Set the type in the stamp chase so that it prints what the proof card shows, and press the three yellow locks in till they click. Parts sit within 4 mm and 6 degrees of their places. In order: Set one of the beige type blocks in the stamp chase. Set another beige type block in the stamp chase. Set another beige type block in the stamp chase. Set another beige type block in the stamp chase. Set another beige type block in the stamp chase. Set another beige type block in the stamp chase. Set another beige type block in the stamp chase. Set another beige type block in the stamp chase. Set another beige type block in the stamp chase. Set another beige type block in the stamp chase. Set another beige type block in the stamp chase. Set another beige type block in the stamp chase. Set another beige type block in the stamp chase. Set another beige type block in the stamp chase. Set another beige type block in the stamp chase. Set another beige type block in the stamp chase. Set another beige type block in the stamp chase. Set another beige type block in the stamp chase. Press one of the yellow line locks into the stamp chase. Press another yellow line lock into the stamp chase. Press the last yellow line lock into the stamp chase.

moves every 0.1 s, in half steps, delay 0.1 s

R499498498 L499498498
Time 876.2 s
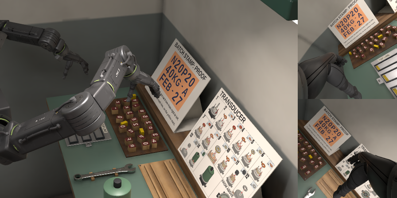C534 R505733607500600500587500548081t513490603i518589604m503590605r489590602l476588586e464694522 L436765694500600500412500452081t513510603i518411604m503410605r489410602l476412586e343725704

R499496498 L499496498
R498488497e501490502 L499486498e503488501
R498474497e501476502 L499474498e503474501
R498460497e501460502 L498460497e503460501
R498448497e501452502 L498448497e503450501
R499438498e501446504 L498436497e503444501
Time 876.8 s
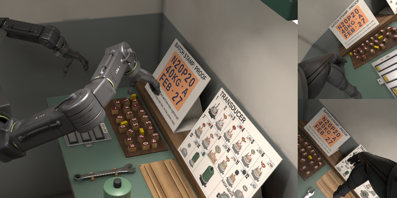C534 R505729607500600500588500548081t513490603i518589604m503590605r489590602l476588586e464690522 L436761694500600500412500452081t513510603i518411604m503410605r489410602l476412586e343721704

R499436498e501446504 L499436498e503444501
R499438498e501446504 L499438498e503444501
R498442497e499448503 L499442498e503446501
R498448497e501450502 L499448498e503448501
R498450497e501450502 L499450498e503450501
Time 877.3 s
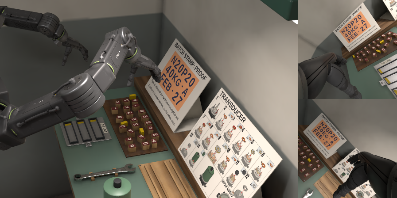C534 R505716607500600500588500548081t513490603i518589604m503590605r489590602l476588586e464679522 L436748694500600500412500452081t513510603i518411604m503410605r489410602l476412586e343709704

R499448498e502450503 L499448498e503448501
R499448498e502448503 L499446498e503448501
R499444498e499446503 L498444497e503446501
R498446497e499448503 L498446497e503446501
R498448497e501450502 L498448497e503448501
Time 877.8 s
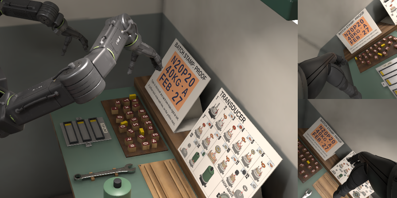C534 R505704607500600500588500548081t513490603i518589604m503590605r489590602l476588586e464667522 L436737694500600500412500452081t513510603i518411604m503410605r489410602l476412586e343698704

R498450497e501450502 L499448498e503448501
R499450498e502450503 L499448498e503448501
R499448498e502450503 L499448498e503448501
R499450498e502450503 L499452498e503450501
R498458497e503452501 L498460497e503452501
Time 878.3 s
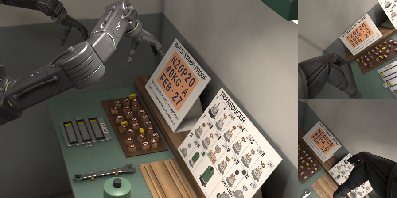C534 R505693607500600500587500548081t513490603i518589604m503590605r489590602l476588586e464656522 L436726694500600500412500452081t513510603i518411604m503410605r489410602l476412586e343686704

R498472497e503464501 L498470497e503464501
hold
hold
hold
hold
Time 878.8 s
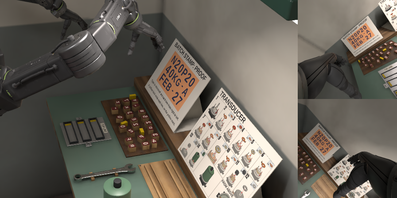C534 R505688607500600500587500548081t513490603i518589604m503590605r489590602l476588586e465649522 L436720694500600500412500452081t513510603i518411604m503410605r489410602l476412586e343680705

B503502495
B509506481
B517511463
B524514449
B529517441
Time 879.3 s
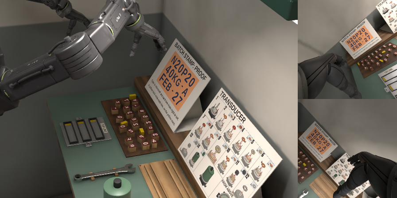C534 R508687602500600500590500543081t513490603i518589604m503590605r489590602l476588586e464649520 L445719692500600500410500457081t513510603i518411604m503410605r489410602l476412586e353680709

B530517440
B527516445
B521513456
B513508472
hold
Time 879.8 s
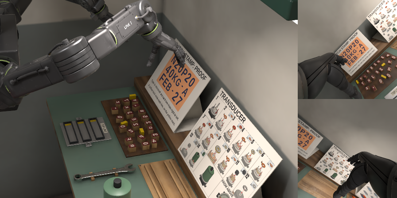C534 R522688587500600500597501524081t513490603i518589604m503590605r489590602l476588586e459649514 L478721688499600500403499476081t513510603i518411604m503410605r489410602l476412586e390680722

hold
hold
L500500500
hold
hold
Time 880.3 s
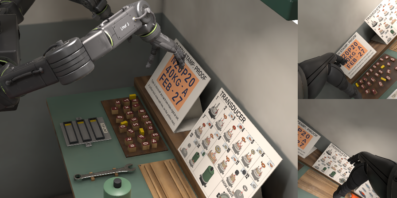C534 R521687584500600500598500522081t513490603i518589604m503590605r489590602l476588586e459649514 L479720686500600500402500478081t513510603i518411604m503410605r489410602l476412586e393680723

hold
hold
hold
L497498497m500502500
Li498500500m500517498r500511501l500503502
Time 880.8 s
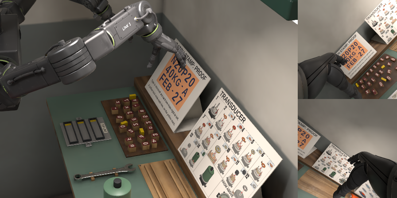C534 R522687584500600500598500522081t513490603i518589604m503590605r489590602l476588586e459649514 L480720686500600500402500478081t513510603i518411604m503410605r489410602l476412586e393680723

Li496500500m500540486r500539494l501520506
Li496500500m501547466r501552474l505547495
Li497500500m502534461r502541458l506551471
Lm502514472r502519461l504533461
Lm501503488r500504478l501509472
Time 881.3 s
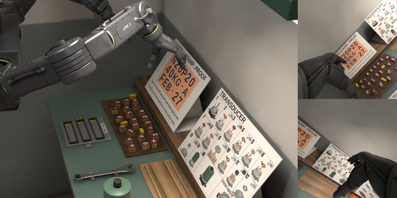C534 R522688584500600500598500522081t513490603i518589604m503590605r489590602l476588586e459649514 L480720686500600500402500478062t513510603i514411604m504460575r491463578l481458581e393680723

Lr501500492l500500487
R498500499
L499508504500504503500m500500499r500500499l500499497
L499520514499512504500l501500499
L497542532500524510500l500500499
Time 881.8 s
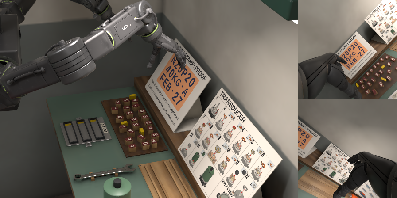C534 R522688584500600500598500522081t513490603i518589604m503590605r489590602l476588586e459649514 L480720686499600500402499479061t513511603i513411604m505463563r492466556l482468551e393680723

L497562547499534514500
L497580560499544520500
L498592568499550523500
L497594570502550523500
L498590566503548521500
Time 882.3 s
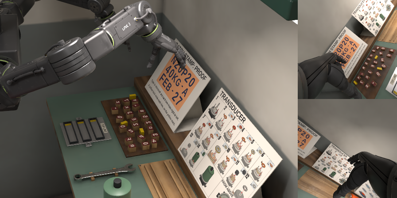C534 R522688584500600500598500522081t513490603i518589604m503590605r489590602l476588586e459649514 L480735697487599501401487505061t513511603i513411604m505463562r491466556l482468550e392684724

L498574553504542517500
L497554539503532513500
L497532523502520507500
hold
hold
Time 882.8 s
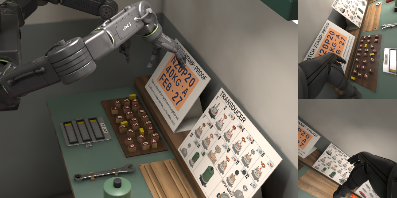C534 R522688584500600500598500522081t513490603i518589604m503590605r489590602l476588586e459649514 L480750708476597508409475532061t513511603i513411604m505463562r491466556l482468550e397688723

hold
hold
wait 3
L498496496
hold
hold
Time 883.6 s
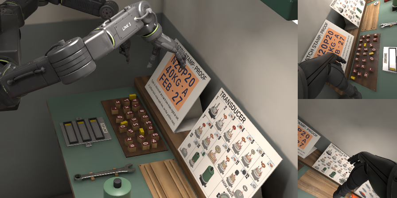C534 R522688584500600500598500522081t513490603i518589604m503590605r489590602l476588586e459649514 L480750709476597508409474533061t513511603i513411604m505463562r491466556l482468550e397688723

L497498497
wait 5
L498498499500496500500t500496501i500503501
L498498499501490498500t500491501i500509501e504490498
L498498499500474497500t500489501i500511501
L498498499499456494500t500487500i500512500
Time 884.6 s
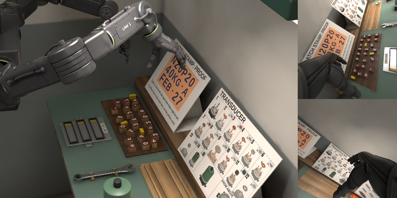C534 R522688584500600500598500522081t513490603i518589604m503590605r489590602l476588586e459649514 L480750709476597508408475530051t513504604i513418605m505463562r491466556l482468550e397688723

L497498500499430492500t500488500i500512500
L497498500502410488500t500488500i500513500
L496498502503396487500t500495500i500504500
L497498500504388485500t501485499i501514499m500500498r500500498l501499499
L498502499507384485500t500497500i500504500m499500500r501500500l501500500
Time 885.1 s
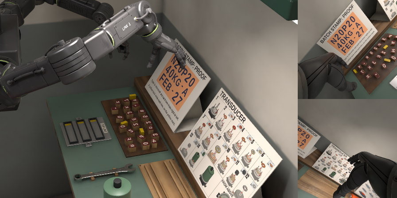C534 R522687584500600500598500522081t513490603i518589604m503590605r489590602l476588586e459649514 L479750709482598495406481472028t513489605i513433605m505463562r491466556l482468550e393687723

L498510499510382488500t500498500m500500501e550498489
L500536500512382489500t499502500m500500501r500500501e575498481
L500568497515384491500e604492469
L500604497515388494500e622500455
L500626497515398497500e635518440
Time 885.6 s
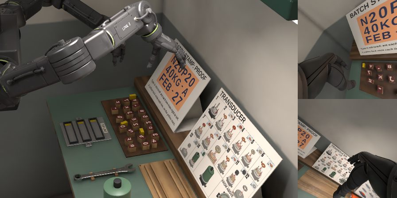C534 R522687584500600500598500522081t513490603i518589604m503590605r489590602l476588586e459649514 L480759709497600492461492408022t513484604i513438605m505463562r492466556l482468550e404687721

L498644499514416499500e620548436
L498648499511438499500e598570438
L496644499507462501500
L494632498503482500500
L494604498
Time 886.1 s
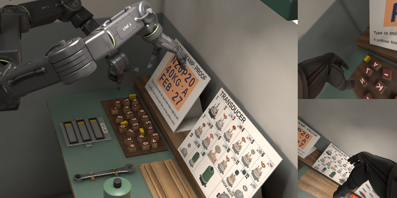C534 R522688584500600500598500522081t513490603i518589604m503590605r489590602l476588586e459649514 L481790710499600500512500401022t512484604i513437605m505463562r492466556l482468550e427697709

L495574496
L497540497
hold
hold
L498500499
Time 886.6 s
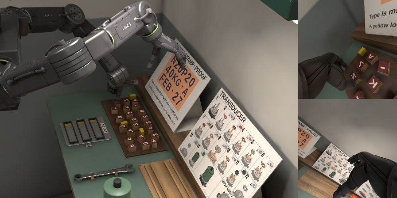C534 R522688584500600500598500522081t513490603i518589604m503590605r489590602l476588586e459649514 L480802709500600500513500401022t512484604i513437605m505463562r492466556l482468550e430707704

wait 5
L498504499501498498500
L500512497
L500522497
L500528497
L498524499
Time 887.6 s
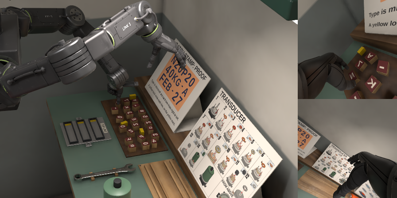C534 R522688584500600500598500522081t513490603i518589604m503590605r489590602l476588586e459649514 L480804709500600500514500401022t512484604i513437605m505463562r492466556l482468550e431709702

L497516500
L497508500
hold
hold
hold
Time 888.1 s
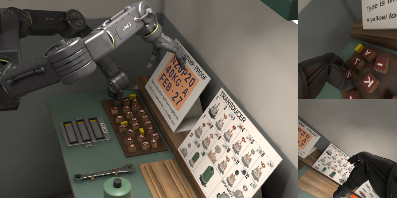C534 R522688584500600500598500522081t513490603i518589604m503590605r489590602l476588586e459649514 L480808709500600500514500401022t512484604i513437605m505463562r492466556l482468550e431712701

Lt500495500i499504500
hold
Lt500495500i500505500
Lt500496500i500505500
Lt500496500i500505500
Lt501495499i501506499r500500499
Lt501489497i502512496m500500498r500500498l500500498
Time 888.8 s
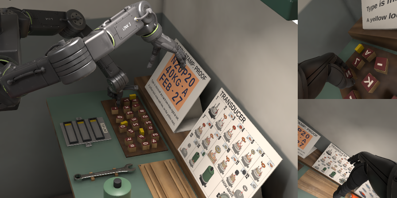C534 R522688584500600500598500522081t513490603i518589604m503590605r489590602l476588586e459649514 L480808709500600500514500401014t512480605i512442606m505463562r492466556l482468550e431712701

Lt502483495i503517494m500500497r500500497
L497492497l501500498
L497482497t501482495i502517495m500500497r500500498l501500498
L498468499r500500498
L498454499m500500497r500500498l500500498
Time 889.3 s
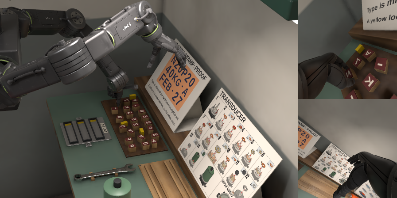C534 R522688584500600500598500522081t513490603i518589604m503590605r489590602l476588586e459649514 L480807709500600500514500401013t513479604i513444605m505463558r492467552l483468547e431711701

L493450489500508500500
L492454472499520502500t502482495m500500497r500500498l500500498
L482468446496538502500
L476482416493560502500e491474514
L469492389490578502500m500499498r500499498l500499499e494476511
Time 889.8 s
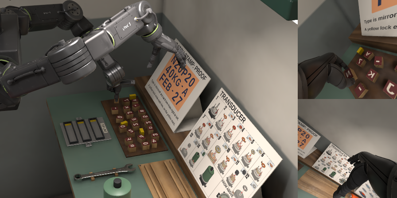C534 R522688584500600500598500522081t513490603i518589604m503590605r489590602l476588586e459649514 L479798703500600499499499400013t513479604i512444605m505463555r492467550l482467545e428705706

L463498371487592503500
L461500362488598505500e488504508
L461500359488600505500e488518505
L462500360489598507500e490526502
L464500367491594508500r500499499l500499499e494530498
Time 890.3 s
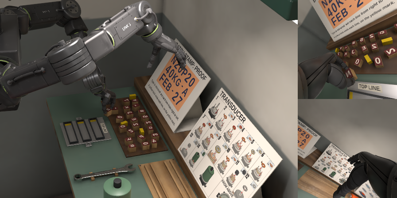C534 R522688584500600500598500522081t513490603i518589604m503590605r489590602l476588586e459649514 L471797675493600494435491425013t513479604i512444605m505462553r492466548l482467544e426703708

L469504384494582508500e498534493
L476514410495564506500e499534492
L483524442496542505500e500534490
L491530470497522503500r499499499l500499500
L496530489
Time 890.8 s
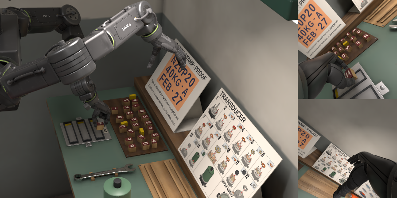C534 R522688584500600500598500522081t513490603i518589604m503590605r489590602l476588586e459649514 L465800654485599496407485466013t513479604i512444605m505462553r492465547l482465543e426709707

L498526496
L496518499
L498510499498500499500
hold
hold
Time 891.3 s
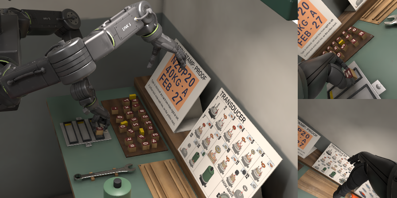C534 R522688584500600500598500522081t513490603i518589604m503590605r489590602l476588586e459649514 L465805653485599495406484468013t513479604i512444605m505462553r491464547l481465543e426713705

L497498500
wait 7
L497500500
hold
hold
L500504500
L503506500499502502500
L504510498
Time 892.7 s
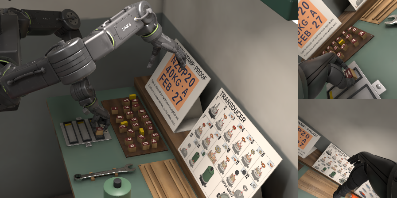C534 R522688584500600500598500522081t513490603i518589604m503590605r489590602l476588586e459649514 L465805654485599495406484468013t513479604i512444605m505462553r491464547l481465543e426714705

L504512498498500499500
L500512497503500490500
L495510496507500479500
L492508494509500476500
L492506494508500478500
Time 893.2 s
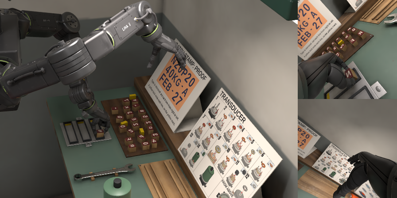C534 R522688584500600500598500522081t513490603i518589604m503590605r489590602l476588586e459649514 L465808653491600497405491469013t513479604i512444605m505462553r491464547l481465543e425716705

L495504493504500485500
hold
hold
hold
Lt501486496i502512496
Lt500495499i501504499
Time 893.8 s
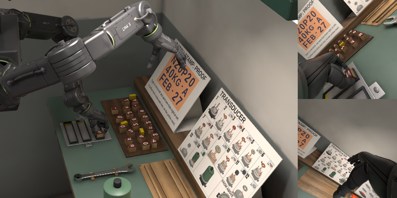C534 R522688584500600500598500522081t513490603i518589604m503590605r489590602l476588586e459649514 L465808652499600499405499469014t513479604i512443605m505462553r491464547l481465543e424720704

Lt500501500i500499500
Lt500502500i500499500
Lt500502500i500499500
Lt500502500i500498500
Lt500504500i500496500
hold
Lt500502500m500501504r500502502l500500502
Lm500500505r500502505l501502504
Lm500500505r500501504l501502505
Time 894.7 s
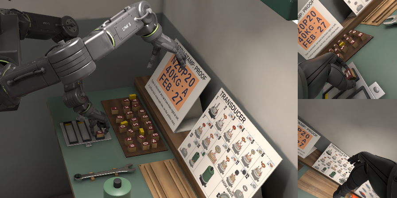C534 R522688584500600500598500522081t513490603i518589604m503590605r489590602l476588586e459649514 L465809652499600499405499469022t512484604i512438605m505463554r491465547l481465543e424720704

L497490500m500500505l500501503e506490499
L497478500m500501504r500500502l500500502
L502466501m500501503
L506462502m500500502l500500501
L524468512r500500502l500500501
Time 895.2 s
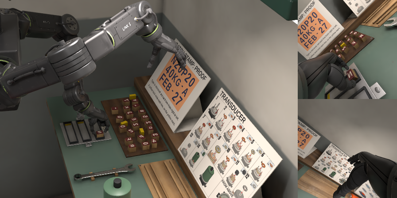C534 R522688584500600500598500522081t513490603i518589604m503590605r489590602l476588586e459649514 L465806652499600499405499469021t512485604i512437605m505464561r491466552l482466548e424718705

L545480521
L574490535e519474495
L598496544r500500502e529474487
L615496553501498498500e534478481
L619496554e535484477
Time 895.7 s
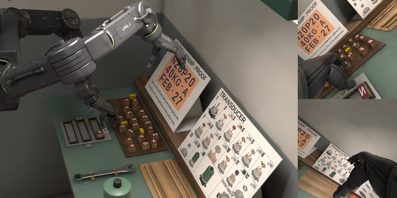C534 R522688584500600500598500522081t513490603i518589604m503590605r489590602l476588586e459649514 L477802658499600499405499469022t512485604i512437605m505463562r491466555l481466549e427712705

L607498549e536488472
L589500542
L560504528
L536506516501500498500
L515508507
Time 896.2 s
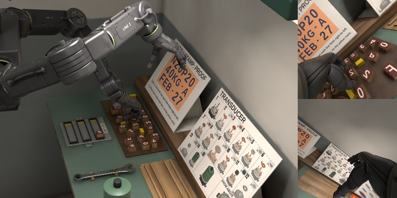C534 R522688584500600500598500522081t513490603i518589604m503590605r489590602l476588586e459649514 L499802667499600499405499468022t512485604i512437605m505463562r491466556l481466549e433710700

L503506503
hold
L497502500
hold
hold
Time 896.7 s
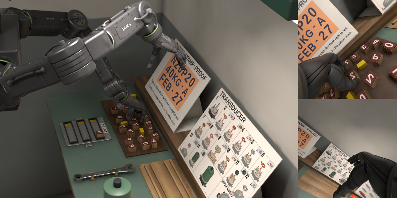C534 R522688584500600500598500522081t513490603i518589604m503590605r489590602l476588586e459649514 L501803669500600500405500468022t512485604i512437605m505463562r491466556l481466549e434711699

hold
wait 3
L497504497
L497510497
L497518497
L498520499
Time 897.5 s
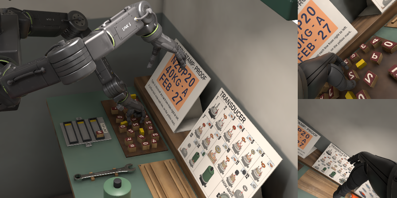C534 R522688584500600500598500522081t513490603i518589604m503590605r489590602l476588586e459649514 L501805668500600500405500468022t512485604i512437605m505463562r491466556l481466549e434712698

L498518499
L498512499
L497506500501502498500
L497502500
hold
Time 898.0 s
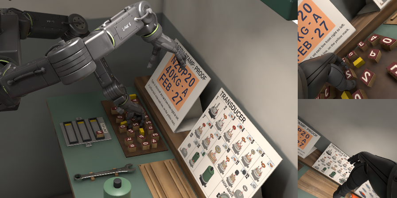C534 R522688584500600500598500522081t513490603i518589604m503590605r489590602l476588586e459649514 L501808668500600500405500468022t512485604i512437605m505463562r491466556l481466549e434715697

hold
Lt500497500i500503500l501501501
Lt500495500i500505500
Lt500495500
Lt500495500i500505500
Lt500496500i500505500
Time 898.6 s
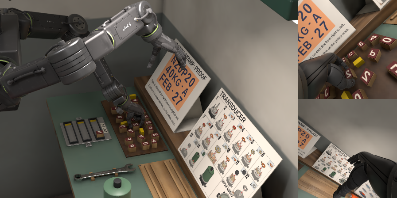C534 R522688584500600500598500522081t513490603i518589604m503590605r489590602l476588586e459649514 L501808668500600500405500469015t512480605i512441605m505463562r491466556l482467550e434715697

Li501504499r500500499
Lt501490497i502510497m500500498r500500498l500500498
Lt502483495i503516495m500500497r500500497
L498496499t502482495i502516495l501500498
L498488499i502517495m500500497r500500498l501500498
L497476500m500500497r500500498
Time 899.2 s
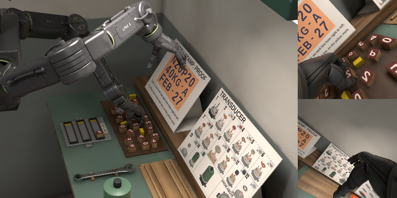C534 R522688584500600500598500522081t513490603i518589604m503590605r489590602l476588586e459649514 L501808668500600500405500469013t513478604i513443605m506463560r491466553l482467548e434715697

L497460500r500500498l500500498
L493450499m500500497r500500498l500500498e501462514
L477452494499500504500e495464519
L452460486498500506500t502482495m500500498r500500498l500499498e485470524
L414476476497500510500m500500498r500500498e470482533
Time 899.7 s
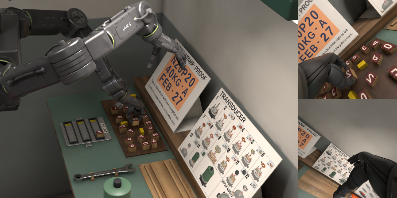C534 R522688584500600500598500522081t513490603i518589604m503590605r489590602l476588586e459649514 L500800668500600500405500469013t513479604i513443605m506463555r492467551l482467545e433709700

L380488466494500513500e464490535
L358496461493500518500e459498534
L356502461493498518500m500499499r500499499l500499499e460504529
L379510468494498516500e472508518
L409520475495500512500
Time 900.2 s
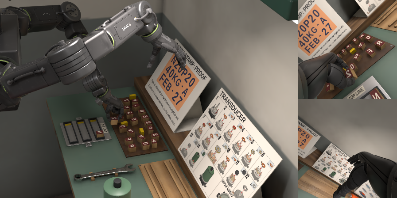C534 R522688584500600500598500522081t513490603i518589604m503590605r489590602l476588586e459649514 L476797662491600497406490468013t513478604i513443605m506463553r492467549l482466544e425707708

L446528484
L474532491r500499499
L490530497
L497524497
hold
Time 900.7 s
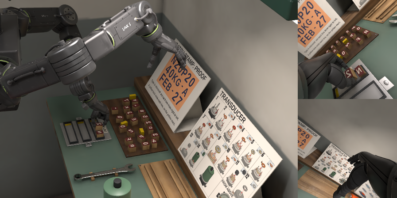C534 R522688584500600500598500522081t513490603i518589604m503590605r489590602l476588586e459649514 L464803658486599495406485469013t513478604i513443605m506462553r492465548l482465543e423711709

hold
L497500500
hold
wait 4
L500502497500500503500
L500504497e500508497
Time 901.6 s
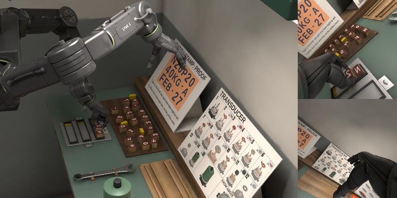C534 R522688584500600500598500522081t513490603i518589604m503590605r489590602l476588586e459649514 L463805658485599495406485469013t513478604i513443605m506462553r492465547l482465543e423712708

L504508498e497512497
L503510500e493516499
L498512499502500491500
L494510495505500481500
L492510494509500476500
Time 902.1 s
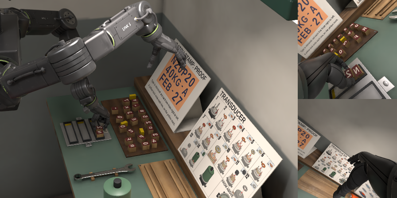C534 R522688584500600500598500522081t513490603i518589604m503590605r489590602l476588586e459649514 L464807658485599495406484468013t513479604i513444605m506462553r492465547l482465543e422715708

L494508492508500478500
L495504493504500485500
hold
hold
hold
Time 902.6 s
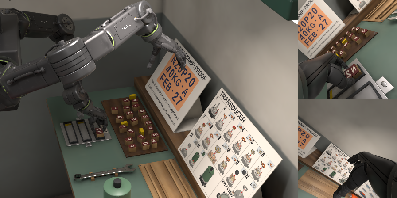C534 R522688584500600500598500522081t513490603i518589604m503590605r489590602l476588586e459649514 L464808657498600500405498468013t513479604i513444605m506462553r492465547l482465543e420719707

L498500499t502486496i502513496r500499500
Lt500495499i500504499
Lt500501500i500499500r500501500
Lt500501500i500499500r500501500
Lt500502500i500498500
Lt500502500i500498500
Lt500504500i500496500
Li500497500
Lm500501504r500500502l500501503
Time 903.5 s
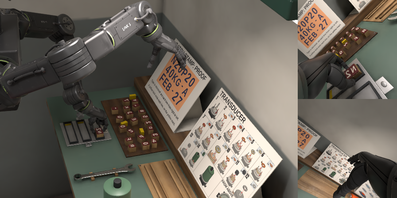C534 R522688584500600500598500522081t513490603i518589604m503590605r489590602l476588586e459649514 L464809657498600499405498468019t512482605i513440605m506462553r492465548l482465543e420720707

Lm500502506r500501505
Lm500501507r500500504l500501505
L498490499m500500505r500500503
L498478499m500499504r500500502l501501503
L500466500l501501502
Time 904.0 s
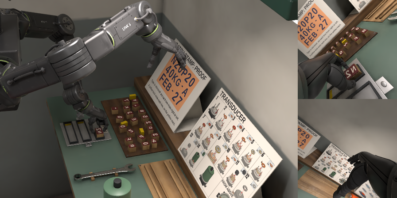C534 R522688584500600500598500522081t513490603i518589604m503590605r489590602l476588586e459649514 L464808657498600499405498468021t512485605i513438605m506464560r492466552l482467548e420719707

L504462501r500500502l500500501
L523468506l500500501e510476503
L545480514r500500502e518478497
L573490521501500498500e527482489
L592496527e532486483
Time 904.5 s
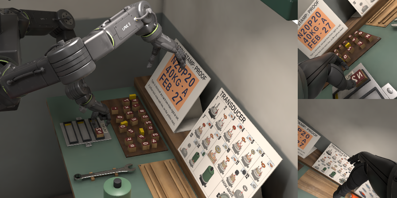C534 R522687584500600500598500522081t513490603i518589604m503590605r489590602l476588586e459649514 L467802658499600500405498468022t512485605i513438605m506463562r492466555l482467550e420715709

L596498528e536488478
L585502526e533492478
L558504517
L534506510
L515506504
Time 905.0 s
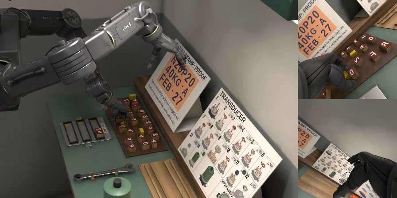C534 R522688584500600500598500522081t513490603i518589604m503590605r489590602l476588586e459649514 L486802663499600500405499468022t512485605i513438605m506463562r492466555l482467550e427713705

L504506501
hold
L497502500501500498500
hold
hold
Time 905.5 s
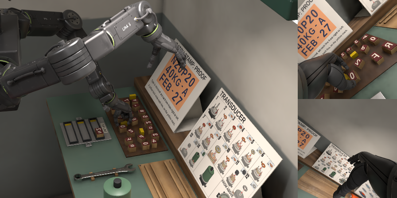C534 R522688584500600500598500522081t513490603i518589604m503590605r489590602l476588586e459649514 L488803664499600500405499468022t512485605i513438605m506463562r492466555l482467550e428714704

hold
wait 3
L498504499
L498510499498500499500
L497518497
L497522497
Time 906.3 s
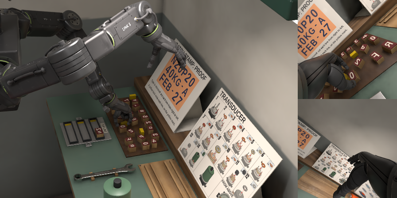C534 R522688584500600500598500522081t513490603i518589604m503590605r489590602l476588586e459649514 L488804664500600500405500468022t512485605i513438605m506463562r492466555l482467550e428714703

L497520500501500498500
L497514500
hold
hold
hold
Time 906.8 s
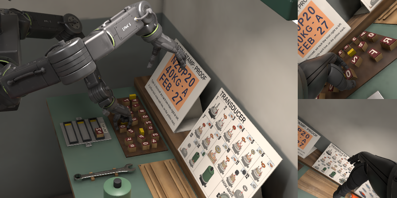C534 R522688584500600500598500522081t513490603i518589604m503590605r489590602l476588586e459649514 L488808664500600500405500468022t512485605i513438605m506463562r492466555l482467550e428717702

Lt500497500i500503500
Lt500495500i500505500
Lt500495500
Lt500495500i500505500
Lt500495500i500505500
Lt500496499i500504499
Lt501489497i502511497m500500498r500500498l500500498
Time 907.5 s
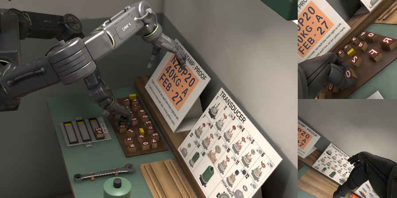C534 R522688584500600500598500522081t513490603i518589604m503590605r489590602l476588586e459649514 L488808664500600500405500468015t512480605i512442606m506463562r492466555l482467550e428717702

Lt502483494i503517494m500500497l501500498
L500496500t502482495r500500497
L498488499t501482495i502518495m500500497l501500498
L497476500r500500498
L497462500t502482495m500500497r500500498l500500498e502472510
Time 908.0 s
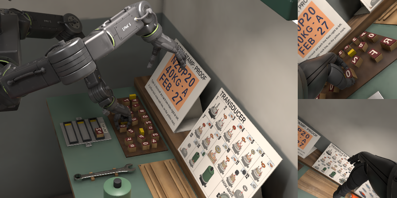C534 R522688584500600500598500522081t513490603i518589604m503590605r489590602l476588586e459649514 L488807664500600500405500468013t512478604i513443605m506463559r492466552l483467547e428717702

L494450501i502518494r500500498l500500498
L483452499497500503500
L467460499498500506500m500500498r500500498l500500498
L440476497497500510500
L419488495496500515500
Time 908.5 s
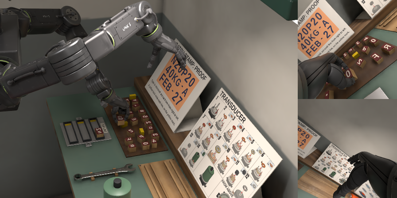C534 R522688584500600500598500522081t513490603i518589604m503590605r489590602l476588586e459649514 L484798664499600499405498468013t513479604i512444605m506463555r492466550l482467545e426711706

L403496495494500516500m500500498r499499498l500499499e464488528
L400502495493500518500
L416510495494500516500
L439520496495500512500
L463528498
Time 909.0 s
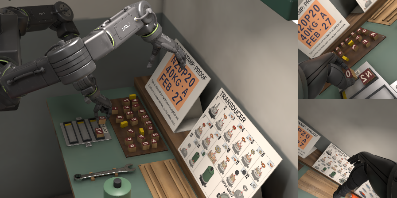C534 R522687584500600500598500522081t513490603i518589604m503590605r489590602l476588586e459649514 L465798663487599496406487468013t513479604i512444605m506463553r491465548l482466543e418709712

L483532499
L493530499
L496524499
hold
hold
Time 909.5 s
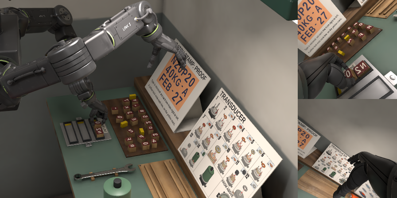C534 R522688584500600500598500522081t513490603i518589604m503590605r489590602l476588586e459649514 L462805663486599495406485468013t513479604i512444605m506463553r491465548l482466543e417713712

L498500499
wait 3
Lt500482495m500499499r500499499l500499499
hold
hold
L498500499
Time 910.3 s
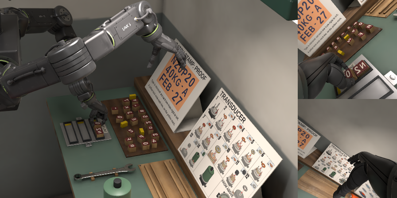C534 R522688584500600500598500522081t513490603i518589604m503590605r489590602l476588586e459649514 L462805663486599495406485468013t512479604i512444605m506462552r491465547l482465543e417713712

L500502497498502499500
L503506497
L504510498500502497500
L500512497503502490500
L494512495507500482500e498520493
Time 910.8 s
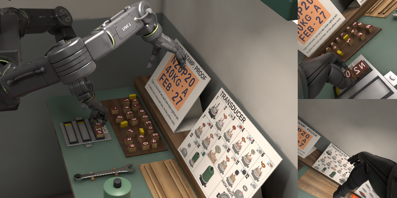C534 R522688584500600500598500522081t513490603i518589604m503590605r489590602l476588586e459649514 L462806663486599495406485469013t511479604i512444605m506462552r491465547l482465543e417714711

L492510494508500478500
L494506492508500478500t503481494i503517494r500499500
L495504493
hold
L497500497500500497500
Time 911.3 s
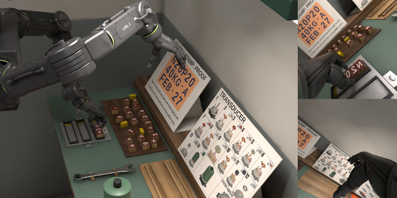C534 R522688584500600500598500522081t513490603i518589604m503590605r489590602l476588586e459649514 L462808662499600499405499469013t512479604i512444605m506462552r492464547l482465543e416718710

hold
L498500499
hold
Lt501483495
Lt501487497i502514496
Lt501495499i501505499
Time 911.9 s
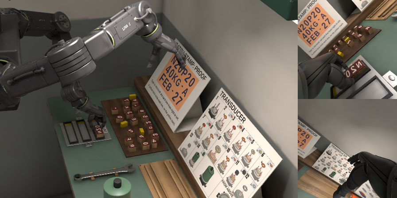C534 R522688584500600500598500522081t513490603i518589604m503590605r489590602l476588586e459649514 L462808662501600499405500469013t512479604i512444605m506462552r492464547l482465543e415719710

Lt500501500i500499500
Lt500501500i500498500
Lt500501500i500498500
Lt500502500i500498500
Lt500504500i500496500m500500502r500501501l500500501
Lm500501505r500500503l501502502
Lr500501504l500501503
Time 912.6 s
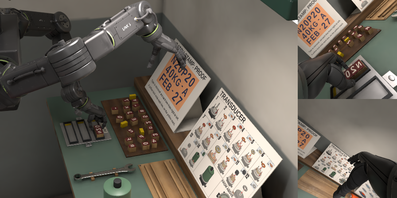C534 R522688584500600500598500522081t513490603i518589604m503590605r489590602l476588586e459649514 L462809662500600499405500469020t512483604i512439605m506462553r492464548l482465543e416719710

Lm499500505r500503504l501502504
L498496499t501500500m499500505r500502505l500501505
L498488499
L498478499m500500502r500499503
L501468498500502500500m500500501r500500501
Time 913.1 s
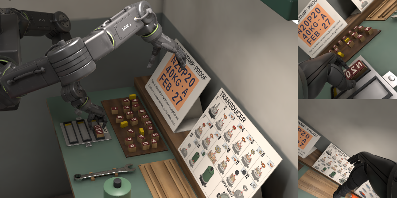C534 R522688584500600500598500522081t513490603i518589604m503590605r489590602l476588586e459649514 L462807661500600499405500469022t513484604i512437605m505463561r492466554l482468549e415718710

L508464496500506503500m500500501r500500501
L530472491499522514500l500500501e530460499
L562482484497542526500m500500501
L600492473496568536500e586444462
L630494462498588537500e601456438
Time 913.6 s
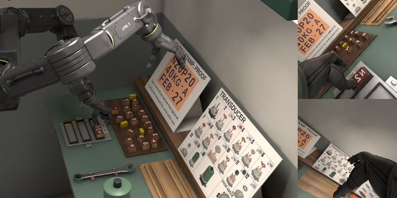C534 R521687584500600500598500522081t513490603i518589604m503590605r489590602l476588586e459649514 L468802660490599499402490486022t513484604i512437605m505463562r492466555l482468550e419712711

L639492457499594523500e599470424
L635490456498592509500e591478414
L621490460494586492500e567502425
L606492466485576474500e528540453
L587498473478564464500e492582478
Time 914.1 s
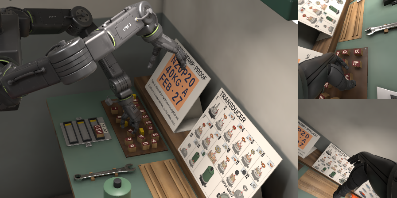C534 R522688584500600500598500522081t513490603i518589604m503590605r489590602l476588586e459649514 L496802651481598510416478550022t513484604i512437605m505463562r492466555l482468550e439706695

L561506486480546468500e473592488
L533512498485528477500e474576491
L510512500
L500510500
hold
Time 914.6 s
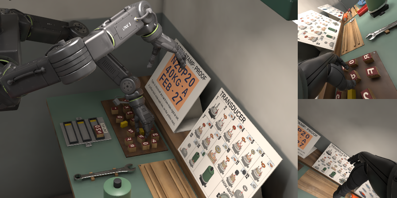C534 R522688584500600500598500522081t513490603i518589604m503590605r489590602l476588586e459649514 L508803648499600501431499573022t513484604i512437605m505463562r492466555l482468550e436720692

L496502499498500499500
hold
hold
hold
hold
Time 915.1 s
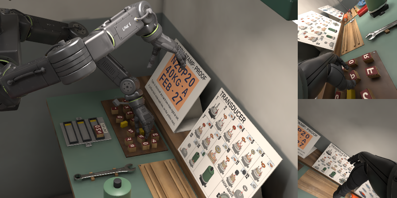C534 R522688584500600500598500522081t513490603i518589604m503590605r489590602l476588586e459649514 L508804648500600500431500573022t513484604i512437605m505463562r492466555l482468550e435721692

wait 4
L496504499
L494510498
L494518498
L496524499
L497520500
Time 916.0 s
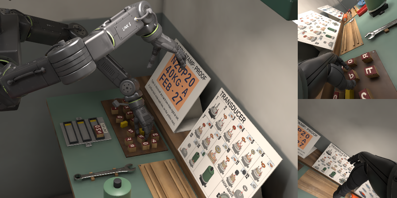C534 R522688584500600500598500522081t513490603i518589604m503590605r489590602l476588586e459649514 L508805648500600500431500573022t513484604i512437605m505463562r492466555l482468550e435722691

L497512500
L497506500
hold
hold
hold
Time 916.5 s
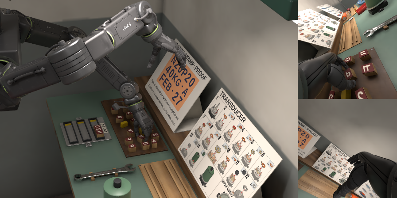C534 R522688584500600500598500522081t513490603i518589604m503590605r489590602l476588586e459649514 L508809648500600500431500573022t513484604i512437605m505463562r492466555l482468550e435725689

Lt500497500i500503500
Lt500495500i500505500
Li500505500
Lt500496500i500505500
Lt500496500i500505500
Lt500498499i501503499
Lt500491498i501509498m500500499r500500499l501499499
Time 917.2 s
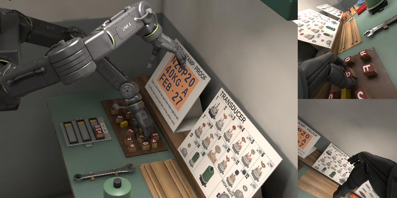C534 R522688584500600500598500522081t513490603i518589604m503590605r489590602l476588586e459649514 L508809648500600500431500573015t513480605i512442606m505463562r492466555l482468550e435725689

Lt501485496i502515495m500500497r500500497l501500498
L497496497t501482495i502517495
L497486497t502482495i503518495m500500497l501500498
L497474500i503517495m500500497r500500498l501500498
L497460500r500500498
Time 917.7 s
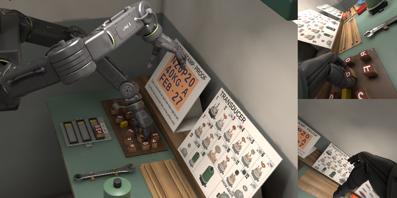C534 R522688584500600500598500522081t513490603i518589604m503590605r489590602l476588586e459649514 L508807647500600500431500573013t513479604i513443605m505463558r492466553l483467548e435724690

L493452502500504500500m500500497r500500498l500500498
L485452506502516501500
L471460510503532503500m500500498r500500498l500500498
L448474519505560504500m500500498r500500498e482498522
L427486526505584504500e480506518
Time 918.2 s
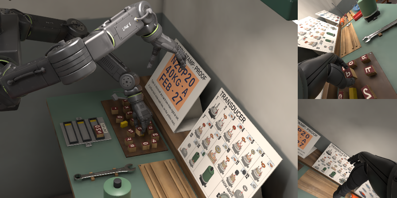C534 R522688584500600500598500522081t513490603i518589604m503590605r489590602l476588586e459649514 L505799649500600502441498580013t513479604i514443605m505463555r492467550l482467545e434719695

L411494533506604502500e483506514
L403498536507614504500m500499499r500499499l500499499e490502510
L398498535509618502500e492498509
L397498537509620502500e495492509
L397498537508622499500e495488512
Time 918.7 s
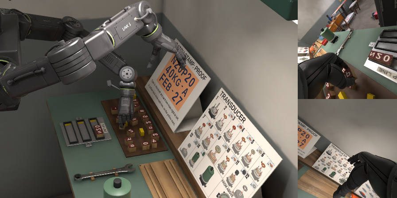C534 R522688584500600500598500522081t513490603i518589604m503590605r489590602l476588586e459649514 L486798657503600508515492598013t513479604i514443605m505462553r492466548l482466544e430719699

L397498540508620499500t503482495r499499499l500499499e499474514
L401500538507616498500e503458515
L407502537507608498500e503454515
L423510530504588498500e502470510
L444518521503564500500
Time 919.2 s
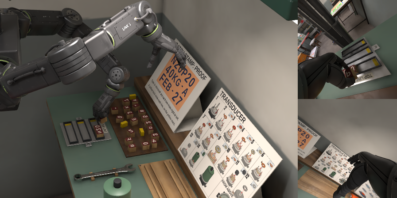C534 R522688584500600500598500522081t513490603i518589604m503590605r489590602l476588586e459649514 L465798665513599507584485552013t514478604i514443605m505462553r491465547l482465543e428712704

L466526513503536500500r500499499
L482532506
L492530501502506501500
L497522500
L498512499
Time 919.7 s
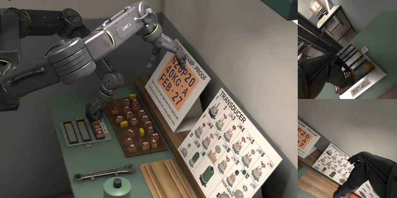C534 R522688584500600500598500522081t513490603i518589604m503590605r489590602l476588586e459649514 L460804668515599505593484532013t514478604i514443605m505462553r491464547l482465543e428712704

hold
hold
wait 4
L497500497498500499500
L495504496
L494508495497500500500
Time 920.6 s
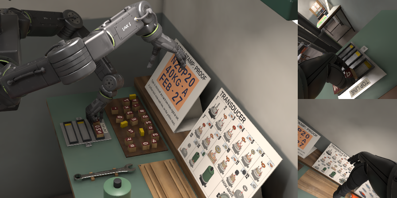C534 R522688584500600500598500522081t513490603i518589604m503590605r489590602l476588586e459649514 L460805667515599505594485532013t514478604i514443605m505462553r491464547l482465543e428714703

L493510496
L498510499495500509500
L504510498493500518500e527514470
L507508498491500524500e533512463
L508506496493500521500e533510463
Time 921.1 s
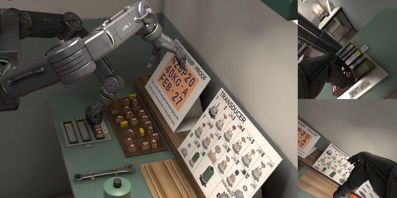C534 R522688584500600500598500522081t513490603i518589604m503590605r489590602l476588586e459649514 L459807667510599502594490532013t514479604i514444605m505462553r491464547l482465543e429716701

L505504497497500513500e523506472
L501502496498500506500
L498500499
hold
hold
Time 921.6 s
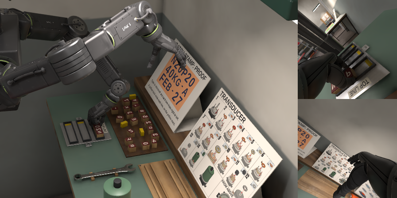C534 R522688584500600500598500522081t513490603i518589604m503590605r489590602l476588586e459649514 L460809666500600499595501532013t514478604i514443605m505462553r491464547l482465543e434717696

hold
Lt501491498i501509498
Lt500501500i500501500
Li500499500
Lt500501500i500499500
Lt500502500i500498500
Lt500502500i500497500
Lt500504500i500496500
Lm500501503r500500501l500500501
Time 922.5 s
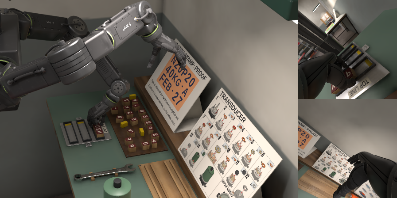C534 R522688584500600500598500522081t513490603i518589604m503590605r489590602l476588586e459649514 L460809666500600499595500532019t514482605i514439606m505462553r491464547l482465543e434717696

Lt499502500m500500505r500501503l500501503
Li499500500m500500505r500502506l501502504
L498494499m500500505r500501504l501501504
L498484499m500501504l500500503e503486503
L498472499m500501504r500500502l500500503e506476505
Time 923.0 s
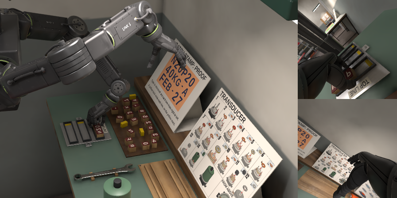C534 R522688584500600500598500522081t513490603i518589604m503590605r489590602l476588586e459649514 L460808666500600499595500532022t513484605i513437606m505463559r492466552l482467547e434717696

L500462500500496500500m500500502l500500501e509464508
L507464498500484500500r500500502l500500501e508468506
L519474495500466500500r500500502l500500501
L537486489500442500500
L555494486500416500500
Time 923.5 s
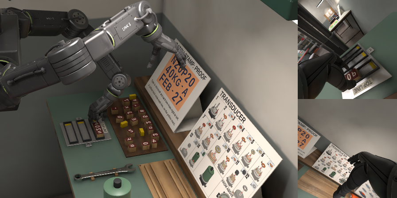C534 R522688584500600500598500522081t513490603i518589604m503590605r489590602l476588586e459649514 L463802666501600499590500544022t513484605i513437606m505463562r492466555l482467549e434711698

L566498482500398500500
L574498483500386500500
L575498481500382500500e483512512
L578498481500378500500e484504513
L576498480500380500500e488496511
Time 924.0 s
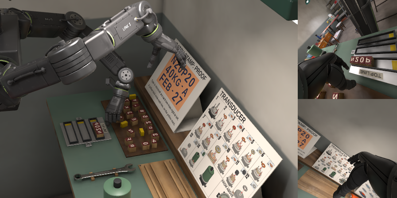C534 R522688584500600500598500522081t513490603i518589604m503590605r489590602l476588586e459649514 L478802662500600500532500595022t513484605i513437606m505463562r492466555l482467550e431714700

L576498480501380498500e495490509
L572498482500388497500e506484502
L564500482500402497500e516480493
L547502487500424497500e516484490
L530506491500450497500e516492487
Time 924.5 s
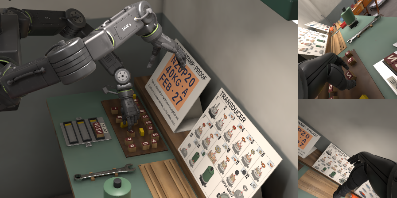C534 R522688584500600500598500522081t513490603i518589604m503590605r489590602l476588586e459649514 L494802658499600501451499587022t513484605i513437606m505463562r492466555l482467550e432711701

L515508494500474497500e512500489
L505506497
L500504497
L498502499
hold
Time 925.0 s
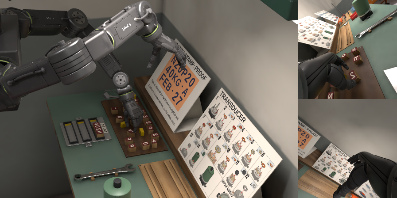C534 R522688584500600500598500522081t513490603i518589604m503590605r489590602l476588586e459649514 L497804657500600501438499578022t513484605i513437606m505463562r492466555l482467550e434710699

hold
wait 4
L497502497
L497508497498500499500
L497518497
L496522499
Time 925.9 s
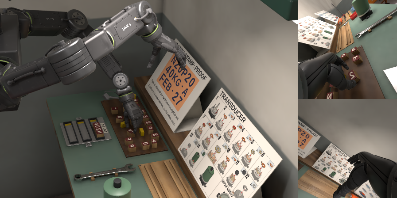C534 R522688584500600500598500522081t513490603i518589604m503590605r489590602l476588586e459649514 L497805657500600500438500578022t513484605i513437606m505463562r492466555l482467550e434711699

L497518497
L497512497
L498506499
hold
hold
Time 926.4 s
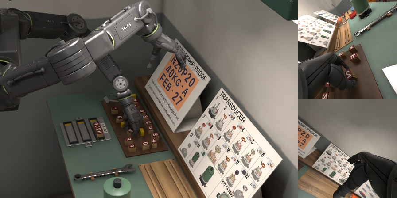C534 R522688584500600500598500522081t513490603i518589604m503590605r489590602l476588586e459649514 L497808656500600500438500578022t513484605i513437606m505463562r492466555l482467550e433715698

hold
Lt499497500i500504500
Lt499495500i500507500
Lt500495500
Lt500495500i500507500
Lt500497500i500505499
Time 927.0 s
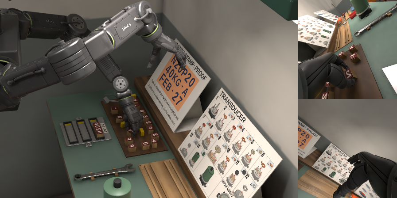C534 R522688584500600500598500522081t513490603i518589604m503590605r489590602l476588586e459649514 L497808656500600500438500578016t512481605i513442606m505463562r492466555l482467550e433715698

Lt501491498i502511497m500500499r500500499l501500499
Lt502484495i503517494m500500497r500500497l501500498
Lt502481494i503518494
L498496499t501480494i502518494m500500497l501500498
L498486499m500500497r500500498l500500498
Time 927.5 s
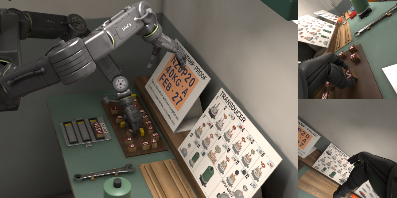C534 R522688584500600500598500522081t513490603i518589604m503590605r489590602l476588586e459649514 L497808657500600500438500578013t513480604i513445605m505463559r492466553l482467548e433715698

L497476500r500500498
L496460499t502481495m500500497r500500498l500500498
L493450499503498503500
L483452502510486510500m500500498r500500498l500499498
L471460507517472517500m500500498r500500498e550390471
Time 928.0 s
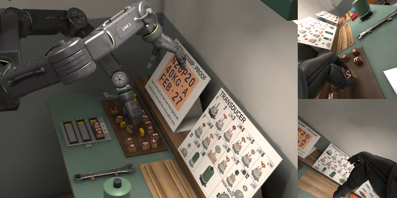C534 R522688584500600500598500522081t513490603i518589604m503590605r489590602l476588586e459649514 L496802657500600501437499578013t512480604i512445605m505463555r492466550l482467545e433709700

L463474514518464520500e548400464
L460486517513464519500e531428471
L459494515512464517500m500499499r500499499l500499499e508466494
Re504500501 L460498514511464515500e486496517
L460500514510464513500e468516536
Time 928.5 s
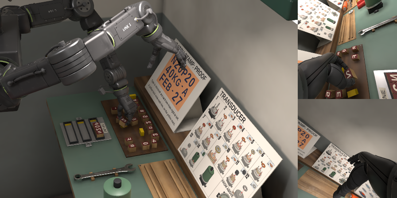C534 R522688584500600500598500522081t513490603i518589604m503590605r489590602l476588586e459649514 L488798660485598510421482559014t512480604i512445605m505463553r492466548l482465544e440691695

L449500518508454512500e450538552
L420502528505430512500r500499499l500500499e403570580
L399500541503408505500e367584592
L389496553502396491500
L393500552502402481500
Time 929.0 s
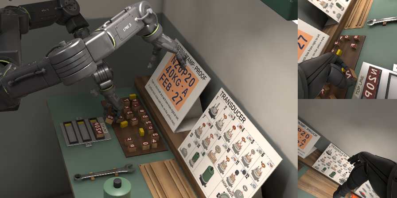C534 R522688584500600500598500522081t513490603i518589604m503590605r489590602l476588586e459649514 L473798666473596503405473514014t512480604i512445605m505462553r492465547l481465543e425701710

L415508537504422480500
L443520523503448484500
L470530509502472491500
L485532503
L494528498
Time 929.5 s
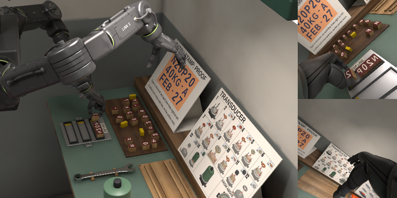C534 R522688584500600500598500522081t513490603i518589604m503590605r489590602l476588586e459649514 L459801672485599495406484469014t512480604i512445605m505462553r492464547l481465542e406711718

L496520499
hold
hold
hold
L498500499
hold
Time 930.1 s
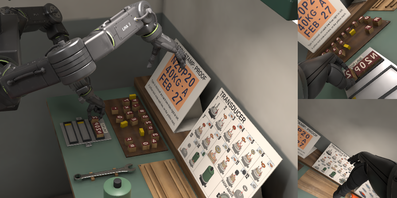C534 R522688584500600500598500522081t513490603i518589604m503590605r489590602l476588586e459649514 L459805672485599495406484469014t512480604i512445605m505462553r492464547l481465542e406713717

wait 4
L501502498499498502500
L501506498
L504510498
L504510498
L500510497503500490500
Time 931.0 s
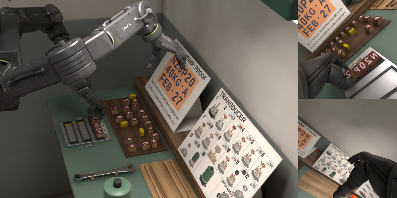C534 R522688584500600500598500522081t513490603i518589604m503590605r489590602l476588586e459649514 L459806672484599494407483468014t512480604i512445605m505462553r492464547l481465542e407714716

L494510495505500481500
L491508492508500475500
L492506494508500478500e494518495
L495504493504500485500
hold
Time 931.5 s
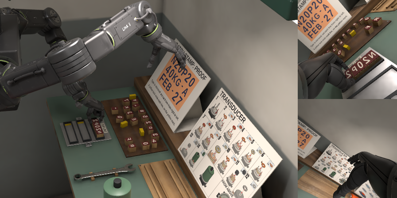C534 R522687584500600500598500522081t513490603i518589604m503590605r489590602l476588586e459649514 L459808672496600498405496468014t512480604i512445605m505462553r492464547l481465542e405718715

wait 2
Lt501485496i502514496
Lt501495499i501505499
Lt500501500i500499500
Lt500501500i500499500
Lt500502500i500498500
Lt500502500i500498500
Lt500505500i500494500m500500501r500500501l500500501
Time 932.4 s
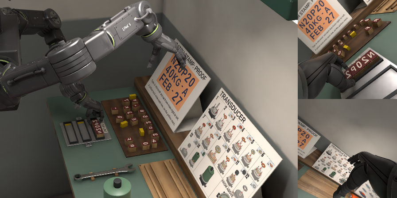C534 R522688584500600500598500522081t513490603i518589604m503590605r489590602l476588586e459649514 L459809671499600499405499468018t512482605i512442606m505462553r492464547l481465542e405718715

Lt500503500m500501505r500502503l501502502
Lt500501500i500497500m500502506r500501505l500501503
Lm500501506r500501503l501501505
L498496499t501499500m500500505r500500502l500501504
L498488499r500500502
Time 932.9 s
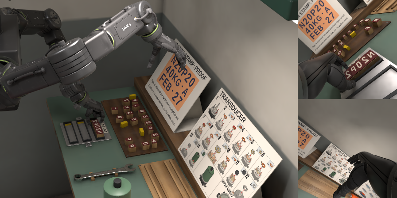C534 R522688584500600500598500522081t513490603i518589604m503590605r489590602l476588586e459649514 L459809671499600499405499468022t512485605i512437606m505464559r492466551l482467547e405718715

L498478499l500501502
L500468500r500500502
L506464502500504500500m500500501
L524470509500516500500r500500502
L547480518501528498500l500499501
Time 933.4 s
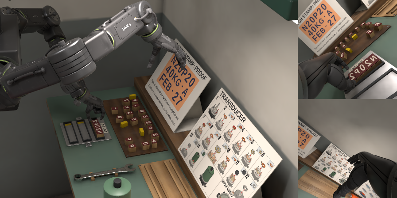C534 R522688584500600500598500522081t513490603i518589604m503590605r489590602l476588586e459649514 L460803671499600498405499469022t513484605i512437606m505464562r492466554l482468549e404716717

L575490528501544498500e524468502
L596496535501556498500e543464494
L599498537501560498500
L589500534501554498500
L562502525500538497500
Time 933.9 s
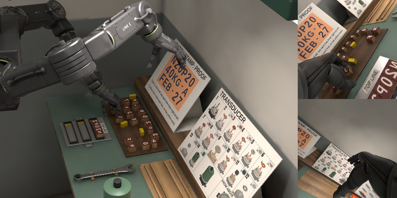C534 R522688584500600500598500522081t513490603i518589604m503590605r489590602l476588586e459649514 L477802678499600500400499505022t513484605i512437606m505464562r492466555l482467550e410709716

L537504515500522497500
L516504506
L504504501
hold
L498502499
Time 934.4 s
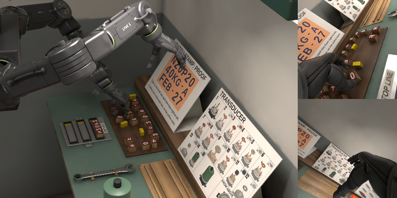C534 R522688584500600500598500522081t513490603i518589604m503590605r489590602l476588586e459649514 L484803680500600500402500518022t513484605i512437606m505464562r492466555l482467550e416707714

hold
hold
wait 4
L497504500
L496510499
L497518497501498498500
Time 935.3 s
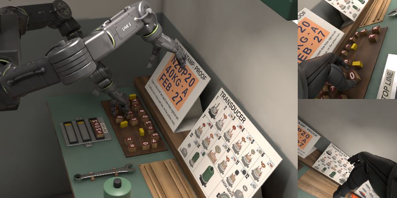C534 R522688584500600500598500522081t513490603i518589604m503590605r489590602l476588586e459649514 L484804680500600500402500518022t513484605i512437606m505464562r492466555l482467550e416708714

L497522497
L498520499
L498512499
L498506499
hold
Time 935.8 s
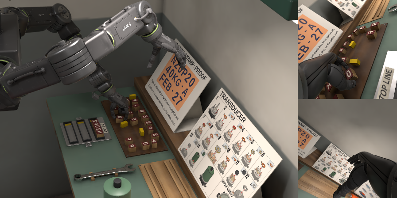C534 R522688584500600500598500522081t513490603i518589604m503590605r489590602l476588586e459649514 L484808680500600500402500517022t513484605i512437606m505464562r492466555l482467550e416711713

L498500499
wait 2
Lt500495500i500507500
hold
Lt500495500i500507500
Lt500495500i501507500
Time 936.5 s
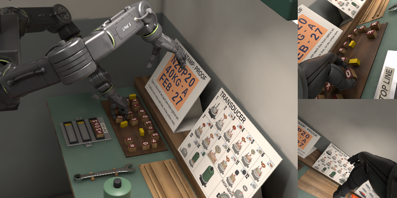C534 R522688584500600500598500522081t513490603i518589604m503590605r489590602l476588586e459649514 L484809680501600500402500517016t513481605i512442606m506464562r492466555l482467550e416712713

Lt500494499i501508498m500500499l501500499
Lt501488497i502515496m500500497r500500498l501500498
Lt502481494i503519492
Li503518493m500500497r500500498l500500498
L498492499t501479494i503519493m500500497r500500498l500500498
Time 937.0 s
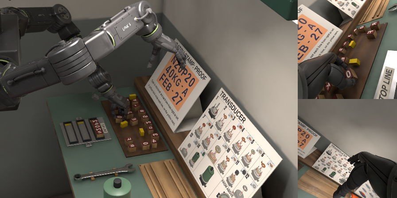C534 R522688584500600500598500522081t513490603i518589604m503590605r489590602l476588586e459649514 L484809680501600500402500517014t513480605i512445606m506463560r492466554l482467549e416712713

L497482497t501480495i503519494r500500498
L497468497m500500497r500500498l501500498
L497454500
L488450498500496503500m500500497r500500498l500500498
L475454495501488506500e493464512
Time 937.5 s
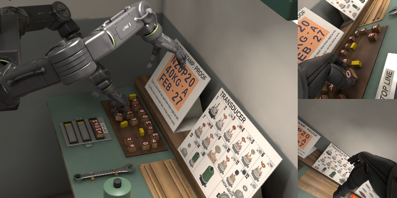C534 R522688584500600500598500522081t513490603i518589604m503590605r489590602l476588586e459649514 L484804680501600500402501517013t513480605i512445606m506463556r492466551l483467546e415709714

L452468492501474508500m500500498r499500498l500500498e480476515
L426482489500460513500
L406494488499450517500
L395498486498444519500t502481494m500499499r500499499l500499499
L402506487497448516500
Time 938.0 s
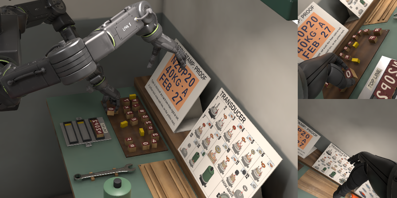C534 R522688584500600500598500522081t513490603i518589604m503590605r489590602l476588586e459649514 L473798679494600500400494496013t513480605i512445606m506463554r491466549l482467544e409704718

L424514489497460513500
L451524493498474509500
L474530497e511514493
L487532497500494503500r500499499l500499499
L497526497
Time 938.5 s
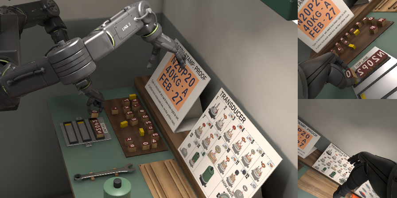C534 R522688584500600500598500522081t513490603i518589604m503590605r489590602l476588586e459649514 L457801677486599495406485469014t513479604i512445606m506462553r492465548l482466543e404708719

L497518497
hold
hold
hold
hold
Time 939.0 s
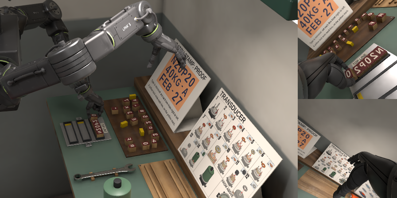C534 R522688584500600500598500522081t513490603i518589604m503590605r489590602l476588586e459649514 L457805677485599495406484468014t513479604i512445606m506462553r492465547l482465542e405710718

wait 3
L500500500
L502504501500502500500
L504508501
L504510501498502499500
L500510497503500490500
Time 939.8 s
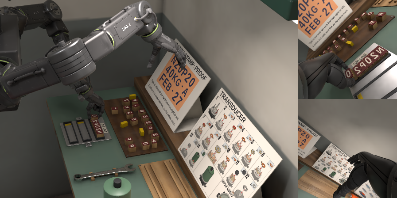C534 R522688584500600500598500522081t513490603i518589604m503590605r489590602l476588586e459649514 L458806677485599495406484469014t513479604i512445606m506462553r492465547l482465542e406710718

L494510495507500479500
L491508492509500476500
L494506492507500479500
L495504493504500485500
L497502495
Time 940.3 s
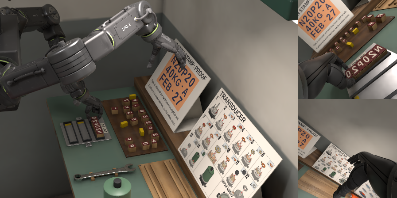C534 R522688584500600500598500522081t513490603i518589604m503590605r489590602l476588586e459649514 L457808677498600499405498469014t513480604i512445606m506462553r492465547l482465542e404714717

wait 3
Lt501490498i502510498
Lt500501500i500501500
Li500499500
Lt500502500i500499500
Lt500502500i500498500
Lt500502500i500498500
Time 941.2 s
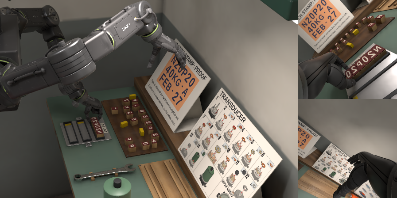C534 R522688584500600500598500522081t513490603i518589604m503590605r489590602l476588586e459649514 L457809676500600500405500469018t513483605i512443606m506462553r492465547l482465542e403715717

Lt500505500i500493499m500501504r500500502l500501503
Lt500502500i500495499m500501506r500501503
Lt500501500m500501507r500502507l501502505
Lt500499500m499500505r500501505l500501502
L498494499t500499500m499500504l500500501
L498484499t500499500r500500502l500500501
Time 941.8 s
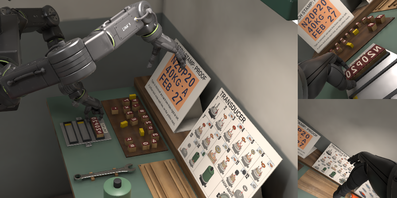C534 R522688584500600500598500522081t513490603i518589604m503590605r489590602l476588586e459649514 L457809676500600500405500469023t513485605i512437605m506464560r492466553l482467547e403715717

L500472497
L503464497500498500500r500500502
L516464490497490500500l500500501
L538474479493478499500l500500501e536498488
L568486465488462498500l500500501e567514469
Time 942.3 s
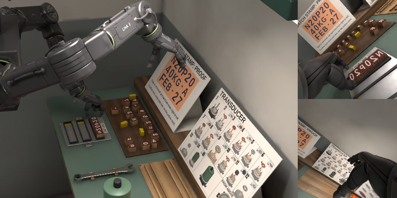C534 R522688584500600500598500522081t513490603i518589604m503590605r489590602l476588586e459649514 L458803676500600499406500467022t513485605i512437605m505464562r492466555l482467548e402713718

L597494448485444496500l501500502e592532448
L617498436482432493500e605544429
L628498429481424492500e608550413
L632496427482422488500e605550397
L632496425483420486500e599550382
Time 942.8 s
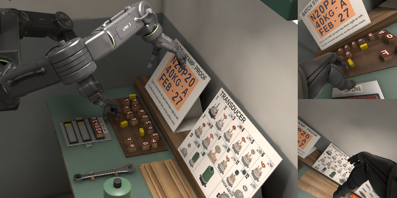C534 R522688584500600500598500522081t513490603i518589604m503590605r489590602l476588586e459649514 L479802665506599488427496432022t513485605i512437605m505464562r492466556l482467550e420719707

L630498423484420484500e599536367
L632498425487422481500e596526349
L624498428491428480500e581520339
L609500437492436481500e562518336
L578504453496450486500
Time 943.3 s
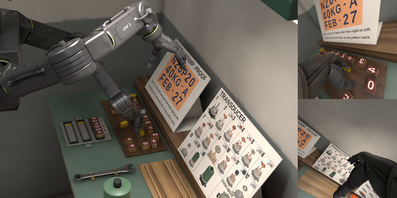C534 R522688584500600500598500522081t513490603i518589604m503590605r489590602l476588586e459649514 L509802648524596485476491403022t513484605i512437605m505464562r492466556l482467550e441727677

L547506471498468490500
L521506487501484493500
L508506496
L502504501
hold
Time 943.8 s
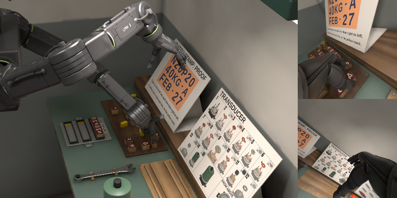C534 R522688584500600500598500522081t513490603i518589604m503590605r489590602l476588586e459649513 L521803641534594490499490401022t513484605i512437605m505464562r492466556l482467550e446729656

hold
hold
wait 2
L496498502
L495498503
hold
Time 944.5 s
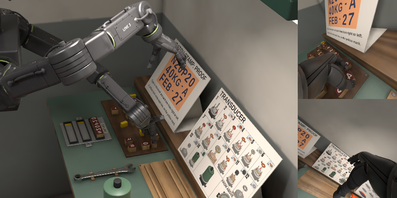C534 R522688584500600500598500522081t513490603i518589604m503590605r489590602l476588586e459649513 L521804641534594491499490400022t513484605i512437605m505464562r492466556l482467550e446729656

hold
hold
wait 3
L496494502500504500500
L496492502499512502500
L497492503501530506500
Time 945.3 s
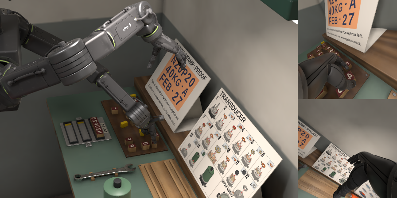C534 R522688584500600500598500522081t513490603i518589604m503590605r489590602l476588586e459649513 L521803642534594490498490400022t513484605i512437605m505464562r492466556l482467550e446729657

L500494503502552510500
L502494504504576514500
L502496504503594518500e494476567
L500496503502606520500
L500498503502610523500
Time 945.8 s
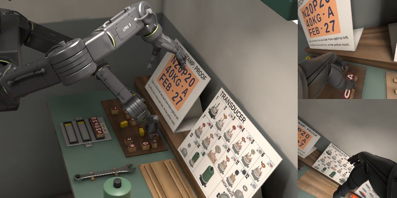C534 R522688584500600500598500522081t513490603i518589604m503590605r489590602l476588586e459649513 L521803642517597480452490413022t513484605i512437605m505464562r492466556l482467550e445727667

L502498501504612524500e499472533
L503496500507612524500
L504496498509612520500
L503496497513610516500
L501496496516610508500
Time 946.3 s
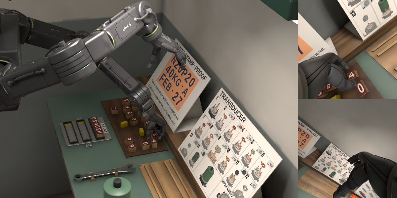C534 R522688584500600500598500522081t513490603i518589604m503590605r489590602l476588586e459649513 L520803642482597486405479476022t513484605i512437605m505464562r492466556l482467550e445722674

L498496496519610502500
L495496493519610492500e502506488
L491498495514610483500e495506503
L488498498506610474500
L489498501498608467500
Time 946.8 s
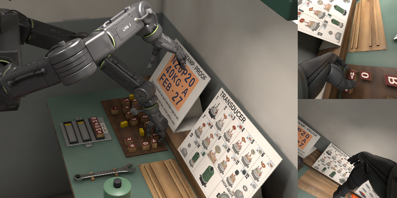C534 R522688584500600500598500522081t513490603i518589604m503590605r489590602l476588586e459649513 L520803641486598514417481552022t513484605i512437605m505464562r492466556l482467550e446722672

L492498504491598467500
L492500504487584471500
L493502505488558480500
L493504502492536488500
hold
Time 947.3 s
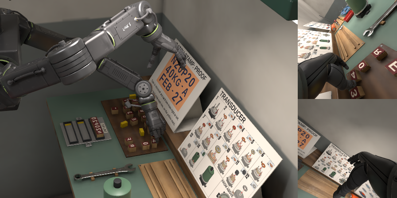C534 R522688584500600500598500522081t513490603i518589604m503590605r489590602l476588586e459649513 L520803642514599508461498592022t513484605i512437605m505464562r492466556l482467550e441728675

L496502499
hold
hold
hold
hold
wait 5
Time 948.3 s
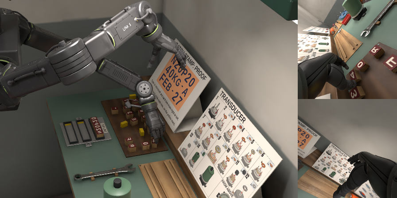C534 R522688584500600500598500522081t513490603i518589604m503590605r489590602l476588586e459649513 L520804641516599506466500594022t513484605i512437605m505464562r492466556l482467550e441730673

L497496497
hold
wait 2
L497496500500496500500
L497492500503488503500
L497492500508468509500
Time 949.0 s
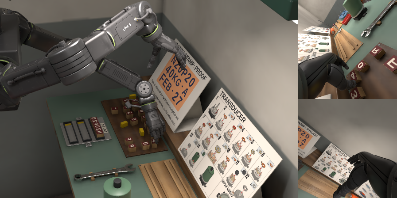C534 R522688584500600500598500522081t513490603i518589604m503590605r489590602l476588586e459649513 L520803641515599506465500593022t513484605i512437605m505464562r492466556l482467550e441730673

L500492497512444517500
L503494497512420526500e525460495
L504496498509404530500
L504496501501394530500
L503496503494390526500
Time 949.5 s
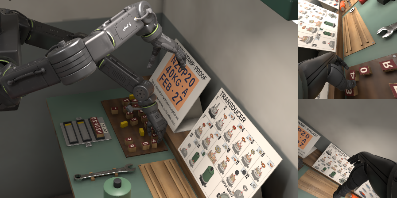C534 R522688584500600500598500522081t513490603i518589604m503590605r489590602l476588586e459649513 L520803641492598516425484564022t513484605i512437605m505464562r492466556l482467550e444724674

L503496505487390515500
L501498506484390507500e507488495
L498498506481390498500
L495498506480388489500
L492498504484388482500
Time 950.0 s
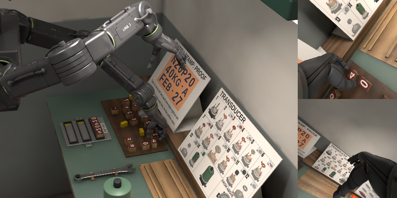C534 R522688584500600500598500522081t513490603i518589604m503590605r489590602l476588586e459649513 L521803642479597492403478490022t513484605i512437605m505464562r492466556l482467550e447720673

L493498502488388477500
L492498501490388474500e498520483
L493498499493388474500
L493498499496388476500
L493500496497390479500
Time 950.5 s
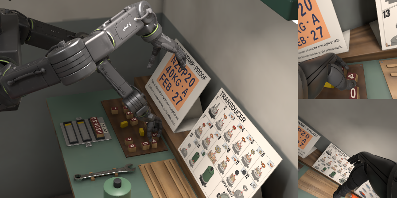C534 R522688584500600500598500522081t513490603i518589604m503590605r489590602l476588586e459649513 L521803642511597478439489421022t513484605i512437605m505464562r492466556l482467550e445723673

L493500496497402482500e510522422
L493502496497418485500e510516425
L494504498498444490500
L496504499499466494500
L496502502
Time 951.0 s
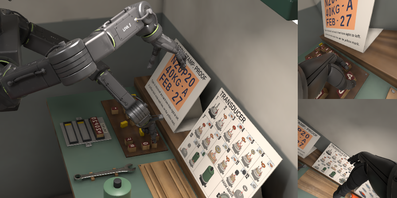C534 R522688584500600500598500522081t513490603i518589604m503590605r489590602l476588586e459649514 L521803641533594489496490401022t513484605i512437605m505464562r492466556l482467550e447727659

L494502501
L496502502
hold
hold
hold
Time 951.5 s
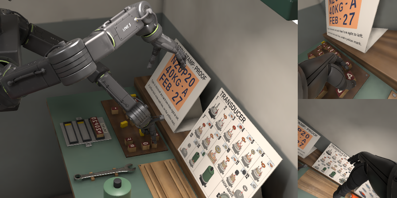C534 R522688584500600500598500522081t513490603i518589604m503590605r489590602l476588586e459649514 L521804641534594491500490400022t513484605i512437605m505464562r492466556l482467550e447728656

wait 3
L496502502
L495506503
L494512501
L494516501
L497516497
L498514496
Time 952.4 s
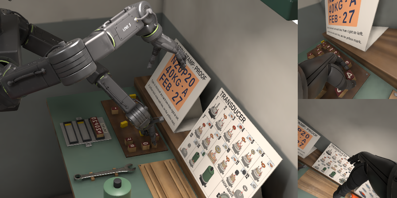C534 R522688584500600500598500522081t513490603i518589604m503590605r489590602l476588586e459649514 L520806641534594491500490400022t513484605i512437605m505464562r492466556l482467550e446729655

L498510493
L497508495
hold
hold
hold
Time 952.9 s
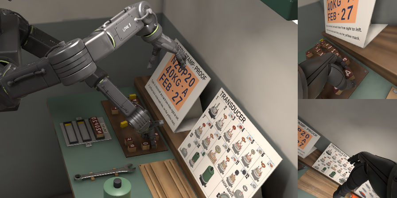C534 R522688584500600500598500522081t513490603i518589604m503590605r489590602l476588586e459649514 L521809640534594491500490400022t513484605i513437605m505464562r492466556l482467550e446731651

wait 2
Lt500495500i500505500
hold
Lt500495500
Lt500495500i500505500
Lt500495500
Lt500496499
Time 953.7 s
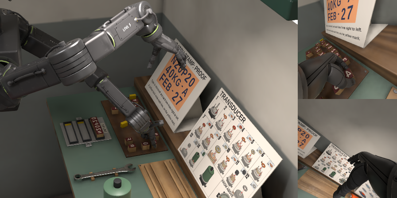C534 R522688584500600500598500522081t513490603i518589604m503590605r489590602l476588586e459649514 L521809640534594491500490400015t513479605i513441605m505464562r492466556l482467550e446731651

Lt500490497i501510497m500500498r500500498l500500498
Lt501484495i502517495m500500497
L497492500t501483495r500500497
L497482500t502482495i503518495m500500497l500500498
L496468502r500500498
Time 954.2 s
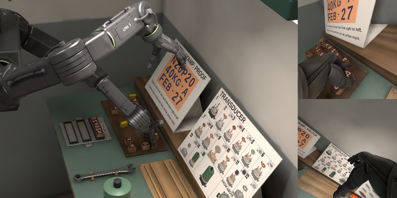C534 R522688584500600500598500522081t513490603i518589604m503590605r489590602l476588586e459649514 L521808640534594491500490400012t513478604i512442605m505464559r492466553l482467548e446731652

L494454501500502500500m500500497r500500498l501500498
L487450503498508499500r500500498l501500498
L472454506498516499500e497474576
L444468511496530499500m500500498r500500498l500500498
L412482516494550501500
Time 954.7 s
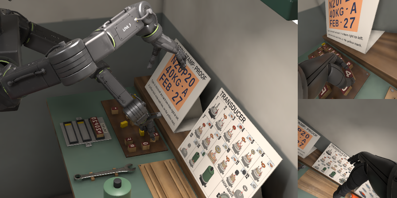C534 R522688584500600500598500522081t513490603i518589604m503590605r489590602l476588586e459649513 L518799641534593489494490401012t513478604i513443605m505464556r492466551l483467545e446727662

L385494520493566502500
L367498520489576504500m500499498r500499498l500499499e429474646
L359500521491580505500e419466636
L355500518489582507500e412462622
L357500517491584508500e409460607
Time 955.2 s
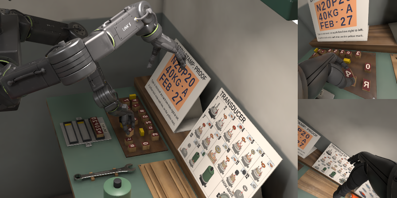C534 R522688584500600500598500522081t513490603i518589604m503590605r489590602l476588586e459649513 L493798644522593469446485417013t513478604i513443605m505463553r492466548l482466544e435722692

L357500517491584508500i502518494r499499499l500499499e407458594
L361500515491582508500e411454580
L366500514492578509500
L385506511494568508500
L411514510495554506500
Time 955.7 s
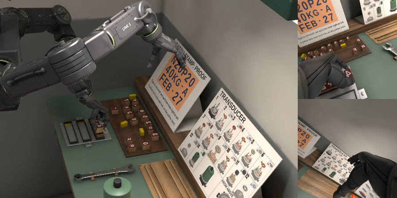C534 R522687584500600500598500522081t513490603i518589604m503590605r489590602l476588586e459649514 L462798648494591459410478463013t513478604i512443605m505463553r491465547l482465543e416713712

L441524506498536506500
L469532503499520504500
L486532499
L494526498
L497518500
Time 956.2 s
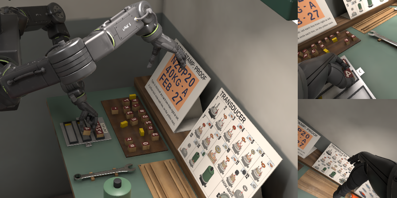C534 R522688584500600500598500522081t513490603i518589604m503590605r489590602l476588586e459649514 L452803649483590460405475483013t513478604i512443605m505463553r491465547l482465543e409712716

hold
hold
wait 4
L500500497
hold
hold
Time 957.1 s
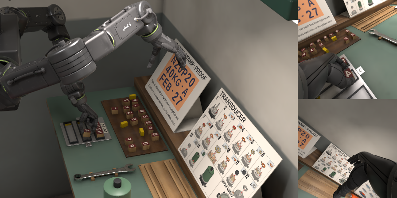C534 R522688584500600500598500522081t513490603i518589604m503590605r489590602l476588586e459649514 L452805649483590460405475483013t513478604i512443605m505463553r491465547l482465543e410713715

hold
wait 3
L498502499501492498500
L498504496503486500500
L500508497503486500500
L503510497501492498500e508510494
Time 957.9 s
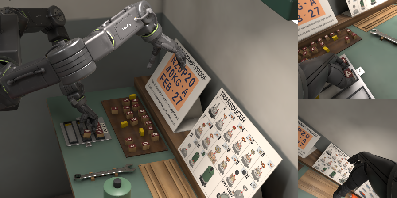C534 R522688584500600500598500522081t513490603i518589604m503590605r489590602l476588586e459649514 L453806649485590460406475478013t513478604i512443605m505463553r491465547l482465543e409714715

L498512496503498490500e499516494
L494510495507500479500
L492508494509500476500
L494506492508500478500t500482494r500499500
L495504493504500485500
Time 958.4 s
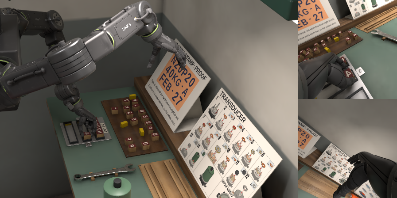C534 R522688584500600500598500522081t513490603i518589604m503590605r489590602l476588586e459649514 L453808648496593464404486475013t514478605i512443605m505463553r491465547l482465543e408719714

hold
hold
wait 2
Lt500491498i501509498
Lt500501500i500501500
Li500499500
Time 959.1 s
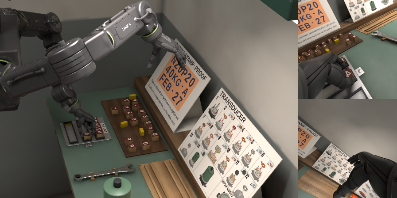C534 R522688584500600500598500522081t513490603i518589604m503590605r489590602l476588586e459649514 L452809648500594465404491475013t513478604i512443605m505463553r491464547l482465543e406721714

Lt500501500i500498500
Lt500501500i500498500
Lt500502500i500497500
Lt500504500i500497500
Lm500500502r500500501l500500501
Lt500502500m500500505l500501503
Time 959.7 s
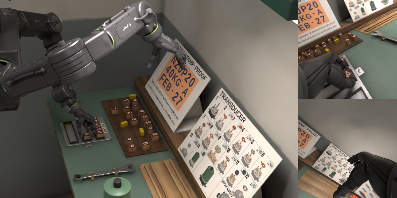C534 R522688584500600500598500522081t513490603i518589604m503590605r489590602l476588586e459649514 L452809648500593465404491475019t513482604i512439605m505463553r491464547l482465543e406721713

Lr500502505l501503504
L498494499m500500505r500501503l500501503
L498484499m500500505r500502504
L500472500m500501503r500502503l500500501
L503464500m500500503r500501503l500500501
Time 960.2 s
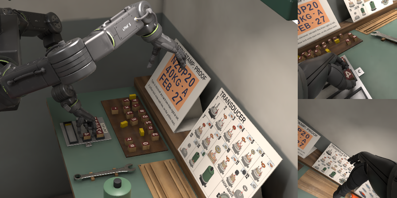C534 R522688584500600500598500522081t513490603i518589604m503590605r489590602l476588586e459649514 L452808648500593465404491475022t512484604i512437605m505463559r492466551l482466547e406721714

L518464494503500500500l500500501
L543474492504498498500l500500501e536486491
L578484484507498498500r500499501l500500501e566492474
L612494481510496498500l501500501e588498456
L637496475514496499500l501500501e604498440
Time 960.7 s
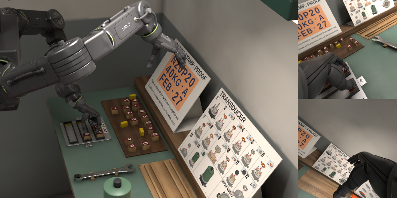C534 R521687584500600500598500522081t513490603i518589604m503590605r489590602l476588586e459649514 L459802647501594466404492474022t512484604i512437605m505463562r492467554l481467548e411718713

L651496471515494497500e607498427
L653496471515494497500l500500501e604496417
L655496472515494497500e598496410
L645496475514496496500e586498408
L628496476514496496500l500501501e571500411
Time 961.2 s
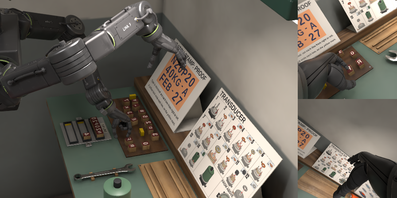C534 R522688584500600500598500522081t513490603i518589604m503590605r489590602l476588586e459649514 L491802641503597476405495470022t512484604i512437605m505463562r492466555l482467550e433717697

L595500482511498496500e551504425
L561504488
L529508496
L508508499503498497500
L502506501
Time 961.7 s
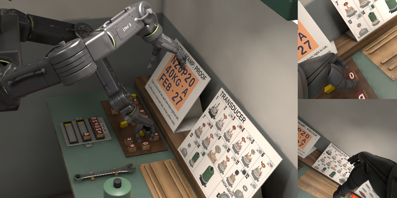C534 R522688584500600500598500522081t513490603i518589604m503590605r489590602l476588586e459649514 L512803637504598483405499469022t512484604i512437605m505463562r492466555l482468551e443718683

hold
L497502500
hold
hold
hold
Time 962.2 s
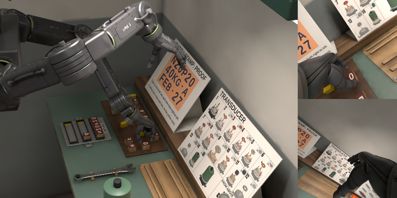C534 R522688584500600500598500522081t513490603i518589604m503590605r489590602l476588586e459649514 L512804637506599484405500468022t512484604i512437605m505463562r492466555l482468551e443719682

hold
hold
L496498502
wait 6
L497504500
L498510499500502500500
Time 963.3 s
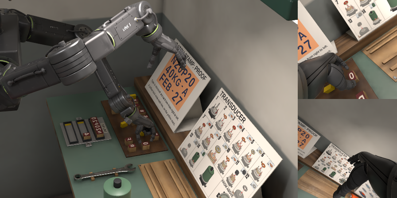C534 R522688584500600500598500522081t513490603i518589604m503590605r489590602l476588586e459649514 L512804637506599484405500468022t512484604i512437605m505463562r492466555l482468551e443719682

L498518499
L497520500
L497518500
L497512500
L497506500
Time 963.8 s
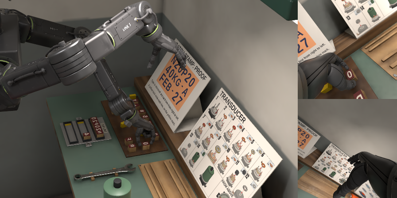C534 R522688584500600500598500522081t513490603i518589604m503590605r489590602l476588586e459649514 L512807637505599484405500469022t512484604i512437605m505463562r492466555l482468551e442721681

hold
hold
hold
Lt500495500i500505500
hold
Lt500495500i500505500
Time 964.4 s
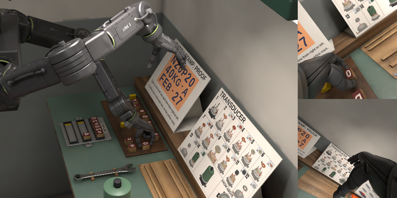C534 R522688584500600500598500522081t513490603i518589604m503590605r489590602l476588586e459649514 L512808637505599484405500469018t513482604i512439605m505463562r492466555l482468551e442722681

Lt500496500i500506500
Lt500500499i500502500
Lt500494498i501507498m500500499l501500499
Lt501486497i502513496m500500497r500500497l501500498
Lt502481495i503517494
L497492500m500500497l501500498
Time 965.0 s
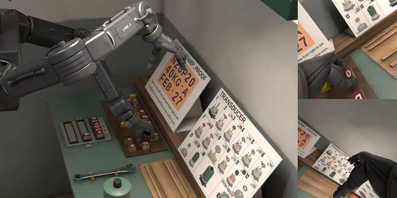C534 R522688584500600500598500522081t513490603i518589604m503590605r489590602l476588586e459649514 L512808637505599484405500469014t512479604i513443605m505463561r492466555l482468550e442722681

L497482500i503517495m500500497r500500498l501500498
L497468500t502482495i502517495r500500498
L497456500m500500497r500500498l500500498e507468514
L486452504499500502500
L470454509m500500498r500500498l500500498
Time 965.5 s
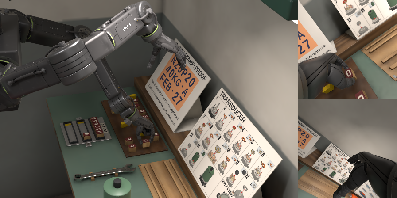C534 R522688584500600500598500522081t513490603i518589604m503590605r489590602l476588586e459649514 L512804637506599484405500469013t513478604i513443605m505463557r492466551l483467547e442719683

L439468517499500504500m500500498r500500498
L404482525498500509500
L374492534497500510500e446486575
L355498538495500512500m500499499r500499499l500499499e435486579
L345500541495500512500e425488578
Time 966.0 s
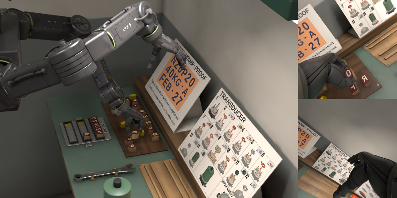C534 R522688584500600500598500522081t513490603i518589604m503590605r489590602l476588586e459649513 L497797641502598483405497469013t513478604i513443605m505463554r492466549l482467545e437714695

L342500541495500512500e416494574
L346502539495500512500e413494568
L351502536495500512500r499499499l500499499e409492563
L371506531497500510500e421496546
L400514524498500509500
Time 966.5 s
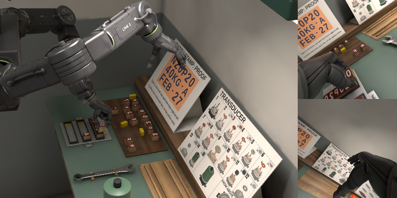C534 R522688584500600500598500522081t513490603i518589604m503590605r489590602l476588586e459649514 L464797651495598480406489469013t513478604i513443605m505462553r492465548l482466544e419712711

L435526516
L465532508499500504500
L486532501
L494526498
L496518499
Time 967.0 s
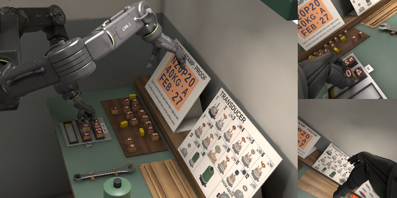C534 R522688584500600500598500522081t513490603i518589604m503590605r489590602l476588586e459649514 L451803654491597479406484469013t513478604i513443605m505462553r491465547l482465543e410714715

hold
L497504500
hold
hold
hold
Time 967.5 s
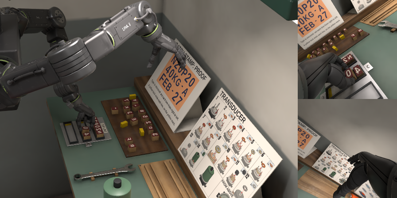C534 R522688584500600500598500522081t513490603i518589604m503590605r489590602l476588586e459649514 L450805654491597479406484469013t513478604i513443605m505462553r491465547l482465543e410715714

hold
L498498499
L500498497
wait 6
L498502499
L500504500501500498500
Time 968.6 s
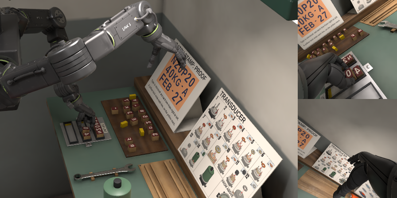C534 R522688584500600500598500522081t513490603i518589604m503590605r489590602l476588586e459649514 L451805654491597479406484469013t513478604i513443605m505462553r491465547l482465543e410716714

L503508500
L503510500503500497500
L500510497503500490500
L494510495507500479500
L492510494509500476500e494528492
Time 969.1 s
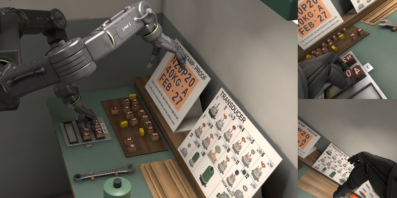C534 R522688584500600500598500522081t513490603i518589604m503590605r489590602l476588586e459649514 L451807654493598480406487468013t513479604i513444605m505462553r491465547l482465543e411717713

L494508492508500478500e498526490
L495504493504500485500
hold
hold
L498500499
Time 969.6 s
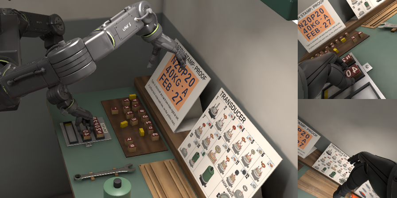C534 R522688584500600500598500522081t513490603i518589604m503590605r489590602l476588586e459649514 L451808653506599484405501468013t513479604i513444605m505462553r491465547l482465543e409722712

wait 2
L498500499t501491498i501509498
Lt501500500i500501500
Lt500501500i500499500
Lt500501500i500498500
Lt500502500i500498500
Lt500503500i500498500
Lt500504500i500497500
Lt500503500i500497500m500501503r500501502l500501502
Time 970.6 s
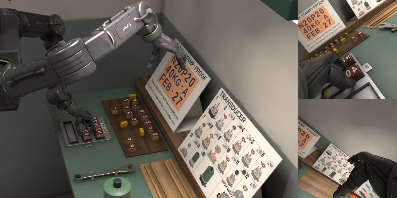C534 R522688584500600500598500522081t513490603i518589604m503590605r489590602l476588586e459649514 L451809653506599484405501468019t513482604i512440605m505462553r491465547l482465543e409722712

Lt500501500m500500505r500501505l500501504
Lm500500505
L498494499m500500505
L498484499m500501504r500500502l500500501
L500472500m500501503l500500501
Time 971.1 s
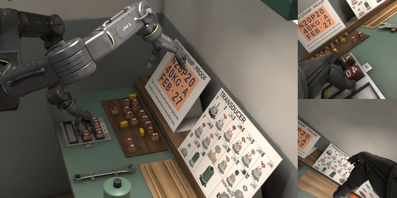C534 R522688584500600500598500522081t513490603i518589604m503590605r489590602l476588586e459649514 L451808653506599484405501468022t513484604i512437606m505463559r491466552l481467547e409722712

L500464503m500500502r500500502
L511466515502500501500l501500501
L527474533504502501500r500500502l501500501
L551486560506504502500l501500501e501460514
L574494587507506504500l500500501e506450515
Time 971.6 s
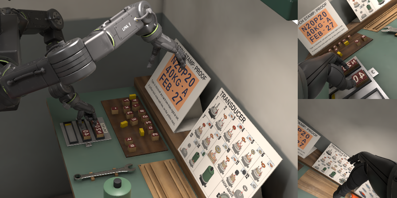C534 R522688584500600500598500522081t513490603i518589604m503590605r489590602l476588586e459649514 L454802656505599485405501469021t513484604i512437606m505463562r491466555l482467549e408718714

L590496608511508506500e514446511
L601496617512508505500e516458506
L603496621512508505500e514472501
L604496622512508505500e525476495
L598496614513508503500
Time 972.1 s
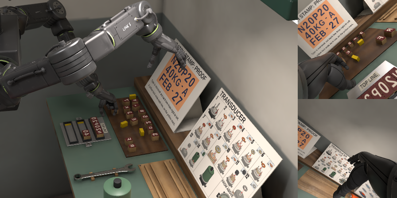C534 R522688584500600500598500522081t513490603i518589604m503590605r489590602l476588586e459649514 L475802680501600493403499475021t513484604i512437606m505463562r491466555l482467549e410708717

L586498600513506500500
L563502575e528504484
L539504547507502498500
L518508522
L506508508
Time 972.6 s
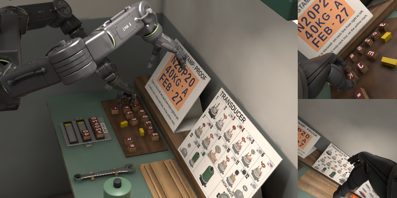C534 R522688584500600500598500522081t513490603i518589604m503590605r489590602l476588586e459649514 L490803698500600499402499478021t513484604i512437606m505463562r491466555l482467549e416706714

hold
L498502499
hold
hold
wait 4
L497504497
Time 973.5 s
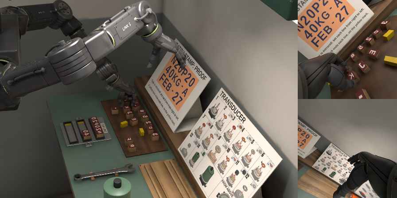C534 R522688584500600500598500522081t513490603i518589604m503590605r489590602l476588586e459649514 L491804699500600500402500478021t513484604i512437606m505463562r491466555l482467549e417708713

L495510496502502501500
L495518496
L497522497
L497518497
L498512499
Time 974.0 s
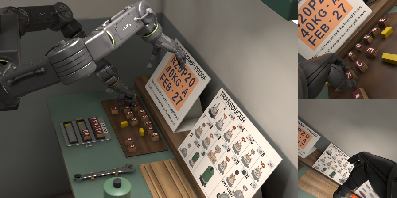C534 R522688584500600500598500522081t513490603i518589604m503590605r489590602l476588586e459649514 L490807699499600500402499479021t513484604i512437606m505463562r491466555l482467549e417710712

L498504499
hold
hold
Lt500497500i500504500l501501501
Lt500495500i500506500
Lt500495500i500506500
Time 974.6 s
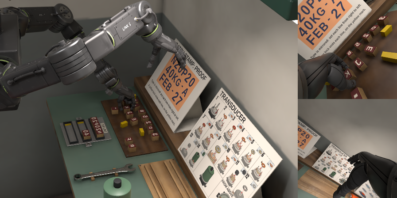C534 R522688584500600500598500522081t513490603i518589604m503590605r489590602l476588586e459649514 L491808699499600500402500479019t513483604i513439606m505463562r491466555l482467550e418711712

Lt500495500i500506500
Lt500499500i500503500
Lt500493498i501509497m500500499r500500499l500499499
Lt501486496i502515495m500500497r500500497l500500498
Lt502481495i503518494l501500498
Li503516495m500500497l501500498
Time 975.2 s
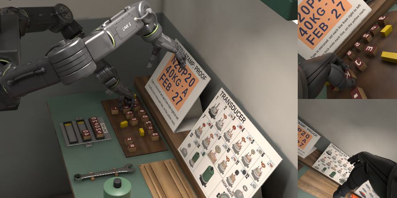C534 R522688584500600500598500522081t513490603i518589604m503590605r489590602l476588586e459649514 L491808699499600500402500479014t513480604i512444605m505463561r491466554l482467549e418711712

L498488499t502481495i503517495m500500497r500500498l501500498
L498476499r500500498l500500498
L497460497m500500497r500500498l500500498
L495450496
L484452484m500500498r500500498l500499498
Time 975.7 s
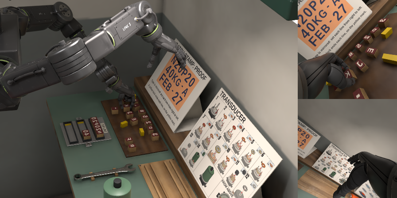C534 R522688584500600500598500522081t513490603i518589604m503590605r489590602l476588586e459649514 L491805699500600500402500479013t513479604i513444605m505463556r492466551l482467546e417709713

L470460470499500502500m500500498
L448476447498500506500e481482513
L426488426496500507500t502482495m500499498r500499498l500499499e481494510
L410496408497500510500e480500509
L401498400495500512500e482508506
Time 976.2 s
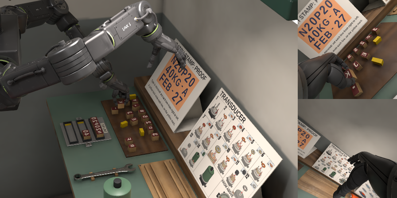C534 R522688584500600500598500522081t513490603i518589604m503590605r489590602l476588586e459649514 L483798691497600500402497479013t513479604i513444605m505463553r492466549l482466544e412704717

L397500395495500512500e487514503
L397500395495500512500e494520498
L401500397495500512500e504524493
L407502405495500512500e510528488
L424510422495500509500e513528487
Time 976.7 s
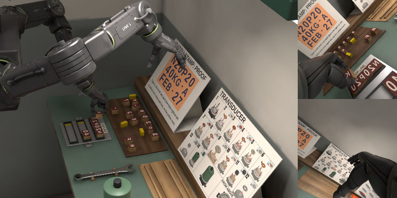C534 R522687584500600500598500522081t513490603i518589604m503590605r489590602l476588586e459649514 L461798669490599497403489479014t513479604i513444605m505462553r492465548l482465544e409707717

L445518444
L467528468
L484532484499500502500
L494530495
L497524497
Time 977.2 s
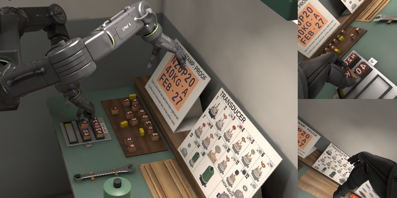C534 R522688584500600500598500522081t513490603i518589604m503590605r489590602l476588586e459649514 L449802658486599495403485479014t513479604i513444605m505462553r492465548l482465544e411713715

hold
hold
hold
hold
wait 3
L500502500503496503500
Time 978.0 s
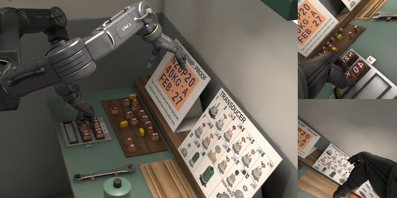C534 R522688584500600500598500522081t513490603i518589604m503590605r489590602l476588586e459649514 L449805658485599495403485479014t513479604i513444605m505462553r492465548l482465544e411715714

L503506500503492503500
L503508500503492503500
L504510498
L500512497505498491500
L494512495507500482500t503482494r500499499l500499499
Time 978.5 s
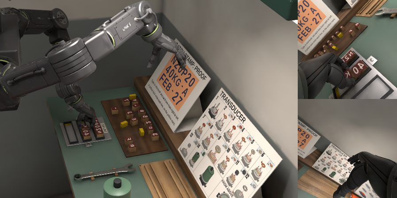C534 R522688584500600500598500522081t513490603i518589604m503590605r489590602l476588586e459649514 L450807658484599496405484475014t513479605i513444605m505462553r492465548l482465544e413716713

L492510494509500476500e496526492
L494506492508500478500e499522492
L495504493504500485500
hold
hold
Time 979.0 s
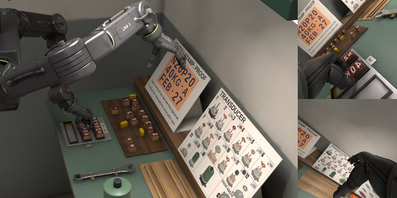C534 R522688584500600500598500522081t513490603i518589604m503590605r489590602l476588586e459649514 L449809657498600501403498474014t514479604i513444605m505462553r492464547l481464543e412721711

hold
Lt501486497i501513496
Lt500495499i500504499
Lt500501500i500499500
Lt500501500i501499500
Lt501502500i501498500
Lt500502500
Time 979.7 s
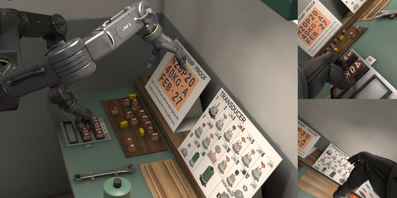C534 R522688584500600500598500522081t513490603i518589604m503590605r489590602l476588586e459649514 L449809657498600501403499474017t513481604i513442606m505462553r492464547l481464543e412721711

Lt500504500i500495500m500500501r500501501l500501501
Lm500501505r500502503l501502502
Lt499501500r500501505l501503504
Lm500500505r500501504l501501504
L498498499m500500505
L498490499r500500502l500501502
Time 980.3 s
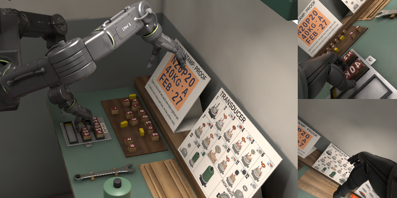C534 R522688584500600500598500522081t513490603i518589604m503590605r489590602l476588586e459649514 L449809657498600501403499474022t513484604i513437606m505463558r492466551l482467546e412721711

L498478499m500501503r500500502l500500501
L503466500l500500501
L507462501500496500500m500500501r500500502l500500501
L527470502498484499500l500500502
L553480505497470497500i499500500e529496487
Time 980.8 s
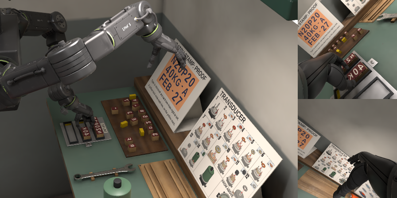C534 R522688584500600500598500522081t513490603i518589604m503590605r489590602l476588586e459649514 L450804657498600501404499474021t513484604i513437606m505464562r492466554l482467548e411719712

L588490510494450495500r500500501e547506471
L616494513492436494500e560514459
L632498516492426494500e567522447
L638498515492422494500e575522434
L639498513492418491500e590504422
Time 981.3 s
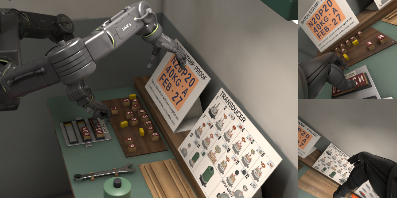C534 R522688584500600500598500522081t513490603i518589604m503590605r489590602l476588586e459649514 L470802659502600496420499440022t513484604i512437606m505463562r492466555l482467550e421721706

L640498512493418489500e604484405
L642496513497418487500e612468385
L641494515500422487500e602474369
L629494513500430487500e579494366
L606496510500440487500
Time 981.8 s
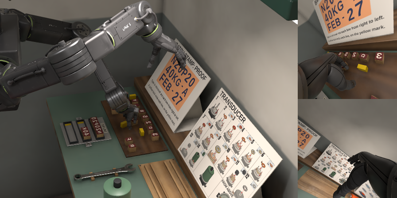C534 R522688584500600500598500522081t513490603i518589604m503590605r489590602l476588586e459649514 L501803662511599495469499405022t513484604i512437606m505463562r492466555l482467550e442718685

L570502506499458492500
L537506505501476496500
L515506504503490497500
L503506503
hold
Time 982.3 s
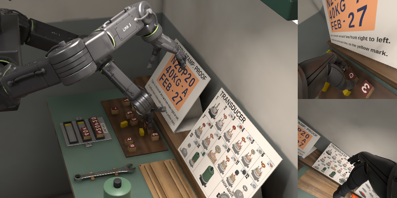C534 R522688584500600500598500522081t513490603i518589604m503590605r489590602l476588586e459649513 L517803663516599499498499400022t513484604i512437606m505463562r492466555l482467550e448722665

hold
hold
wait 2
L496498502
L495498503
hold
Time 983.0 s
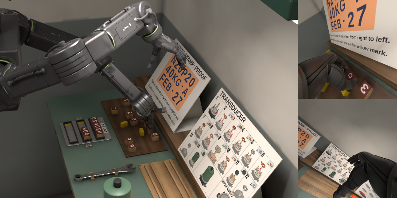C534 R522688584500600500598500522081t513490603i518589604m503590605r489590602l476588586e459649513 L517804663517599500498500400022t513484604i512437606m505463562r492466555l482467550e448722664

hold
hold
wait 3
L496500499
L494506501498498499500
L494512501
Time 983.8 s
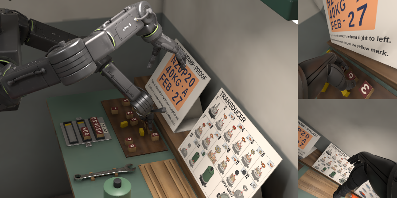C534 R522688584500600500598500522081t513490603i518589604m503590605r489590602l476588586e459649513 L517804663517599500498500400022t513484604i512437606m505463562r492466555l482467550e448722664

L496516502
L497516497
L498514496
L497510497
L497506497
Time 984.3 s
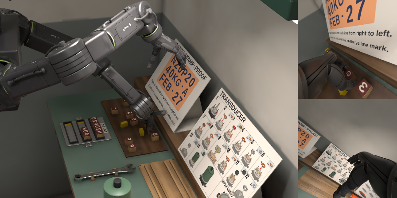C534 R522688584500600500598500522081t513490603i518589604m503590605r489590602l476588586e459649513 L517808663517598499499500400021t513484604i512437606m505463562r492466555l482467550e448725661

hold
hold
hold
Lt500498500i500504500
Lt500495500i500506500
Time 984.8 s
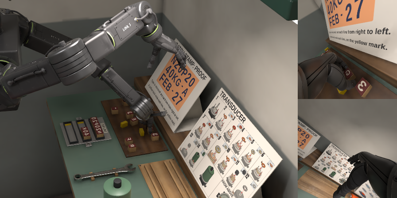C534 R522688584500600500598500522081t513490603i518589604m503590605r489590602l476588586e459649513 L517808663517598500499500400021t513484604i512437606m505463562r492466555l482467550e447726660

Li500506500
Lt500496500i500506500
Lt500501500i500502499
Lt500494499i501509498m500500499r500500499l500500499
Lt501486497i502514496m500500497r500500497l501500498
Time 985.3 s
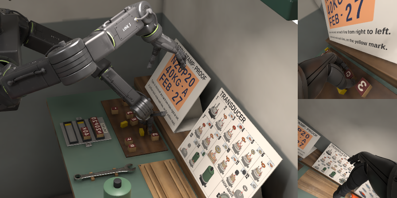C534 R522688584500600500598500522081t513490603i518589604m503590605r489590602l476588586e459649513 L517808663517598500499500400016t513481605i512443605m505463562r492466555l482467550e447726660

Lt502481495i503517495
L497496500m500500497l501500498
L497488500t502481494i503517494m500500497r500500498l501500498
L496474502r500500498
L494460501m500500497r500500498l500500498
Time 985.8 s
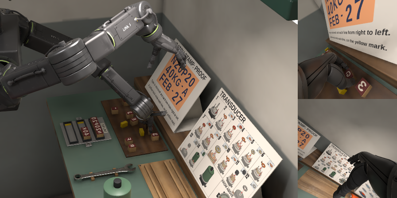C534 R522688584500600500598500522081t513490603i518589604m503590605r489590602l476588586e459649513 L517807663517598499499500400013t513479604i513444605m506463558r492466552l483467547e447725660

L492450501500502500500
L480452502499512502500t502482495i502518494m500500497r500500498l500500498e500458560
L461458504497524500500e498446578
L427474504494542501500e482436604
L392488505493560502500m500499498r500499498l500499499e455446624
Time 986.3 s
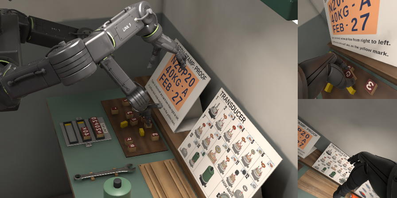C534 R522688584500600500598500522081t513490603i518589604m503590605r489590602l476588586e459649513 L513798663518598497490499401013t513479604i512444605m506463554r492467549l483467545e448717672

L367498504492574504500
L355500503489582504500
L352500500488584505500e403478617
L352500497489586507500r499499499l500499499e383496611
L355500497489586507500e366504602
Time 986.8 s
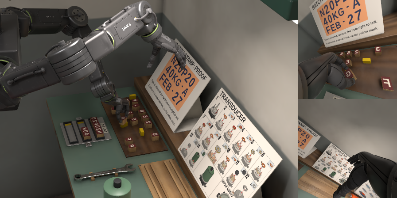C534 R522688584500600500598500522081t513490603i518589604m503590605r489590602l476588586e459649513 L485797663510598483438493422014t513479604i512444605m506462552r492466548l482466544e434708700

L356500498492586506500e357506589
L361500499492584506500e361500572
L369502499494578508500e376492553
L395510499495564506500
L424518497496546505500
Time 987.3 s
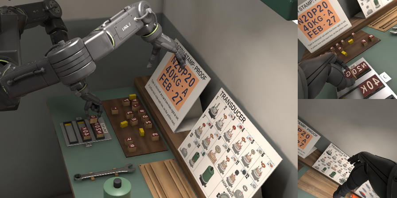C534 R521687584500600500598500522081t513490603i518589604m503590605r489590602l476588586e459649514 L455798663493597478405486472014t513479604i512444605m506462552r491465547l482465543e406708718

L456528497497528503500e468514505
L477534499
L490530500
L496524499
hold
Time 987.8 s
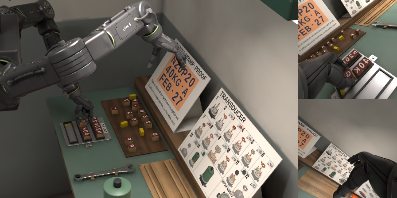C534 R522688584500600500598500522081t513490603i518589604m503590605r489590602l476588586e459649514 L447804664487597478402484489014t513479604i512444605m506462552r491465547l482465543e398710720

L498506499
hold
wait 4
L500498497
hold
hold
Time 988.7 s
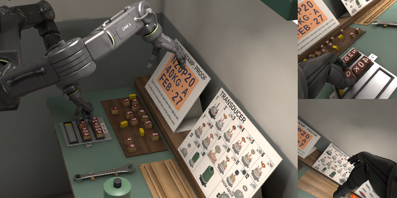C534 R522688584500600500598500522081t513490603i518589604m503590605r489590602l476588586e459649514 L447805663487597478402484488014t513479604i512444605m506462552r491465547l482465543e398711720

L498500499
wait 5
L498498499500494500500
L500498497501488498500
L500502497501488498500
L501506498501490498500
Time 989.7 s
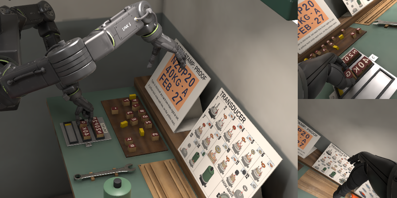C534 R522688584500600500598500522081t513490603i518589604m503590605r489590602l476588586e459649514 L448805663488597478402485486014t513479604i512444605m506462552r491465547l482465543e398712720

L504508498
L504510498
L500512497503498490500
L494510495508500481500
L492508494509500476500
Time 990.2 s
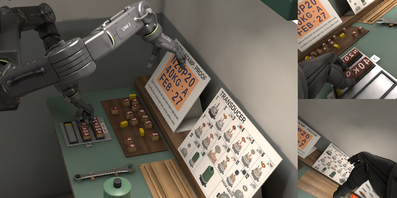C534 R522688584500600500598500522081t513490603i518589604m503590605r489590602l476588586e459649514 L448807663491597478403487481014t514480604i512445605m506462552r491465547l482465543e399714719

L494506492508500478500
L495504493504500485500
hold
hold
hold
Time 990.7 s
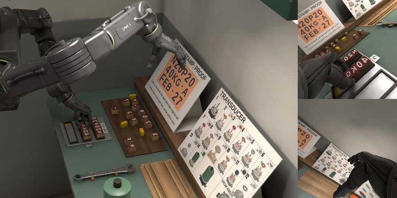C534 R522688584500600500598500522081t513490603i518589604m503590605r489590602l476588586e459649514 L448809662504598483402500481014t513480604i512445605m506462552r491465547l482465543e396719718

hold
Lt500490498i501508498
Lt500501500i500501500
L498500499i500499500
Lt500502500i500499500
Lt500502500i500498500
Lt500502500i500498500
Lt500503500i500495500m500501504r500501503l500500502
Lt500502500m500502506l500501503
Lm500501507r500501506l500502505
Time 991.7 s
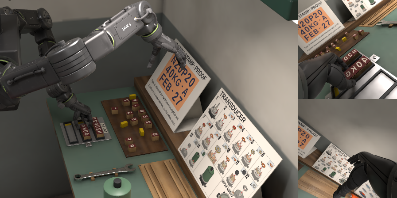C534 R522688584500600500598500522081t513490603i518589604m503590605r489590602l476588586e459649514 L448809662504598482402501481020t513484604i512440605m506463553r491465548l482465543e396719718

Lt499500500m500500505
L498494499m500499504l500500502
L498484499r500500502l501500501
L500472500r500500502l501500501
L502464501
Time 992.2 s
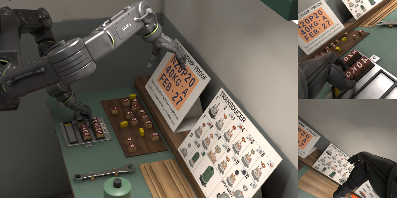C534 R522688584500600500598500522081t513490603i518589604m503590605r489590602l476588586e459649514 L448808662504598482402501481022t512485604i512437605m506463561r491466554l482467548e395718718

L511464512502500501500l500500501e500474510
L527474533504500501500l500500501e506472508
L550486559509498502500e513472506
L572494585513498503500e520472504
L588496604516498503500e530470501
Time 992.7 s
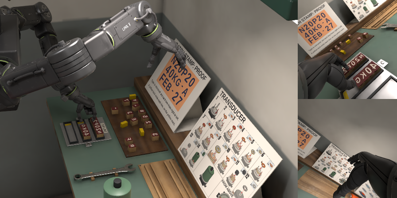C534 R522687584500600500598500522081t513490603i518589604m503590605r489590602l476588586e459649514 L452802667503599485402500480022t512485604i512437605m506463562r492466555l482467550e395713720

L596496613517498504500
L594496609517496504500
L583498597515496504500
L564502573512498502500
L540506546
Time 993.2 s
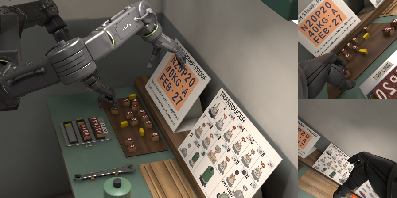C534 R522688584500600500598500522081t513490603i518589604m503590605r489590602l476588586e459649514 L472802690500600496402499479022t512485604i512437605m506463562r492466555l482467550e403708719

L519508524506500499500
L505508509
hold
hold
hold
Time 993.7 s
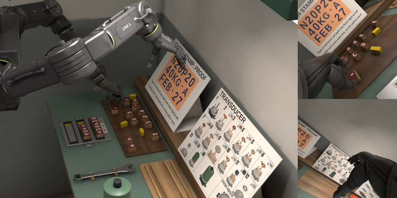C534 R522688584500600500598500522081t513490603i518589604m503590605r489590602l476588586e459649514 L478804697500600500402500478022t512485604i512437605m506463562r492466555l482467550e406708718

hold
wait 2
L498504496
L498510496
L498518496
L497522497
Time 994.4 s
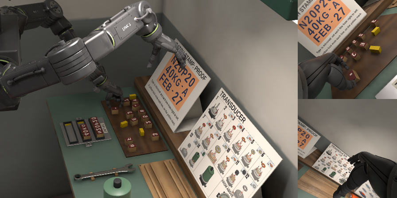C534 R522688584500600500598500522081t513490603i518589604m503590605r489590602l476588586e459649514 L478805697500600500402500478022t512485604i512437605m506463562r492466555l482467550e407709718

L497520497
L498512499
L498506499
hold
hold
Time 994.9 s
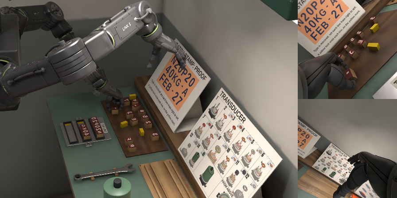C534 R522688584500600500598500522081t513490603i518589604m503590605r489590602l476588586e459649514 L478808696500600500402500478022t512485604i512437605m506463562r492466555l482467550e407711717

hold
Lt500495500i500506500
hold
Lt500495500i500506500
Lt500496500i500506500
Lt501498499i501504499
Lt501491498i502510497m500500499r500500499l500500499
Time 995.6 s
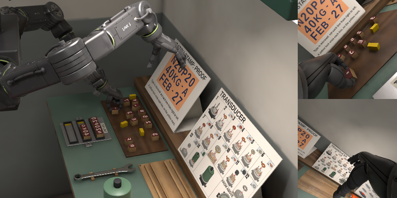C534 R522688584500600500598500522081t513490603i518589604m503590605r489590602l476588586e459649514 L478808696500600500402500478015t512480605i512443606m506463562r492466555l482467550e407712717

Lt502484496i503516495m500500497r500500497l500500498
Lt501481495i502517495l501500498
L498492499m500500497l501499498
L497482497m500500497r500500498l501499498
L497468497t502482495i503517494r500500498e501480506
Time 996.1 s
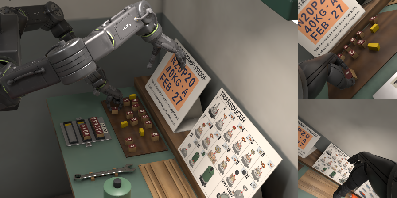C534 R522688584500600500598500522081t513490603i518589604m503590605r489590602l476588586e459649514 L478808696500600500402500478013t512479604i512444605m506463558r492466552l482467547e407711717

L497456497m500500497r500500498l500500498e494468511
L491450492e491468511
L480454481500498503500m500500498r500500498l500500498
L459468461498496506500m500500498r500499498
L436482442498494509500
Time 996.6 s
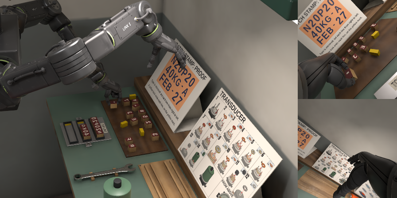C534 R522688584500600500598500522081t513490603i518589604m503590605r489590602l476588586e459649514 L476799695499600500403499477013t513480604i513445605m506463555r492466550l482466545e405706719

L419492425495492512500
L408498414496490515500
L402500409496490515500m500499499r500499499l500499499e496512499
L403500410496492515500e503514497
L416506423495494512500e508518494
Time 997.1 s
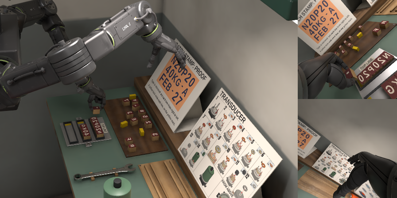C534 R522688584500600500598500522081t513490603i518589604m503590605r489590602l476588586e459649514 L457798678491600497405490471014t513480604i513445605m506462553r492465548l482466544e400706720

L436514439497494510500
L458524460
L478532479
L489532491
L495528496499500502500
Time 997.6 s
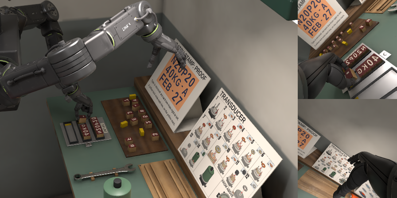C534 R522688584500600500598500522081t513490603i518589604m503590605r489590602l476588586e459649514 L446802668486599495406485468014t513480604i513445605m506462553r492465548l482465543e402711719

L497518497
hold
hold
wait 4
L500502500
L502504501500498500500
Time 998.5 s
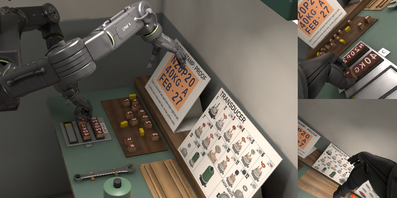C534 R522688584500600500598500522081t513490603i518589604m503590605r489590602l476588586e459649514 L446805668485599495406484468014t513480604i513445605m506462553r492465548l482465543e403713718

L504508501
L504510501500498497500
L500512497505500488500
L494510495507500479500
L492508494509500476500
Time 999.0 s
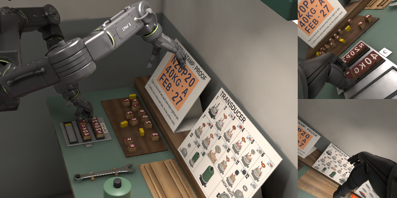C534 R522688584500600500598500522081t513490603i518589604m503590605r489590602l476588586e459649514 L447807668487599495406486468014t513480604i513445605m506462553r492465548l482465543e404715717

L494506492508500478500
L495504493
hold
L497500497500500497500
hold
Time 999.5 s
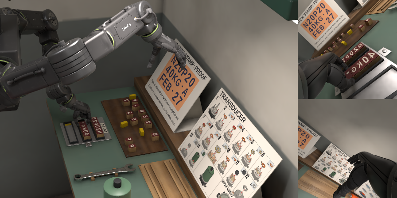C534 R522688584500600500598500522081t513490603i518589604m503590605r489590602l476588586e459649514 L446809667500600500406500467014t513480604i513445605m506462553r492465548l482465543e402719716

hold
L498500499
hold
Lt502485496i502512496r500499499
Lt500495499i500504499r500500499
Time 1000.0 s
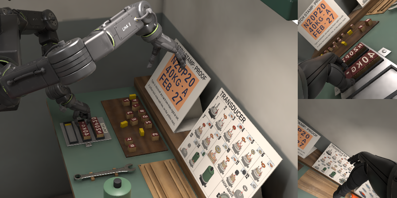C534 R522688584500600500598500522081t513490603i518589604m503590605r489590602l476588586e459649514 L446809667500600499406500467014t513480604i513445605m506462553r492465548l482465543e402719716

Lt500501500i500499500r500501500
Lt500502500i500499500r500500501
Lt500502500i500499500
Lt500502500i500498500
Lt500504500i500496500
Lt500503500
Lt500501500i500497500m500501504r500502502l500502502
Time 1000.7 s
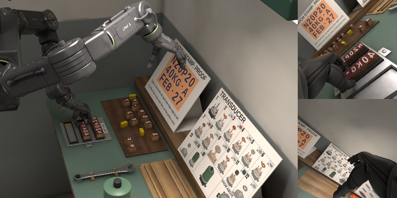C534 R522688584500600500598500522081t513490603i518589604m503590605r489590602l476588586e459649514 L446809667500600499406500467021t512484604i512440605m506462553r492464548l482465543e402719716

Lm500501505r500501503l500502504
L498496499i500499500
L498488499m499500505r500500502
L498478499m499500505r500500503l501500501e503484505
L501468498l501500501
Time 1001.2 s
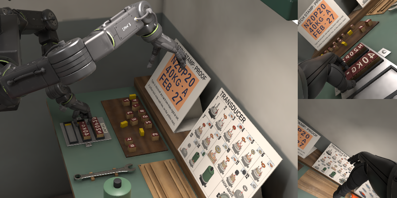C534 R522688584500600500598500522081t513490603i518589604m503590605r489590602l476588586e459649514 L446808667500600499406500467022t512485604i512438605m505463559r492466551l482467547e402719716

L507464495l500500501
L526470488498500499500m500500501r500500502l500500501
L547480477496500499500l500500502
L577490463493500496500
L602496452490502497500r500501501e575508466
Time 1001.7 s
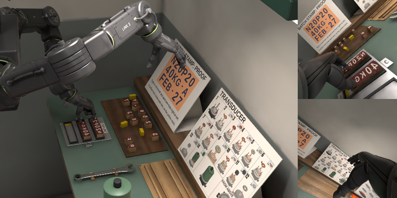C534 R521687584500600500598500522081t513490603i518589604m503590605r489590602l476588586e459649514 L452802664501600498406500467022t512485604i513437605m505463562r492466555l482467549e404716716

L619498443488502495500l500500501
L628496439488500495500
L628496439488500495500
L625496440488500495500e579510438
L613498445489500494500e570508441
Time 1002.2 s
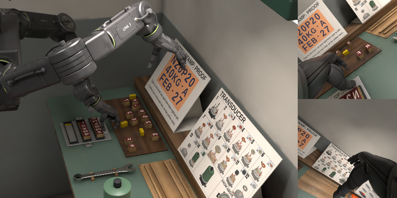C534 R522688584500600500598500522081t513490603i518589604m503590605r489590602l476588586e459649514 L478802652503599489405499468022t512485604i513437605m505463562r492467556l482467550e421719707

L595500454491500495500e557508446
L564504470494500495500e537508461
L535508482
L514508493
L504506498498500499500
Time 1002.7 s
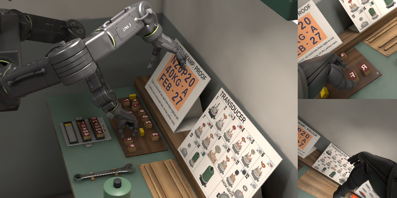C534 R522688584500600500598500522081t513490603i518589604m503590605r489590602l476588586e459649514 L495803643505599484405500468022t512485604i513437605m505463562r492467556l482467550e432721696

L500504500
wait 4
L497498500
hold
hold
L497504500
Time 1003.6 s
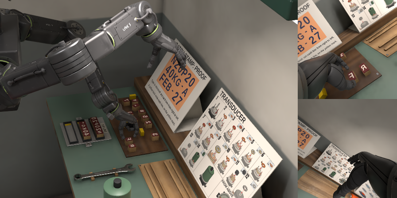C534 R522688584500600500598500522081t513490603i518589604m503590605r489590602l476588586e459649514 L495804643506598483405500468022t512485604i513437605m505463562r492467556l482467550e432721696

L497510500
L497518500
L497522500
L497520500
L497512500
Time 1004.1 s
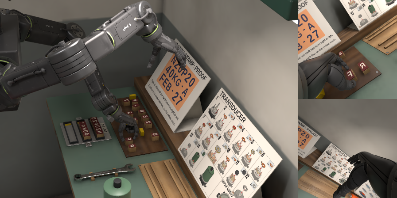C534 R522688584500600500598500522081t513490603i518589604m503590605r489590602l476588586e459649514 L495807643505598483405500468022t512485604i513437605m505463562r492467556l482467550e432723695

hold
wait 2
Lt500497500i500502500
Lt500495500i500505500
Lt500495500
Lt500496500i500505500
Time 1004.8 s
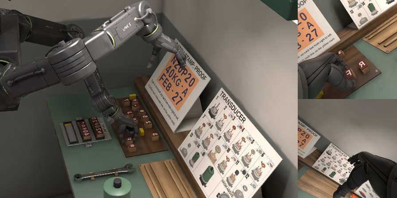C534 R522688584500600500598500522081t513490603i518589604m503590605r489590602l476588586e459649514 L495808643506598483405500468019t512482604i513439605m505463562r492467556l482467550e432724694

Lt500496500i500505500
Lt500498499i500503499
Lt501491498i501509498m500500499r500499498l500500499
Lt501484495i502515495m500500497r500500497l501500498
Lt502482495i503517495
L497488500i503517495m500500497r500500498l501500498
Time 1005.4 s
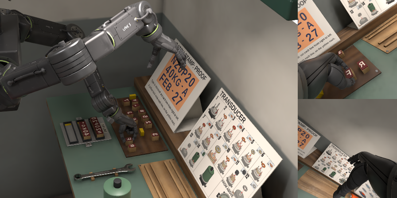C534 R522688584500600500598500522081t513490603i518589604m503590605r489590602l476588586e459649514 L495808643506598483405500468013t513479604i513443605m505463560r492466553l482467549e432724694

L497476500m500500497r500500498l501500498
L497460500r500500498
L494452501m500500497r500500498l500500498e504470514
L482452500502502501500
L460462501500500503500m500500498r499500498l500500498
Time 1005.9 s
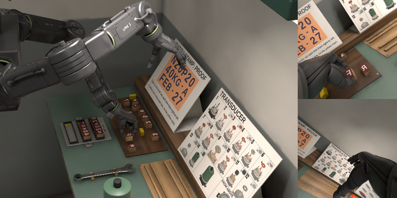C534 R522688584500600500598500522081t513490603i518589604m503590605r489590602l476588586e459649514 L494802643506598483405500468013t513479604i514443605m505463556r492466551l483467546e431721696

L429476501498500506500m500500498r499500498
L401488501496500507500
L378496503497500510500e450498542
L365498503497500510500t502482495m500499499r500499499l500499499e447496542
L360500504495500512500
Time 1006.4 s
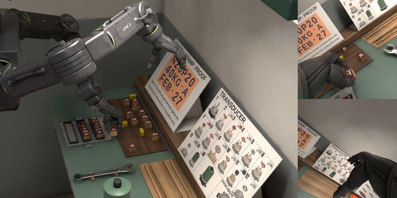C534 R522688584500600500598500522081t513490603i518589604m503590605r489590602l476588586e459649513 L476798644501598482405495468013t513479604i514443605m505463554r491467549l482467544e425719704

L359500501495500512500
L362502501495500512500e438506532
L372504501495500512500e444504527
L398510501497500510500
L425520500
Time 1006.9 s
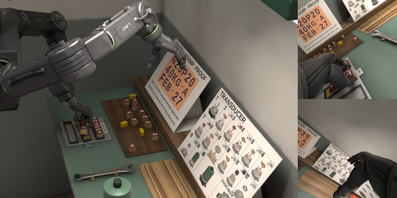C534 R522688584500600500598500522081t513490603i518589604m503590605r489590602l476588586e459649514 L447798645494598479406487468013t513478604i514443605m505462553r492466548l482466544e411719712

L456528500499500504500
L477534499
L493530499t503483495r500499499l500499499
L497524500
hold
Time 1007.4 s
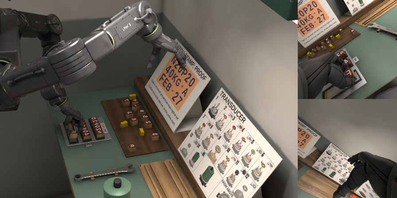C534 R522688584500600500598500522081t513490603i518589604m503590605r489590602l476588586e459649514 L439804645491597479406485468013t513478604i514443605m505462553r492465548l482466543e407722713

hold
L498500499
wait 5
L498500499
L498504499503500500500
L501508498
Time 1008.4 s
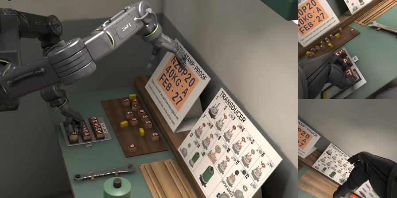C534 R522688584500600500598500522081t513490603i518589604m503590605r489590602l476588586e459649514 L439805645491597479406485468013t514478604i514443605m505462553r492465547l482465543e407723712

L503510500
L498512499505500491500
L494512495508500481500
L492510494509500476500
L494506492508500478500
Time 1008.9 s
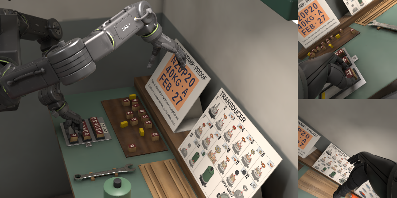C534 R522688584500600500598500522081t513490603i518589604m503590605r489590602l476588586e459649514 L440808645497598483406492468013t514479604i514444605m505462553r492465547l482465543e407726711

L495504493504500485500e488520493
Le485514496
hold
hold
hold
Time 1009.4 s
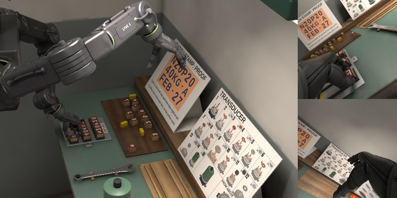C534 R522688584500600500598500522081t513490603i518589604m503590605r489590602l476588586e459649514 L439809644505599485405500468013t514478604i514443605m505462553r492465547l482465543e404730709

Lt502487496i501513496r500499500
Lt500495499i500504499
Lt500501500i500499500r500501500
Lt500501500i500499500r500501500
Lt500502500i500499500
Lt500502500i500498500
Lt500504500i500497500
Lt500503500
Li500498500m500501504r500501502l500500502
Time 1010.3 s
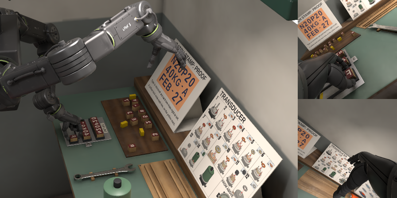C534 R522688584500600500598500522081t513490603i518589604m503590605r489590602l476588586e459649514 L439809644505599485405500468020t513483604i514439605m505462553r492465547l482465543e404730709

Lm500500505r500501505l500501502
L498498499t499500500i499499500m500500505l500502505
L498490499m500500505l500501503
L498478499m500501504r500500502
L502468501m500501503r500500502l501500501
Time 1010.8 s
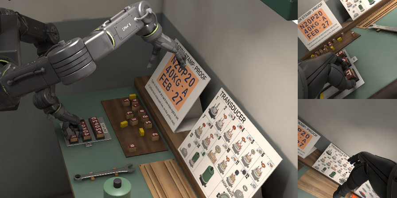C534 R522688584500600500598500522081t513490603i518589604m503590605r489590602l476588586e459649514 L439808644505599485405500468021t513484604i513437605m505463560r492466552l482467547e404730709

L505462504l501500501
L524470515500496500500m500500501r500500502l500500501
L547480528500494500500l500500501
L577490545498490499500l500500501e517468511
L601496560498488499500r500500501l500500501e524464509
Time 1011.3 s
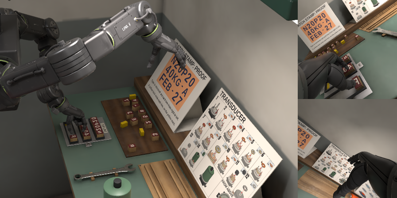C534 R522688584500600500598500522081t513490603i518589604m503590605r489590602l476588586e459649514 L445802647506599485406500466021t512484604i513437605m505464562r492466555l482467549e404726712

L616496570498486499500l500500501e529466506
L624496573500484500500e533470501
L627496576500484500500e538476495
L627496576500484500500e543480489
L625496575500486497500e547484484
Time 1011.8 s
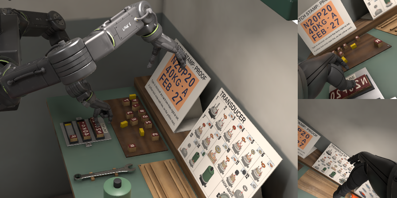C534 R522688584500600500598500522081t513490603i518589604m503590605r489590602l476588586e459649514 L471802662507599485410499456021t512484604i513437605m505464562r492466555l482467550e410720713

L622496572500486497500e549488478
L610498565501486498500e550494474
L592500555501488498500e546498473
L563504536501492498500
L535508521
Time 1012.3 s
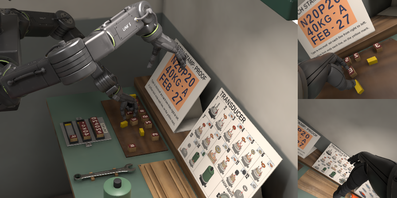C534 R522688584500600500598500522081t513490603i518589604m503590605r489590602l476588586e459649514 L496802676509598485415499447021t512484604i513437605m505464562r492466555l482467550e420717708

L514508509501498498500
L503508503
hold
hold
hold
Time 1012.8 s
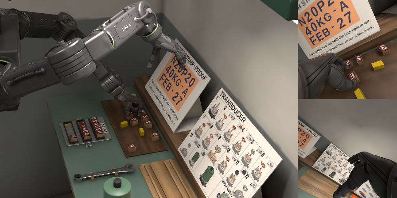C534 R522688584500600500598500522081t513490603i518589604m503590605r489590602l476588586e459649514 L499804678510598485416500446021t512484604i513437605m505464562r492466555l482467550e422718706

hold
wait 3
L497504500
L497510500
L496518499
L497522497
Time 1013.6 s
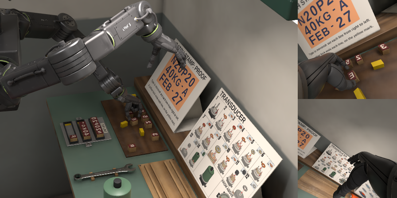C534 R522688584500600500598500522081t513490603i518589604m503590605r489590602l476588586e459649514 L499805678510598486416500446021t512484604i513437605m505464562r492466555l482467550e422719706

L498518499
L498512499
hold
hold
hold
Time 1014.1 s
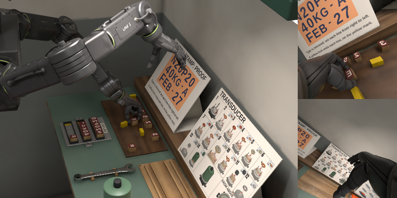C534 R522688584500600500598500522081t513490603i518589604m503590605r489590602l476588586e459649514 L499808678510598486416500446021t512484604i513437605m505464562r492466555l482467550e423721704

Lt500498500i500503500
Lt500495500i500505500
Li500505500
Lt500496500i500505500
Lt500499500i500506500
Lt501495499i501506498
Lt501488497i502512496m500500498r500500498l501500498
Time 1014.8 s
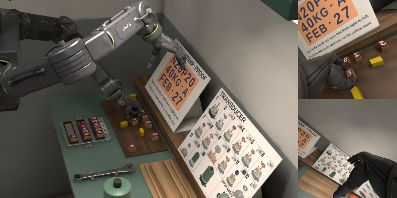C534 R522688584500600500598500522081t513490603i518589604m503590605r489590602l476588586e459649514 L499808678510598486416500446015t513480604i513442606m505464562r492466555l482467550e423721704

Lt502481494i503516494m500500497
Lt501482495r500500497
L497488500m500500497l500500498
L497476500i501516495m500500497r500500498
L497460500t502483495r500500498l500500498
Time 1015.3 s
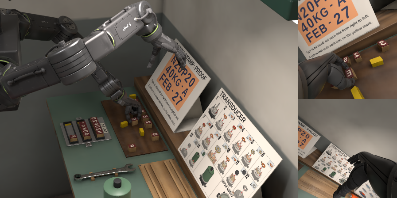C534 R522688584500600500598500522081t513490603i518589604m503590605r489590602l476588586e459649514 L499808678510598486416500446013t512479604i514444605m505464559r492466553l482467547e423721704

L494452498m500500497r500500498l500499498
L482452490499502502500
L464460484499504504500m500500498r500500498l500499498e485472521
L436474471498508506500e475478524
L411488458496510507500m500499498r500499498e463486526
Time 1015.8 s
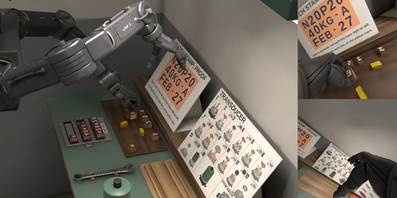C534 R522688584500600500598500522081t513490603i518589604m503590605r489590602l476588586e459649514 L496799677509599485416500446013t512479604i513444605m505464555r492467550l482466545e420716709

L390496448495514506500e454494527
L376500442494514508500e451500525
L373500440495516509500e451504522
L372500439495516509500r499499499l500499499e455506517
L372502439495516509500e457508514
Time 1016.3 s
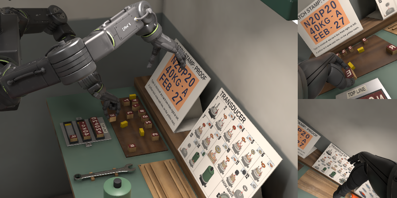C534 R522688584500600500598500522081t513490603i518589604m503590605r489590602l476588586e459649514 L474797667503598482411494455013t512479604i513444605m505463553r492466548l482466544e410714715

L372500439494514511500e461508512
L375502441494514511500e464510509
L385502444495514509500e471514504
L408510455496512507500
L433518468
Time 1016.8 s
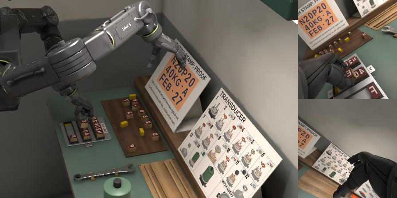C534 R522687584500600500598500522081t513490603i518589604m503590605r489590602l476588586e459649514 L446798654494598479407487465013t512479604i513444605m505463553r491465547l482465543e402716717

L461528481499504504500
L480532489
L493530496
L496524499
hold
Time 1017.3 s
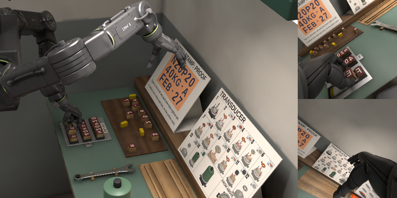C534 R522688584500600500598500522081t513490603i518589604m503590605r489590602l476588586e459649514 L438803650491597479406484468013t512479604i513444605m505463553r491465547l482465543e400721716

L498506499
hold
hold
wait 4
L500500497
L501502496
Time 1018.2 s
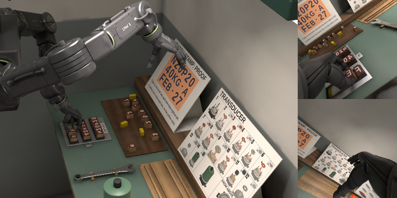C534 R522688584500600500598500522081t513490603i518589604m503590605r489590602l476588586e459649514 L438805650491597479406484468013t512479604i513444605m505463553r491465547l482465543e400722715

L503506497498498499500
L504510498500498497500
L500512497503500490500
L495510496508500481500
L492508494509500476500e496524489
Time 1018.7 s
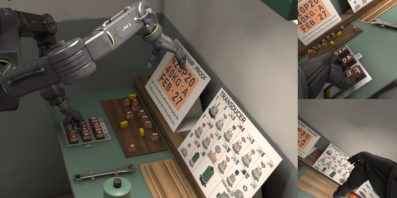C534 R522688584500600500598500522081t513490603i518589604m503590605r489590602l476588586e459649514 L438807650493597479406486468013t512479604i513444605m505463553r491465547l482465543e401723714

L494506492508500478500
L495504493504500485500
hold
L497502497
hold
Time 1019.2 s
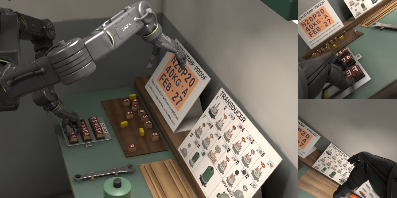C534 R522688584500600500598500522081t513490603i518589604m503590605r489590602l476588586e459649514 L438808649506598483405500467013t512479604i513444605m505463553r491465547l482465543e400728713

hold
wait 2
Lt501491498i501508498
Lt501500500i500501500
Lt500501500i500499500
Lt500502500i500499500
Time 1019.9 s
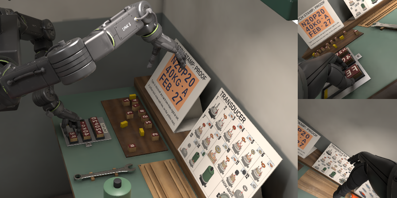C534 R522688584500600500598500522081t513490603i518589604m503590605r489590602l476588586e459649514 L438809649506598483405500467015t512480604i512442605m505463553r491465547l482465543e400728712

Lt500502500i500498500
Lt500503500i500498500
Li500497500
Lm500501504r500501503l500501503
Lm500501506
Li500499500m500501507r500502504l501502505
L498494499m500500505r500500505l500501503
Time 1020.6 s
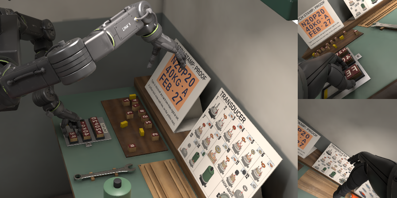C534 R522688584500600500598500522081t513490603i518589604m503590605r489590602l476588586e459649514 L438809649506598483405500467020t512483604i512438605m505464557r491466550l482466545e400728712

L498484499m500500504r500500504l500500502
L500474500m500500502l500500501
L502464501r500500502l500500501
L514466511
L533474522503500500500l500500501
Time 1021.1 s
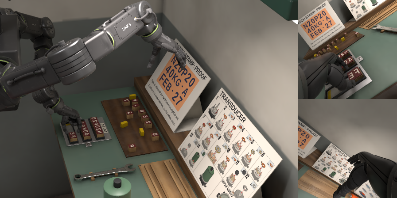C534 R522688584500600500598500522081t513490603i518589604m503590605r489590602l476588586e459649514 L438804649506598483405500467020t512484604i512437605m505464562r491466555l482467548e399726714

L561486540504500501500l501500501e517466511
L588494557506500502500e528464507
L608496571507500504500e533460507
L619496579509500502500e537464502
L624496582509500502500e540468499
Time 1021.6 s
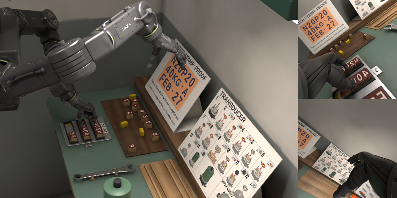C534 R522688584500600500598500522081t513490603i518589604m503590605r489590602l476588586e459649514 L455802660504599487405500468020t512484604i512437605m505464562r491466556l482467549e402719716

L624496582509500502500e546476491
L624496582509500502500e553476486
L624496582510500503500e562480478
L624496582512500502500e567482472
L624496582510500500500e569486466
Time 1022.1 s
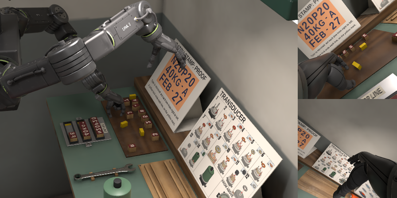C534 R522688584500600500598500522081t513490603i518589604m503590605r489590602l476588586e459649514 L483802678501600493405499468020t512484604i512437605m505464562r491466556l482467549e413713714

L615496577510500500500
L600500567509500502500
L573502550
L547504531
L523508516504500498500
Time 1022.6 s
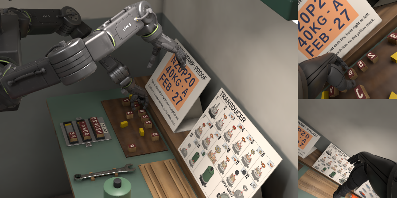C534 R522688584500600500598500522081t513490603i518589604m503590605r489590602l476588586e459649514 L506802692500600499405499468020t512484604i512437605m505464562r491466556l482467549e426711706

L506508505
L500506500
hold
hold
hold
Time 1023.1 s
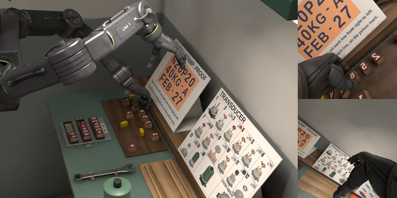C534 R522688584500600500598500522081t513490603i518589604m503590605r489590602l476588586e459649514 L508804694500600500405500468020t512484604i512437605m505464562r491466556l482467549e428713703

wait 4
L496504499
L496510499
L496518499
L496522499502498501500
L497520500
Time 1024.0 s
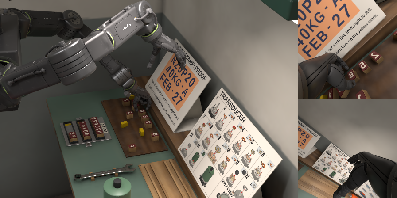C534 R522688584500600500598500522081t513490603i518589604m503590605r489590602l476588586e459649514 L507805694500600500405500468020t512484604i512437605m505464562r491466556l482467549e428714703

L498512499
L498506499500500500500
hold
hold
hold
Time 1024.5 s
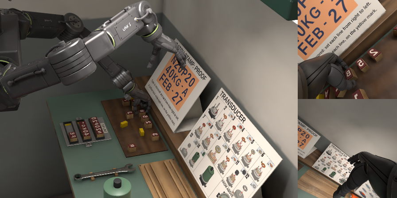C534 R522688584500600500598500522081t513490603i518589604m503590605r489590602l476588586e459649514 L507809694500600500405500468020t512484604i512437605m505464562r491466556l482467549e429716701

Lt500498500i500502500
Lt500496500i500505500
hold
Lt500496500i500505500
Lt500497500i500505500
Lt501498500i501503500
Lt501492498i502509497m500499499r500500498l500500499
Lt502485496i503515495m500500497l500500498
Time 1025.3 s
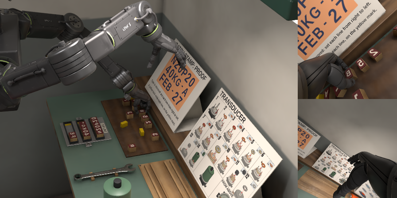C534 R522688584500600500598500522081t513490603i518589604m503590605r489590602l476588586e459649514 L507809694500600500405500468015t512480604i513442606m505464562r491466556l482467549e429716701

L498496499t501483495i502516495r500500497
L497488497t502482495i502516495m500500497l501500498
L497476497m500500497r500500498l501500498
L496460499t502483495r500500498e497470513
L493450496m500500497r500500498l500500498e496464517
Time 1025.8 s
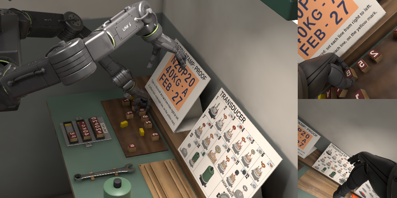C534 R522688584500600500598500522081t513490603i518589604m503590605r489590602l476588586e459649514 L507806694500600501405500468013t512479604i514443605m505464557r492466552l483467546e429715702

L478452489e485466524
L458462476500500497500m500500498r500500498l500500498e473476530
L423476458501500496500
L393488441502500494500m500499498r500499498l500499498
L369496426501500493500
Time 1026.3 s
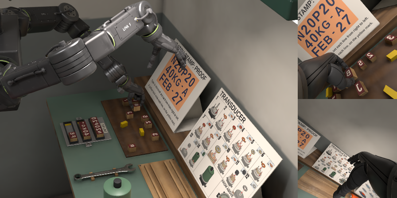C534 R522688584500600500598500522081t513490603i518589604m503590605r489590602l476588586e459649514 L499798689502600501405502468012t513478604i514443605m505464554r492467550l482467544e424709709

L357498419502500491500e432516532
L352498415502500491500
L351498414502502491500r500499499l500499500
L349500412502502491500e452536507
L352502415502500491500e462542499
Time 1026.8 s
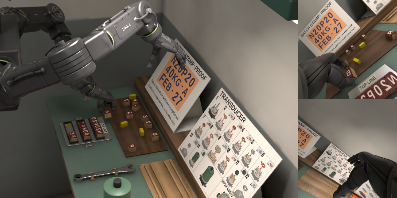C534 R522688584500600500598500522081t513490603i518589604m503590605r489590602l476588586e459649514 L468798672508600503406509468013t513478604i514443605m505463553r492465548l482465543e408713716

L375500428501500493500
L399500443501500496500e468544492
L419502451501500496500t503483495r500499499e454552490
L428506456e421568486
L435514462500500497500e403572480
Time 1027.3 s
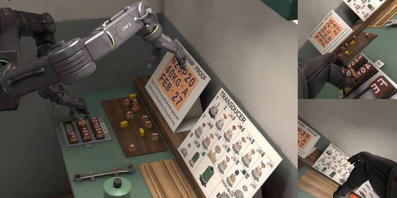C534 R522688584500600500598500522081t513490603i518589604m503590605r489590602l476588586e459649514 L444798659513599504406514468013t513478604i514443605m505463553r492464547l482465543e400722715

L445522473501500496500e408562479
L463530485e434544479
L482532493e459530484
L494528498e475520487
L498520499e485514490
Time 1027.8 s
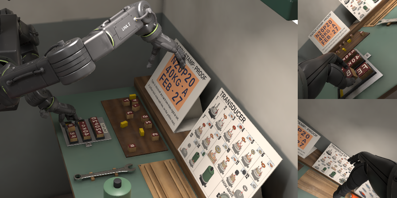C534 R521687584500600500598500522081t513490603i518589604m503590605r489590602l476588586e459649514 L436803654515599505407516468013t514478604i514443605m505463553r492464547l482465543e383734711

L498510499
hold
hold
hold
hold
hold
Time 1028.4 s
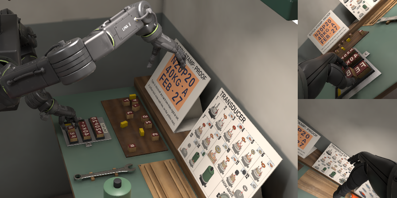C534 R522688584500600500598500522081t513490603i518589604m503590605r489590602l476588586e459649514 L435805654515599505407516468013t514478604i514443605m505463553r492464547l482465543e381736710

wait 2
L498502499502500501500
L497504500502500504500e495506496
L496508499e489508494
L494512498500500503500e488510493
L500512497497500510500
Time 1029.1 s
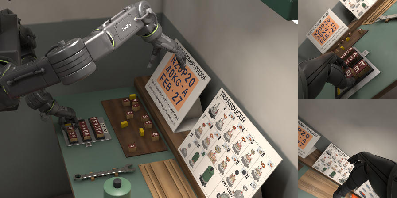C534 R522688584500600500598500522081t513490603i518589604m503590605r489590602l476588586e459649514 L435806654513599505406514468013t514478604i514443605m505463553r492464547l482465543e381737710

L504512498495500519500
L507508498492500522500
L507506498493500521500
L505502497494500513500
hold
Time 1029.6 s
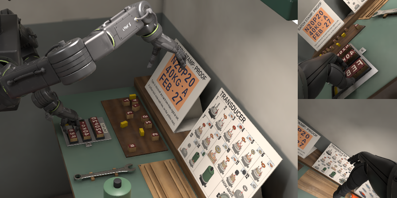C534 R522688584500600500598500522081t513490603i518589604m503590605r489590602l476588586e459649514 L436809654500600502405501468013t514478604i514443605m505463553r492464547l482465543e382737709

hold
L498500499
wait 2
Lt500491498i500508498
Lt501500500i500501500
Lt500501500i500499500
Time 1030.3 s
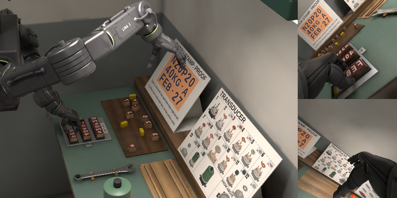C534 R522688584500600500598500522081t513490603i518589604m503590605r489590602l476588586e459649514 L436809654499600501405499468014t513479604i513443605m505463553r492464547l482465543e383737710

Lt501501500i501499500
Lt500502500i500498500
Lt500502500i500497500
Lt500503500
Lm500501503r500501502l500501502
Lt500502500i500499500m500500505r500501503
Lt499501500m500500505r500503504l501502505
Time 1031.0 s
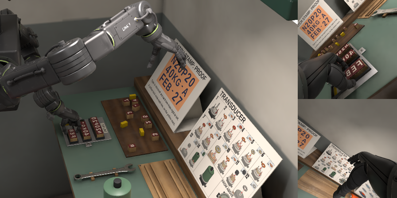C534 R522688584500600500598500522081t513490603i518589604m503590605r489590602l476588586e459649514 L436809654499600501405499468020t513483604i513439605m505463554r492465548l482465544e383737709

L498494499m500500505r500501505l500500503
L498484499i499499500m500500504l501501504
L500472500m500500504r500499503
L502464501r500500502
L514464511500498500500l500500501
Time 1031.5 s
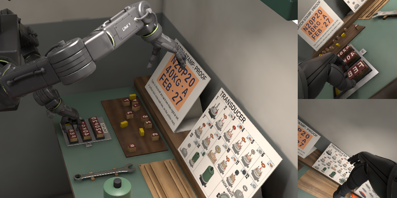C534 R522688584500600500598500522081t513490603i518589604m503590605r489590602l476588586e459649514 L436806653499600501405499468021t513484604i512437605m505463562r492466554l482467549e383736710

L531474525500494500500r500500501l500500501
L556486546500490500500
L580494566500484500500
L599496581501482498500e535478511
L610496590501480498500e541480507
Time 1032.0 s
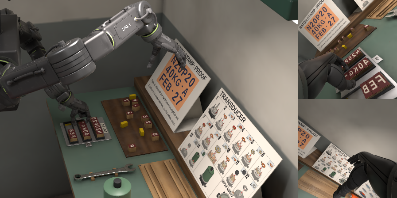C534 R522688584500600500598500522081t513490603i518589604m503590605r489590602l476588586e459649514 L447802662498600500408499462021t513484604i512437605m505463562r492466555l482467550e385733712

L614496594501480498500e544486503
L614498594500478497500e547492497
L614498594500478497500
L616496593500478497500
L614496594501480498500
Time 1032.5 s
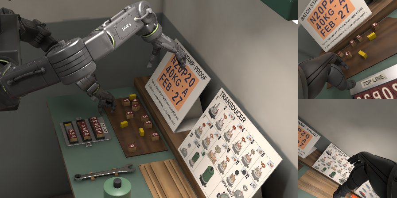C534 R522688584500600500598500522081t513490603i518589604m503590605r489590602l476588586e459649514 L473802683499600500415499448021t513484604i512437605m505463562r492466555l482467550e395730713

L613496593501480498500
L605498586501482498500
L592500573501482498500e571504468
L569504557501486498500e558502470
L543506536
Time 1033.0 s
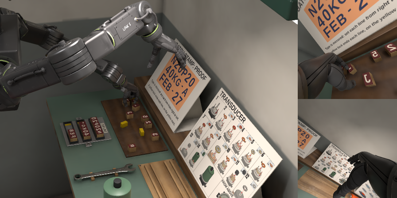C534 R522688584500600500598500522081t513490603i518589604m503590605r489590602l476588586e459649514 L496802701499600499423499436021t513484604i512437605m505463562r492466555l482467550e408731707

L522508518503496497500
L506508505
hold
L498502499
hold
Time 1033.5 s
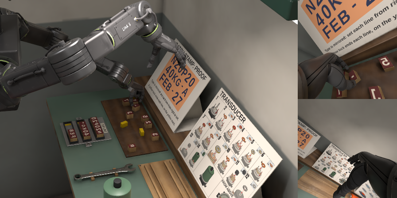C534 R522687584500600500598500522081t513490603i518589604m503590605r489590602l476588586e459649514 L501804705500600500425500434021t513484604i512437605m505463562r492466555l482467550e414732704

hold
hold
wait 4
L497504497
L497510497
L497518497
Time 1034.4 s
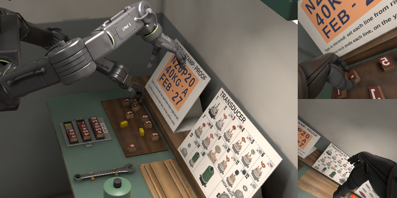C534 R522688584500600500598500522081t513490603i518589604m503590605r489590602l476588586e459649514 L501804705500600500425500434021t513484604i512437605m505463562r492466555l482467550e414732704

L496522499
L498518499
L498512499500500500500
hold
hold
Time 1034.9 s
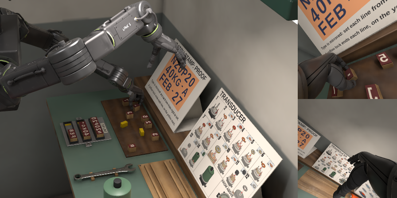C534 R522688584500600500598500522081t513490603i518589604m503590605r489590602l476588586e459649514 L501808704500600500425500434021t513484604i512437605m505463562r492466555l482467550e414734702

hold
Lt500498500i500502500
Lt500495500i500505500
hold
Lt500496500i500505500
Lt500496500i500505500
Lt500498499i500503499
Lt501491498i502509498m500500498r500500499l500500498
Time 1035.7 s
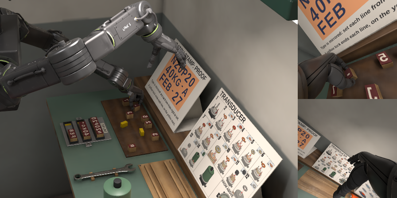C534 R522688584500600500598500522081t513490603i518589604m503590605r489590602l476588586e459649514 L501809704500600500425500434015t513480604i512442606m505463562r492466555l482467550e414734702

Lt501484495i502516495m500500497r500500497
L498496499t501483495i502516495
L498488499t501482495i502517495m500500497l501500498
L498476499i503517495r500500498
L498460499m500500497r500500498l501500498
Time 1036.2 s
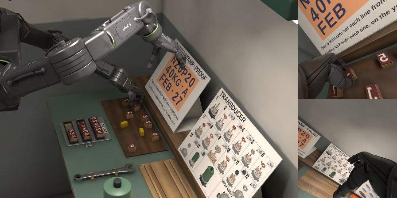C534 R522688584500600500598500522081t513490603i518589604m503590605r489590602l476588586e459649514 L501808704500600500425500434013t513478604i512443605m506463559r492466552l482467548e414734702

L495450496500504500500t502483495r500500498l500500498
L488452493497514503500
L479460485495530506500m500500498r499500498l500500498
L463474475493554512500
L451488465490578518500e471458538
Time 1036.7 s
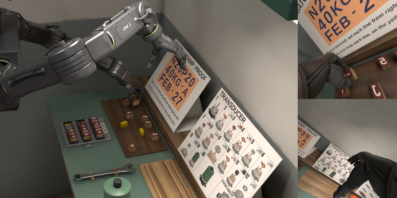C534 R522688584500600500598500522081t513490603i518589604m503590605r489590602l476588586e459649514 L499799703498600499420498440013t513478604i513443605m506463556r492466550l482467545e411729707

L439496458490596525500m500500498r500499498l500499499
L433498453493604528500
L431498448497608526500
L429498444498612522500
L426498445500612516500
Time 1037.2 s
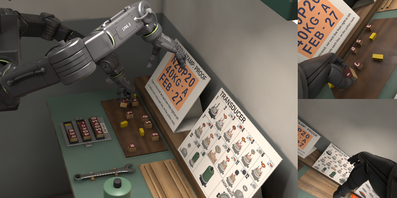C534 R522688584500600500598500522081t513490603i518589604m503590605r489590602l476588586e459649514 L486798695481598503402481503013t513478604i513443605m506463553r492465548l482466544e405721714

L426498445501612508500
L424498445499612504500
L424498445497612500500
L422498446493612499500
L422500446490612497500e492496504
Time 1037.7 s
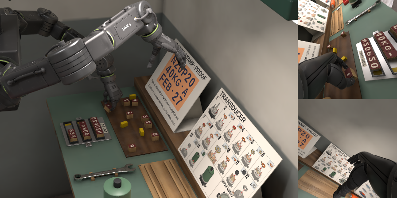C534 R522688584500600500598500522081t513490603i518589604m503590605r489590602l476588586e459649514 L470798684484597521438474574013t513478604i513443605m506463553r492465547l482466544e401718717

L424500448486612499500
L423500449484612500500
L424498451485612503500
L424498451486612504500
L425500449492612504500
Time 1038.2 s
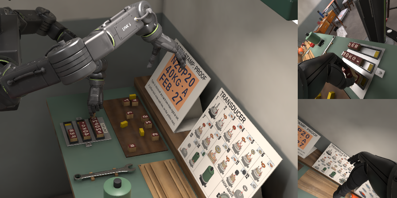C534 R522688584500600500598500522081t513490603i518589604m503590605r489590602l476588586e459649514 L454798673503598517515482597013t513478604i513443605m506463553r492465547l482466544e400718717

L424500448497612503500e537502486
L428500449502608501500e554484488
L433502455503600500500e565472487
L445510466503580500500e562476484
L461518475502558501500e552482484
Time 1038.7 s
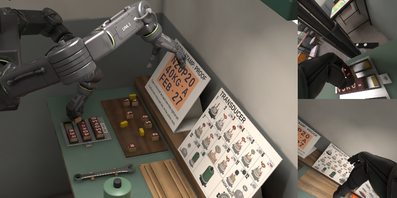C534 R522688584500600500598500522081t513490603i518589604m503590605r489590602l476588586e459649514 L439798662513599508582484556013t513478604i513443605m506463553r492465547l482466544e408717715

L476526485500534500500
L488530493500516500500
L494530498
L496524499
hold
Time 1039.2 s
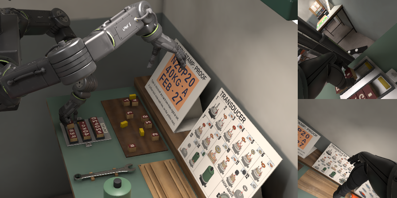C534 R522688584500600500598500522081t513490603i518589604m503590605r489590602l476588586e459649514 L434803659515599505593484532013t513478604i513443605m506463553r492465547l482466544e415716712

hold
hold
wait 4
L500502497
L499506494502500501500
L497508495
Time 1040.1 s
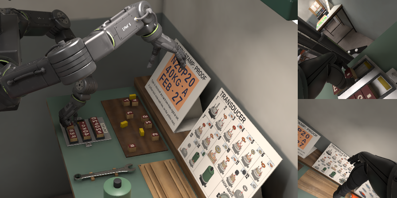C534 R522688584500600500598500522081t513490603i518589604m503590605r489590602l476588586e459649514 L434805659515599505593484532013t513478604i513443605m506463553r492465547l482466544e415717711

L494510495500500503500
L498512496497500510500t503483496m500499499r500499499l500499499
L503512497495500519500
L507508498492500522500e528510479
L508506496493500521500e529504480
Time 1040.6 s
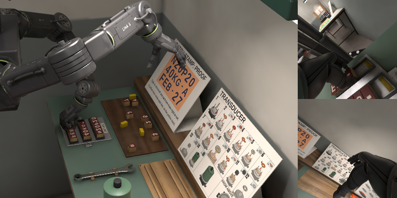C534 R522688584500600500598500522081t513490603i518589604m503590605r489590602l476588586e459649514 L434808658507600504594492532013t514479605i513444605m506462552r492465547l482465543e417720709

L505504497494500513500e526498485
hold
hold
hold
hold
Lt500491498i501508498
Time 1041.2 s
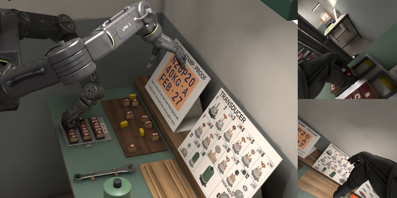C534 R522688584500600500598500522081t513490603i518589604m503590605r489590602l476588586e459649514 L435809658499600501595500532013t515479605i513443605m506462552r492464547l482465543e421720706

Lt500501500i500501500
Li500499500
Lt500502500i500499500
Lt500502500i500498500
Lt500503500i500498500
Lt499504500i500496500m500501504r500500501l500501503
Li500497500m500502506r500501505
Lt499502500m500501507r500501504l500502505
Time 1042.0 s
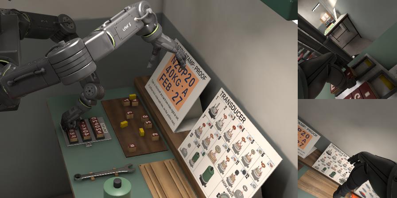C534 R522688584500600500598500522081t513490603i518589604m503590605r489590602l476588586e459649514 L435809658499600501595500532020t514483605i513438605m506463554r492465547l482466544e421720706

Lt499500500m500500505r500500504l500500503
L498494499m500500504r500501504l500500502
L498484499r500501504l501500501
L500472500500498500500l500500501e505478507
L500464500500496500500l500500501e509466508
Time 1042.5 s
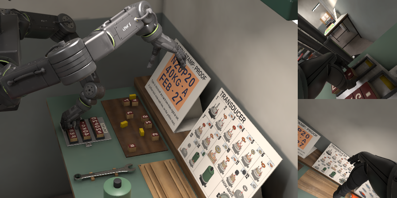C534 R522688584500600500598500522081t513490603i518589604m503590605r489590602l476588586e459649514 L435807658499600501595500532021t513484605i513437605m506464562r492466554l482466548e421719706

L510466503500486500500r500500501l500500501e508464509
L525474505500468500500l501501502
L546484510500444500500
L567492513501422498500
L581498518504404495500
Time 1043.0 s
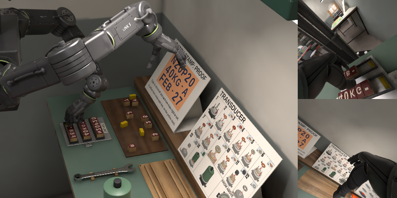C534 R522688584500600500598500522081t513490603i518589604m503590605r489590602l476588586e459649514 L440802659499600501585500553021t513484605i513437605m506464562r492466556l482467550e421714709

L591500518509394492500
L596500519516390490500
L597498518522388489500
L598498516525388492500e511484499
L598498516524388496500e526480490
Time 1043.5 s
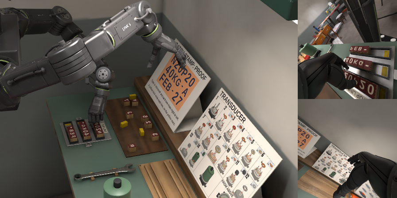C534 R522688584500600500598500522081t513490603i518589604m503590605r489590602l476588586e459649514 L461802663500599512521488597021t513484605i513437605m506464562r492466556l482467550e417714711

L600498517521388499500e537478484
L601498519517388501500
L601498519510388500500
L601498519506388499500
L599498522501388496500e542494467
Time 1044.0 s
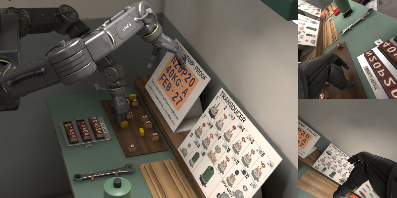C534 R522688584500600500598500522081t513490603i518589604m503590605r489590602l476588586e459649514 L483802667484597519442475578021t513484605i513437605m506464562r492466556l482467550e424710708

L599498522497386487500
L596496522495388478500
L594498521496388471500
L586500519498396467500
L577502517502408466500
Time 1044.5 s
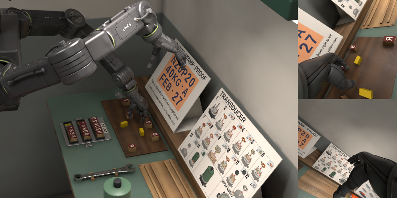C534 R522688584500600500598500522081t513490603i518589604m503590605r489590602l476588586e459649514 L504802671485599501401485508021t513484605i513437605m506464562r492466556l482467550e431712701

L557504513504430473500
L535506508505454481500
L517508504503476490500
L506508499
L500506500
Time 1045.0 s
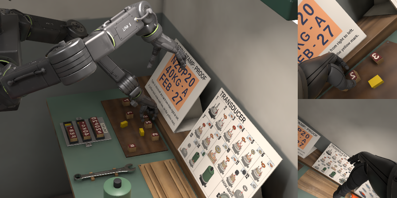C534 R522688584500600500598500522081t513490603i518589604m503590605r489590602l476588586e459649514 L514803673499600499405499467021t513484605i513437605m506464562r492466556l482467550e433720695

L498502499501498498500
hold
hold
hold
hold
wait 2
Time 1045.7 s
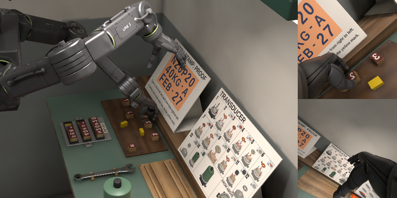C534 R522688584500600500598500522081t513490603i518589604m503590605r489590602l476588586e459649514 L515804673500600500406500466021t513484605i513437605m506464562r492466556l482467550e433721694

L497504500
L496510499500502500500
L496518499
L496522499
L497520500
L497512500
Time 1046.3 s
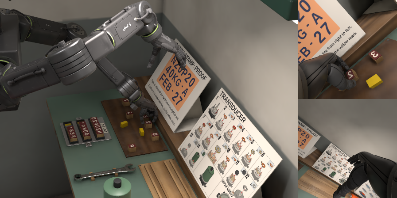C534 R522688584500600500598500522081t513490603i518589604m503590605r489590602l476588586e459649514 L514807673500600500406500467021t513484605i513437605m506464562r492466556l482467550e433723693

L497506500
hold
hold
hold
Lt500494500i500505500
hold
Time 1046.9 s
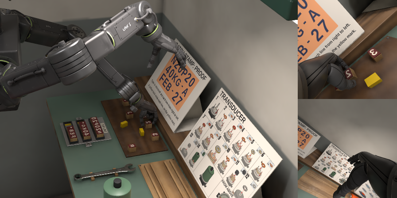C534 R522688584500600500598500522081t513490603i518589604m503590605r489590602l476588586e459649514 L514809673500600500406500467021t513484605i513437605m506464562r492466556l482467550e433724692

Li500506500
Lt500495500i500506500
Lt500495499i501505499l500500499
Lt500488497i501511497m500500498r500500498l500500498
Lt501482494i502517494m500500497
Lt501482494i502517494r500500497l501500498
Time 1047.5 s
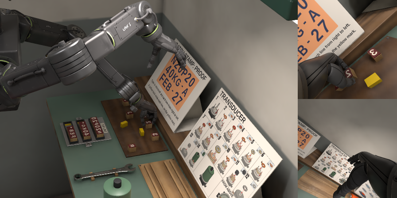C534 R522688584500600500598500522081t513490603i518589604m503590605r489590602l476588586e459649514 L514809673500600500406500467013t513479605i513442606m506464561r492466555l482467550e433724692

L498492499t501481494i503519494m500500497l501500498
L498482499m500500497r500500498e506486502
L497468500r500500498l500500498
L496454502t502481494m500500497r500500498l500500498
L486450499
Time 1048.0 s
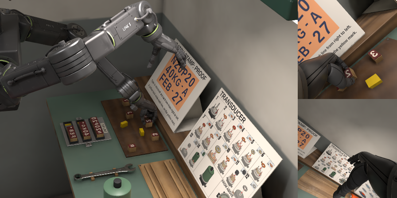C534 R522688584500600500598500522081t513490603i518589604m503590605r489590602l476588586e459649513 L514806673500600500406500467012t513478604i512443605m506464557r492467552l483467547e434722693

L465454495500500503500m500500498r500500498l500500498
L434466492499500504500
L396482487498500506500m500499498r500499498l500499499e450482555
L365494482496500507500e435486560
L343500480497502510500e425488560
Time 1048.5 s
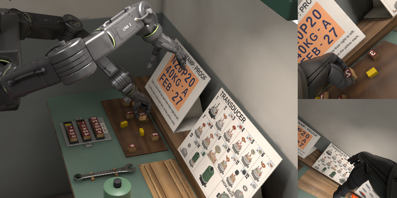C534 R522688584500600500598500522081t513490603i518589604m503590605r489590602l476588586e459649513 L505798672499600500406499467012t513478604i512443605m506463554r492467549l482467544e428717702

L333500479495502512500e419494555
L330500477495502512500m500499500r499499499l500499499e415494549
L330500477495500512500e416496542
L329502475497500510500e417496535
L332502478497500510500e418496531
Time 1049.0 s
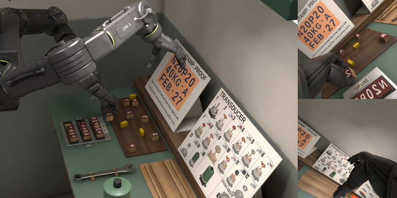C534 R522688584500600500598500522081t513490603i518589604m503590605r489590602l476588586e459649514 L470798668492600498406492468013t513478604i512443605m506462553r492465548l482466543e410715714

L339502479495502509500e421496523
L362506482495502509500r500499499
L393514485496500507500
L431524490
L464530494
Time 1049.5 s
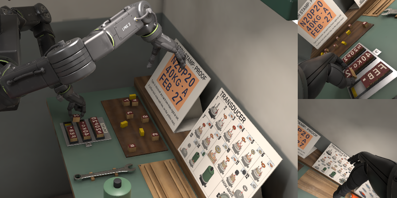C534 R521687584500600500598500522081t513490603i518589604m503590605r489590602l476588586e459649514 L438799665487599495406486469013t513478604i512443605m506462553r491464547l482465543e394715720

L484532497500500503500
L494528498
L497518497
hold
hold
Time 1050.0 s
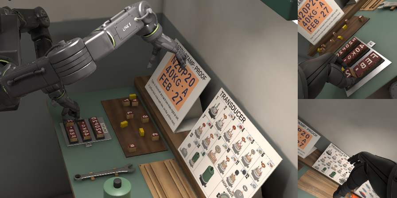C534 R522688584500600500598500522081t513490603i518589604m503590605r489590602l476588586e459649514 L433805664485599495406484468013t513478604i512443605m506462553r491464547l482465543e393718719

hold
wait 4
L498502499498502499500
L497504497497502497500
L498508499497502497500
L501512498498502496500
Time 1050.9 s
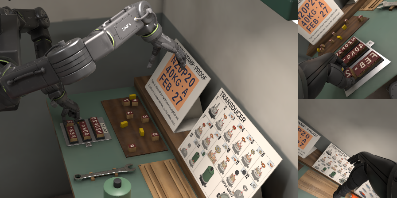C534 R522688584500600500598500522081t513490603i518589604m503590605r489590602l476588586e459649514 L433806664485599494406484469013t513478604i512443605m506462553r491464547l482465543e393718719

L500512497503502490500
L495510496508500481500
L492508494509500476500
L494506492508500478500
L496504492504500485500
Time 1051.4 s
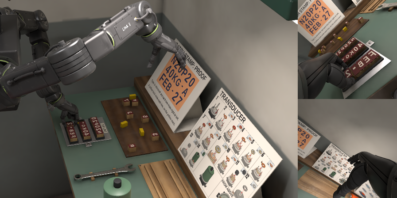C534 R522688584500600500598500522081t513490603i518589604m503590605r489590602l476588586e459649514 L433808663494600497405494470013t513478604i512443605m506462553r491464547l482465543e392721718

L497504495
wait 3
Lt500490498i501510498
Lt500501500i500501500
Li500499500
Lt500502500i500499500
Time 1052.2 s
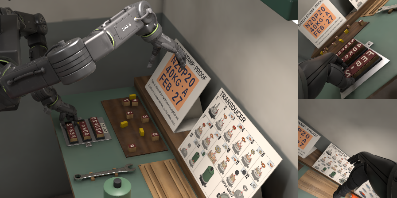C534 R522688584500600500598500522081t513490603i518589604m503590605r489590602l476588586e459649514 L433809662501600499405500470015t513479605i512442606m506462553r491464547l482465543e391724717

Lt500502500i500498500
Lt500503500i500498500
Lt500504500i500496500m500501503r500500502l500500502
Li500498500m500502506r500501503l500501503
Lm500502506r500502506l501502503
Li501500500m499500506l500501504
L498492499r500500503
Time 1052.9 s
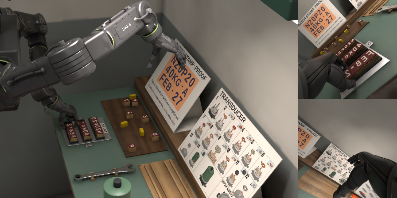C534 R522688584500600500598500522081t513490603i518589604m503590605r489590602l476588586e459649514 L433809662501600499405500470021t513484605i512437606m506464558r492465550l482466546e391724717

L498484499r500500502e506488505
L500472500m500500502r500500502l500500501
L502464504l501500501
L513464513500498500500
L533474530500496500500r500500501l501500501
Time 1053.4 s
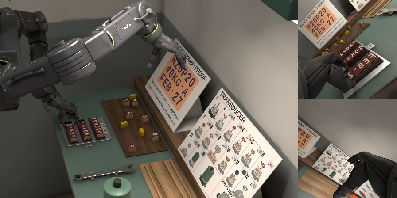C534 R522688584500600500598500522081t513490603i518589604m503590605r489590602l476588586e459649514 L433805663501600499405500470021t513484605i513437606m505464562r492466555l482467549e391721718

L558486555500492500500
L584494580500488500500
L603496598500484500500
L614496607500482500500e529474503
L619496611503482500500e538478501
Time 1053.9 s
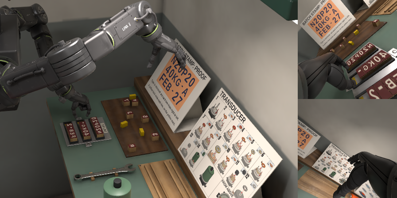C534 R522688584500600500598500522081t513490603i518589604m503590605r489590602l476588586e459649514 L447802675500600499407500463021t513484605i513437606m505464563r492466556l482467550e391715720

L619496611503482500500e545484496
L619496611503482500500e552492491
L619494611501482498500e558496486
L609496603501484498500e562500481
L597498590501486498500
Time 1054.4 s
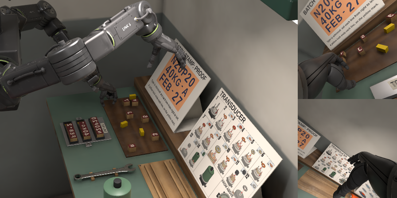C534 R522688584500600500598500522081t513490603i518589604m503590605r489590602l476588586e459649514 L473802700500600499413499451021t513484605i513437606m505464563r492466556l482467550e401712719

L573502568503490500500
L545506542503494500500
L522508521503496500500
L506508508
L499506502
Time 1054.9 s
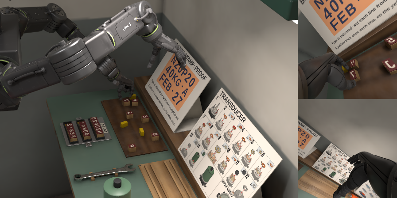C534 R522688584500600500598500522081t513490603i518589604m503590605r489590602l476588586e459649514 L489803714500600499416499445021t513484605i513437606m505464563r492466556l482467550e410713715

hold
hold
hold
hold
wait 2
L498502496
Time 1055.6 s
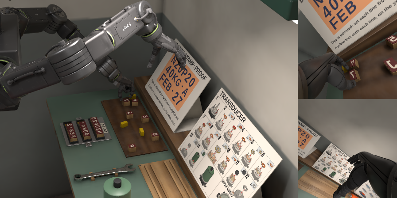C534 R522688584500600500598500522081t513490603i518589604m503590605r489590602l476588586e459649514 L489804714500600500417500445021t513484605i513437606m505464563r492466556l482467550e411713714

L498506496
L498510496
L498514496
L495516496501500498500
L493516496
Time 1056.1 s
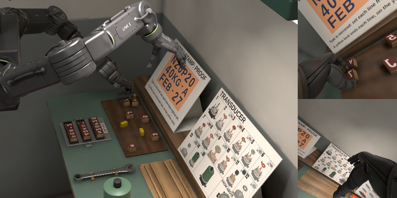C534 R522688584500600500598500522081t513490603i518589604m503590605r489590602l476588586e459649514 L489806714500600500417500445021t513484605i513437606m505464563r492466556l482467550e411715714

L493510496
L493506496
hold
hold
hold
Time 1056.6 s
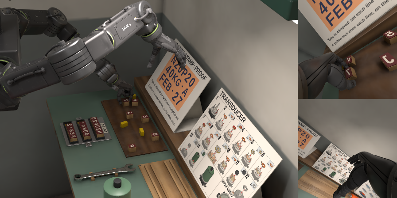C534 R522688584500600500598500522081t513490603i518589604m503590605r489590602l476588586e459649514 L488808713500600500417500445021t513484605i513437606m505464563r492466556l482467550e411716713

Lt500497500i500503500
Lt500495500i500506500
Lt500495500
Lt500495500i500506500
Lt500499500i500502500
Lt501493499i501509498m500500499r500500499
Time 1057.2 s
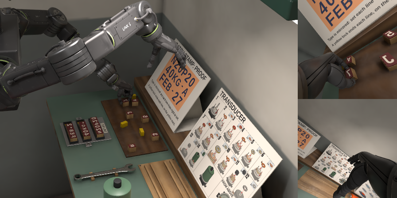C534 R522688584500600500598500522081t513490603i518589604m503590605r489590602l476588586e459649514 L488808713500600500417500445015t513480605i513442606m505464563r492466556l482467550e411716713

Lt501486496i502515495m500500497r500500497l500500498
Lt501482495i502519494
Lt501482494i502517494m500500497
L497488497t501481494i502518494m500500497r500500498l501500498
L497476497r500500498
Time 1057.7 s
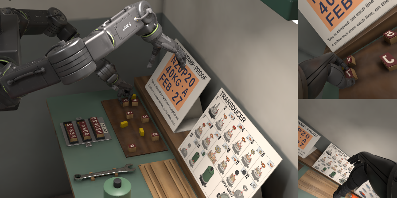C534 R522688584500600500598500522081t513490603i518589604m503590605r489590602l476588586e459649514 L488808713500600500417500445013t513479604i512444605m505463560r492466553l482467548e411716713

L497460497m500500497r500500498l501500498
L495452496
L483452486m500500497r500500498l500500498e484472516
L468460473501502498500e472474518
L438474452501502496500e458484520
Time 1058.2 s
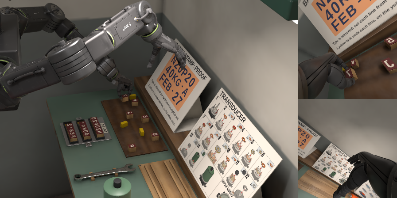C534 R522688584500600500598500522081t513490603i518589604m503590605r489590602l476588586e459649514 L487801713500600501417501445013t513479604i512444605m505463555r492466551l483467545e408712716

L414488432502502494500t501482495i503518494m500499498r500499498l500499499e445494520
L395496416501504493500e442500517
L386498409502504491500
L381500405502504491500
L380500404502502491500
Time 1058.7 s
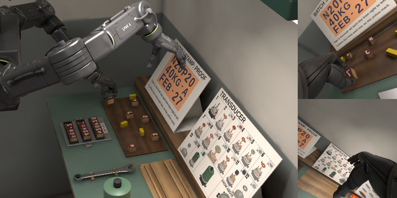C534 R522688584500600500598500522081t513490603i518589604m503590605r489590602l476588586e459649514 L469797699505600502416506446013t513479604i512444605m505462553r492466548l482466544e397710720

L381500402502502491500
L380500404502504491500r499499499l500499499e477526494
L383502406502504491500
L392504411501504493500
L415512427501502496500e460560480
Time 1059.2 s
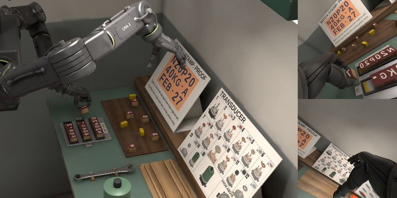C534 R522688584500600500598500522081t513490603i518589604m503590605r489590602l476588586e459649514 L444797679512599505415513449013t513479604i512444605m505462553r491465547l482465543e389715720

L437520448e441562477
L460528473501500498500e447550480
L479532488
L493530496
L498524499
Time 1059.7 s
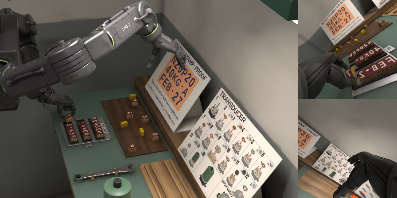C534 R521687584500600500598500522081t513490603i518589604m503590605r489590602l476588586e459649514 L431802669515599505415515450013t513479604i512444605m505462553r491465547l482465543e380726716

L498514499
hold
hold
hold
hold
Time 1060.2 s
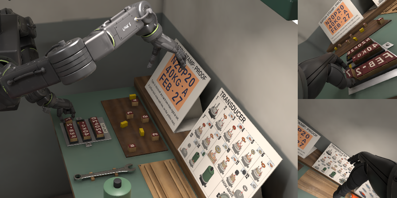C534 R522688584500600500598500522081t513490603i518589604m503590605r489590602l476588586e459649514 L431805669515599505415515450013t513479604i512444605m505462553r491465547l482465543e380728715

hold
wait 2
L498498499500508500500
L498498499500514500500
L498500499500516500500
L498504499500514500500
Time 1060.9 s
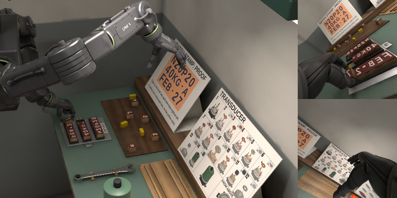C534 R522688584500600500598500522081t513490603i518589604m503590605r489590602l476588586e459649514 L431805669515599505413515453013t513479604i512444605m505462553r491465547l482465543e380727716

L497508497
L495510496499504502500
L500512497495500509500t500481494r500499500
L504510498492500519500
L508508499491500524500
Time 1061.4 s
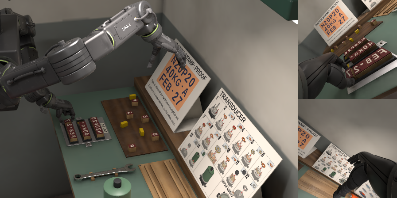C534 R522688584500600500598500522081t513490603i518589604m503590605r489590602l476588586e459649514 L430807668513599503410513458013t512479604i512444605m505462553r491465547l482465543e380726716

L508504496492500522500
L505502497
hold
hold
L498500499
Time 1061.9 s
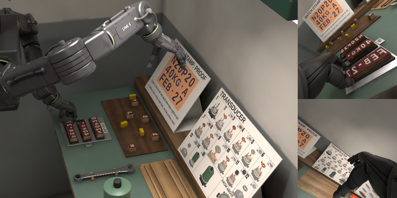C534 R522688584500600500598500522081t513490603i518589604m503590605r489590602l476588586e459649514 L432808668500600498409499458013t511479604i512444605m505462553r491464547l482465543e382725717

hold
hold
Lt501491498i502509498
Lt500501500i500501500
Li500499500
Lt500501500i500498500
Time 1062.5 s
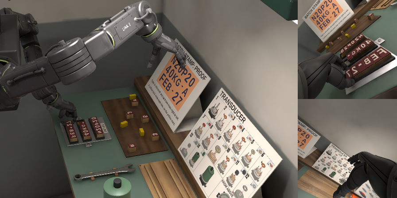C534 R522688584500600500598500522081t513490603i518589604m503590605r489590602l476588586e459649514 L432809668500600498409500458016t511481604i512443605m505462553r491464547l482465543e382725717

Lt500501500i500498500
Lt500502500i500497500
Lt501504500i500496500m500501504r500500501l500502502
Lt501503500m500500505r500502505l501502503
Lt501501500m500500505r500501504l501502503
Lm500500505l500500502
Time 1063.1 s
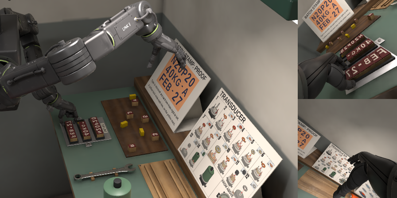C534 R522688584500600500598500522081t513490603i518589604m503590605r489590602l476588586e459649514 L432809668500600498409499458022t512485604i512438605m505463556r491465550l482467545e382725717

L498494499m500500504r500501503l500500504
L498484499m500501504
L500474500m500500502r500501503
L503464503
L515466510500502500500l500500501
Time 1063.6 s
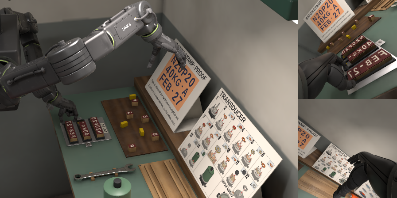C534 R522688584500600500598500522081t513490603i518589604m503590605r489590602l476588586e459649514 L432806668500600498409500458021t512484604i513437605m505464562r491467554l482467549e381724717

L533474522500504500500r500500501
L558486540499506502500
L585492560500510503500
L604496575498512506500e535472508
L616498583497512510500
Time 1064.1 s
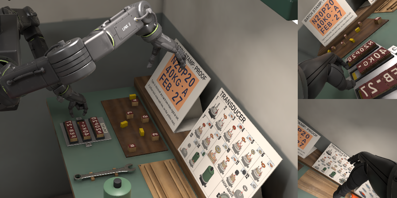C534 R522688584500600500598500522081t513490603i518589604m503590605r489590602l476588586e459649514 L443802676499600498408498462021t512484604i513437605m505463562r491467555l482467550e382719719

L621498586496512515500
L623496586494512516500
L623494586494514516500
L625494585496514515500
L622494585498512506500e589496477
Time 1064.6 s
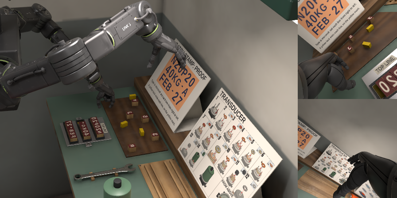C534 R522688584500600500598500522081t513490603i518589604m503590605r489590602l476588586e459649514 L470802694486599495405485471021t512484604i513437605m505463562r491467555l482467550e394715719

L620494584504512493500
L610494577505512481500
L593498569509510474500
L569504552508508475500
L541508531507504482500
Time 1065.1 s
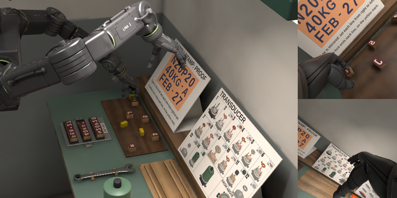C534 R522688584500600500598500522081t513490603i518589604m503590605r489590602l476588586e459649514 L495802711494600498402493480021t512484604i513437605m505463562r491467555l482467550e410716714

L519510515505502488500
L505510504
L498508499
L497504497
hold
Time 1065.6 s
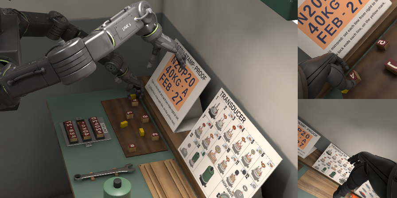C534 R522688584500600500598500522081t513490603i518589604m503590605r489590602l476588586e459649514 L500804715500600500402500481021t512484604i513437605m505463562r491467555l482467550e413719711

hold
hold
hold
hold
L495498496
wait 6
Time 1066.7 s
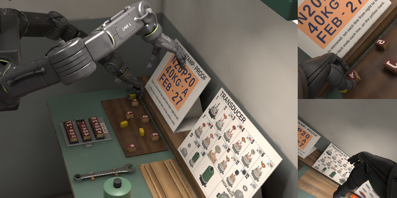C534 R522688584500600500598500522081t513490603i518589604m503590605r489590602l476588586e459649514 L499804714500600500402500481021t512484604i513437605m505463562r491467555l482467550e413719711

L498504496
L498510496502500501500
L498516496
L498520499
L498518499
L497512497
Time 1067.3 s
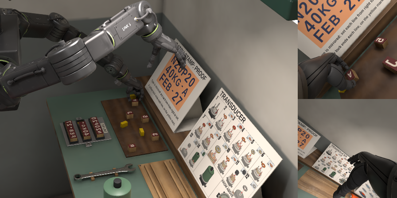C534 R522688584500600500598500522081t513490603i518589604m503590605r489590602l476588586e459649514 L499807714500600500402500481021t512484604i513437605m505463562r491467555l482467550e414721710

L497506497
hold
hold
hold
Lt501495500i500506500
hold
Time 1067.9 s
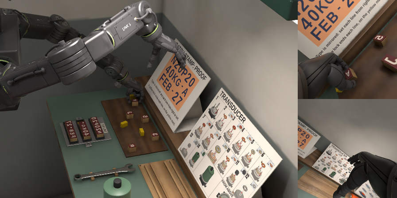C534 R522688584500600500598500522081t513490603i518589604m503590605r489590602l476588586e459649514 L499809714500600500402500481021t512484604i513437605m505463562r491467555l482467550e415722709

Li500506500
Lt500496500i500506500
Li501506499
Lt501490498i502512497m500500498r500499498l501500498
Lt502483495i503517494m500500497r500500497
Lt501481494
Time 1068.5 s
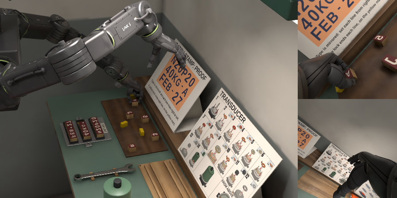C534 R522688584500600500598500522081t513490603i518589604m503590605r489590602l476588586e459649514 L499808714500600500402500481014t513480605i513444606m505463562r491466555l482467550e415722709

L497492497t501480494i502518494m500500497r500500498l501500498
L497480497r500500498
L497466497t502481495m500500497r500500498l500500498
L498454496500502500500r500500498l500500498
L494450492500510503500
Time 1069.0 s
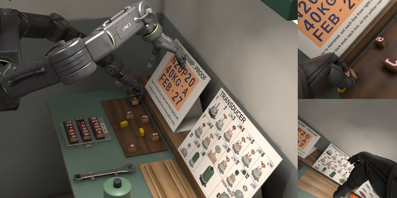C534 R522688584500600500598500522081t513490603i518589604m503590605r489590602l476588586e459649514 L499806714500600500402500481013t512479604i512444605m505463557r492466551l483467547e414720710

L486454486499522507500i503519494m500500498r500500498l500500498e496460517
L472468477499544517500e497462513
L457482464500570526500e501474508
L444492451503592528500m500499498r500499499l500499499e496490505
L435494441504606527500e497498503
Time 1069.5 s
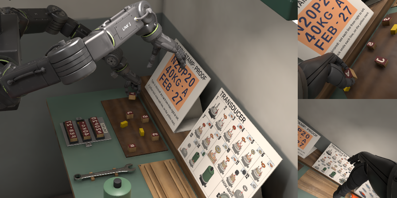C534 R522688584500600500598500522081t513490603i518589604m503590605r489590602l476588586e459649514 L495798711491600502400491504013t512479604i512444605m506463554r492467549l482467544e412713714

L428496436506614521500e493504502
L423496436503618513500e486504504
L420498437499618504500r500499499l500499499e482504506
L420498440493618499500
L420500440488618498500
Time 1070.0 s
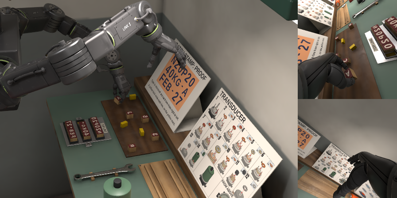C534 R522688584500600500598500522081t513490603i518589604m503590605r489590602l476588586e459649514 L480798699487597518438478575013t512479604i512444605m506462553r492466548l482466543e409713716

L421500442486618499500
L422498441486618501500r499499499
L423498442489616501500e512504495
L423498442493616502500e519500492
L422500441497618503500e523500491
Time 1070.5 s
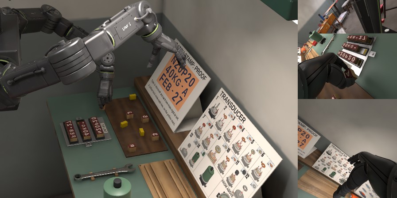C534 R522688584500600500598500522081t513490603i518589604m503590605r489590602l476588586e459649514 L463797687503599514519485597013t512479604i512444605m506462553r491464547l481465543e406714716

L423500442500616503500e528492492
L426500445503610500500e539478491
L437504454503594500500e546470488
L451512465503572500500e543478486
L468524479502548501500e533496485
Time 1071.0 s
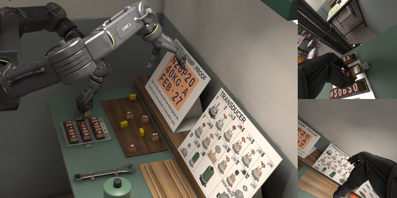C534 R522687584500600500598500522081t513490603i518589604m503590605r489590602l476588586e459649514 L448798675513599508585485551013t512479604i512444605m506462553r491464547l481465543e412711715

L482530488500526500500e521510487
L491532495
L496526499
L497518500
L498508499
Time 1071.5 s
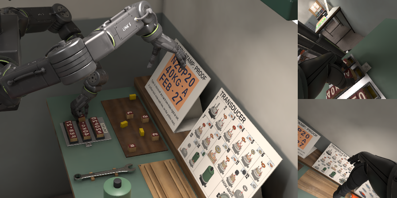C534 R522688584500600500598500522081t513490603i518589604m503590605r489590602l476588586e459649514 L444804672515599505594484532013t512479604i512444605m506462553r491464547l481465543e416712712

hold
hold
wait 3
L500500500
hold
hold
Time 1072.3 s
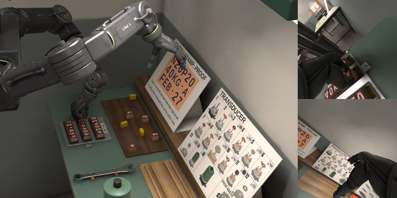C534 R522688584500600500598500522081t513490603i518589604m503590605r489590602l476588586e459649514 L444805673515599505594484532013t512479604i512444605m506462553r491464547l481465543e416713712

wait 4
L494500498
L491502498501502498500
L490506497
L491510498502502501500
L497512497498500509500
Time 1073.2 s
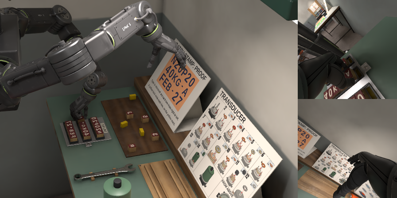C534 R522688584500600500598500522081t513490603i518589604m503590605r489590602l476588586e459649514 L443806672515599505594484531013t512479604i512444605m506462553r491464547l481465543e416713712

L504512498495500519500
L507508498492500522500e533514475
L508506496492500522500e534510474
Le529502480
hold
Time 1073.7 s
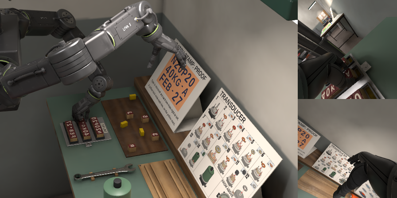C534 R522688584500600500598500522081t513490603i518589604m503590605r489590602l476588586e459649514 L444808672502600501595498531013t513479605i512444605m506462553r491464547l481465543e421715708

L498500499
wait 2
Lt501485496i502514496
Lt501495499i501505499
Lt500501500i500499500
Lt500501500i500499500
Lt500502500i500498500
Lt500502500i500498500
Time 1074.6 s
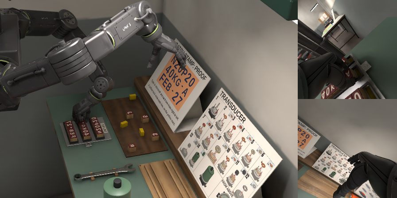C534 R522688584500600500598500522081t513490603i518589604m503590605r489590602l476588586e459649514 L444809672501600501595499531017t513481605i512442606m506462553r491464547l481465543e422715707

Lt500505500i500494500m500500501r500501501l500500501
Lt500504500i500495500m500501505
Lt500502500i500497500m500502506r500501505l501502504
Lm500501506l501503504
L498496499t500499500m500500505l501501504
L498488499r501502503l500500503
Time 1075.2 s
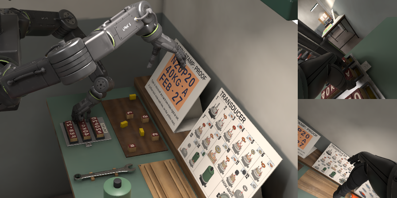C534 R522688584500600500598500522081t513490603i518589604m503590605r489590602l476588586e459649514 L444809672501600501595499531022t512485605i512437606m506464559r491466551l482467546e422715707

L498478499r501501503
L501466498500498500500e502478507
L507460498500494500500m500500501r500499502l500500501e509470505
L525466495500482500500e517472498
L550478489500464500500e522488489
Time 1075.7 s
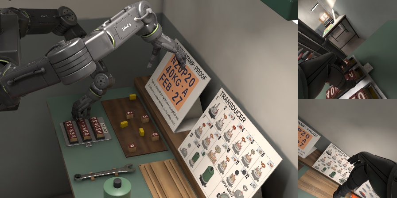C534 R522688584500600500598500522081t513490603i518589604m503590605r489590602l476588586e459649514 L444804672501600501595499532022t512484605i512437606m506464562r492466555l482467549e422712709

L582490485499442502500e529506477
L610496479499424502500
L627498478500414500500
L634498476498408499500
L637498475500404497500
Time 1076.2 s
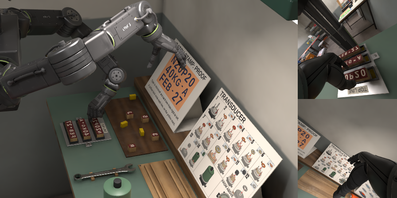C534 R522688584500600500598500522081t513490603i518589604m503590605r489590602l476588586e459649514 L463801668499600501572500569022t512484605i512437606m506464562r492466555l482467550e428712704

L637500475500404497500
L637500475500404497500
L634500476500406497500
L619500479500414497500e538518441
L599502480500428497500
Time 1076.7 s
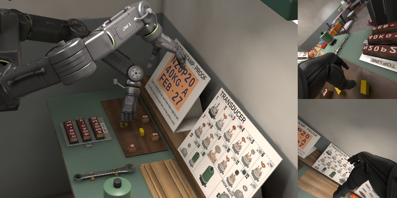C534 R522688584500600500598500522081t513490603i518589604m503590605r489590602l476588586e459649514 L493801663498600500509500600022t512484605i512437606m506464562r492466555l482467550e436719692

L567504488501450496500
L539506491501470496500
L515506497
L504506501
hold
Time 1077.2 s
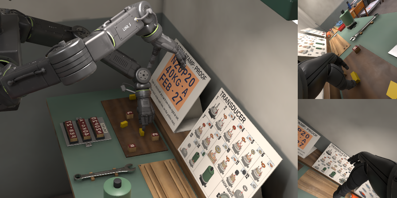C534 R522688584500600500598500522081t513490603i518589604m503590605r489590602l476588586e459649513 L508802660499600500473500596022t512484605i512437606m506464562r492466555l482467550e440722684

hold
L497498497
hold
hold
hold
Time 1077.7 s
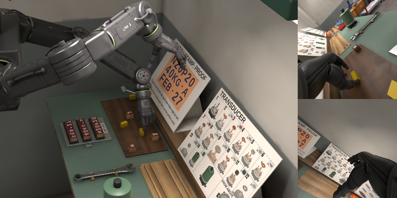C534 R522688584500600500598500522081t513490603i518589604m503590605r489590602l476588586e459649513 L508803660500600500473500596022t512484605i512437606m506464562r492466555l482467550e440722684

hold
hold
L494498501
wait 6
L497504497
L495510496502500501500
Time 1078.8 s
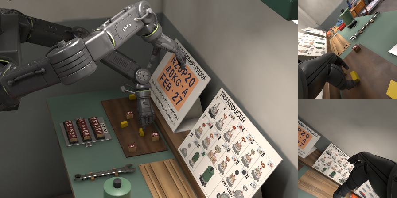C534 R522688584500600500598500522081t513490603i518589604m503590605r489590602l476588586e459649513 L508803660500600500473500596022t512484605i512437606m506464562r492466555l482467550e440722684

L495520496
L497524497
L496522499
L496514499
hold
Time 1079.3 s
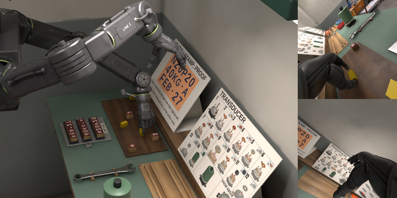C534 R522688584500600500598500522081t513490603i518589604m503590605r489590602l476588586e459649513 L508807660499600500473500596022t512484605i512437606m506464562r492466555l482467550e441725679

L496502499
hold
hold
hold
Lt500497500i500505500
Lt500494500i500507500
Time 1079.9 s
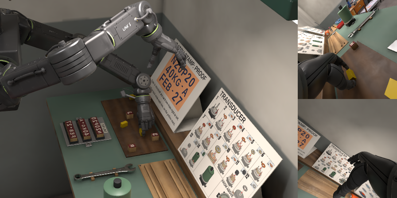C534 R522688584500600500598500522081t513490603i518589604m503590605r489590602l476588586e459649513 L508808660499600500473499596022t512484605i512437606m506464562r492466555l482467550e441726678

Li500507500
Lt500495500i500507500
Lt500494499i501508498
Lt502481494i504521493m500500498r500500498l501500499
Lt503468487i506531485m500500497l501500498
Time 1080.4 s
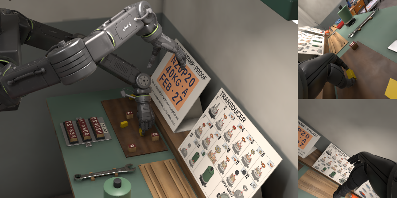C534 R522688584500600500598500522081t513490603i518589604m503590605r489590602l476588586e459649513 L508808660499600500473499596014t512480605i512443606m506464562r492466555l482467550e441726678

Lt504465484i506533483r500500497
L496494499t504465484i505534482m500500497l500500498
L496486499i506534482m500500497r500500498l500500498
L496474499r500500498
L496460499500498500500t505466484m500500497r499500498l500500498
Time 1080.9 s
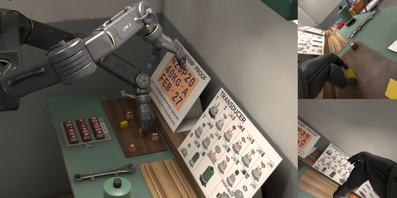C534 R522688584500600500598500522081t513490603i518589604m503590605r489590602l476588586e459649513 L508808660499600500473499596012t512478604i513444606m506463558r492466552l482467547e441726679

L492450501501496498500
L479450506507484501500m500500497r500500498l500499498e484444570
L461458512515468507500
L431474524523442513500
L409488529527422517500m500499499r500499498l500499499
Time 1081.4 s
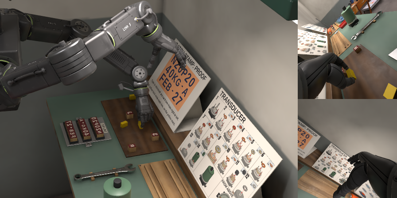C534 R522688584500600500598500522081t513490603i518589604m503590605r489590602l476588586e459649513 L506799661499600505465494593012t513478604i513444606m506463554r492466549l482466544e438715692

L409496529517424514500e497384532
L423496525506436508500e512402505
L437498523502446504500e508426496
L443498523502452504500e487462515
Re503502503 L442500517499454504500r499499499l500500499e453506544
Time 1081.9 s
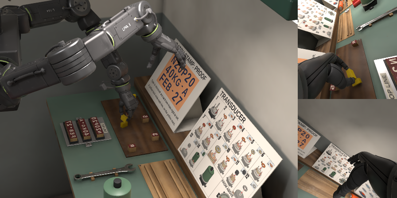C534 R522688584500600500598500522081t513490603i518589604m503590605r489590602l476588586e459649514 L489798668486598513425480563012t513478604i513444606m506462553r492465548l482465543e437692699

L423502522497438503500e387564591
L401500535498416496500e344586602
L387498552500400484500e324584588
L383496557501394470500e330568562
L397500547502408466500e368550534
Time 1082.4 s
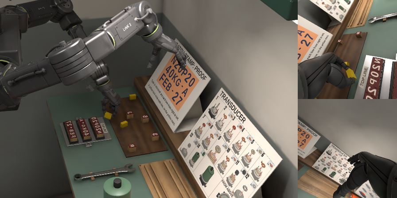C534 R522688584500600500598500522081t513490603i518589604m503590605r489590602l476588586e459649513 L470798674481598503404481518012t513478604i513444606m506462553r491464547l481465542e413703716

L421510533504428470500
L449522518504454480500
L474532507503476490500
L489532501
L494526501
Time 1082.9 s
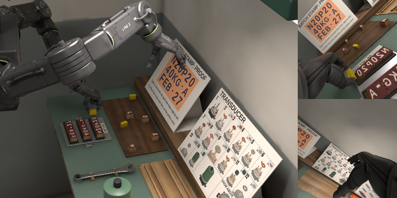C534 R522688584500600500598500522081t513490603i518589604m503590605r489590602l476588586e459649514 L455801681500600499405499469012t513478604i513445606m506462553r491464547l481465542e395711721

L496518499
hold
hold
hold
hold
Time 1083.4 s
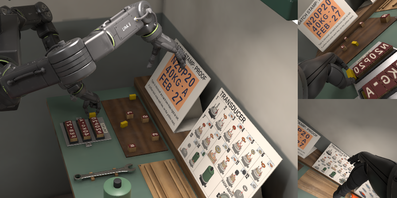C534 R522688584500600500598500522081t513490603i518589604m503590605r489590602l476588586e459649514 L455805681500600500405500468012t513478604i513445606m506462553r491464547l481465542e396713720

hold
hold
L501500498
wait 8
L500500497
L500504497
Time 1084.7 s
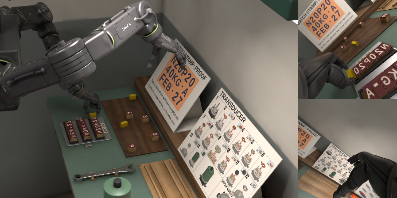C534 R522688584500600500598500522081t513490603i518589604m503590605r489590602l476588586e459649514 L455805681500600500405500468012t513478604i513445606m506462553r491464547l481465542e396714720

L500506497
L498508499
L498508499
L497508500
L497508500
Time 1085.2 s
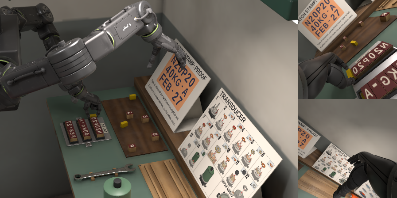C534 R522688584500600500598500522081t513490603i518589604m503590605r489590602l476588586e459649514 L456807681500600500405500468012t513478604i513445606m506462553r491464547l481465542e397715719

hold
hold
L498500499
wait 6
L498502499
L498506499
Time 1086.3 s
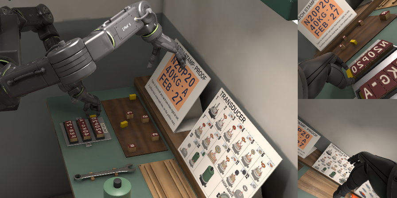C534 R522688584500600500598500522081t513490603i518589604m503590605r489590602l476588586e459649514 L455808681500600500405500468012t513478604i513445606m506462553r491464547l481465542e397715719

L498512499
L498514499
L498518499
L497520500
L497518500
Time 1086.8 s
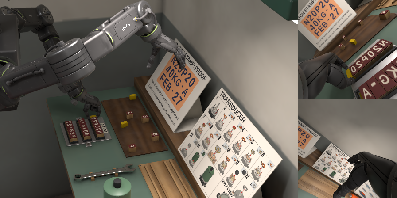C534 R521687584500600500598500522081t513490603i518589604m503590605r489590602l476588586e459649514 L456809681500600500405500468012t513479604i513445605m506462553r491464547l481465542e397716718

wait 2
L497510500
L497504500
L497498500
L497494500
hold
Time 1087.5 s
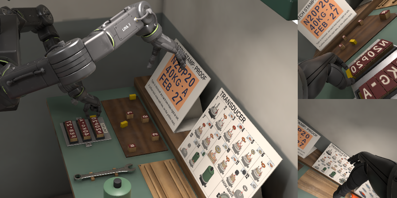C534 R522688584500600500598500522081t513490603i518589604m503590605r489590602l476588586e460649514 L456809681500600500405500468013t513479604i513445605m506462553r491464547l481465542e397716719

L496494499
hold
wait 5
L498496499t501481495i503519494
Lt499500500i500501500
Lt500501500i500499500
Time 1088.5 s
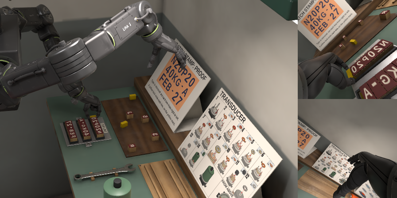C534 R522688584500600500598500522081t513490603i518589604m503590605r489590602l476588586e459649514 L455808681500600500405500468013t513479604i513444606m506462553r491464547l481465542e396716719

Lt500501500i500499500
Lt500501499i500499499
L498498499t500502499i500498499
Lt500506500i500494500m500501503r500500502l500501503
Lt500504500i500495500m500500505r500501503
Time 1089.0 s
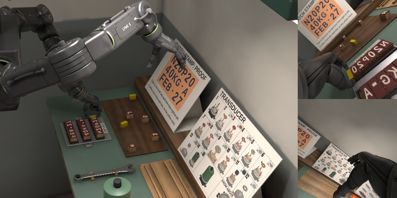C534 R522688584500600500598500522081t513490603i518589604m503590605r489590602l476588586e459649514 L455808681500600500405500468018t513482604i513441605m506462553r491464547l481465542e396715719

Lt500502500i500497500m500500505r500502506l501502505
Lt500499500m500500505l501501502
L498494499m500500504
L498484499m499500503r500500502l500500501
L500474497e501482506
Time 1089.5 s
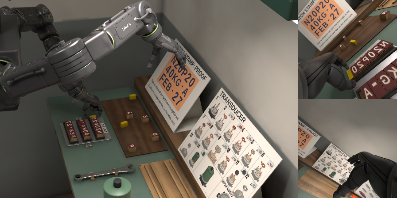C534 R522688584500600500598500522081t513490603i518589604m503590605r489590602l476588586e459649514 L455808681500600500405500468022t513485604i513437605m506463561r491466553l482467547e396715719

L501464498m500500501r500500502
L519464492500494500500l501500501
L547474487500484500500l501500501
L583486478500474500500l500500501
L619494469500462500500l500500502e609530452
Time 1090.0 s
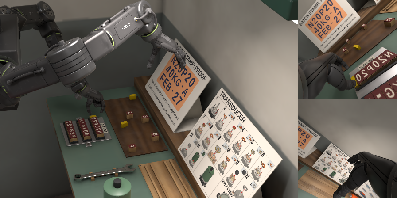C534 R521687584500600500598500522081t513490603i518589604m503590605r489590602l476588586e459649514 L460801680500600500407500463022t513484604i513437605m505463562r491466555l482467549e398713719

L633498464500456500500e622532437
L630498465500458500500
L602500470501466498500
L563502480501478498500
L530506489501488498500
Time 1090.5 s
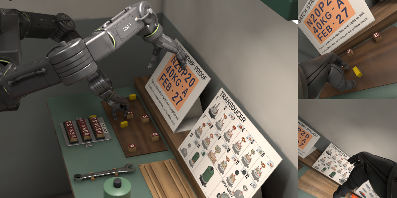C534 R522688584500600500598500522081t513490603i518589604m503590605r489590602l476588586e459649514 L486802673499600499421499438022t513484604i513437605m505463562r491466555l482467550e420719707

L511506496
hold
hold
hold
hold
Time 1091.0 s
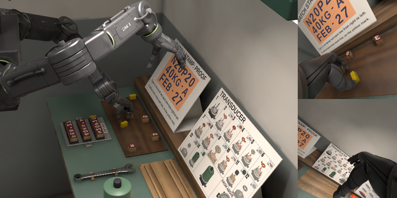C534 R522688584500600500598500522081t513490603i518589604m503590605r489590602l476588586e459649514 L489803672500600500424500436022t513484604i513437605m505463562r491466555l482467550e424721703

hold
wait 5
L497506500
L497512500502502501500
L497522500
L499526502
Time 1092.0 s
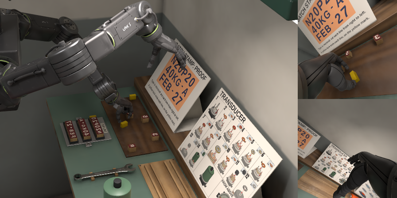C534 R522688584500600500598500522081t513490603i518589604m503590605r489590602l476588586e459649514 L489804672500600500423500436022t513484604i513437605m505463562r491466555l482467550e424722703

L498522499
L498516499
hold
hold
hold
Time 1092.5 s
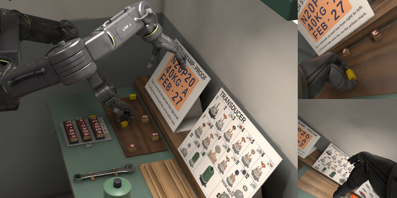C534 R522688584500600500598500522081t513490603i518589604m503590605r489590602l476588586e459649514 L489808672499600500423500436022t513484604i513437605m505463562r491466555l482467550e424724702

Lt500498500i500502500
Lt500496500i500505500
hold
Lt500496500i500504500
Lt500497500i500504500
Lt500497500i500505500
Lt500494499i501507498l500500499
Lt501481494i502519493m500500498r500499498l501500498
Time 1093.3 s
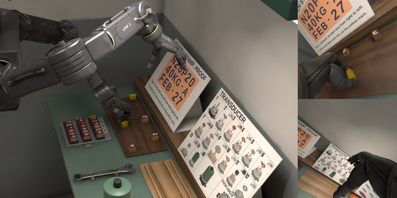C534 R522688584500600500598500522081t513490603i518589604m503590605r489590602l476588586e459649514 L489808672499600500423500436015t513480604i513443606m506463562r491466555l482467550e424724702

Lt503469487i505529486m500500497r500500497
Lt503467485i505530485l501500498
L498496499t503467486i506531485m500500497r500500498l501500498
L498488499r500500498
L497476500m500500497r500500498l500500498
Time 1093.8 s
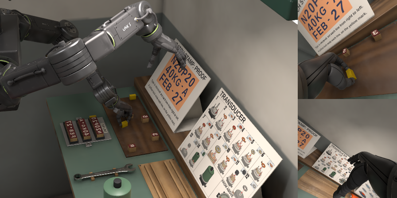C534 R522688584500600500598500522081t513490603i518589604m503590605r489590602l476588586e459649514 L489808672499600500423500436012t512478604i513444605m506463558r491466552l483467547e424724702

L497460500t504467485r500500498l500500498e503474513
L493450499
L479452501500504500500t505467485m500500498r500499498l500499498
L456462503500510500500
L422476506500518500500
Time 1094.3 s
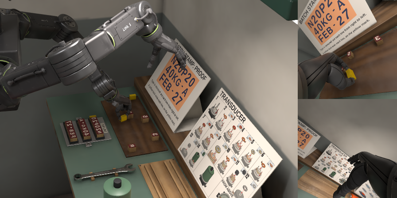C534 R522688584500600500598500522081t513490603i518589604m503590605r489590602l476588586e459649514 L487800672500600500422500437012t512478604i513444605m506463555r492466549l482466544e423719705

L391488509500524500500m500499498r500499498l500499499
L366496512500528500500e406480555
L353500511498532499500e397472553
L353502511497532500500
L363502509499532502500
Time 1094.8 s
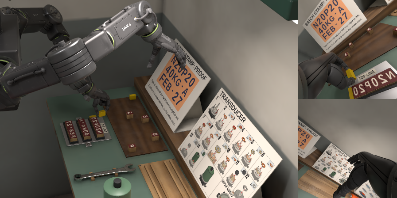C534 R522687584500600500598500522081t513490603i518589604m503590605r489590602l476588586e459649514 L462797675501600501411501454013t513478604i513444605m506462553r492465547l482465543e406715716

L388510507499526502500
L418520505499518502500
L452530502499510502500
L476534501
L493530499
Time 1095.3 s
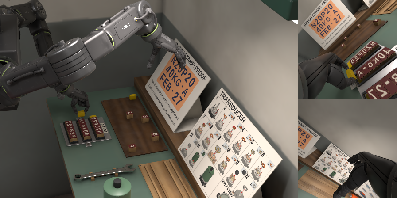C534 R521687584500600500598500522081t513490603i518589604m503590605r489590602l476588586e459649514 L443801677500600500405500468013t513478604i513444605m506462553r492465547l482465543e389711721

L497522497
L498512499
hold
hold
hold
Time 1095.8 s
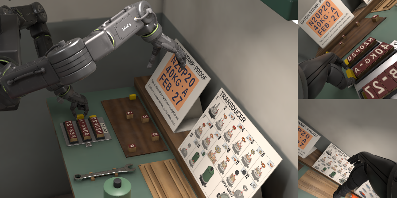C534 R522688584500600500598500522081t513490603i518589604m503590605r489590602l476588586e459649514 L442805677500600500405500468013t513478604i513444605m506462553r492465547l482465543e390714721

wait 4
L498500496
L501502493498500499500
L501504493
L501506496
L498508499
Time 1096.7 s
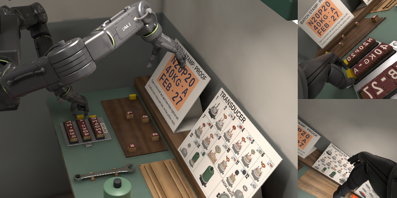C534 R522688584500600500598500522081t513490603i518589604m503590605r489590602l476588586e459649514 L443806676500600499405500468013t513478604i513444605m506462553r492465547l482465543e391714720

L498508499
L497508500
L497506500
L497504500
L498502499
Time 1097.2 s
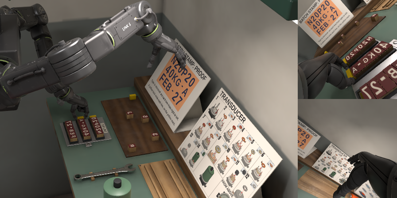C534 R522688584500600500598500522081t513490603i518589604m503590605r489590602l476588586e459649514 L443807676500600499405500468013t513478604i513444605m506462553r492465547l482465543e391715720

L498502499
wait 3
L498498499
hold
hold
L498502499
L498506499
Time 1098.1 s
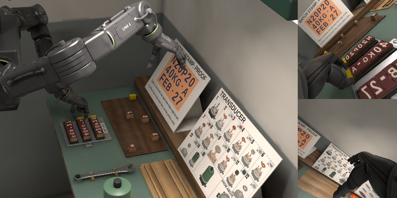C534 R522688584500600500598500522081t513490603i518589604m503590605r489590602l476588586e459649514 L443808676500600499405500468013t513478604i513444605m506462553r492465547l482465543e391716720

L498510499
L498514499
L498518499
L497520500e515510494
L499518502
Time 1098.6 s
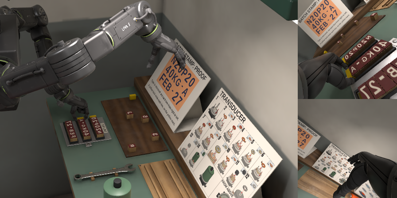C534 R521687584500600500598500522081t513490603i518589604m503590605r489590602l476588586e459649514 L443809676501600499405500468012t512478604i513444605m506462553r492465547l482465543e392716719

hold
hold
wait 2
L497508500
L497502500
L497498500
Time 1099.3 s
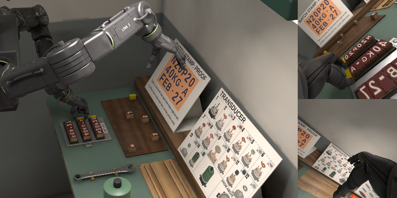C534 R521688584500600500598500522081t513490603i518589604m503590605r489590602l476588586e460650514 L443809676501600499405500468013t512478604i513444605m506462553r492465547l482465543e393716719

L497496500
L497494500
hold
L498496499
hold
hold
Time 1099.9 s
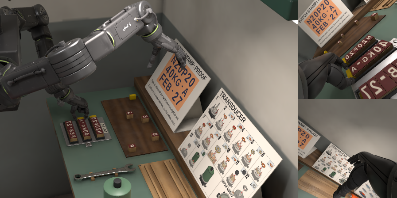C534 R522688584500600500598500522081t513490603i518589604m503590605r489590602l476588586e459649514 L443808676500600499405500468013t513478604i513444605m506462553r492465547l482465543e392716720

L498496499
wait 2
Lt501482495i502517495
Lt500499500i500501500
Lt500501500i500499500
Lt500501500i500499500
Lt500501500i500499500
Lt500502500i500498500
Lt500505500i500495500m500501503r500501503l500500501
Lt500504500i500495500m500502506l501502503
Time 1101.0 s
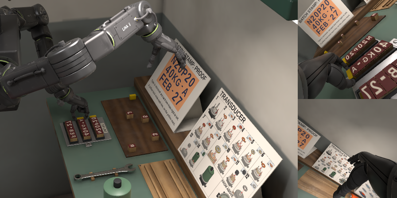C534 R522688584500600500598500522081t513490603i518589604m503590605r489590602l476588586e459649514 L443808676500600499405500468017t513481604i513441605m506462553r492465547l482465543e392715720

Lt500502500i500498500m500502506r500501506l501502505
Lm500500505l500501502
L498494499m500500504l500500501
L498484499r500500502l500500501
L500474500r500500502
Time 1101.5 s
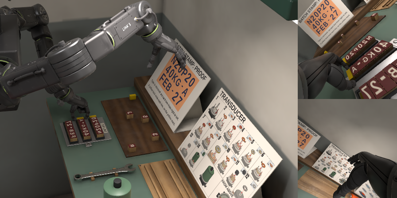C534 R522688584500600500598500522081t513490603i518589604m503590605r489590602l476588586e459649514 L443808676500600499405500468022t513485604i513438605m506464560r492466553l482467547e392715720

L502464501
L513466513l500500501
L530474530l500500501
L555486553499500504500l500500501
L581492577498500509500l501500501e527474502
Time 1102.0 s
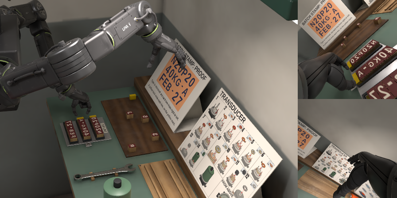C534 R522688584500600500598500522081t513490603i518589604m503590605r489590602l476588586e459649514 L445802679500600499405500468022t513485604i513438605m506464562r492466555l482467549e389711721

L601498594497500513500
L612498603494498516500
L616496608493498518500
L616494608493500518500e589476480
L617492607497500510500e599480470
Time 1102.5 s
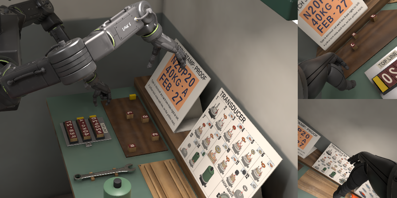C534 R522688584500600500598500522081t513490603i518589604m503590605r489590602l476588586e459649514 L466802698489599496406489468021t513485604i513438605m506464562r492466555l483467550e399706721

L617490607503500497500e588498466
L608492599507498485500e566520467
L588496585511498478500
L563502565512498476500
L538506542508500481500
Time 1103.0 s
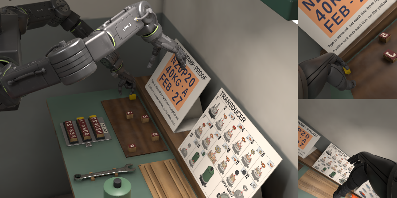C534 R522688584500600500598500522081t513490603i518589604m503590605r489590602l476588586e459649514 L491801720491600496406490468021t513485604i513438605m506464562r492466555l483467550e415706714

L518510520505500488500
L505510507
hold
hold
hold
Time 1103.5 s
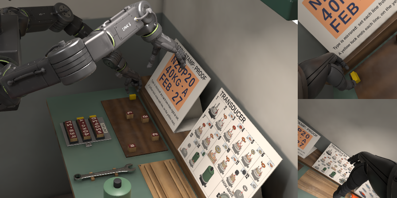C534 R522688584500600500598500522081t513490603i518589604m503590605r489590602l476588586e459649514 L497803726500600499405500468021t513485604i513438605m506464562r492466555l483467550e418710712

hold
hold
hold
L494498495
hold
hold
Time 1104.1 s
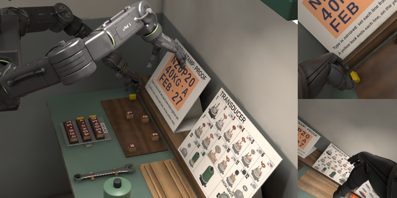C534 R522688584500600500598500522081t513490603i518589604m503590605r489590602l476588586e459649514 L497803726500600500405500468021t513485604i513438605m506464562r492466555l483467550e418710712

hold
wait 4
L498504496
L500512497503502500500
L500520497
L497524497
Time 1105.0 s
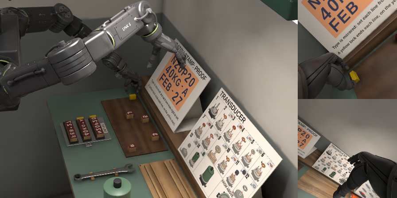C534 R522688584500600500598500522081t513490603i518589604m503590605r489590602l476588586e459649514 L497804726500600500405500468021t513485604i513438605m506464562r492466555l483467550e418711712

L498520496
L497514497
hold
L497502497
hold
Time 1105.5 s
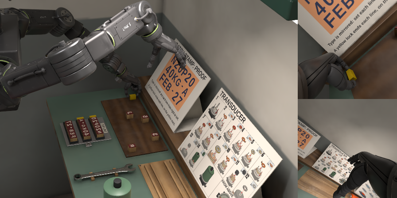C534 R522688584500600500598500522081t513490603i518589604m503590605r489590602l476588586e459649514 L497808726500600501405500468021t513485604i513438605m506464562r492466555l483467550e419714710

hold
hold
Lt500495500i500505500
hold
Lt500495500i500505500
Lt500496500i500505500
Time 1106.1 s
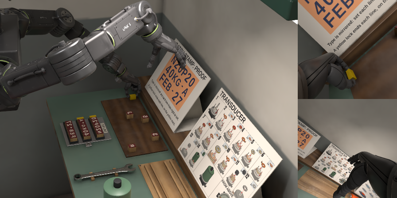C534 R522688584500600500598500522081t513490603i518589604m503590605r489590602l476588586e459649514 L497808726500600501405500468016t513481604i513441605m506464562r492466555l483467550e419715710

Lt500499500i500502500
Lt501487497i502514496m500500499r500500499l500500499
Lt502474491i504525490m500500498r500500497l500500498
Lt504466485i506532484m500500497
L497492497l501500498
L498480496t504466485i507532484m500500497r500500498l501500498
L497466497t504467485r500500498
L495452496m500500497r500500498l500500498
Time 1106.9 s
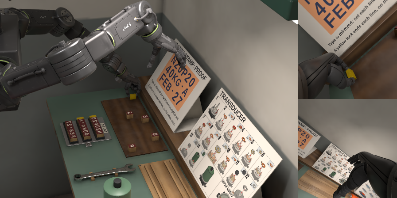C534 R522688584500600500598500522081t513490603i518589604m503590605r489590602l476588586e459649514 L497807726500600501405500468012t513478604i512444605m506464559r492466552l483467547e419714710

L488450490497500503500
L475454480496500507500m500500497r500500498l500500498
L455468460493500515500
L430482440492500522500e468466523
L409494422492500522500m500499499r500499498l500499499e454472524
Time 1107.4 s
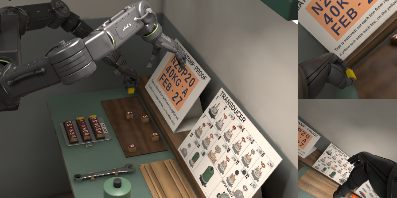C534 R522688584500600500598500522081t513490603i518589604m503590605r489590602l476588586e459649514 L493798723496600499405496468012t513478604i512444605m506464554r492467549l482467544e413707715

L390498410e436480528
L381500405498500506500
L377500401501500496500
L380500401502500488500
L380498401504500485500t503467485m500499499r499499499l500499500
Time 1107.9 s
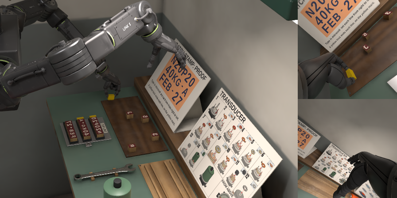C534 R522688584500600500598500522081t513490603i518589604m503590605r489590602l476588586e459649514 L470798705488599497406488468012t513478604i512444605m506463553r492466548l482466543e399704721

L381498399503500484500
L381498399503500487500
L384500402500500490500e466514500
L389500406501500493500
L403506420
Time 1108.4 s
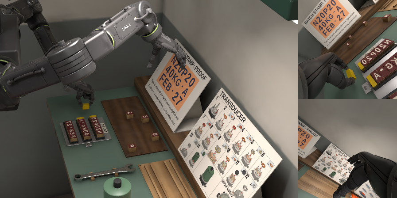C534 R522688584500600500598500522081t513490603i518589604m503590605r489590602l476588586e459649514 L445797685498600500405499468012t512478604i512444605m506462553r491465547l482465543e384707723

L424514438
L451524459
L472532477
L488534490
L495528496
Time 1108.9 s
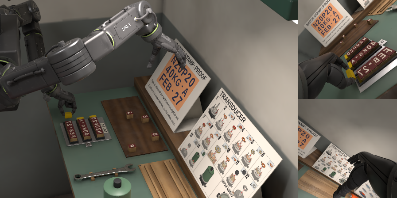C534 R522688584500600500598500522081t513490603i518589604m503590605r489590602l476588586e459649514 L430801673500600500405500468012t512478604i512444605m506462553r491465547l482465543e384713722

L497518497
hold
hold
L498500499
hold
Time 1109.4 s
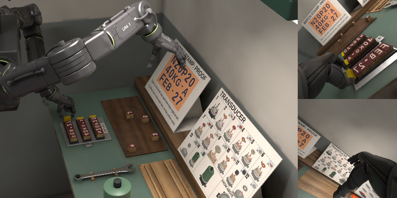C534 R522688584500600500598500522081t513490603i518589604m503590605r489590602l476588586e459649514 L429805672500600500405500468012t512478604i512444605m506462553r491465547l482465543e386715721

hold
hold
hold
L500498500
hold
hold
L500500500
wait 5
L498500496
L499500494498500499500
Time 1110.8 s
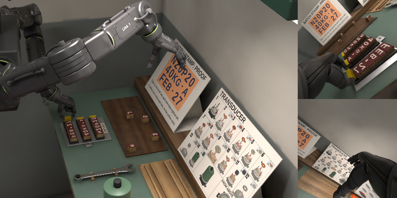C534 R522688584500600500598500522081t513490603i518589604m503590605r489590602l476588586e459649514 L430805673500600500405500468012t512478604i512444605m506462553r491465547l482465543e386715721

L499504494
L500506497
L498508499
L498508499
L497508500
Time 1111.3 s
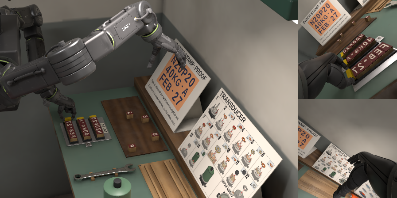C534 R522688584500600500598500522081t513490603i518589604m503590605r489590602l476588586e459649514 L430806672500600499405500468012t512478604i512444605m506462553r491465547l482465543e386716720

L497508500
hold
hold
L498500499
L498500499
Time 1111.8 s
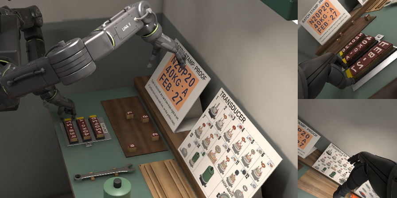C534 R522688584500600500598500522081t513490603i518589604m503590605r489590602l476588586e459649514 L430808672500600499405500468012t512478604i512444605m506462553r491465547l482465543e386717720

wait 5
L498504499
L497508500
L497512500
L497516500
L497518500
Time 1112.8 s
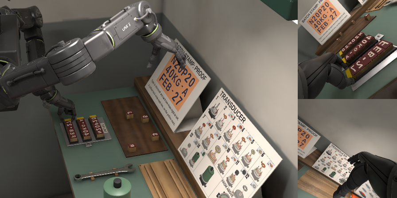C534 R521687584500600500598500522081t513490603i518589604m503590605r489590602l476588586e459649514 L430809672501600500405500468012t512478604i512444605m506462553r491465547l482465543e387717720

L499520502e515510494
hold
L499518502
hold
hold
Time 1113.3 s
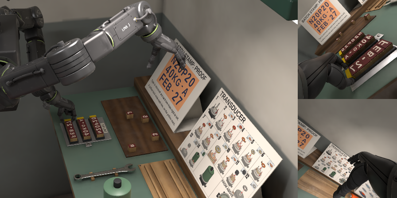C534 R521688584500600500598500522081t513490603i518589604m503590605r489590602l476588586e460649514 L430809672501600500405501468013t512478604i512445605m506462553r491465547l482465543e388717720

hold
L497510500
L497504500
L497498500
L497496500
L497496500
L497496500
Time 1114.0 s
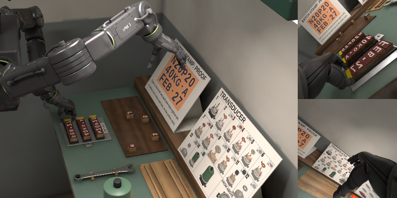C534 R522688584500600500598500522081t513490603i518589604m503590605r489590602l476588586e459650514 L430809672500600499405500468013t512479604i513445605m506462552r491465547l482465543e388717720

L497496500
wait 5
Lt502482494i503517494
Lt500501500i500501500
Li500499500
Lt500501500i500499500
Lt500501500i500499500
Lt500502500i500498500
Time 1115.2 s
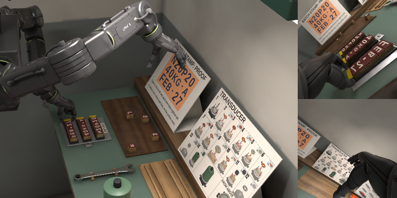C534 R522687584500600500598500522081t513490603i518589604m503590605r489590602l476588586e459649514 L430808672500600499405500468017t512481604i512442605m506462552r491465547l482465543e387717720

Lt500509500i500491500m500501504r500500502l500500501
Li500489500m500502506r500501503l500502505
Lt500506500i500493500m500502506r500501506
Li500498500m499500505l500501502
Lm499500504r500500504l501500501
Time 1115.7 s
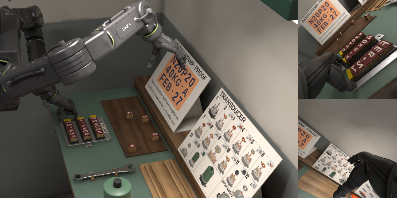C534 R522688584500600500598500522081t513490603i518589604m503590605r489590602l476588586e459649514 L430808672500600499405500468029t512489604i512432605m506464559r491466552l482467547e387717720

Ll501500501
Lm500500502r500500502l501501502
Ll500500501
L498494499l500500501
L498486499l500500501
L498474499
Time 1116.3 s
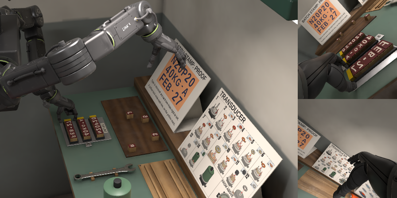C534 R522688584500600500598500522081t513490603i518589604m503590605r489590602l476588586e459649514 L430808672500600499405500468029t512489604i512432605m505464562r491466555l482467549e387717720

L498460499
L499444502
L502432504
L506426518
L513422534
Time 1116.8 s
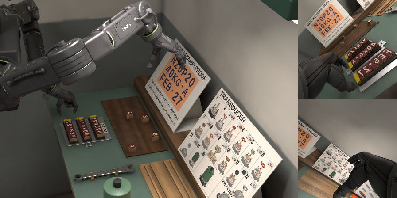C534 R522688584500600500598500522081t513490603i518589604m503590605r489590602l476588586e459649514 L430797673500600500405500468029t512489604i512432605m505464562r491466555l482468550e383711722

L523420557
L528424573
L532432578
L530442574
L524456559
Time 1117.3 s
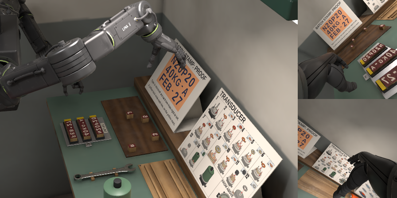C534 R522688584500600500598500522081t513490603i518589604m503590605r489590602l476588586e459649514 L436781687500600499405500468029t512489604i512432605m505464562r491466555l482468550e369697724

L515472536
L508486519
hold
hold
hold
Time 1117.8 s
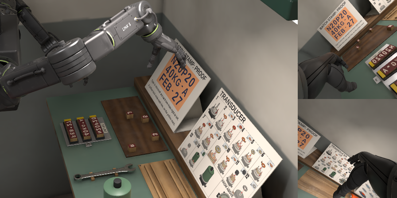C534 R522688584500600500598500522081t513490603i518589604m503590605r489590602l476588586e459649514 L439777693500600499405500468029t512489604i512432605m505464562r491466555l482468550e363693723

hold
hold
hold
hold
hold
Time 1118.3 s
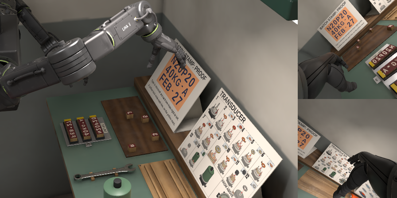C534 R522688584500600500598500522081t513490603i518589604m503590605r489590602l476588586e459649514 L439777693500600499405500468029t512489604i512432605m505464562r491466555l482468550e363693723

hold
hold
hold
hold
hold
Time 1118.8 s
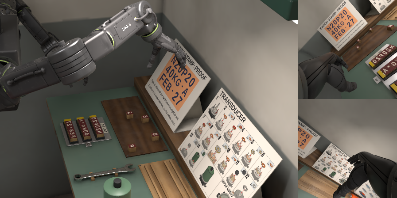C534 R522688584500600500598500522081t513490603i518589604m503590605r489590602l476588586e459649514 L439777693500600499405500468029t512489604i512432605m505464562r491466555l482468550e363693723

done
